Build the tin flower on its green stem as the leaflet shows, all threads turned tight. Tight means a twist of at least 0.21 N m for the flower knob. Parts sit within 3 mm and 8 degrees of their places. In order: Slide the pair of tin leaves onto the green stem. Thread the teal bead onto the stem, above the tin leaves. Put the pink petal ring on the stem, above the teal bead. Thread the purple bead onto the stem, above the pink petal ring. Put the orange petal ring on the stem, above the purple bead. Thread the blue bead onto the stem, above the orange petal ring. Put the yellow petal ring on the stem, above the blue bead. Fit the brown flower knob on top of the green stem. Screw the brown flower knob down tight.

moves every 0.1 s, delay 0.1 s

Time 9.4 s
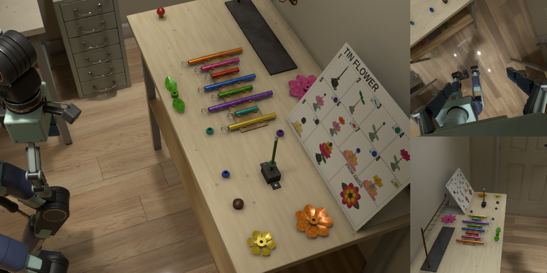C551 R422709403500600501508501400138e347634449

hold
B503500502
B511499505
B522499511
B534499516
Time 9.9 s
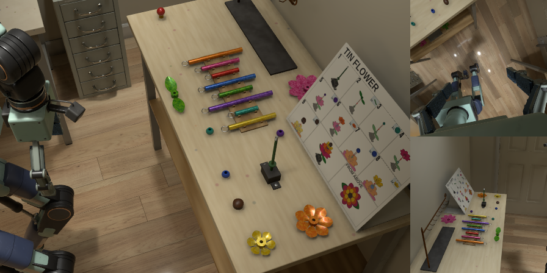C551 R427709404500600501509501400138e351634449

B544499521
B552498525
B557498528
B562498531
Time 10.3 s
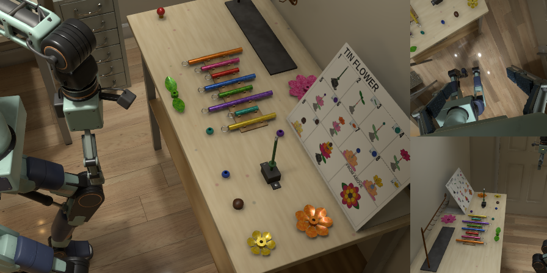C551 R452709412500600501517501401138e373634452

B564499531
B566499532
B565498532
B562498530
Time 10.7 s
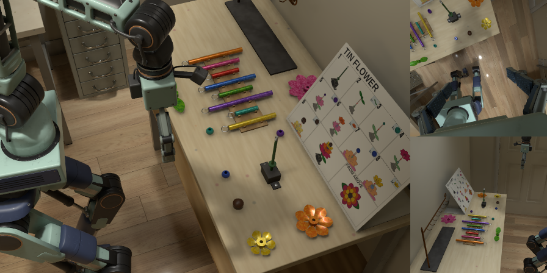C551 R484709427500600501526501404138e402634458

B555499527
B549499524
B541499520
B532499516
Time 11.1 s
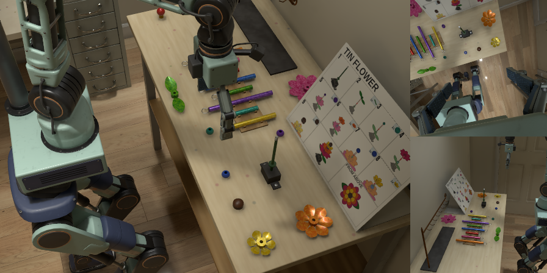C551 R508709440500600500533501406138e424634465

B521499511
B510499505
hold
hold
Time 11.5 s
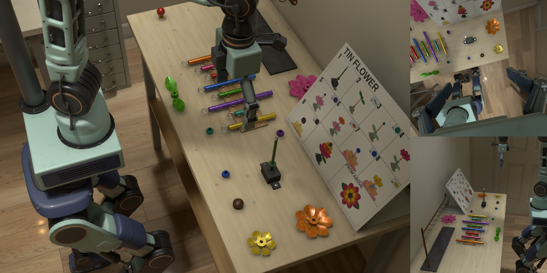C551 R514709443499600500535501406138e429634467

hold
hold
hold
hold
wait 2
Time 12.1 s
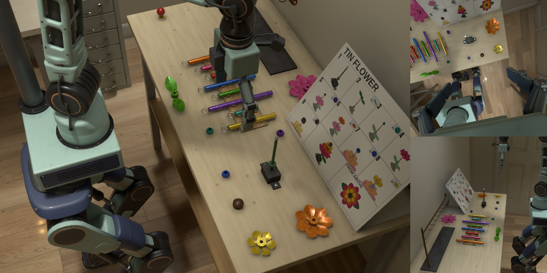C551 R514709443500600501535501406138e429634467

hold
R496507509500500500460
R492515519500500500460
R488522530500500500460
R485527537500501500460
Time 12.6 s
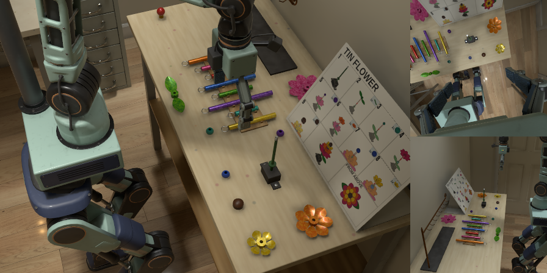C551 R511713449500600501535501406124e425634468

R483530541500501500460
R483530541500500500460e484500500
R483531542501500500460e487500498
R483531542501500500469e491500498
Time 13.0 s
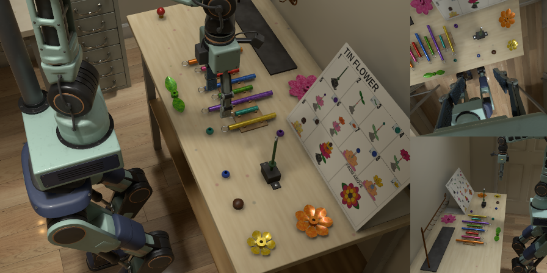C551 R504727466500600500534500406067e418634469

R483531541500501500500e495500499
R483530541e499500501
R483531542501501500500
R483531542
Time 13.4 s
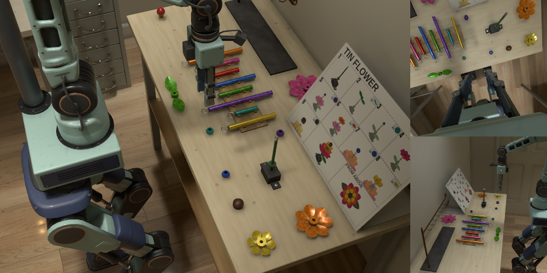C551 R496740485500600499533499406043e418634469

R483530541
R483530542
R483531542501501500500
R483531542
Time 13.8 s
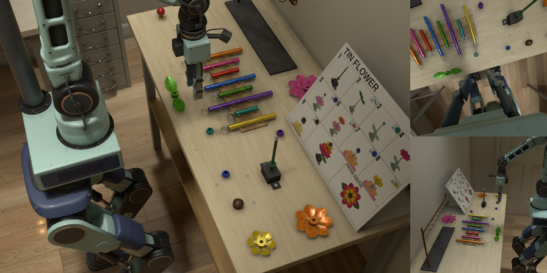C551 R488754503500600499532499405043e424634473

R483531542
R483531542501501500500
R484530542
R484530542
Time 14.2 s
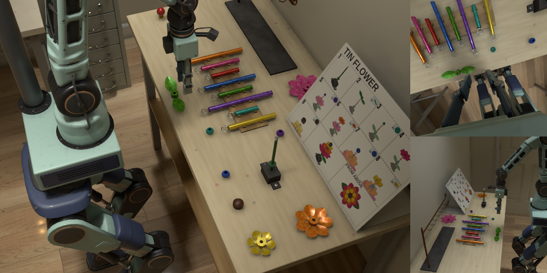C551 R481768521500600499531499405043e436636481

R484529541
R485528538
R489521529
R492514519
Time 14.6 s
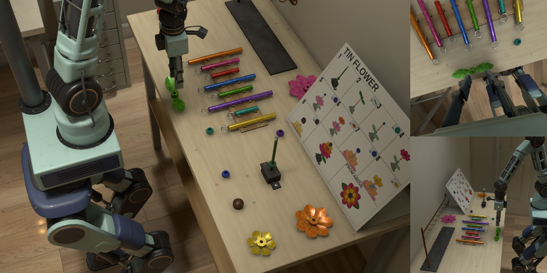C551 R474780538500600499531499405043e446641493

R496506510
R499502503
hold
hold
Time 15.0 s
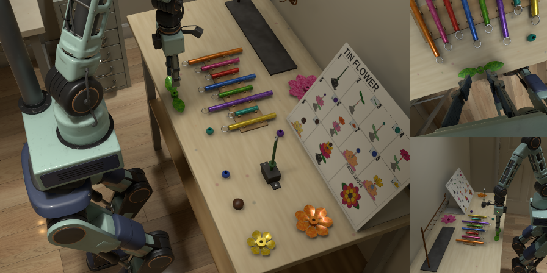C551 R472783542500600500531500405043e447642495

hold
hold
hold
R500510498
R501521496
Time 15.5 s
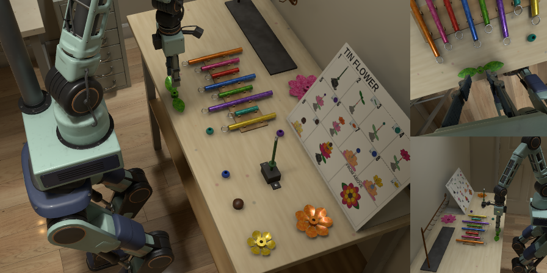C551 R472784541500600500531500405043e448642496

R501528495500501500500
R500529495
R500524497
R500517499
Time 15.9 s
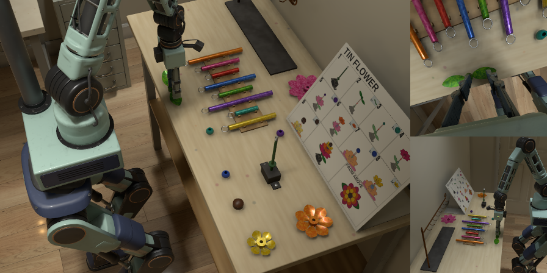C551 R472796539500600500530500405043e454648503

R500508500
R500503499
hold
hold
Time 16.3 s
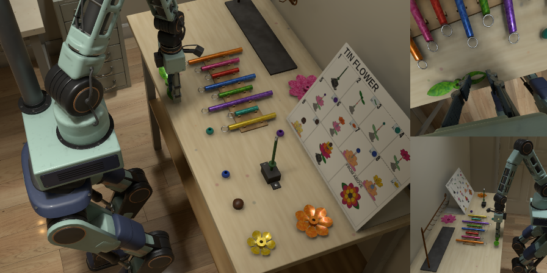C551 R472798539500600500530500405044e455649505

R500492500
R500484501
R497482506
R495485513
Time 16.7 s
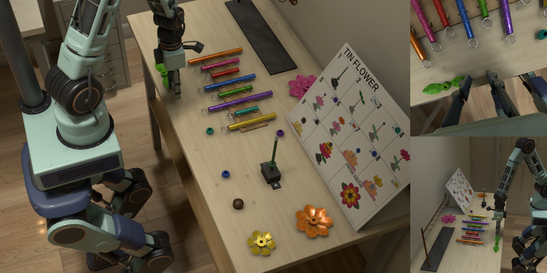C551 R472793540500600500530500404043e452646501

R492491522
R489496528
R490500524
R493500518
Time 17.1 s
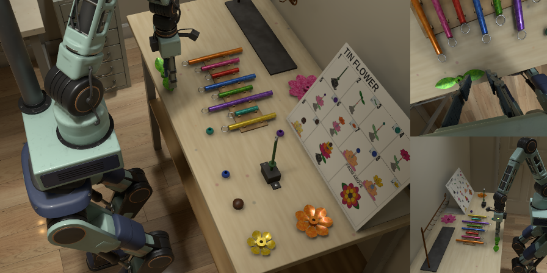C551 R468791550500600500530500405043e449647505

R496500509
hold
hold
hold
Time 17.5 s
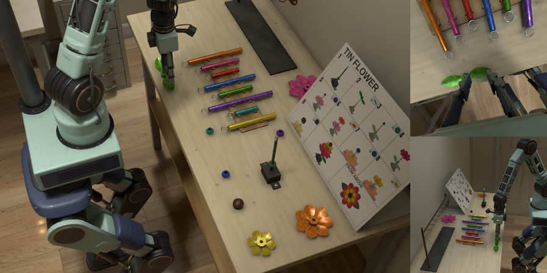C551 R467791553500600500530500405043e449647507

hold
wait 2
R496500511
R492500522
R491500525
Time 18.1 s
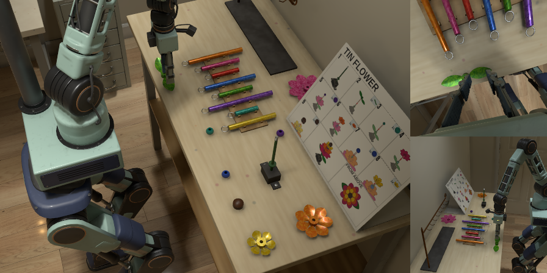C551 R466791556500600500530500405043e449648509

R493500520
R496500511
hold
hold
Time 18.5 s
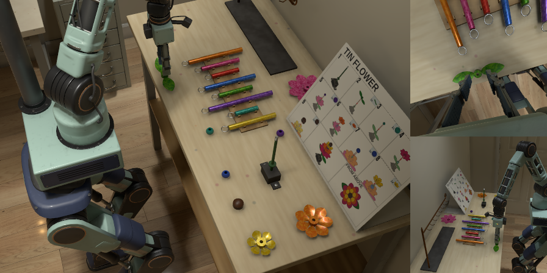C551 R463791563500600499530500405043e448650512

hold
hold
hold
hold
R499508499
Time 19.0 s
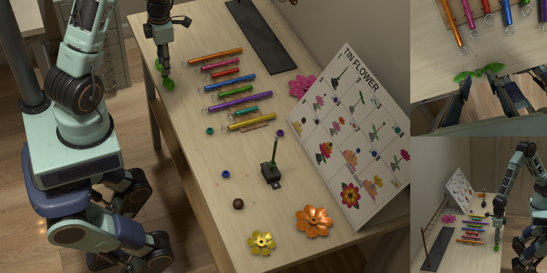C551 R463791563500600500530500405043e448650512

R498515499
R499517499
R500514500
R500508499
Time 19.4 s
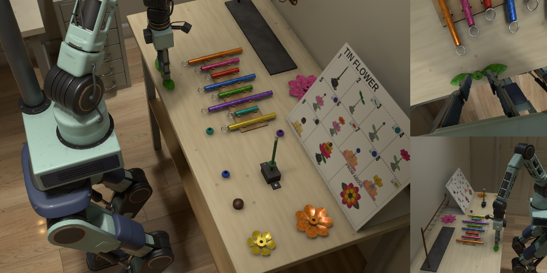C551 R463797562500600500530500405043e450653516

R500502500
hold
hold
R500500500500499500460
R500500500500499500460
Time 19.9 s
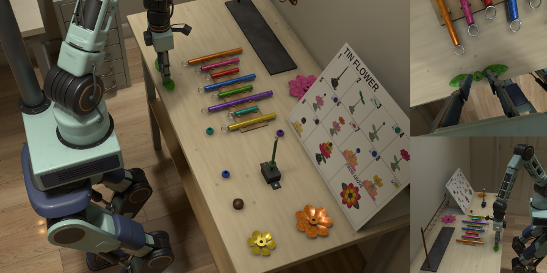C551 R463798562500600500530500405043e450653516

R500500500500500500460
hold
hold
hold
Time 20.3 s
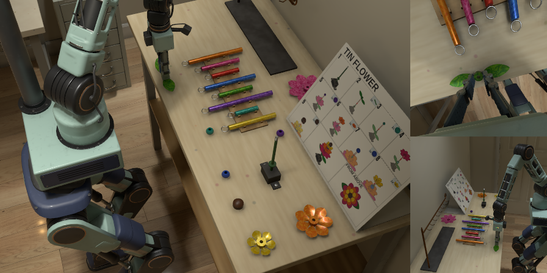C551 R463798562500600500530500405024e450653516

hold
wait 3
R501490499
R504480496
R513476485
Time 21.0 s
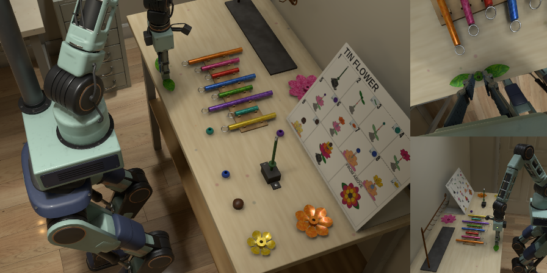C551 R463795562500600500530500405024e449651513

R523476474500500500500
R530479466
R533481462
R534482462499499500500
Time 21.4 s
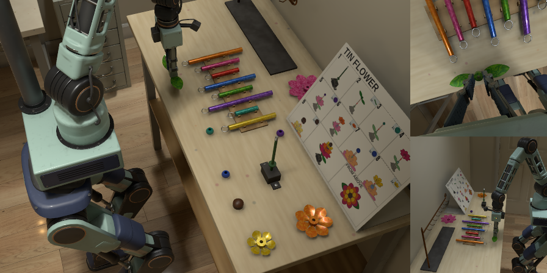C551 R474785550500600501530501405024e449644499

R535481461
R534480462
R534478461
R533478462499499499500
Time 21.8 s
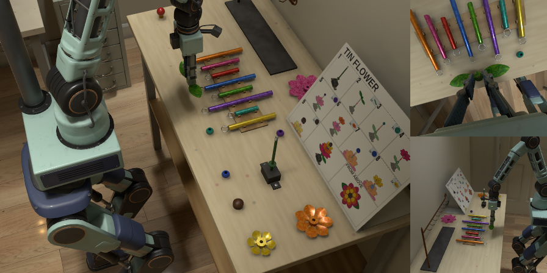C551 R489776533500600501531501405024e448640488

R533477462
R533476463
R532476463500499500500
R532475463
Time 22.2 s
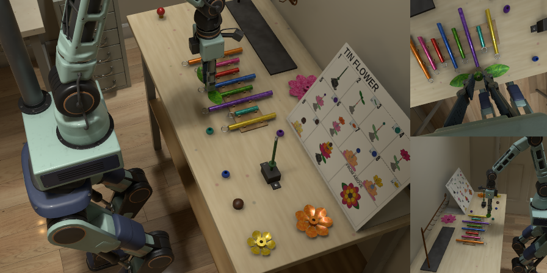C551 R503766517501600501532500405024e446638480

R532475462499499500500
R532476463
R533478463
R534479461
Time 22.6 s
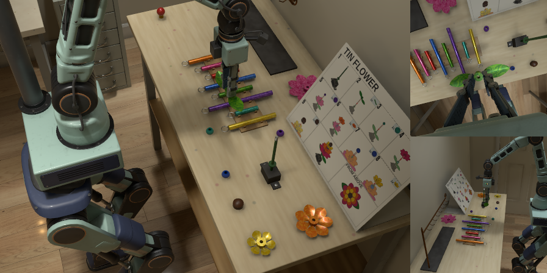C551 R518755501500600501534500406024e447638475

R534481461500499500500
R535484461
R536488462e521508488
R537492462
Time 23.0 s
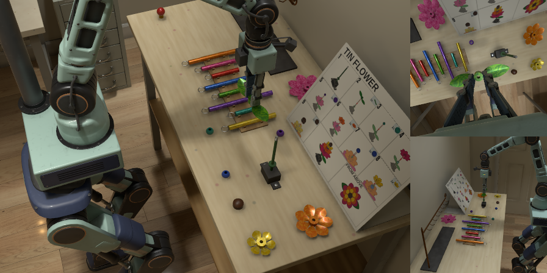C551 R533747484500600501535501406024e455641471

R534497465499499499500
R526500473
R517502482
R509502492
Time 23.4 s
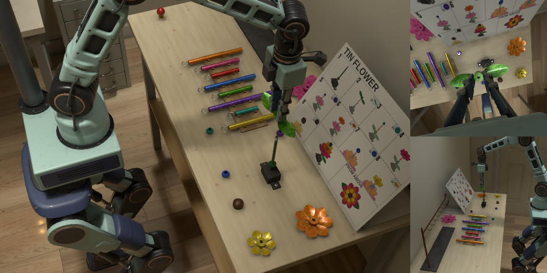C551 R546746470500600501536501407024e464645467

R503501498
hold
hold
hold
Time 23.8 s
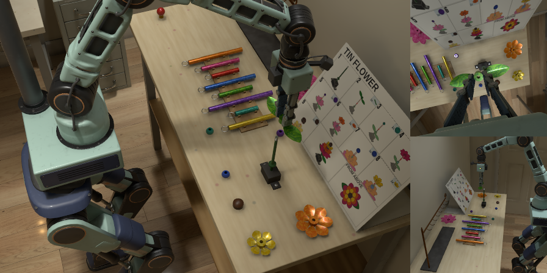C551 R548746469501600500536500407024e464646467

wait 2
R495502492500502500500
R491506484500503500500
R491511483500503500500
R493516487500502501500
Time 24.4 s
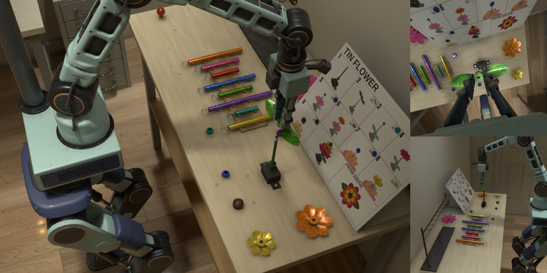C551 R545748464501600500533500406024e463645466

R496516493
R498513497
R499509500
R500507500
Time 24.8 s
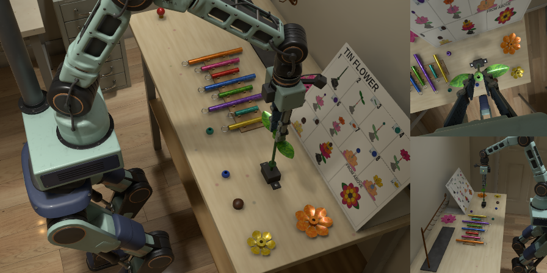C551 R544754462500600500532500405024e464646465

R501504500
hold
hold
hold
R500509500
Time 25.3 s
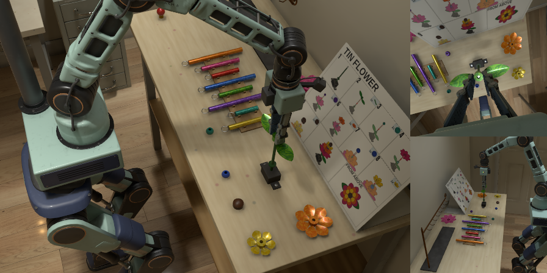C551 R544756462500600500532500405024e465646465

R500520500
R500528500
R500530500
R500531501
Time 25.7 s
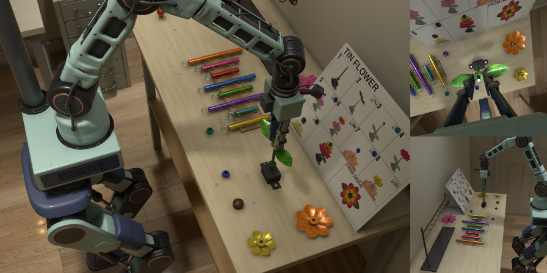C551 R544765462500600500532500405024e469649465

R501532501
R501531500
R501528501
R501521501
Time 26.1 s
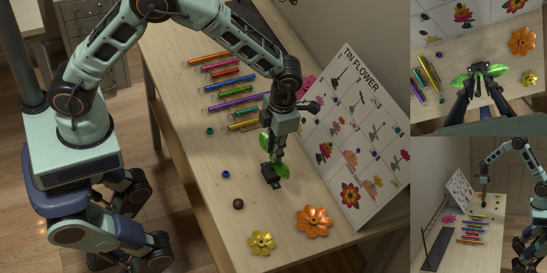C551 R544779462500600500532500405024e476654464

R501514501
hold
hold
R500504501500500500519
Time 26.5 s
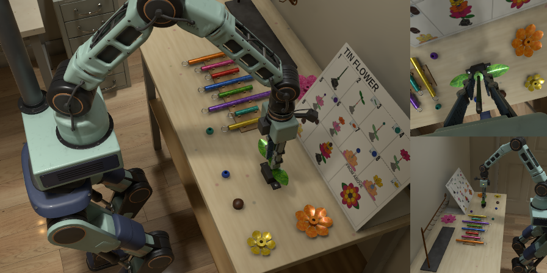C551 R544783462500600500532500405024e477655464

hold
hold
hold
R500501499
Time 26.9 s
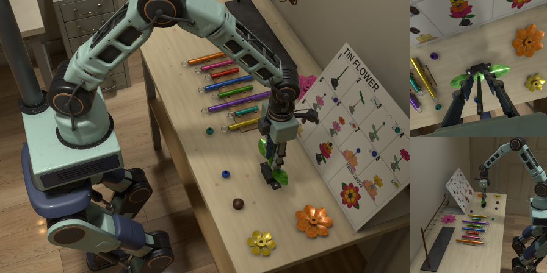C551 R544783462500600500532500405041e477655464

R498496498
R494490496
R484492492
R475499490
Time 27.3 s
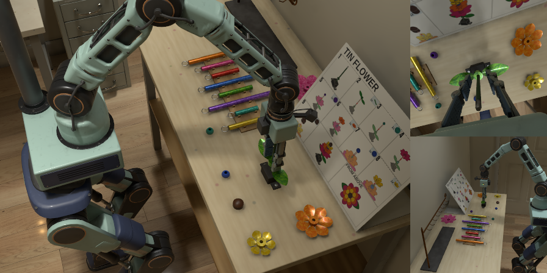C551 R542781461500600500532500405043e474652464

R469503500
R467502516500499500500
R469501532500498500500
R472500541
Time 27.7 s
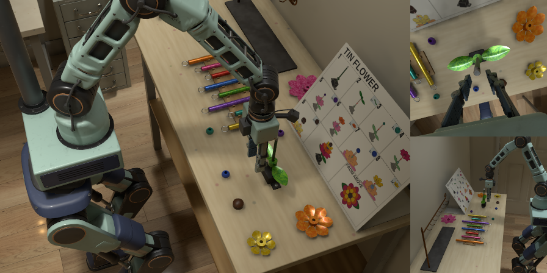C551 R528782464501600500533500405043e466647466

R473500545500498501500
R473501545
R472504545500498500500
R471507544
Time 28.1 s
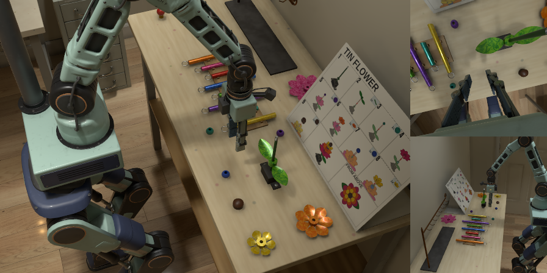C551 R516782483500600500535499406043e460643474

R470511540501499501500
R471513534501499501500
R477512525
R484509516501499500500
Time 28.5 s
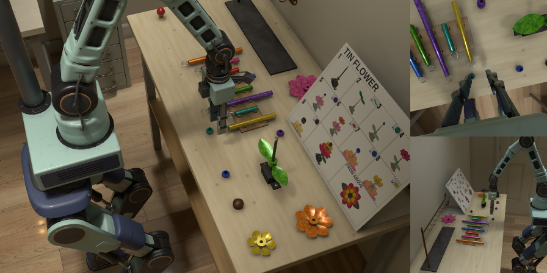C551 R504787499500600500537499407043e458643481

R493505508
hold
hold
hold
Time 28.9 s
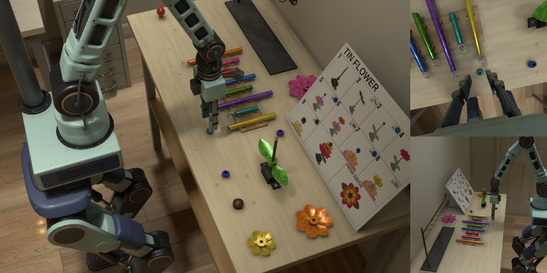C551 R501789502500600500537500407043e458643482

hold
hold
hold
R499512498
R498523497
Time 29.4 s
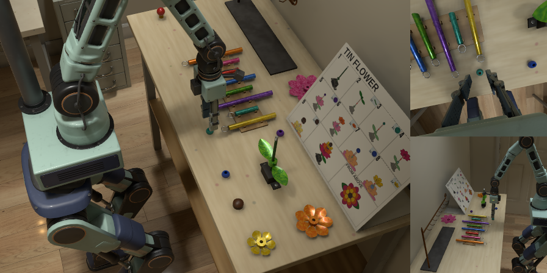C551 R501789502500600501537500407043e460644483

R499525497
R500520499
R500511500
hold
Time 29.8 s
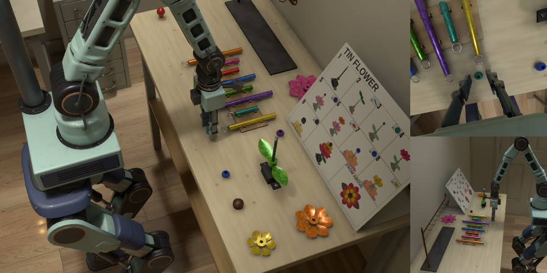C551 R500799501500600500537500407043e467649485

hold
R500500500500500500460
R500500500500500500490
R500500500500500500460
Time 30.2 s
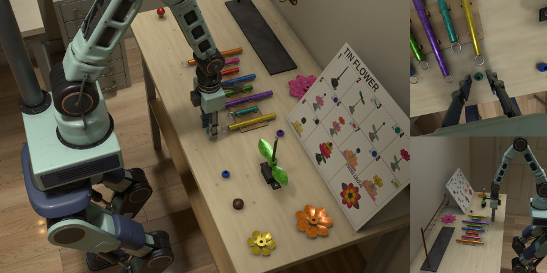C551 R500799501500600500537500407035e466649485

hold
hold
hold
hold
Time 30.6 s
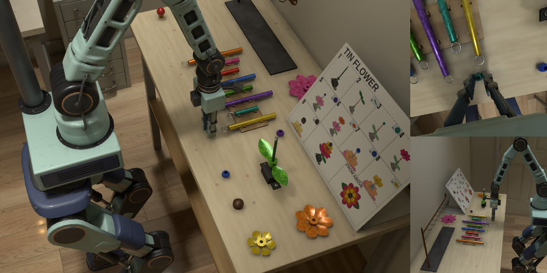C551 R500799501500600500537500407022e467649485

hold
hold
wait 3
R500490499
R503479497
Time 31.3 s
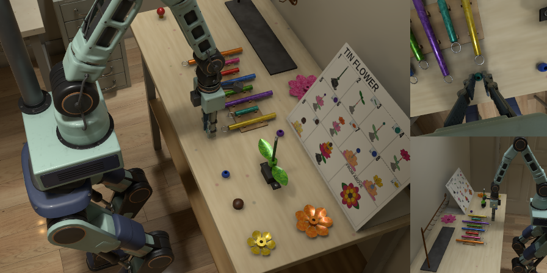C551 R500797501500600500537500407022e465648484

R511470489
R519466480
R525465474
R527468473499501500500
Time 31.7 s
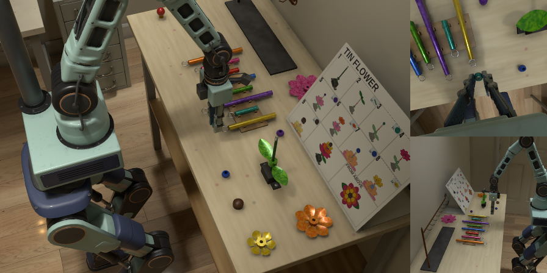C551 R508783494500600501537501407022e457642477

R529467473
R528466473499501500500
R527465474
R527464475500501500500
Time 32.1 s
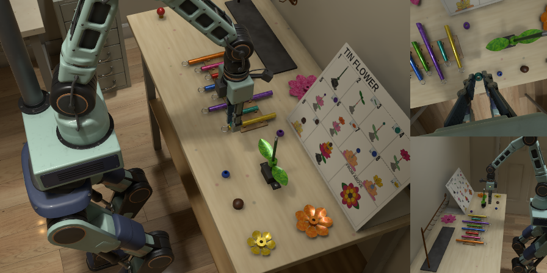C551 R520768482500600500536500407022e454640472

R527465475
R527465475499501500500
R527467475499501500500
R528470475
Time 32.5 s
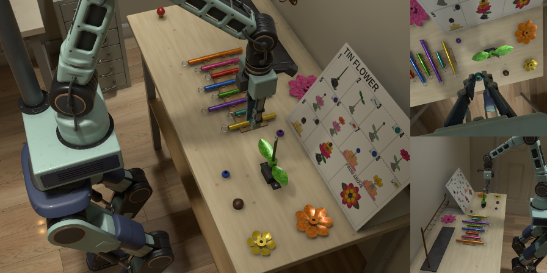C551 R532752471500600500535500406022e454641469

R526481478
R522493482
R517509486
R512520490
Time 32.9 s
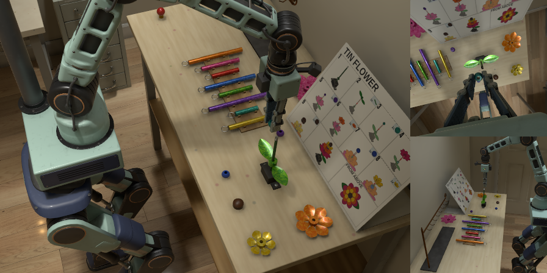C551 R542749463500600500535500406022e461644467

R507521495
R502515499
R499511500
R500508500
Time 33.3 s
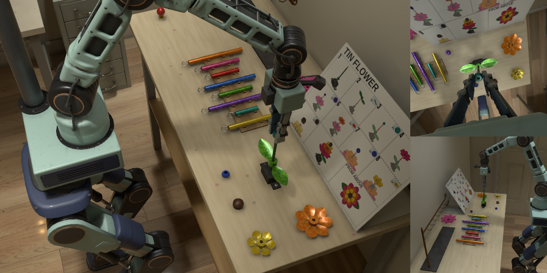C551 R544756462500600500535500406022e465646466

R500504500
hold
hold
hold
R500512500
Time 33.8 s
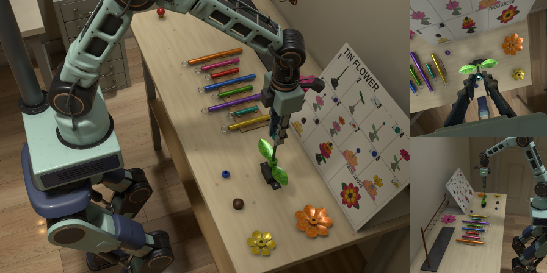C551 R544757462500600500535500406022e465646466

R500524500
R501532500
R501533500
R500535501
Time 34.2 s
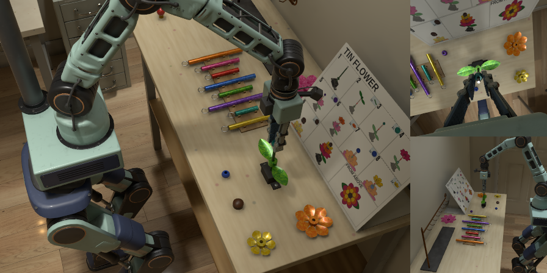C551 R544768462500600500535500406022e471650466

R500534500
R500525500
R500516501
R500507500
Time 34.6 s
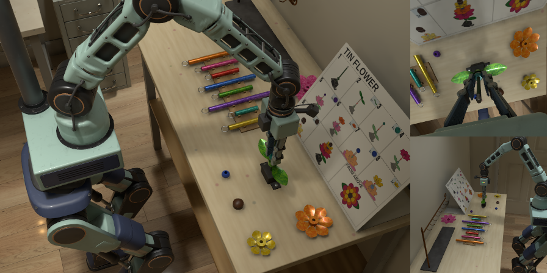C551 R544780462500600500535500406022e476654465

R500504500
hold
hold
R500504501500500500518
hold
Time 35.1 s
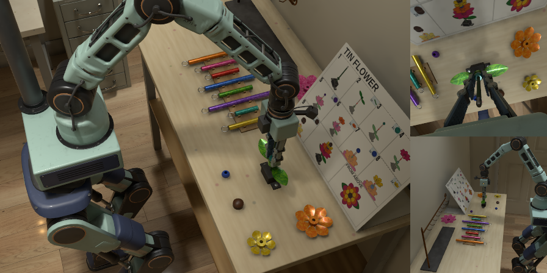C551 R544781462500600500535500406022e476654465

hold
hold
hold
hold
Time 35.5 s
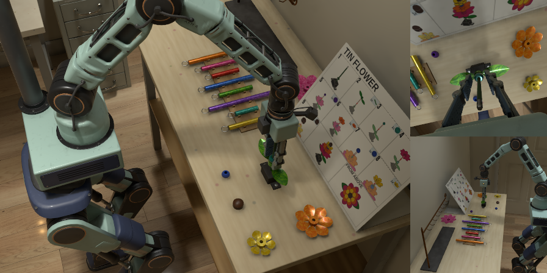C551 R544782462500600500535500406040e476654465

R498496498
R496490497
R486487492
R472490485
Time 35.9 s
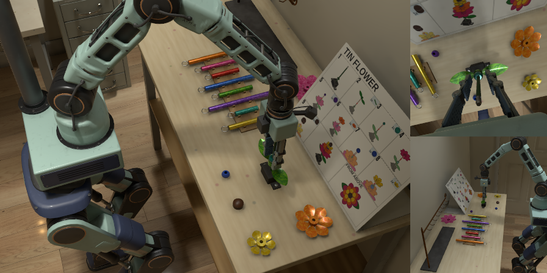C551 R542779461501600500535500406040e473651465

R466494484501500499500
R468497490
R478498507501499499500
R491499527
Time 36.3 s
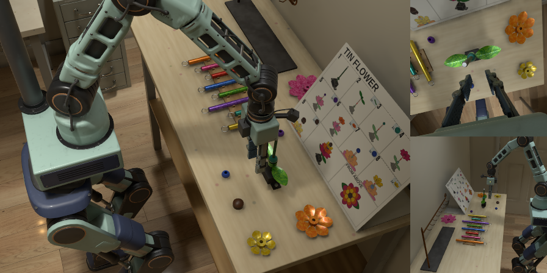C551 R529777456502600501535500406040e463645463

R502499543500499499500
R510499551500499498500
R514498554501499498500
R517498555502499498500
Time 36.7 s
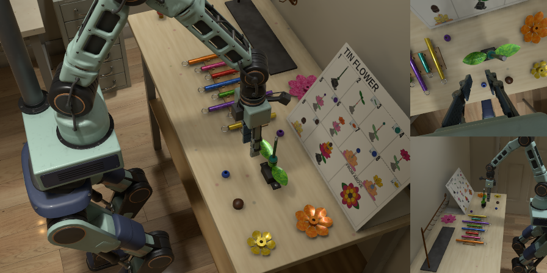C551 R530776475505600501536499407040e463645471

R519499553502499497500
R520500553502499497500
R520500552502499497500
R522501553502498496500
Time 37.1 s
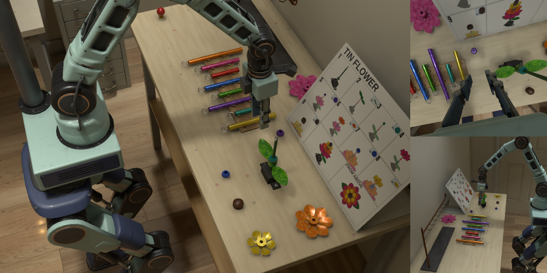C551 R538776498508600504538500407040e468649480

R525502551501498496500
R527503549501499497500
R530505548502499497500
R533507545502499496500
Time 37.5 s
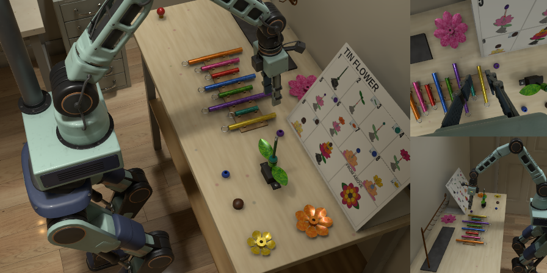C551 R549777521512599505539500408040e476657490

R535509542502499496500
R538511540502499497500
R540513534502499497500
R543514530501499497500
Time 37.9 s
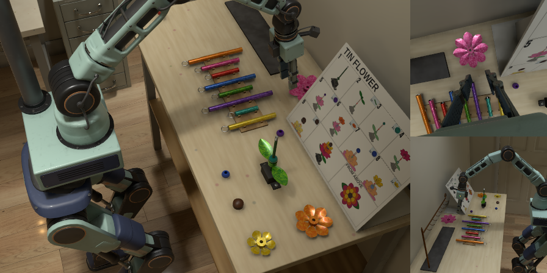C551 R565781539516598507541500409040e486671499

R538514524501499497500
R528511515
R517506506
R507502502
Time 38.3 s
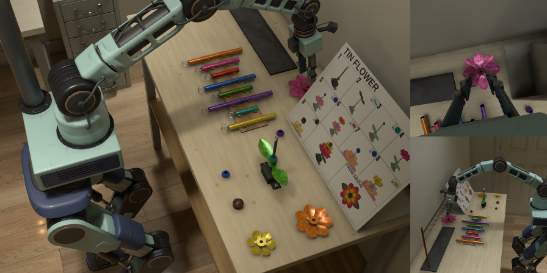C551 R579786549518598508542500409040e493686504

hold
hold
hold
hold
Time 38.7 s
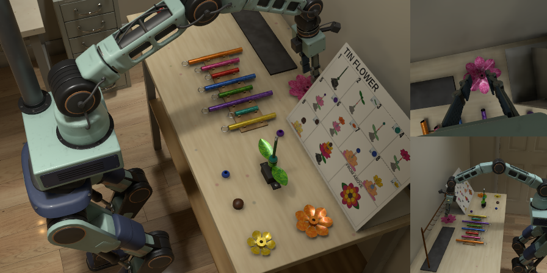C551 R579787549519598508542500409040e493686504

hold
hold
R500512496
R499524493
R499527494
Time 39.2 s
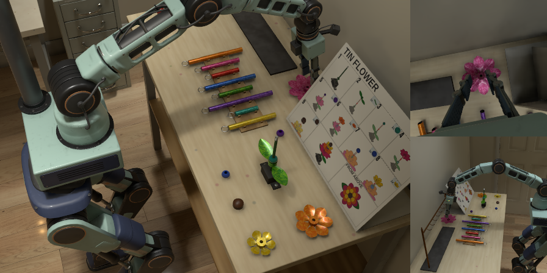C551 R579792547519598508542500409040e494688504

R499521498
R500512500
hold
R500500500
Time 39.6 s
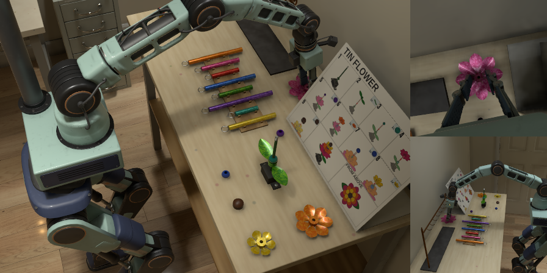C551 R579798547519598508542500409040e495690504

hold
R500500500500500500460
R500500500
hold
hold
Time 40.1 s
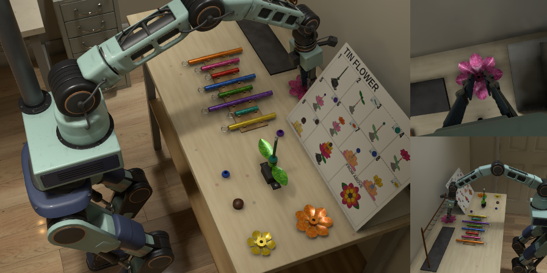C551 R579798547519598508542500409024e495690504

hold
hold
hold
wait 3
R498488500
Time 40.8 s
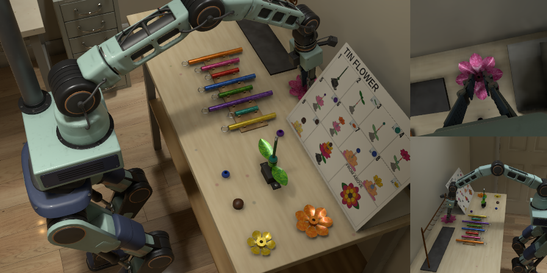C551 R579798547519598508542500409023e495690504

R495475499
R485464499
R474460498
R467457495
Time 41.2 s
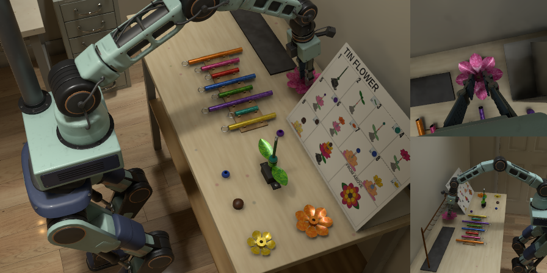C551 R573784546520598509542500409023e489677502

R466458491
R467461483e472459480
R470463474
R476467463
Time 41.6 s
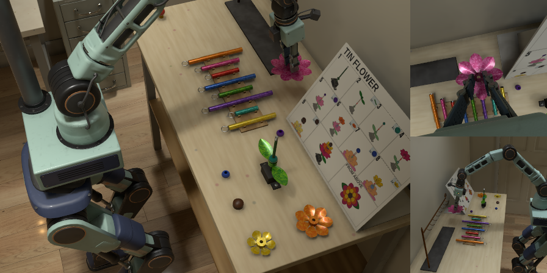C551 R559766539520598509542500409023e476658494

R481473457
R488479452
R492483448
R495486445
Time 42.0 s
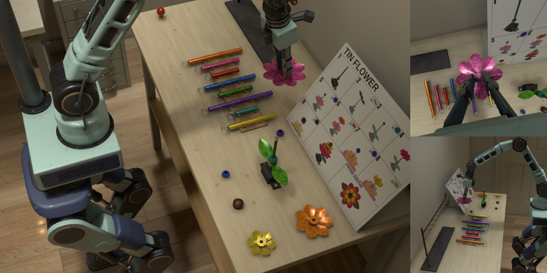C551 R553756518520598509542500409023e466648483

R498488445
R498489446
R498489447
R498487447
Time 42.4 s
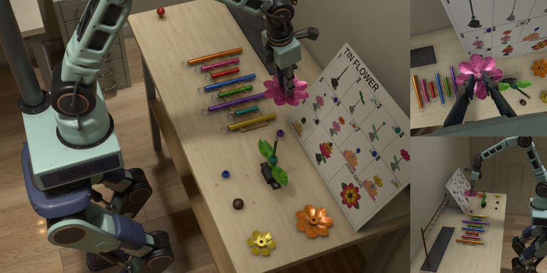C551 R552751495519598509542500409023e460644473

R497487451
R497489463
R498492477
R500495488
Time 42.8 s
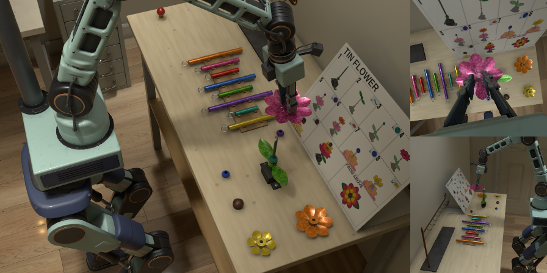C551 R551746478519598509542500409023e457642468

hold
hold
hold
hold
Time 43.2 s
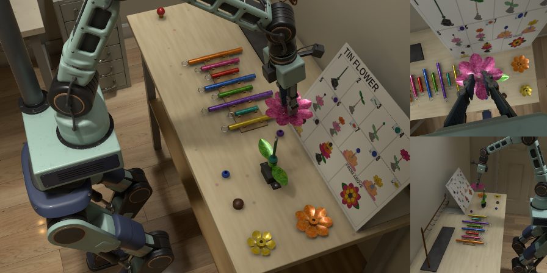C551 R551745477519598509542500409023e457642468

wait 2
R495501491
R489502481
R485502473
R484505470
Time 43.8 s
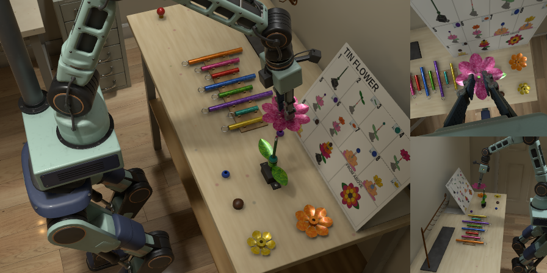C551 R547746470520598509542500409023e453640466

R486510475500500501500
R490515481
R496515490
R498513497
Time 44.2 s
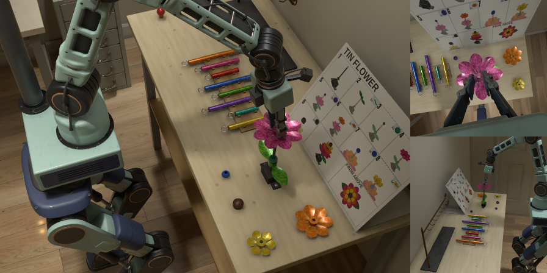C551 R543752462519598509542501409023e453640464

R500509501
R500508501
hold
hold
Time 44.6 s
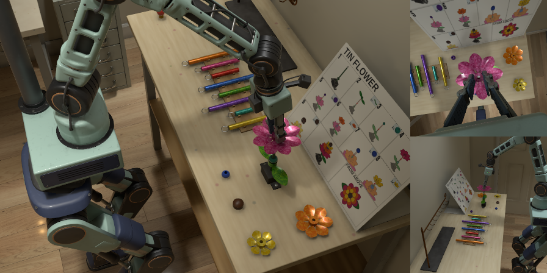C551 R543755462519598509542500409023e454641463

hold
R499509501
R499519501
R499527501
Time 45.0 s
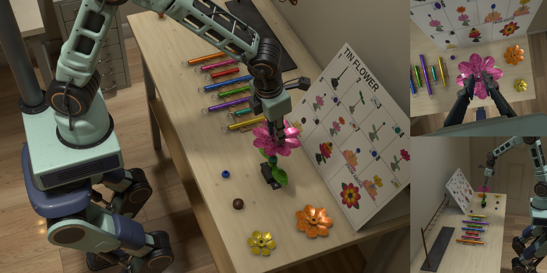C551 R543759462519598509542500409023e456642463

R499530501
R499531501500499501500
R499529500
R499522500
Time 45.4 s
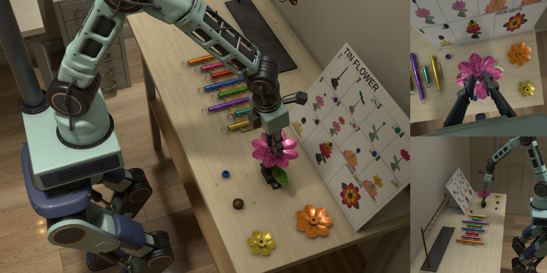C551 R543772462519598508542500409023e463645462

R499513501
R499506501
hold
hold
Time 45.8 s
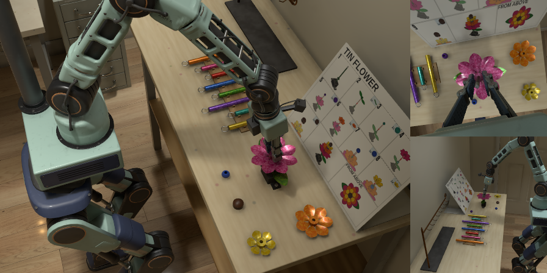C551 R543775462519598508542500409023e465646461

R499502500500500500519
hold
hold
hold
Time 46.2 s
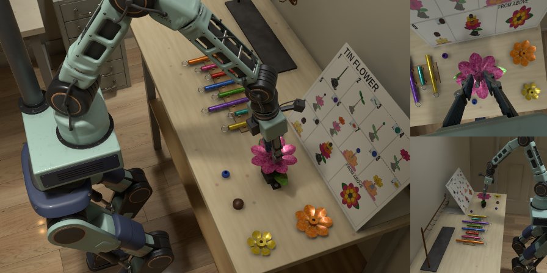C551 R543775462519598509542500409041e465646461

hold
hold
R502497500
R505491501
R516487504500500501500
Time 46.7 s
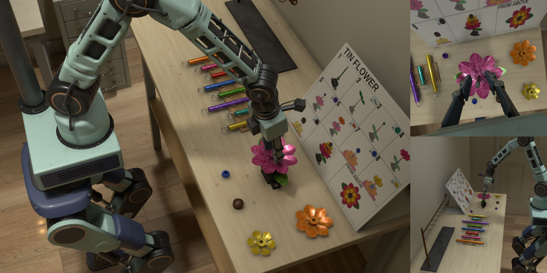C551 R544773462519598509542500409042e465646461

R530488509500501502500
R540492515499501503500
R543497520498501504500
R533503527498501504500
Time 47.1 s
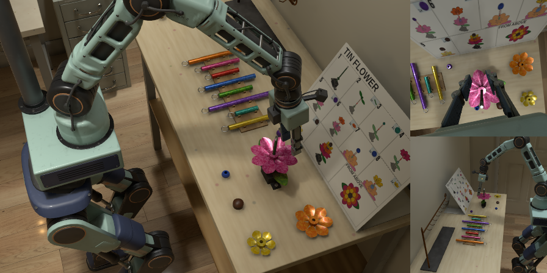C551 R559770468514599507541501409042e475653465

R515511536498501504500
R499517543497502505500
R488522546497502505500
R483525543498502505500
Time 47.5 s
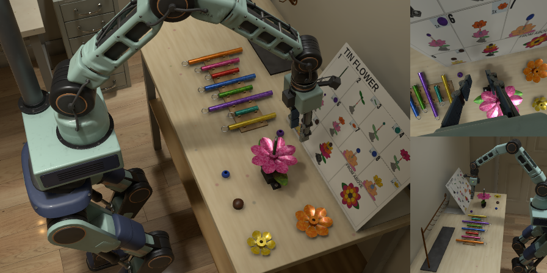C551 R561777486506600503539500408042e482659476

R482528540498501505500
R487525532498501504500
R490520523
R495512513500500501500
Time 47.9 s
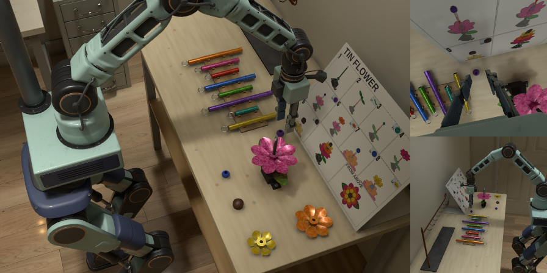C551 R554787500500600500537500407042e485664485

hold
hold
hold
hold
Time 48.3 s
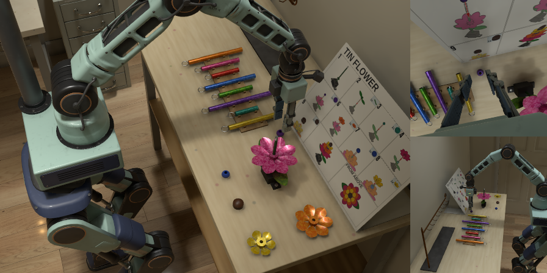C551 R554789501500600500538500407042e486665485

hold
R499500500
hold
R500500500
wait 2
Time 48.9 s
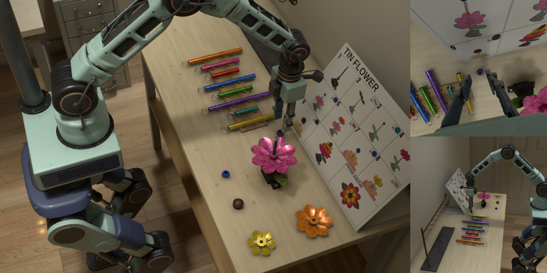C551 R554789501500600500538500407042e485665485

R499512498
R498524496
R499527496
R500520498
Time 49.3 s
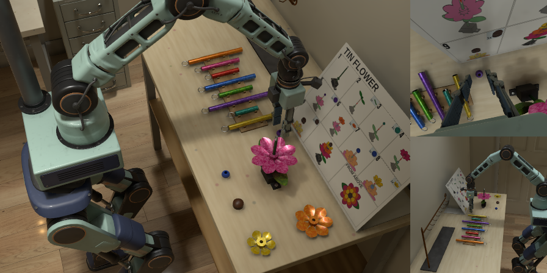C551 R553797500500600500538500407042e488668485

R500511500
hold
R500501500
hold
R500501500500500500460
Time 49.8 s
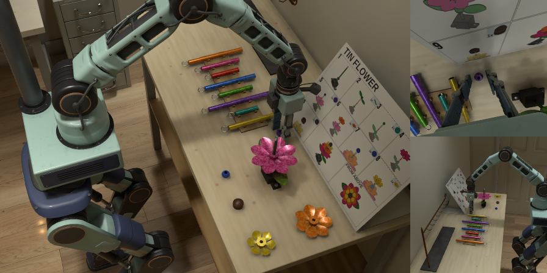C551 R553799500500600500538500407042e490670485

R500501500500500500460
R500501499500500500460
hold
hold
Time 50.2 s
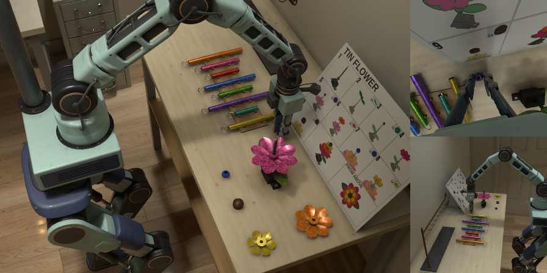C551 R553799500500600500538501407022e490670485

hold
hold
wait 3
R500488499
R499475497
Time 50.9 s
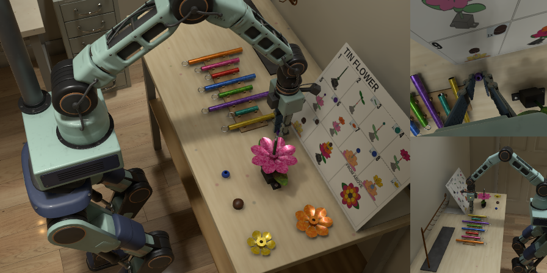C551 R553798499500600500538500407022e489669485

R499462489
R499455480500501500500
R499452474
R498452472
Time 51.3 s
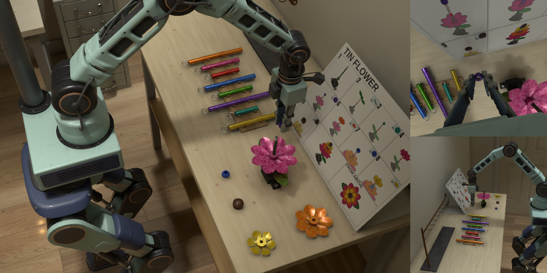C551 R553779492501600501537500407022e481658480

R496454472499501501500
R494454471499502501500
R491454470
R488458469500501500500
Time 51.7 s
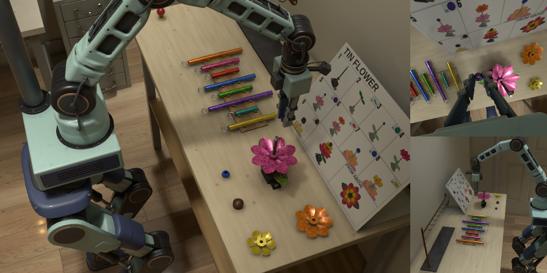C551 R550758479500600500535500406022e471650474

R486466467
R486477466
R488495470
R492512477
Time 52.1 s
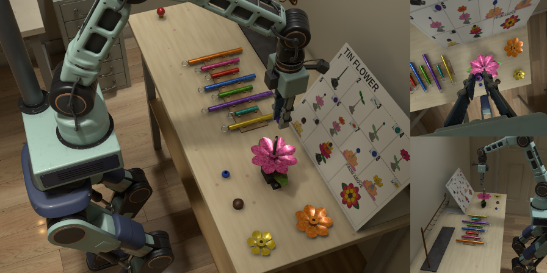C551 R545748465501600501535500406022e463645469

R496519488
R499517496
R500513500
R500509500
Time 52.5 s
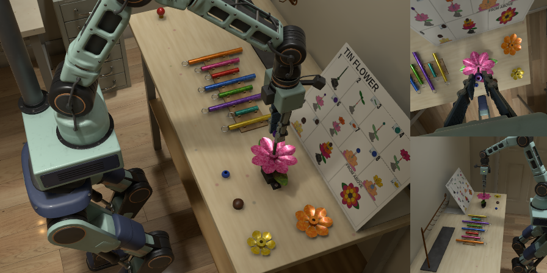C551 R544756462500600500535500406022e465646468

R500505500
hold
hold
hold
R500511500
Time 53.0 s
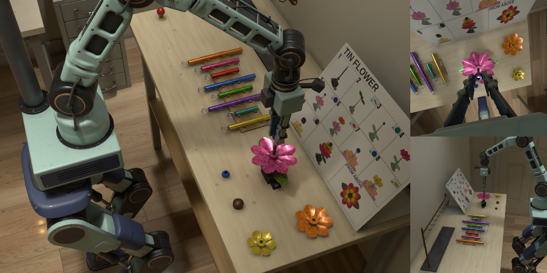C551 R544757462500600500535500406022e465646468

R500523500
R501532500
R501533500
R500527500
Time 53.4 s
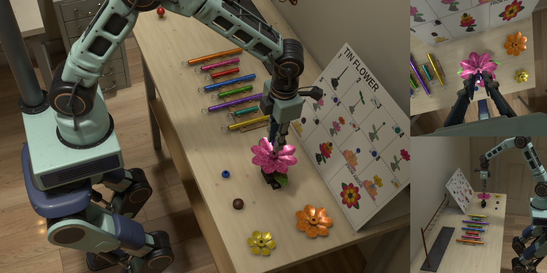C551 R544767462500600500535500406022e471650468

R500517500
R500507501
hold
hold
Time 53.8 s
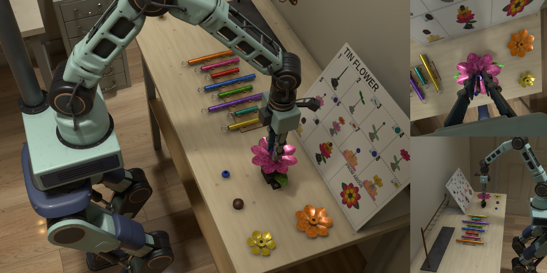C551 R544773462500600500535500406022e472651468

R500502500500500501517
hold
hold
hold
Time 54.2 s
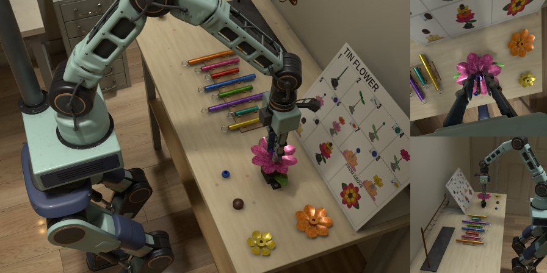C551 R544774462499600500535500406039e473651468

hold
hold
R498496499
R495490498
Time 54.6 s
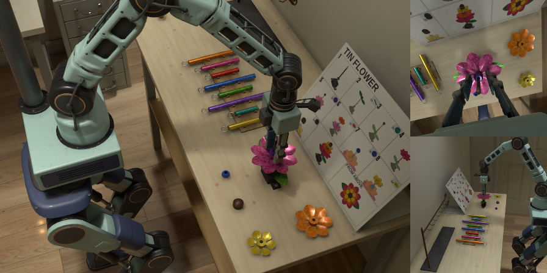C551 R543773462500600500535500406039e472651468

R486487493
R474490485500499500500
R472494477500497500500
R481497471500496500500
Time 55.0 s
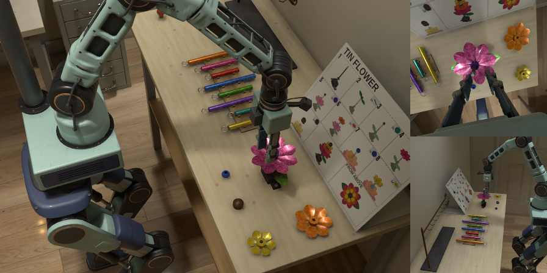C551 R534769455500600500537500407039e464646465

R501499467500495500500
R521499463500494501500
R535501462500493501500
R542505464500492500500
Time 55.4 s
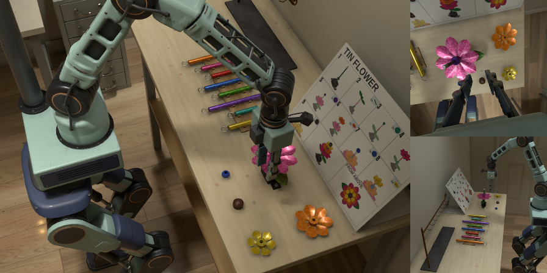C551 R541768440500600500545501411039e470650459

R544512470500492500500
R544520476499492499500
R542527481499493499500
R538531486499494499500
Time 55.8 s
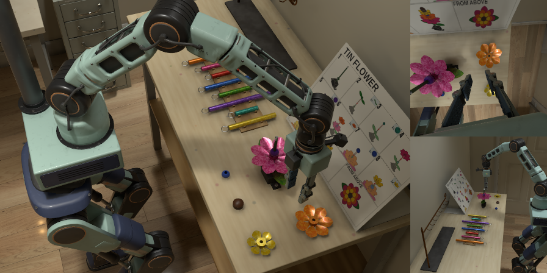C551 R560776429499600501555501417039e486666451

R531530490499495499500
R522524495499497499500
R513514499500498499500
R506506501
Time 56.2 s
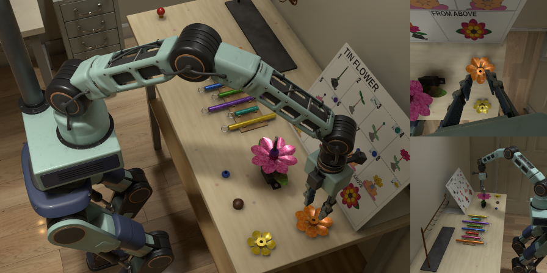C551 R570787426499600500560501420039e494679448

hold
hold
hold
hold
hold
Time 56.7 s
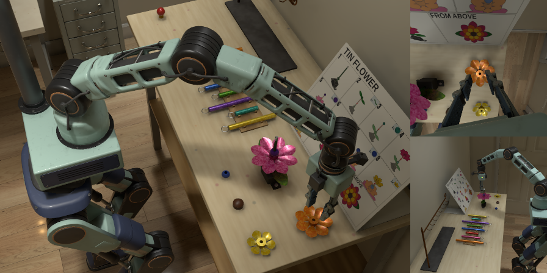C551 R570787426500600500560500420039e494679448

hold
R498512497
R496525495
R497528495
R499521498
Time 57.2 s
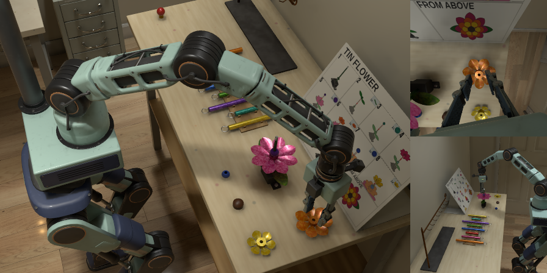C551 R569795425499600500560501420039e496682447

R500512500
R500504500
hold
hold
R500501500500500499490
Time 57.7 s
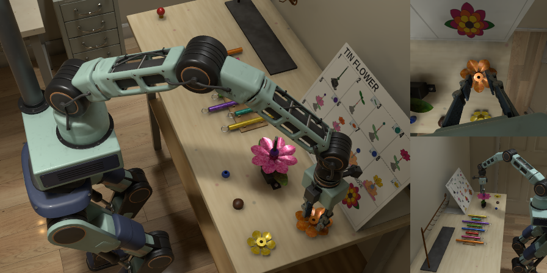C551 R569798424500600500560501420039e496683446

R500501500500500499490
R500501500499500500490
R500500499499500500471
R500500499500500500500
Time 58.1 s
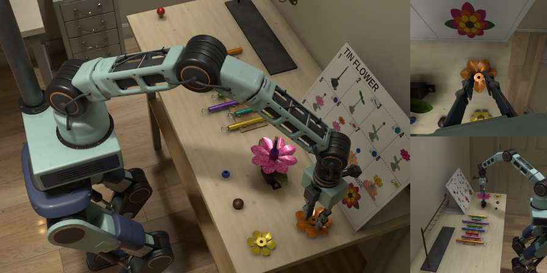C551 R569798424500600500560500420025e496683447

hold
hold
hold
hold
R500489501
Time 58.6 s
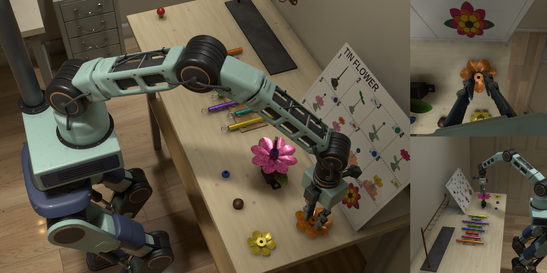C551 R569798424500600500560500420024e496683446

R499476502
R495463507500501500500
R491456511500503500500
R489451515500504501500
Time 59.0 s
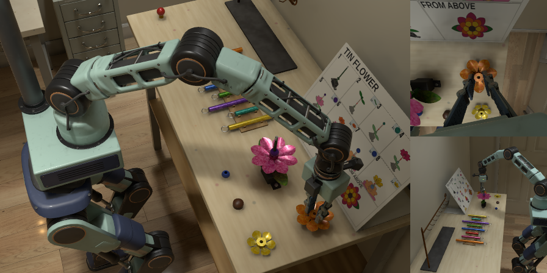C551 R568786426501600500559499419024e491673449

R488451517500506501500
R487452519500507501500
R485454521500507501500
R484456523500507501500
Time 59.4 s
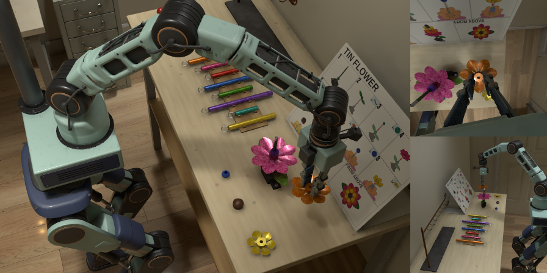C551 R562765434501600499551499414024e481660456

R482459527501507500500
R479466532501507500500
R476474537500507501500
R475484539500506501500
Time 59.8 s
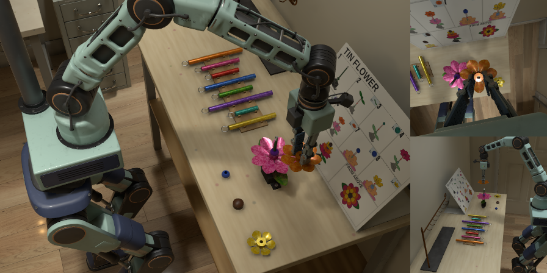C551 R554748447501600500542499409024e469649463

R476494537501504501500
R481507528
R488518518
R495520508500500500500
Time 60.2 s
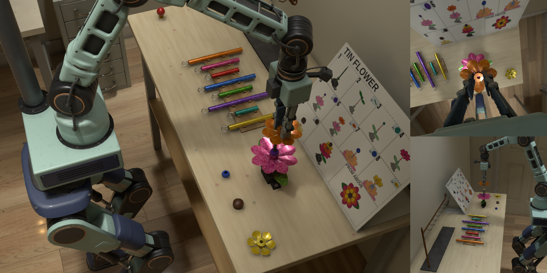C551 R544748461500600500537500407024e463645468

R498516502
R499512500
R501509500
R501506500
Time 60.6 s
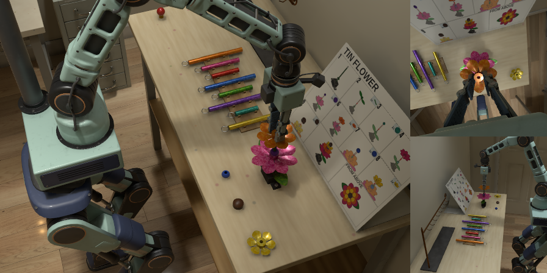C551 R543754462500600500537500407024e464645468

hold
hold
hold
R500508500
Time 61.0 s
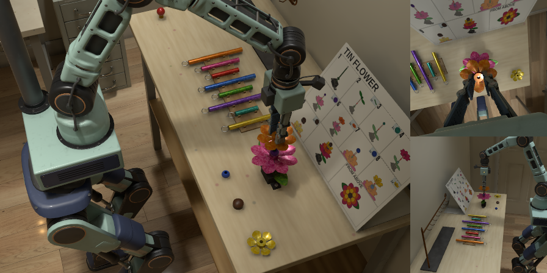C551 R544755462500600500537500407024e464646468

R500518500
R500525500
R499525500
R499520500
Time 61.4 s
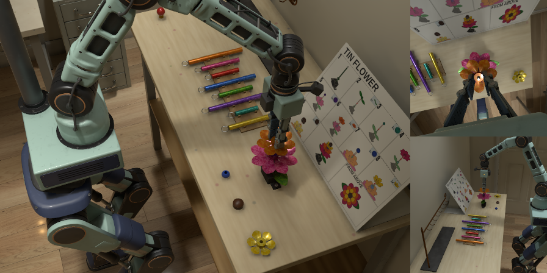C551 R544763462501600500537500407024e468648468

R499513500
R499506500
hold
hold
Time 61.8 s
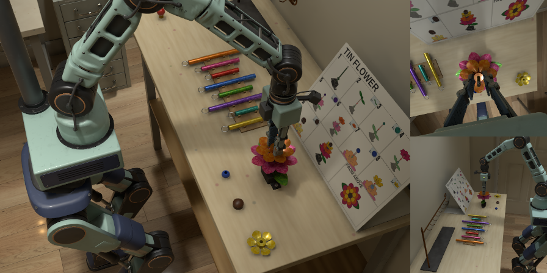C551 R544768462501600500537500407024e470649468

R500501500500500501519
hold
hold
hold
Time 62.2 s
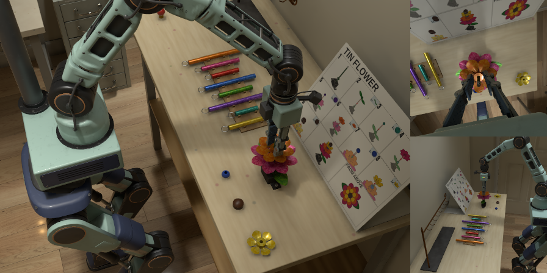C551 R544768462500600500537500407041e470649468

R500501500
hold
R499497499
R497491498
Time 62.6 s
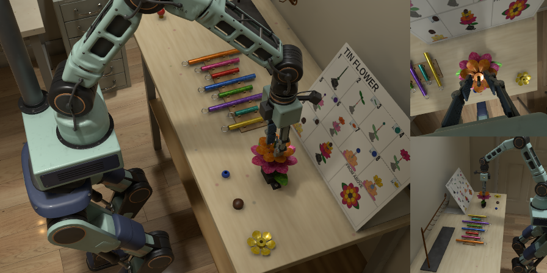C551 R543768462500600500537500407042e470649468

R489488493
R476490485500502500500
R465494478500504500500
R459498476500506500500
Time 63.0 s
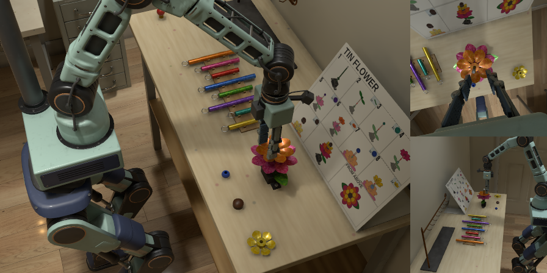C551 R534764456500600500534500406043e461644466

R461505481500507500500
R469514490500507500500
R479524503500507501500
R488533515500507501500
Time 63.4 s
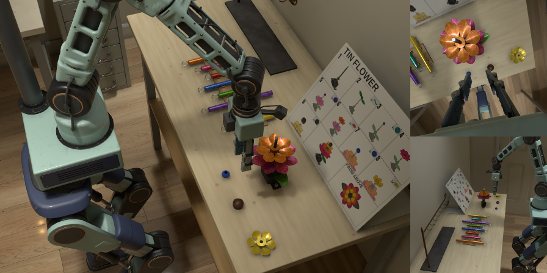C551 R520769451501600500524500403043e455641465

R490539522500508500500
R487538523500507500500
R485531519500505500500
R488523514500504500500
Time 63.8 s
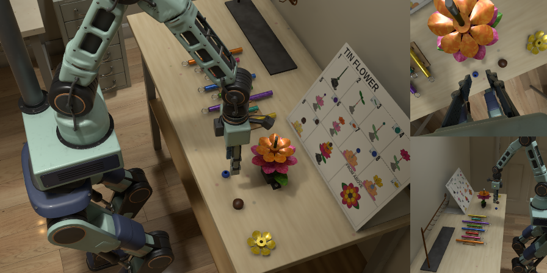C551 R515785460500600500514500401043e462644468

R492513508
hold
hold
hold
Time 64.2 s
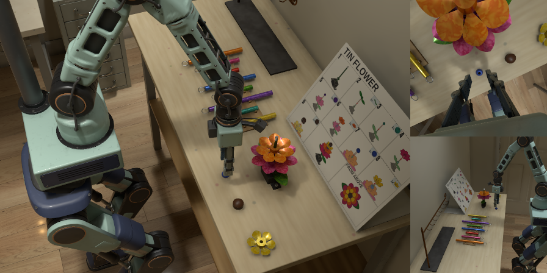C551 R512789462500600500512500401043e463645469

hold
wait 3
R499512499
R497523498
R498525499
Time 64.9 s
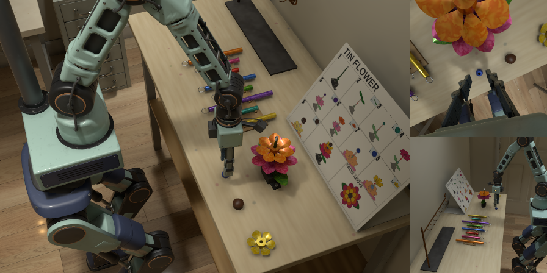C551 R512792462500600500512500401043e467647468

R499520499
R500511500
R500503500
R500500500
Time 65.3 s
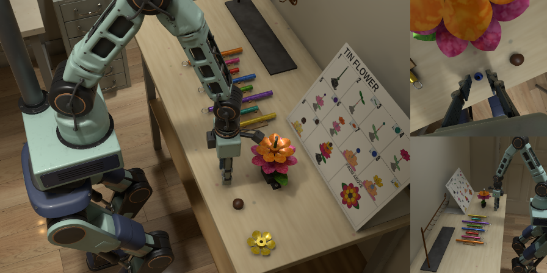C551 R512799462500600500512500401043e471650468

hold
R500500500500500500460
R500500500500500500460
R500500500500500500460
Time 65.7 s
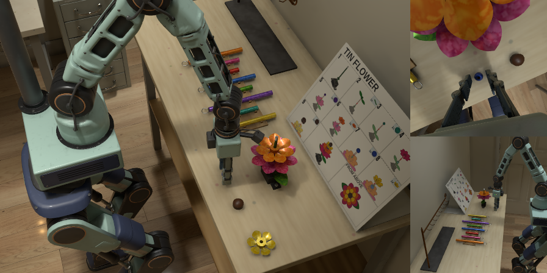C551 R512799462500600500512500401033e471650468

R500500500500500500467
hold
hold
hold
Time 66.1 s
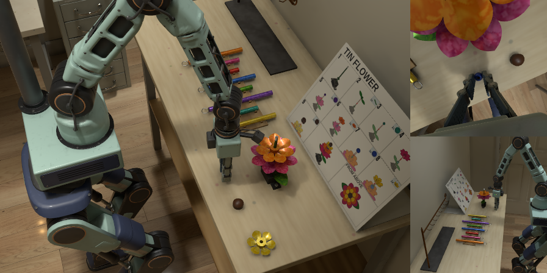C551 R512799462500600500512500401022e471650468

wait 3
R500488500
R502475499
R507461498500499500500
R513453497500497500500
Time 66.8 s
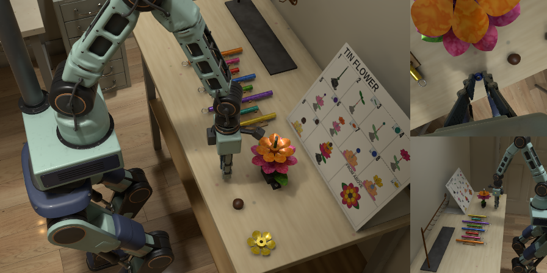C551 R512791462500600500512500401022e464645468

R516449496500495501500
R518449496500493501500
R523449497500492500500
R526451499500492500500
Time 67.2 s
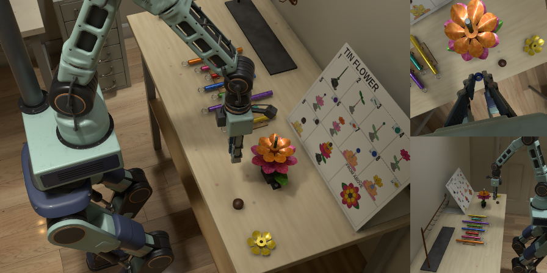C551 R520769460500600500521500402022e453640468

R532456502500492501500
R537461505500493500500
R538471506500494500500
R534483504500496500500
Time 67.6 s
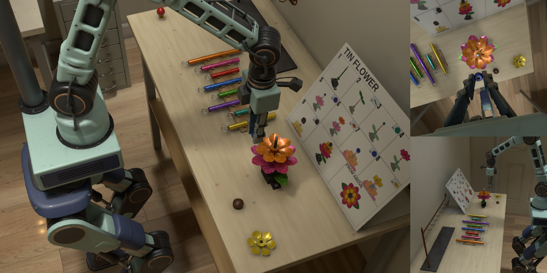C551 R534750461500600500532500405022e456642468

R526501501
R517516500
R508520499
R502517500
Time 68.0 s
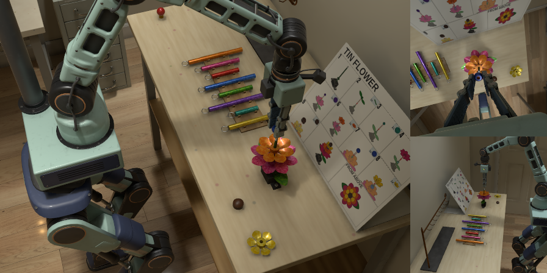C551 R544752462499600500534500406022e464646468

R500513500
R500510500
hold
hold
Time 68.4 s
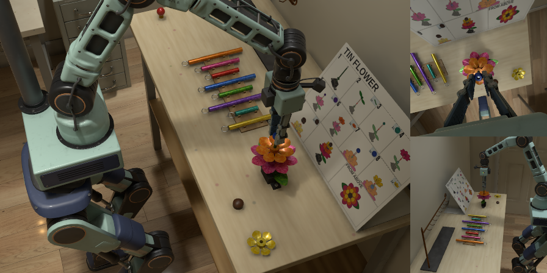C551 R544757462500600500534500406022e466646468

hold
R500512500
R500523500
R501524500
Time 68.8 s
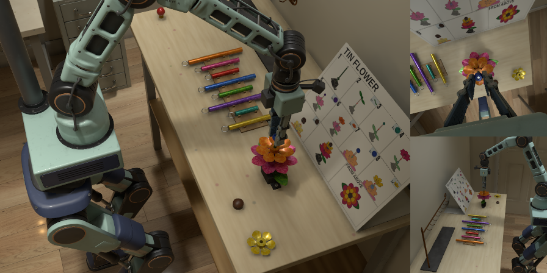C551 R544761462500600500534500406022e468648468

R501516500
R501509501
hold
hold
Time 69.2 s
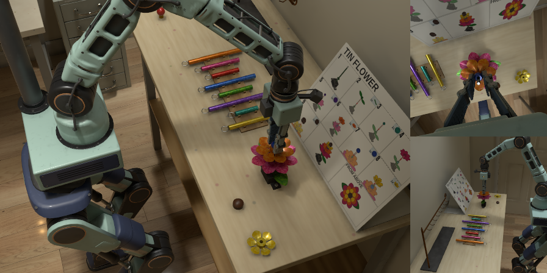C551 R544766462500600500534500406022e469649468

R501505501500499500517
hold
R500503500500500500500
hold
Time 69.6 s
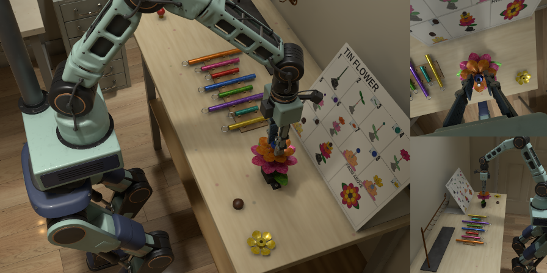C551 R544767462500600500534500406039e470649468

R498495499
R496490498
R488487493
R476489486
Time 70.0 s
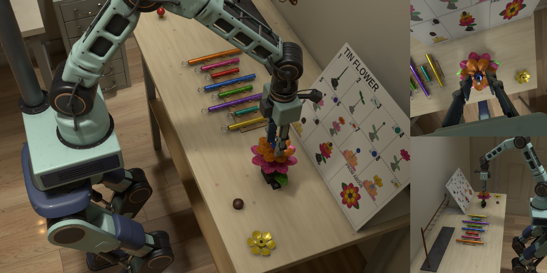C551 R543764461500600500534500406039e466647467

R468493479
R466499472500499500500
R473508466
R485517460500498501500
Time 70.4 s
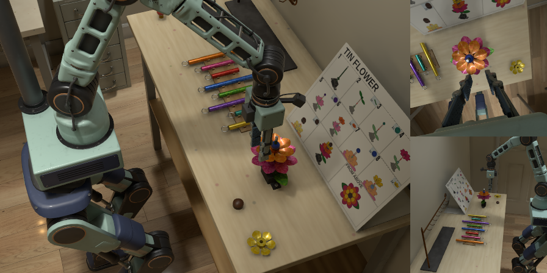C551 R529762451501600500535500406039e457642464

R498523457
R507526457500499501500
R511527457499498500500
R512528457
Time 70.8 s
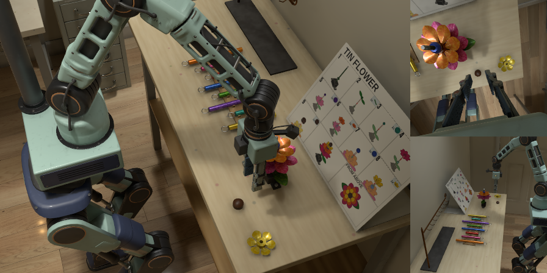C551 R529773432500600501537501407039e466648455

R511526459500499500500
R510525460500499500500
R507520466
R504514476
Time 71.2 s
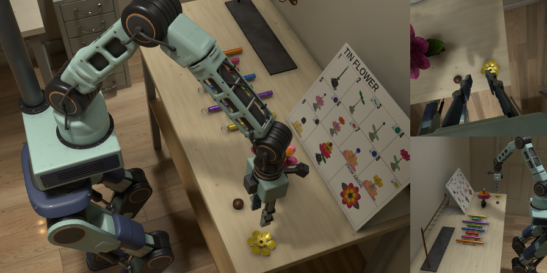C551 R534784415499600501539501408039e475658445

R502507486
R501503494
hold
hold
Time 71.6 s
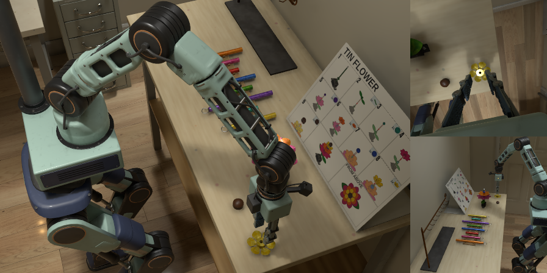C551 R535787409500600501539501408039e477660443

hold
hold
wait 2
R499512498500499500500
R498524497
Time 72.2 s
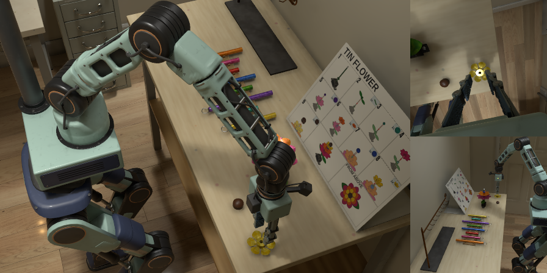C551 R535787409500600500539500408039e477660442

R498527497
R499520499
R500511500
hold
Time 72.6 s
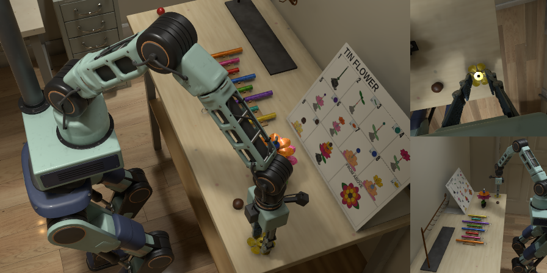C551 R534797408500600500540500408039e481665440

hold
R500501500500500500490
R500501500499500500490
R500502500499500500490
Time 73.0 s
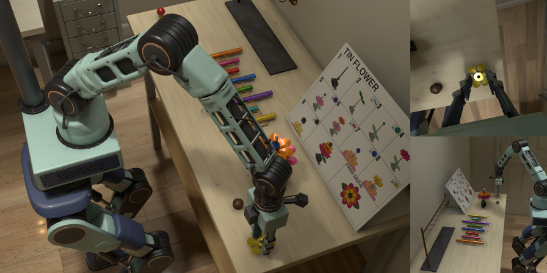C551 R534797408500600500540500408035e481665440

R500500501500500500470
hold
R500500500
hold
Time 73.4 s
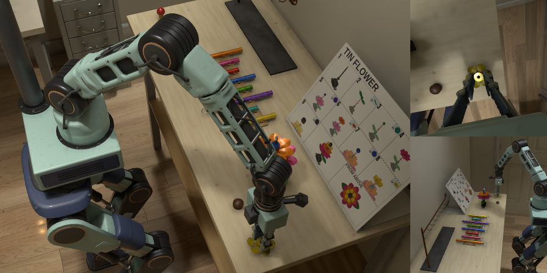C551 R534798408500600500540500408024e481665440

hold
hold
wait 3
R500489501
R501477505
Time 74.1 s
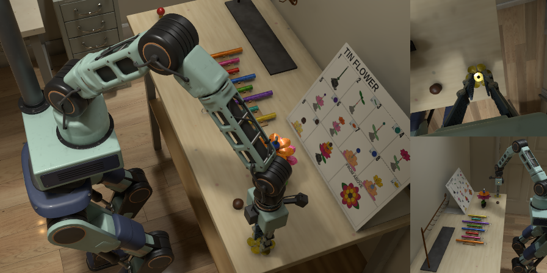C551 R534796408500600500540500408024e480664441

R503466515
R506462526500501500500
R508460533
R507460536
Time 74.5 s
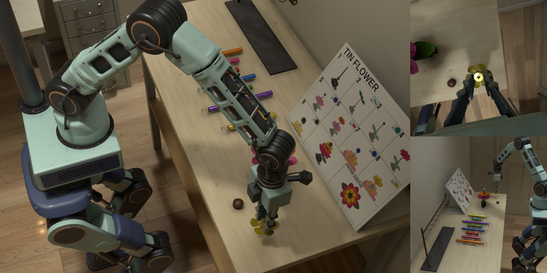C551 R536780419501600500539499408024e474655449

R507461537500501501500
R508460537501502500500
R508460535501502500500
R507459535
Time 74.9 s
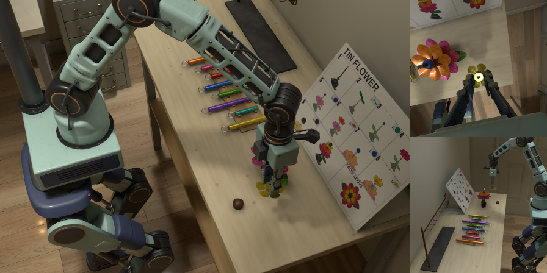C551 R539762434501600500537500407024e466648458

R507459536500501501500
R507462536500502501500
R507473537
R506485538501501500500
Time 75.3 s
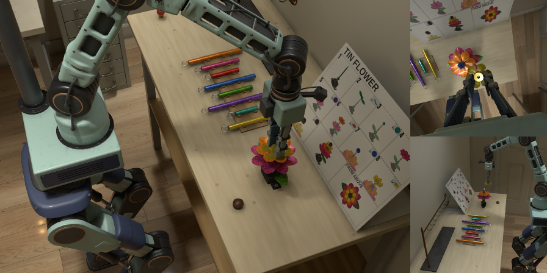C551 R542746450500600499535500406024e461644465

R505503534
R503518525
R502522514
R501517505
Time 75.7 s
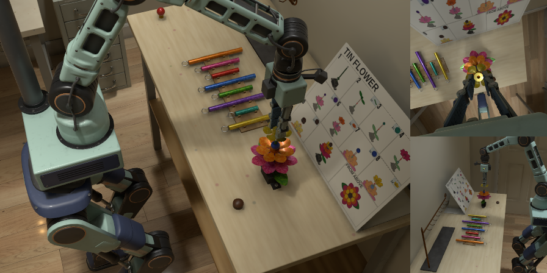C551 R544751462500600500535500406024e463645468

R500513500
R500509499
R500505500
hold
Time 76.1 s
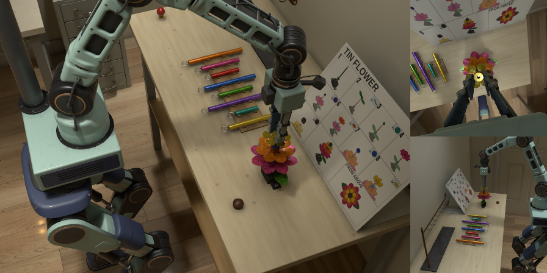C551 R544755462500600500535500406024e465646468

R500500500
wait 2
R500507500
R500513500
R500513500
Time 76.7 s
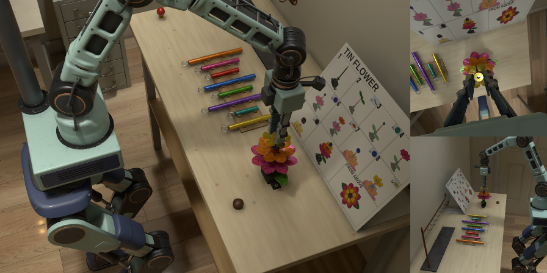C551 R544757462500600500535500406024e466647468

R500510500
hold
hold
R499502500500500500524
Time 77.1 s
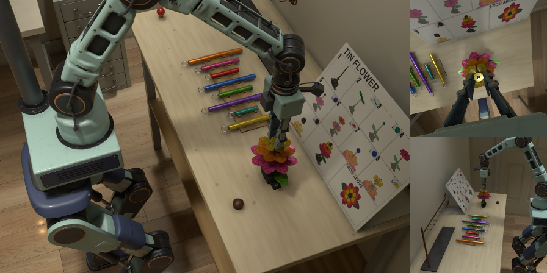C551 R544760462500600500535500406024e467647468

hold
hold
hold
hold
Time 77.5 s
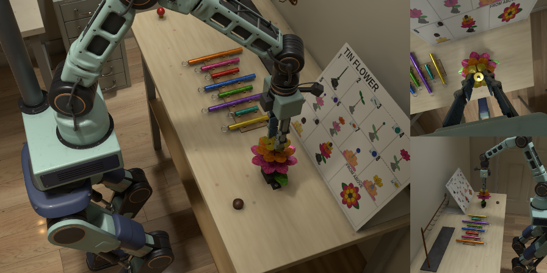C551 R544760462500600500535500406044e467647468

hold
R501499500
R500491499
R500481497
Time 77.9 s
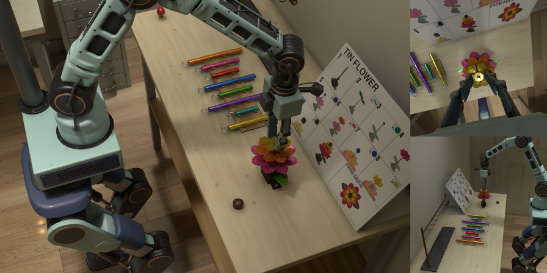C551 R544760462500600500535500406046e466647468

R499473493
R497473488
R488483484
R478498482500499500500
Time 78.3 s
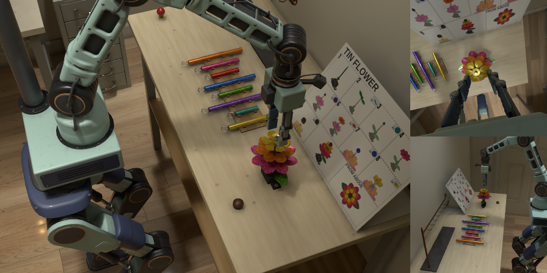C551 R543749458500600500535500406048e461644467

R471514482
R470526482
R474535481
R478541481500499501500
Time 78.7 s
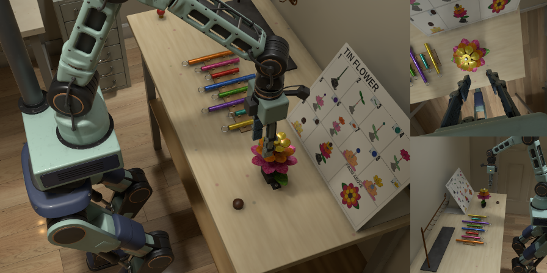C551 R530757450501600500535500407048e456642464

R483544482
R486543482499499500500
R487543483
R490539485500499500500
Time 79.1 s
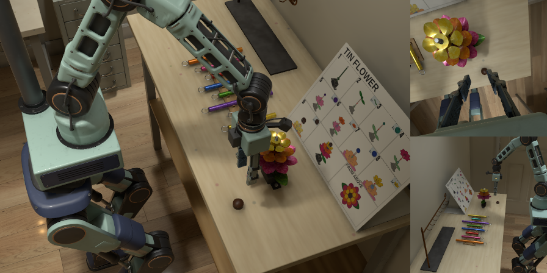C551 R523776442500600500537500407048e463646460

R493529489
R495520492
R498509496
R500503499
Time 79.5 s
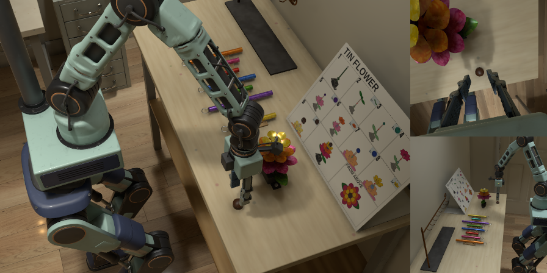C551 R520788437500600500537500407048e468649456

hold
hold
hold
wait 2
R499511500
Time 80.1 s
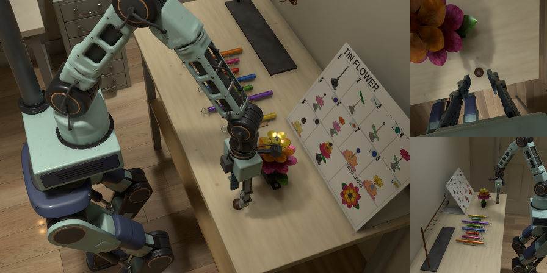C551 R520788437500600500537500407048e468649457

R498522499
R499525499
R500519499
R500510500
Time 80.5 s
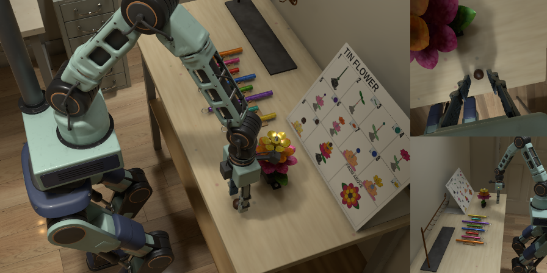C551 R520796437499600500537500407048e474654455

R500503500
hold
hold
R500500500500500500460
R500500500500500500460
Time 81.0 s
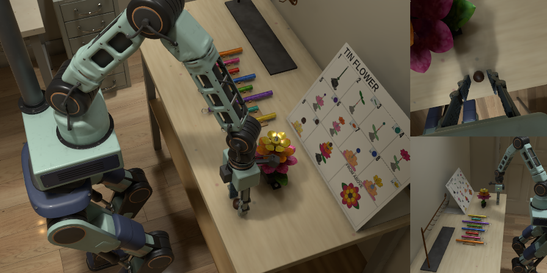C551 R520798437500600500537500407048e474654454

R500500500500500500460
R500500500500500500460
hold
hold
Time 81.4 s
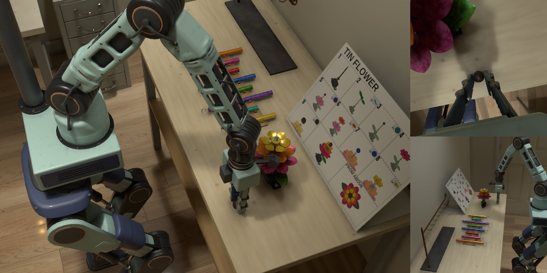C551 R520798437500600500537500407028e474654454

hold
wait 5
R500489500
R501477500
R505464503
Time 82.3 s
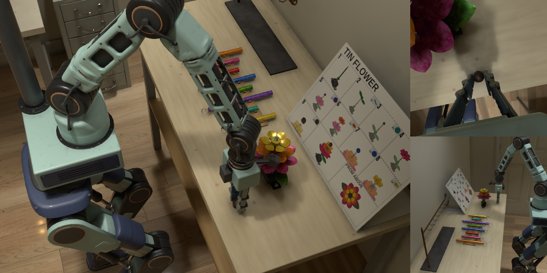C551 R520795437500600500537500407028e471651455

R509457506
R512452509500501500500
R513452510
R516453512500501500500
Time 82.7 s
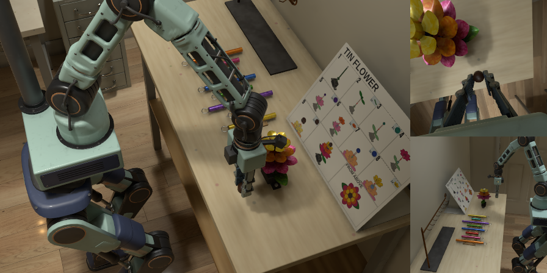C551 R524776440501600500537500407028e461644460

R518455514
R520458519500501501500
R521460523
R523466527500501500500
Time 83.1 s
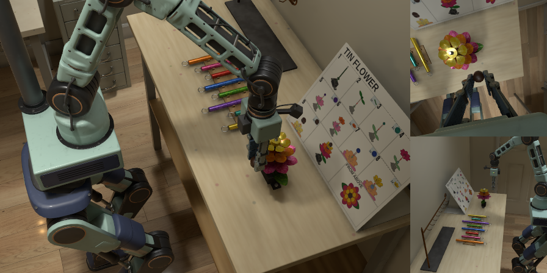C551 R532756447500600500535500407028e457642464

R524473529
R522488527500501500500
R517502523
R511515515
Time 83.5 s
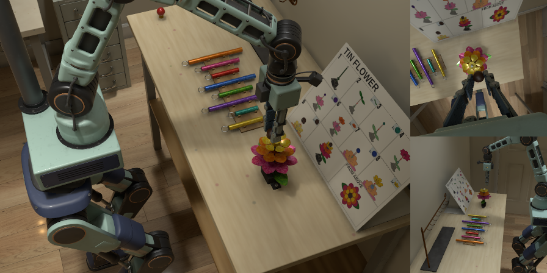C551 R542747459500600499534500406028e461644468

R505520507
R502518502
R500512500
R499508500
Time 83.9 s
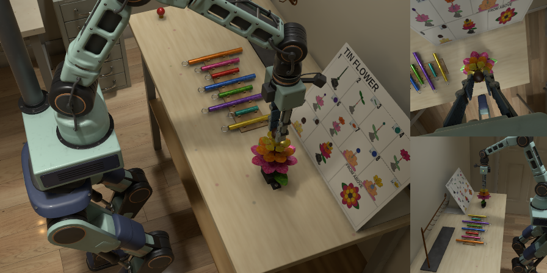C551 R544754462500600499534500406028e465646468

R500507500
R500505500
hold
hold
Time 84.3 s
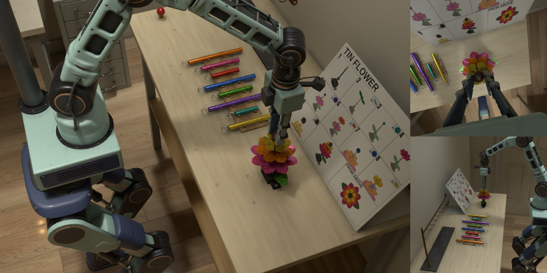C551 R544756462500600500534500406028e465646468

R500504501501522500500
R500504501501545500500
R500504501500554500500
R500504501500555500500
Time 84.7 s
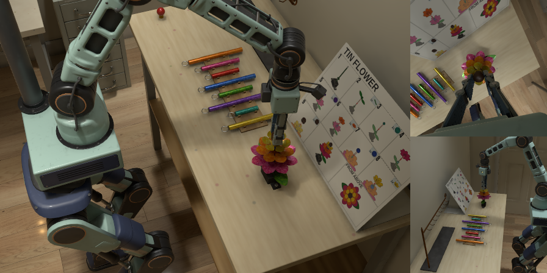C551 R544756462500600500483500402028e465646471

R500504500501555500500
R499504500501555500500
R499504500500555500500
R499504500500554500500
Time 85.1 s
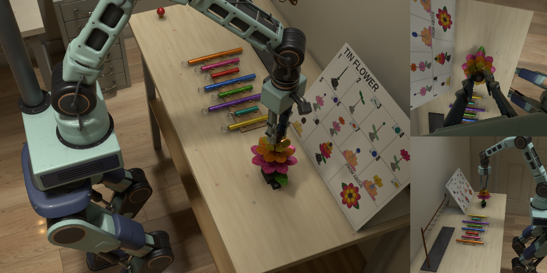C551 R544756462501600500416500445028e466647476

R499504500500555500500
R499504500500555500500
R499504500501555500500
R498504500501555500500
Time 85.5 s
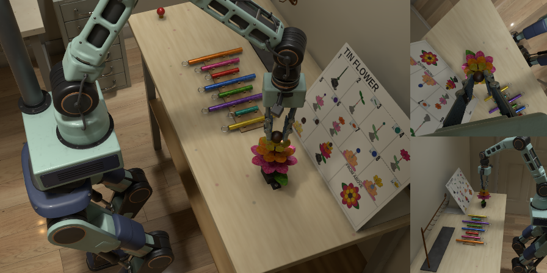C551 R544756462501600500403501523028e466648481

R498504500500554501500
R498503500500555501500
R498503500500556501500
R497503500500555501500
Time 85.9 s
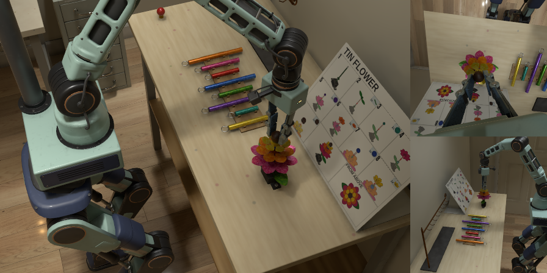C551 R544756462501600500450500587028e467649486

R497503500500555501500
R497503501500552501500
R497503501500531501500
R497503501500512501500
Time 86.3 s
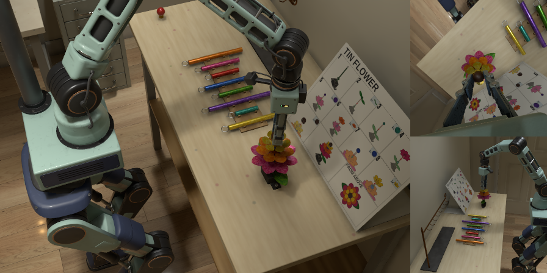C551 R544756462501600500515500599028e468651492

hold
hold
R497505501500500501512
R497506501500496501500
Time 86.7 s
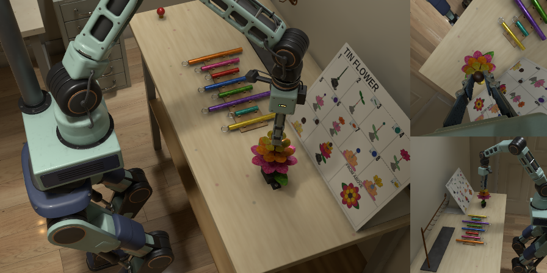C551 R544756462500600500517500598030e468652492

R498505500500477500500
R500501499500456500500
R500499499500446500500
R501499500500444500500
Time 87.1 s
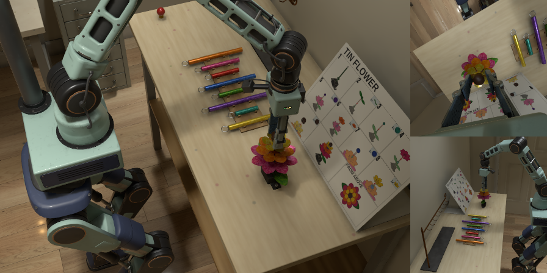C551 R544758462500600500463500593040e468650488

R500500501500445500500
R500500501500445500500
R500500500500445500500
R500500500500444500500
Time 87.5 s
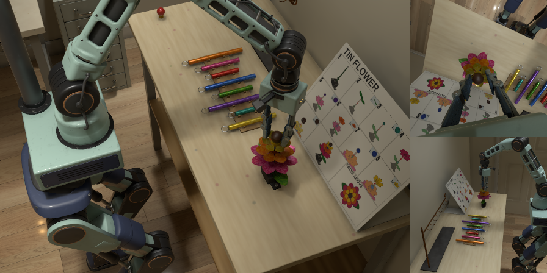C551 R544758462500600500406500535040e467648481

R500500500500445500500
R500500500500444500500
R500500499499445500500
R500500500499444500500
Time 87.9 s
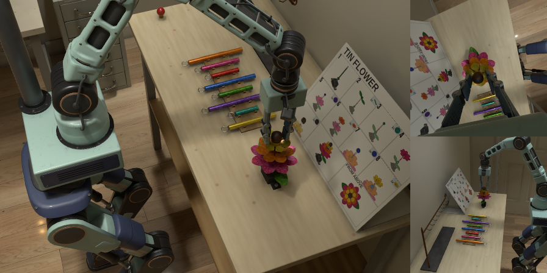C551 R543758462500600500412500453040e466647476

R500500500500445501500
R500500500500445501500
R500500500500446500500
R500500500500445500500
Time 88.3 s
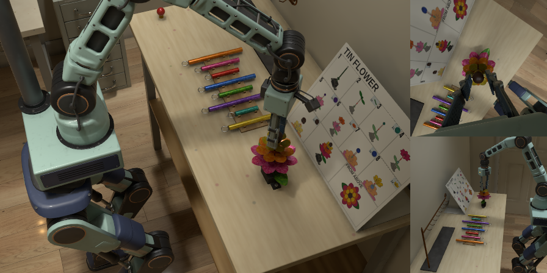C551 R543758462500600500475500403040e466646471

R500500500500444500500
R501500500500444500500
R500500500499445500500
R500500500499444501500
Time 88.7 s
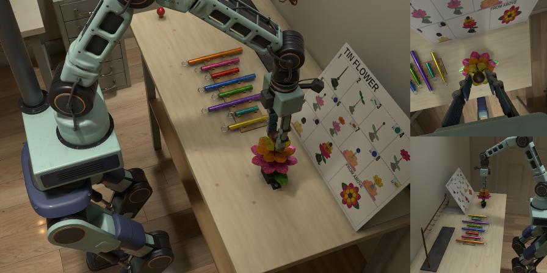C551 R544758462500600500555500417040e465646467

R500500500500444501500
R500500499500445500500
R500500499500445500500
R500500500500445500500
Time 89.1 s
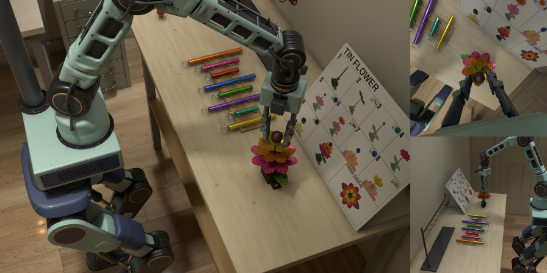C551 R543758462500600500599500485040e465646462

R500500500499444500500
R500500500499444501500
R500500501500445501500
R500501500500445501500
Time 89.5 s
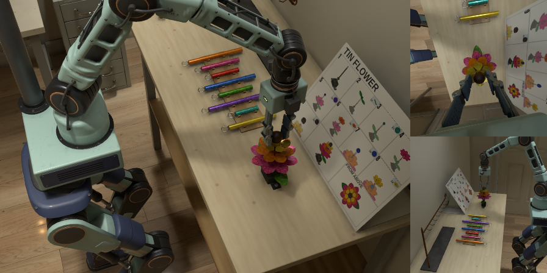C551 R544758462500600500577500563040e465647457

R499500500500444500500
R500500500500448500500
R500500500500467500500
hold
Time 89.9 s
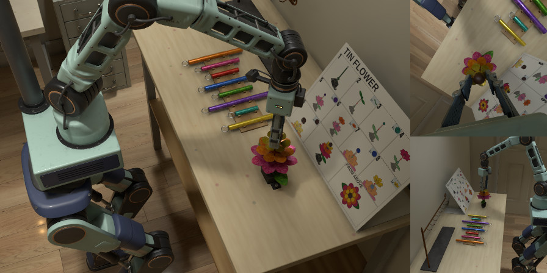C551 R544758462500600500518500598040e465648453

R500500500
hold
R500500500500500500478
hold
hold
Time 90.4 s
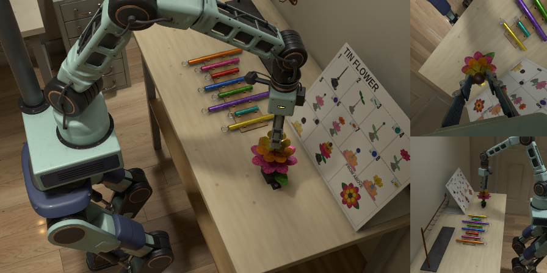C551 R543758462500600500517500599032e465648453

hold
hold
hold
R500500500500504500500
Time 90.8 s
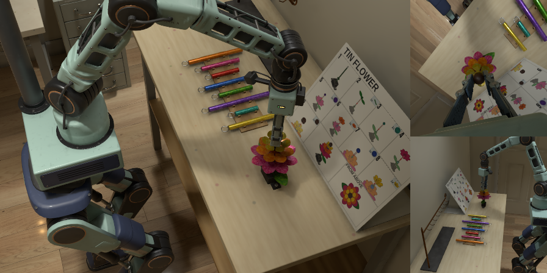C551 R543758462500600500517500599028e465648453

R500500500500523500500
R500500500500544500500
R500500499500554500500
R500500499500556499500
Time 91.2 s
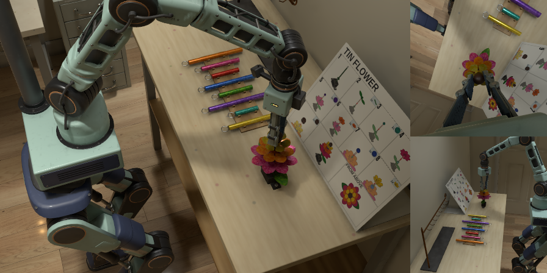C551 R544758462500600500566500575027e465647456

R500500499500556499500
R499500499500555499500
R499500499501555499500
R499500498501555499500
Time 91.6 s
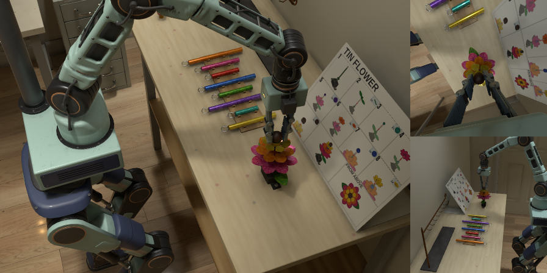C551 R544758462500600500600500501027e465647461

R498500498500555499500
R498500498500556499500
R498500499500556499500
R497500499500556500500
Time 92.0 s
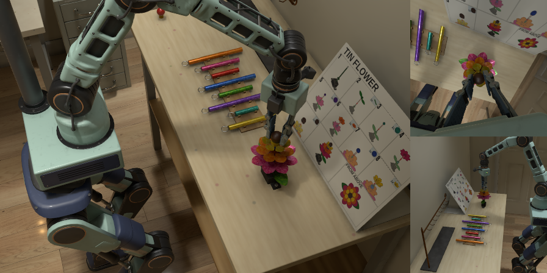C551 R544758462500600500568500426027e466646466

R497500499500555500500
R497500499500555500500
R497500500500556500500
R497500500500555500500
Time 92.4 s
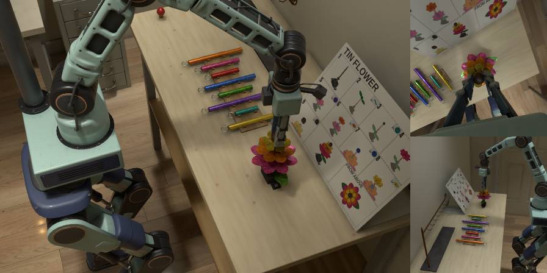C551 R544758462500600500490500400027e466647471

R497500500500555500500
R497500501500555500500
R497500501501555500500
R497499501501556500500
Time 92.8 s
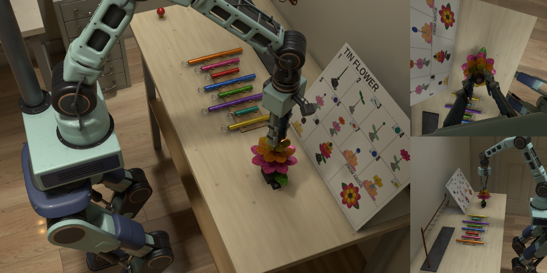C551 R544758461500600500420500440027e466647475

R497499501501556500500
R497499502501555500500
R498499502501555500500
R498499502501556499500
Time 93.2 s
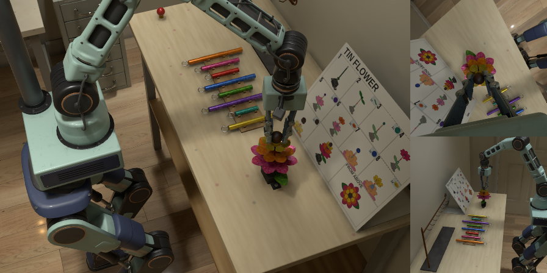C551 R544758461500600500402500520027e467648481

R498499502500556499500
R498499502500555500500
R499500502500555500500
R499500501500556500500
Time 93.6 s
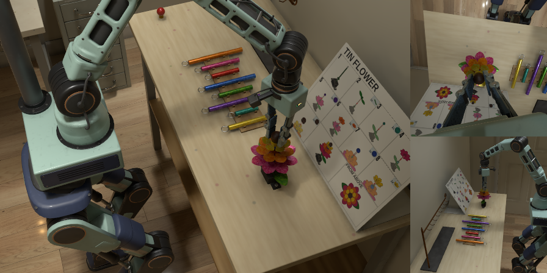C551 R544758462500600500448500586027e468650487

R499500501500556500500
R499499501500551500500
R499499501500533500500
hold
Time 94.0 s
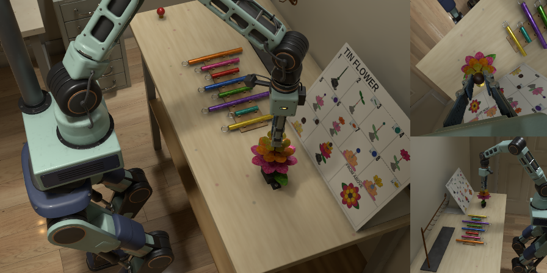C551 R544758462500600500516500599027e469652492

hold
hold
R499499500500476500512
R499499500500453500500
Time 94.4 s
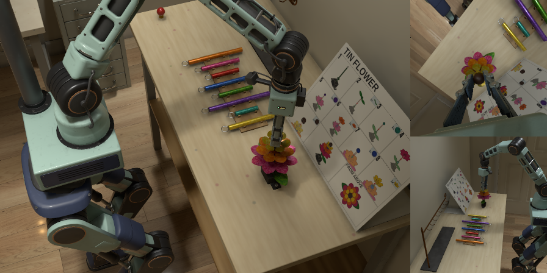C551 R544758462500600500503500600030e469652491

R500500500500445499500
R501500500500445500500
R500500500500444500500
R500500500500445500500
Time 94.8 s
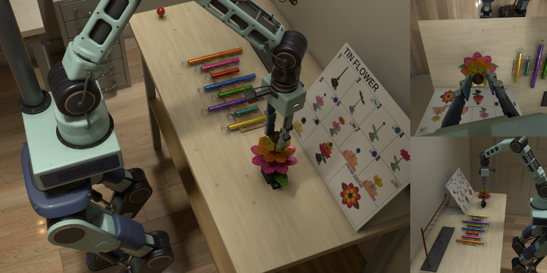C551 R544758462500600500428500569040e467649485

R500500500500446500500
R501499500500445500500
R501499500500445500500
R500500500500444500500
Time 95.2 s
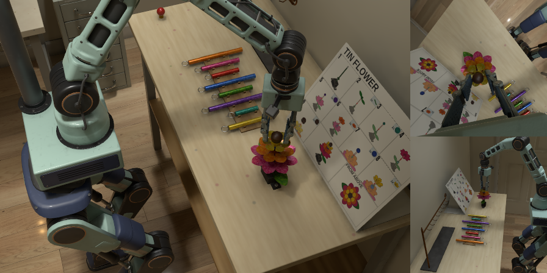C551 R544758462500600500400500493040e467648479

R500500500500445500500
R500500500500445500500
R500500500500445500500
R500500500499445500500
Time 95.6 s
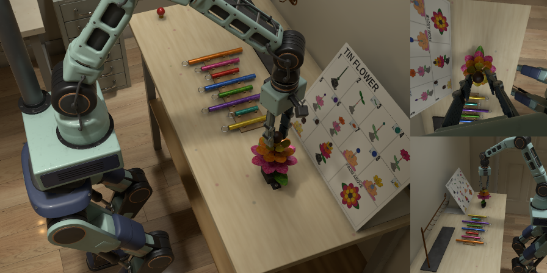C551 R544758462500600500438500421040e466647474

R500500500499445500500
R500500500500445501500
R500500499500444501500
R500500499500444500500
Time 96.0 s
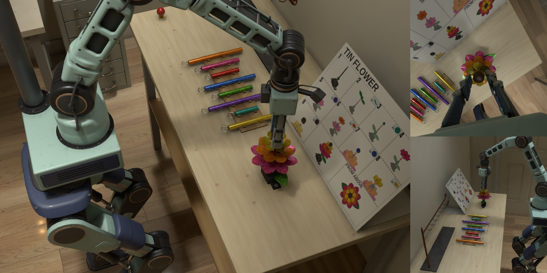C551 R544758462500600500517500401040e466646469

R500500500500445500500
R500500500499444500500
R500500500499444500500
R500500500500445501500
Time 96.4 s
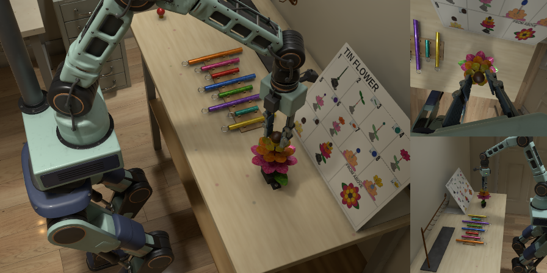C551 R544758462500600500585499447040e465646465

R500500500500445501500
R500500500500444500500
R499500500500445500500
R500500500499445500500
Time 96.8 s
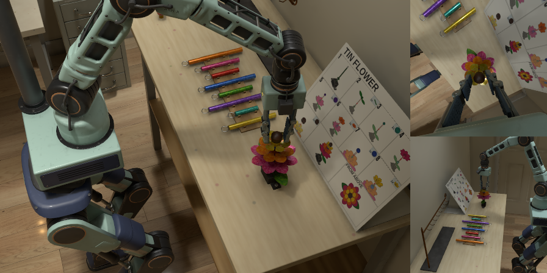C551 R543758462500600500596500527040e465647460

R501501500499445501500
R500500500500449501500
R500500499500468500500
R500500500500489500500
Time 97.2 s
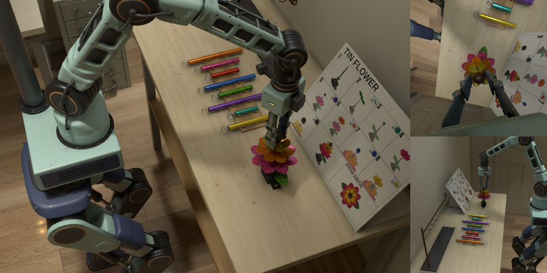C551 R544758462500600500557500582040e465647456

R500500501
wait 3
R500500500500500500478
hold
hold
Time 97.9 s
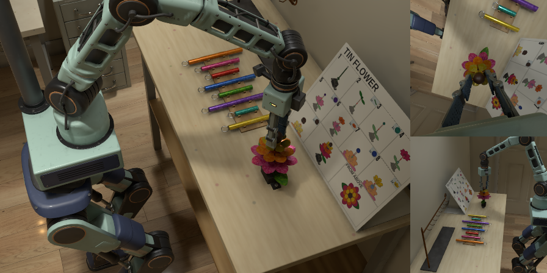C551 R544758462500600500556500583040e465647456

hold
hold
hold
hold
hold
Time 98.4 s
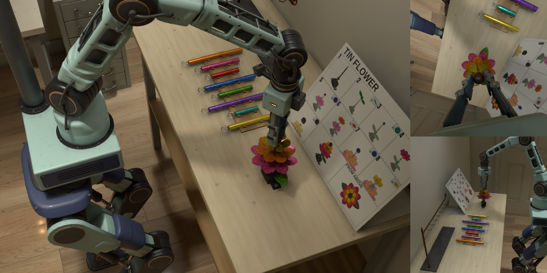C551 R544758462500600500556500583029e465647456

hold
hold
R499500499500512500500
R499500499500535500500
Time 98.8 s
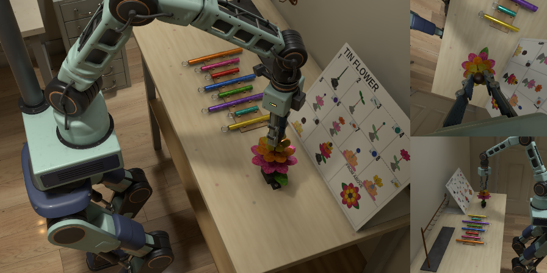C551 R544758462500600500561500579028e465647456

R499500499500551500500
R499500499500555499500
R499500499500555499500
R499499499500556499500
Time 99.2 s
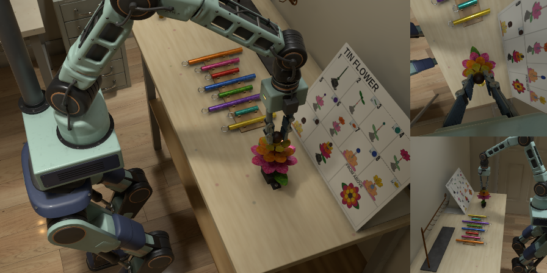C551 R544758462500600500599500512028e465647461

R499499499501556499500
R498499499501557499500
R498499499500557500500
R498499499500556500500
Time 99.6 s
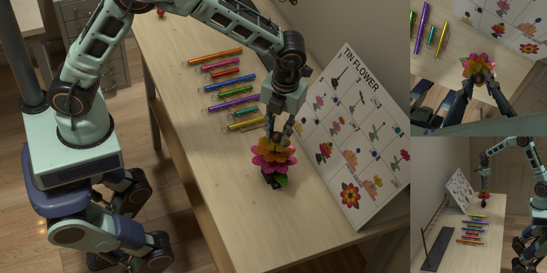C551 R544758462500600500575500434028e465646465

R498499499500556500500
R497499499500556500500
R497499500500556500500
R497499500500556500500
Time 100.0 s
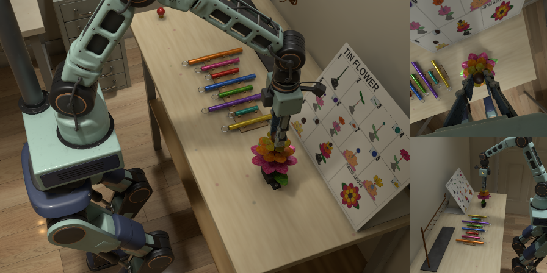C551 R544758462501600500501500400028e466646470

R497499500500556501500
R497499500501556501500
R497499501501556500500
R497499501501557500500
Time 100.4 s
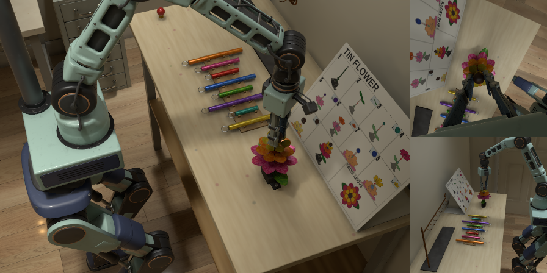C551 R544758462500600500427500432028e466647475

R497499501501556500500
R498499501501556500500
R498499501501557500500
R498499501500555500500
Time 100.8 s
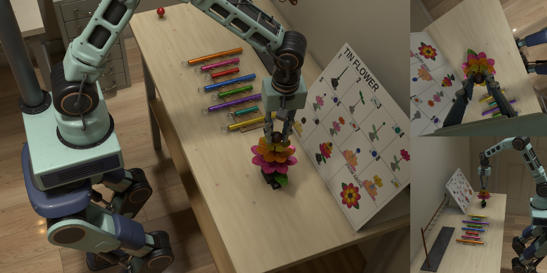C551 R544758462500600500400500509028e467648480

R498499501500555500500
R498499501500557500500
R498499501500557500500
R498499501500557500500
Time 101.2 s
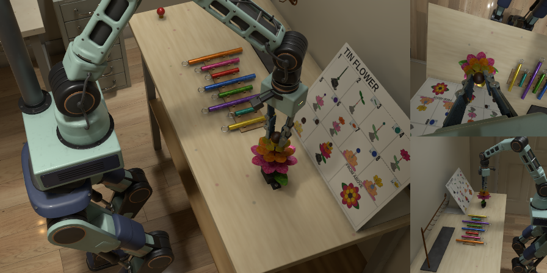C551 R544758462500600500440500580028e468650486

R499499501500556500500
R499499501500556500500
R499499501500544500500
R499499500500521500500
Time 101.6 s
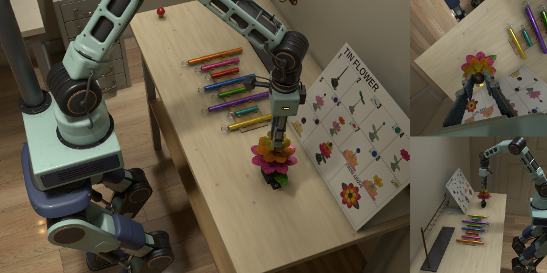C551 R544758462500600500512500599028e469652492

hold
hold
R499499500500476500512
R499499500500453500500
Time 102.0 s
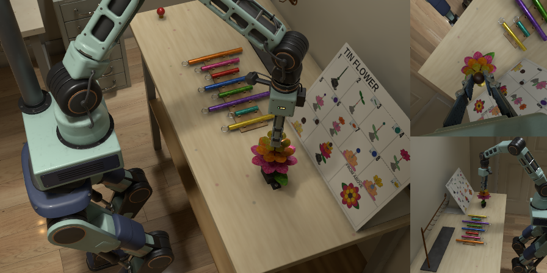C551 R544758462500600500504500600031e469652491

R499499500500445500500
R500500501500444500500
R501500500500444500500
R501499500500445500500
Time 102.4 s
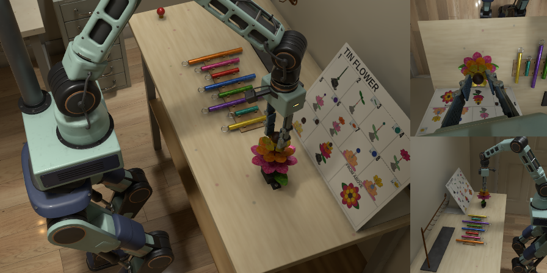C551 R543758462500600500428500569040e467649485

R500500500500446500500
R500500500500445500500
R500500500500445500500
R500500500500445500500
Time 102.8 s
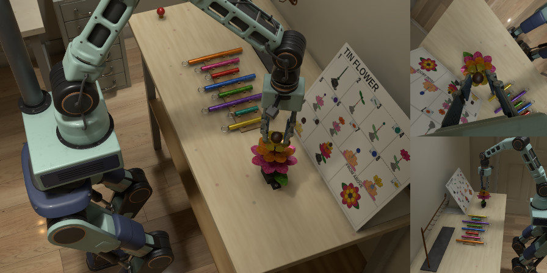C551 R544758462500600500400500494040e466648479

R500500500500445500500
R500499500500444500500
R500499500500444501500
R500500500499444501500
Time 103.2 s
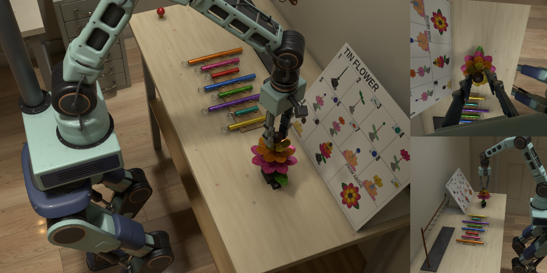C551 R543758462500600500438500422040e466647474

R500501500499445500500
R500500500500445500500
R500500500500445500500
R501500500500445500500
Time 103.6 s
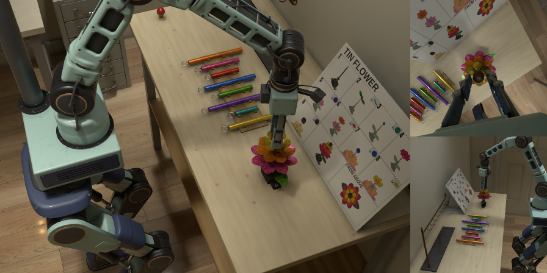C551 R544758462500600500517500401040e465646469

R500500500500445501500
R500500500500446501500
R500500500500444500500
R500500499499444500500
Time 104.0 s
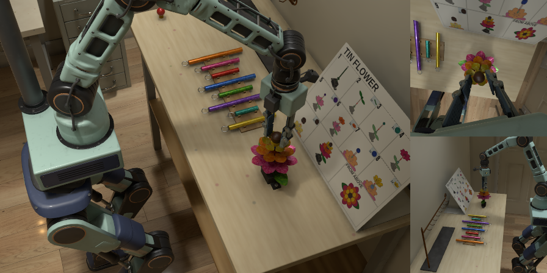C551 R544758462500600500584500446040e465646464

R500500500499444500500
R500500501500445501500
R500500500500446501500
R500500499500446500500
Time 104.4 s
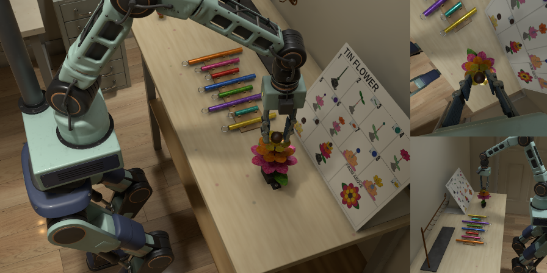C551 R544758462500600500596500527040e465647460

R500500500500445500500
R500500500500448500500
R500500500500468500500
hold
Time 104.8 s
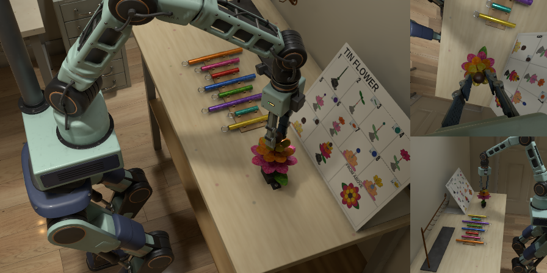C551 R544758462500600500557500582040e465647456

hold
R500500500
R500500500500500500478
hold
hold
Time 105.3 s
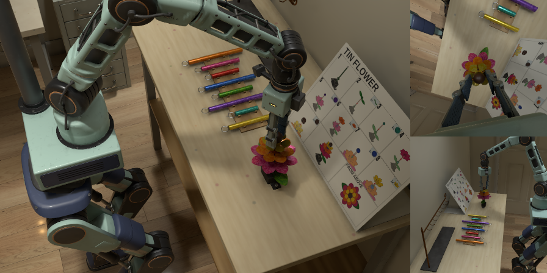C551 R543758462500600500556500583035e465647456

hold
hold
hold
R500500499500504500500
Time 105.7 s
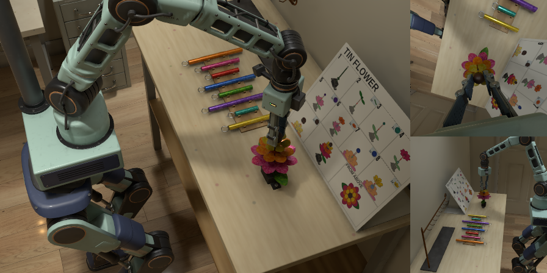C551 R544758462500600500556500583029e465647456

R500500499500523500500
R500500499500544500500
R499500499500554500500
R499500499500556500500
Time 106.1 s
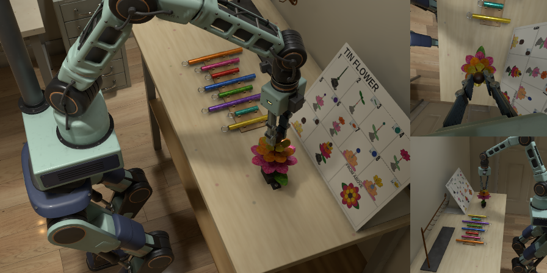C551 R544758462500600500586500552029e465647459

R499500499500557500500
R499500499500556499500
R498500499500556499500
R498500499500556500500
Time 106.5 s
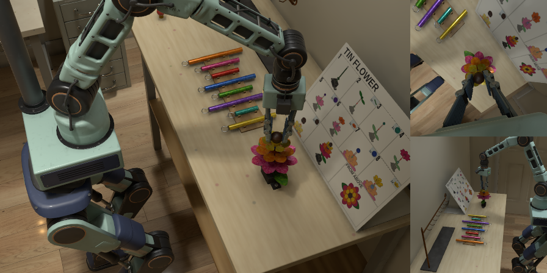C551 R544758462500600500596500471029e465646464

R498500499500556500500
R498500499500556500500
R497500499500557500500
R497499499500555500500
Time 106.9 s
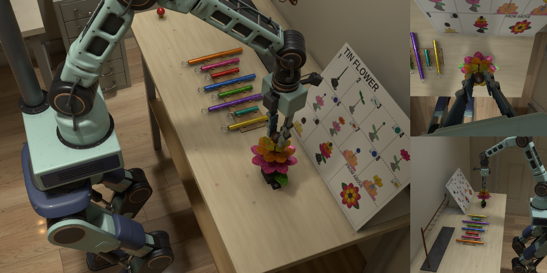C551 R544758462500600500542500409028e466646468

R497499500501555500500
R497499500501556500500
R497499500501557500500
R497499500501556501500
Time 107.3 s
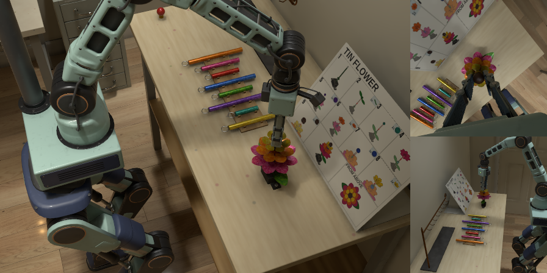C551 R544758462501600500461500408028e466647473

R497499501501556500500
R497499501501555500500
R497499501501556500500
R498499501501557500500
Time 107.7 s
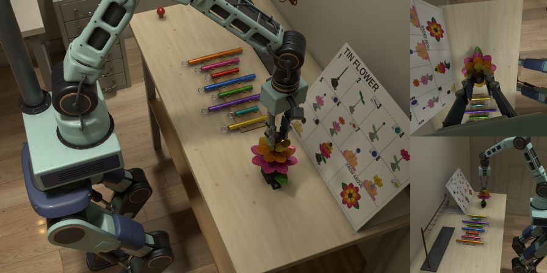C551 R544758462500600500405500467028e467647478

R498499501501556500500
R498499501500555500500
R498499501500556500500
R498499501500556500500
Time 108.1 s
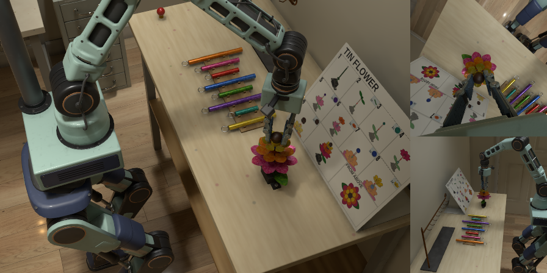C551 R544758462500600500413500548028e467649484

R498499501500556500500
R499499501500555500500
R499499501500556500500
R499499501500552500500
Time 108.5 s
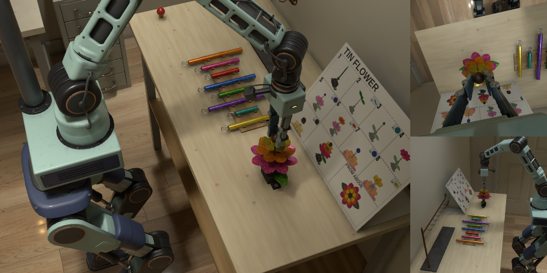C551 R544758462500600500478500598028e469651490

R499499501500532500500
R499499500500512500500
hold
hold
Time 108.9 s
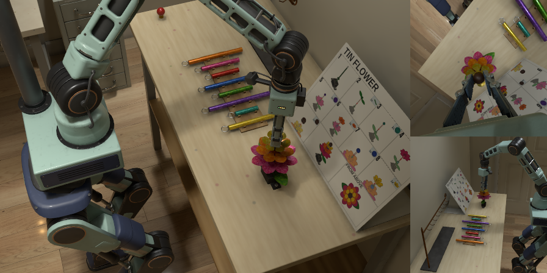C551 R544758462500600500518500598028e469652493

R499499500500477500511
R499499500500455500500
R500499500500448500500
R500500500500447500500
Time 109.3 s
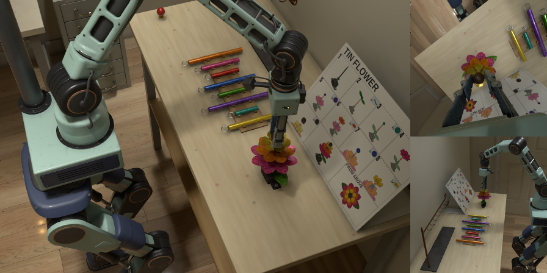C551 R543758462500600500476500597040e468650488

R500500500500447500500
R500500500500447500500
R500500500500447500500
R500500500500448500500
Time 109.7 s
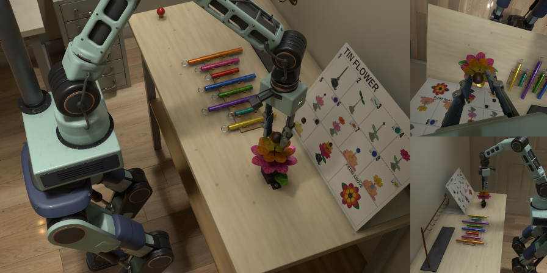C551 R543758462500600500413500550040e467648482

R500499500500448500500
R500500500500447500500
R501500500500447500500
R500500500500447501500
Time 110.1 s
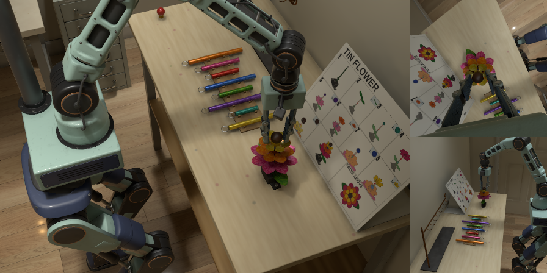C551 R543758462500600500404500473040e466647477

R500499500499448500500
R500500500500447500500
R500500500500448500500
R501500499500447501500
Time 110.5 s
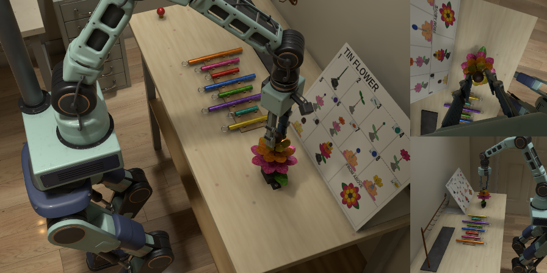C551 R543758462500600500452500412040e466646472

R500500500499448501500
R500500500500448500500
R499500500500448500500
R500500499500448500500
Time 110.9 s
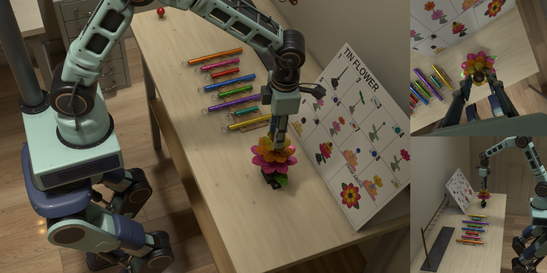C551 R544758462500600500529500404040e465646468

R500500500500447500500
R500500500500448500500
R500500500499449500500
R500500500499448500500
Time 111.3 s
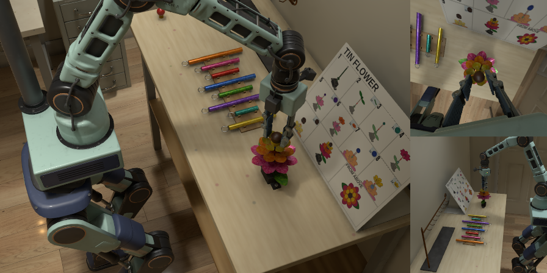C551 R543758462500600500589500454040e465646464

R500500500500448501500
R500500500500447501500
R501500500500447500500
R500500500500448500500
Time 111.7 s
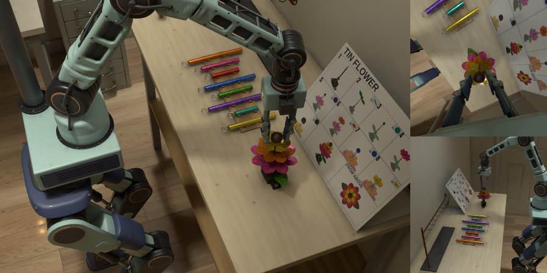C551 R544758462500600500595500531040e465647459

R500501500499448500500
R500501500499452500500
R500500500500469501500
hold
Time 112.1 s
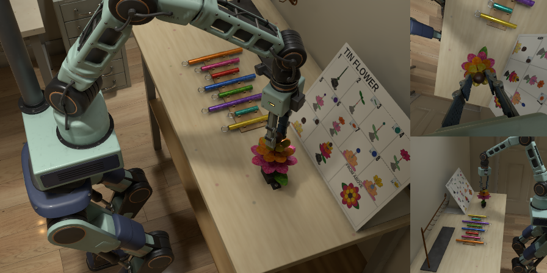C551 R544758462500600500550500586040e465647455

R500500500500498500500
hold
hold
R500500500500501500478
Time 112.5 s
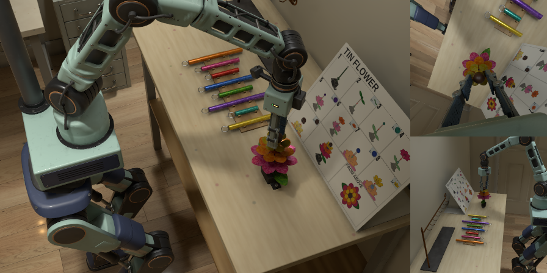C551 R544758462500600500546500589040e465647455

hold
hold
hold
hold
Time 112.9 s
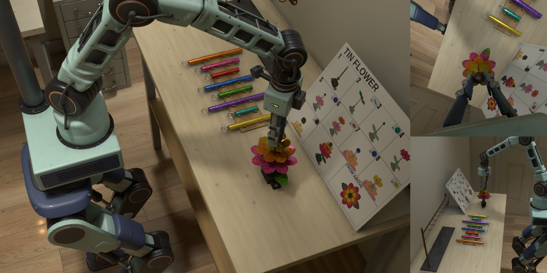C551 R544758462500600500547500588028e465647455

hold
R500500499500504500500
R500500499500522500500
R500500499500541500500
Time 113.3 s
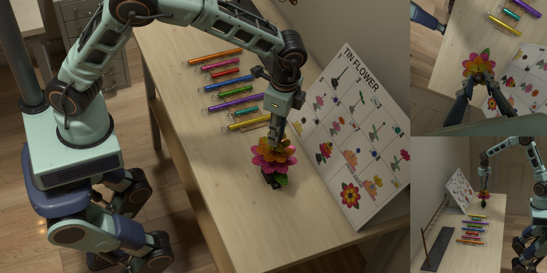C551 R544758462500600500553500585028e465647456

R499500499500550499500
R499499499500553499500
R499499499501553499500
R499499499501553499500
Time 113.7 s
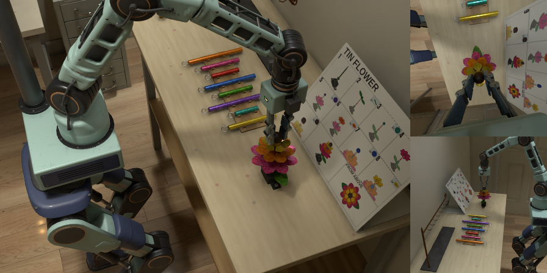C551 R544758462500600500596500527028e465647461

R499499499500553499500
R498499499500553499500
R498499499500553499500
R498499499500553500500
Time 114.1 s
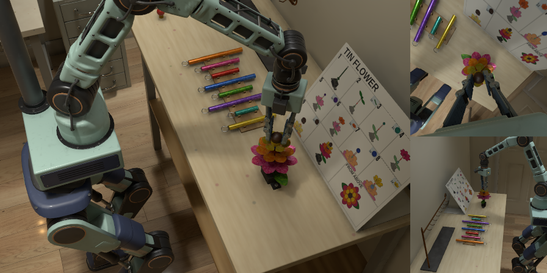C551 R544758462500600500587500451028e465646465

R498499499500553500500
R497499499500552500500
R497499499500553500500
R497499500500553500500
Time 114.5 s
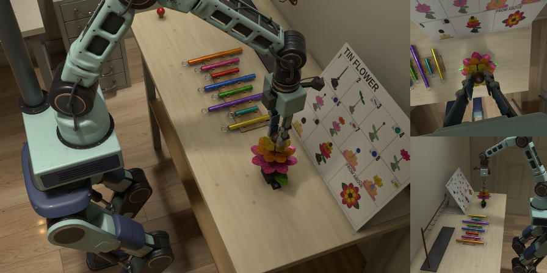C551 R544758462500600500527500404028e466647469

R497499500500552500500
R497499500500552500500
R497499500500553500500
R497499501500552500500
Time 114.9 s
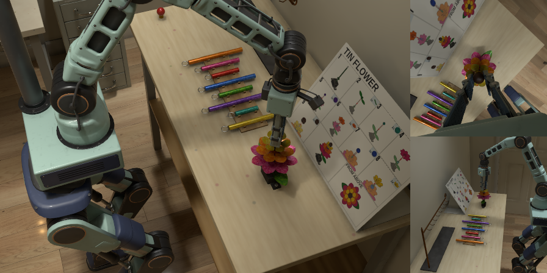C551 R544758462500600500450500413028e466647474

R497499501500552499500
R497499501500552499500
R497499501501553500500
R498499501501552500500
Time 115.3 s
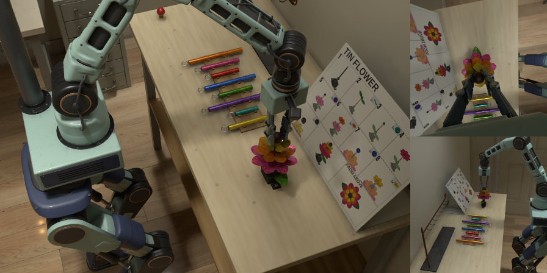C551 R544758462500600499403500474028e467648479

R498499501501552500500
R498499501500552499500
R498499501500553499500
R498499501500553500500
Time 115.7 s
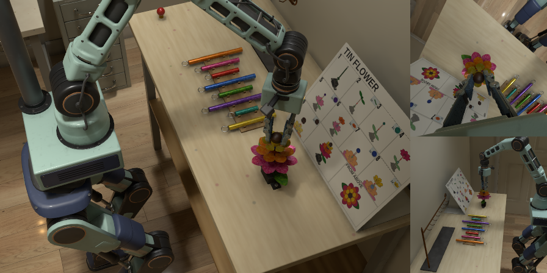C551 R544758462500600500413500550028e468649484

R498499501500552500500
R499499501500549500500
R499499501500532500500
R500498501500512500500
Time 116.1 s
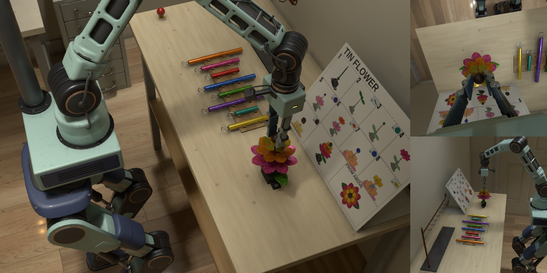C551 R544758462500600500468500595029e468651489

hold
hold
R500498501500512499500
R500498501500522499500
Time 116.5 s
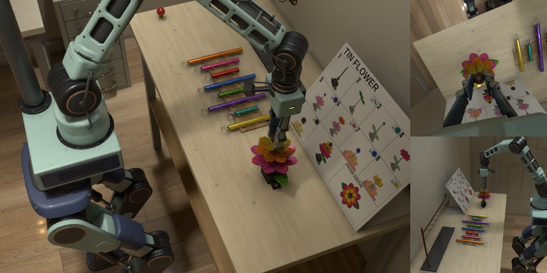C551 R544758462500600500474500597028e468651489

R499498501500516500500
R499498501500507500500
hold
hold
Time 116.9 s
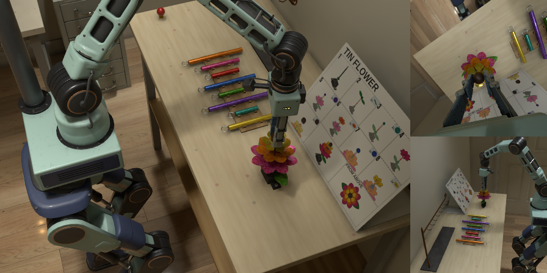C551 R544758462500600500492500600028e468651490

R499498500500501500540
R499498500500501500540
R499498500500501500540
R500500500500501500535
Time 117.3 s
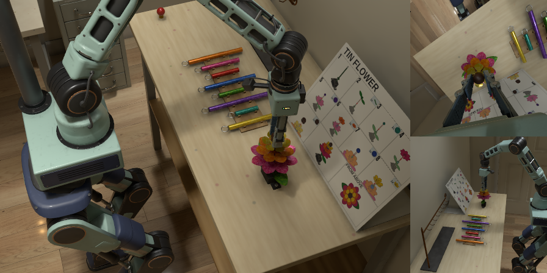C551 R543758462500600500492500600041e468651491

hold
hold
hold
hold
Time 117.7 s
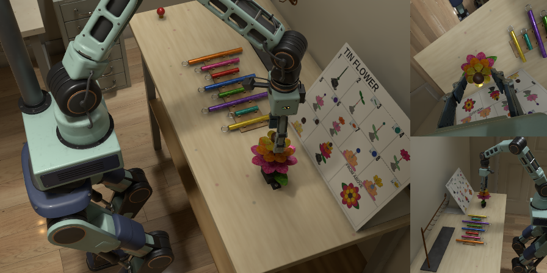C551 R544758462500600500493500600070e468651491

R500495500
R500485500
R498477500
R494474500
R485474501
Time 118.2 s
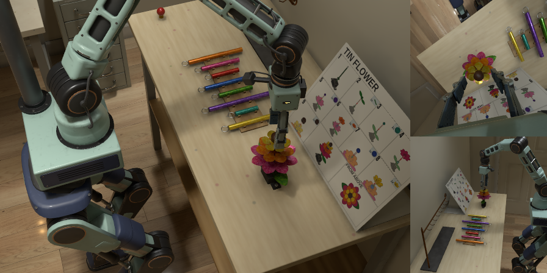C551 R543751462501600500493500600070e464648490

R472476502
R462480503
R459484503
R466488502
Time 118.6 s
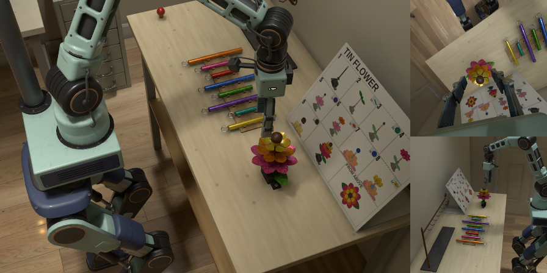C551 R530741463501600500493500600070e447639485

R476492501
R487496501
R494499501
hold
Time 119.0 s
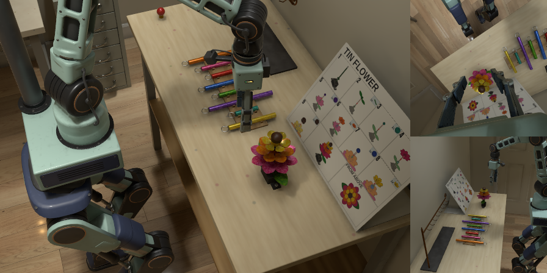C551 R521738463501600500493500600070e439636480

hold
hold
hold
hold
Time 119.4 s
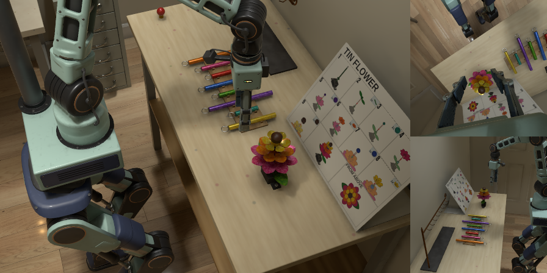C551 R521738463500600500493500600070e440637480

hold
hold
hold
hold
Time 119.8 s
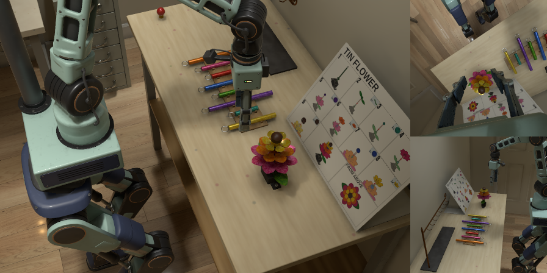C551 R521738463500600500493500600070e440637480

hold
hold
hold
hold
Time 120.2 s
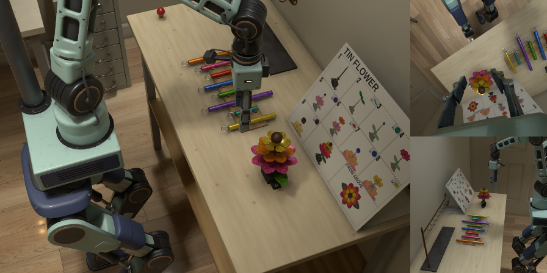C551 R521738463500600500493500600070e440637480

done
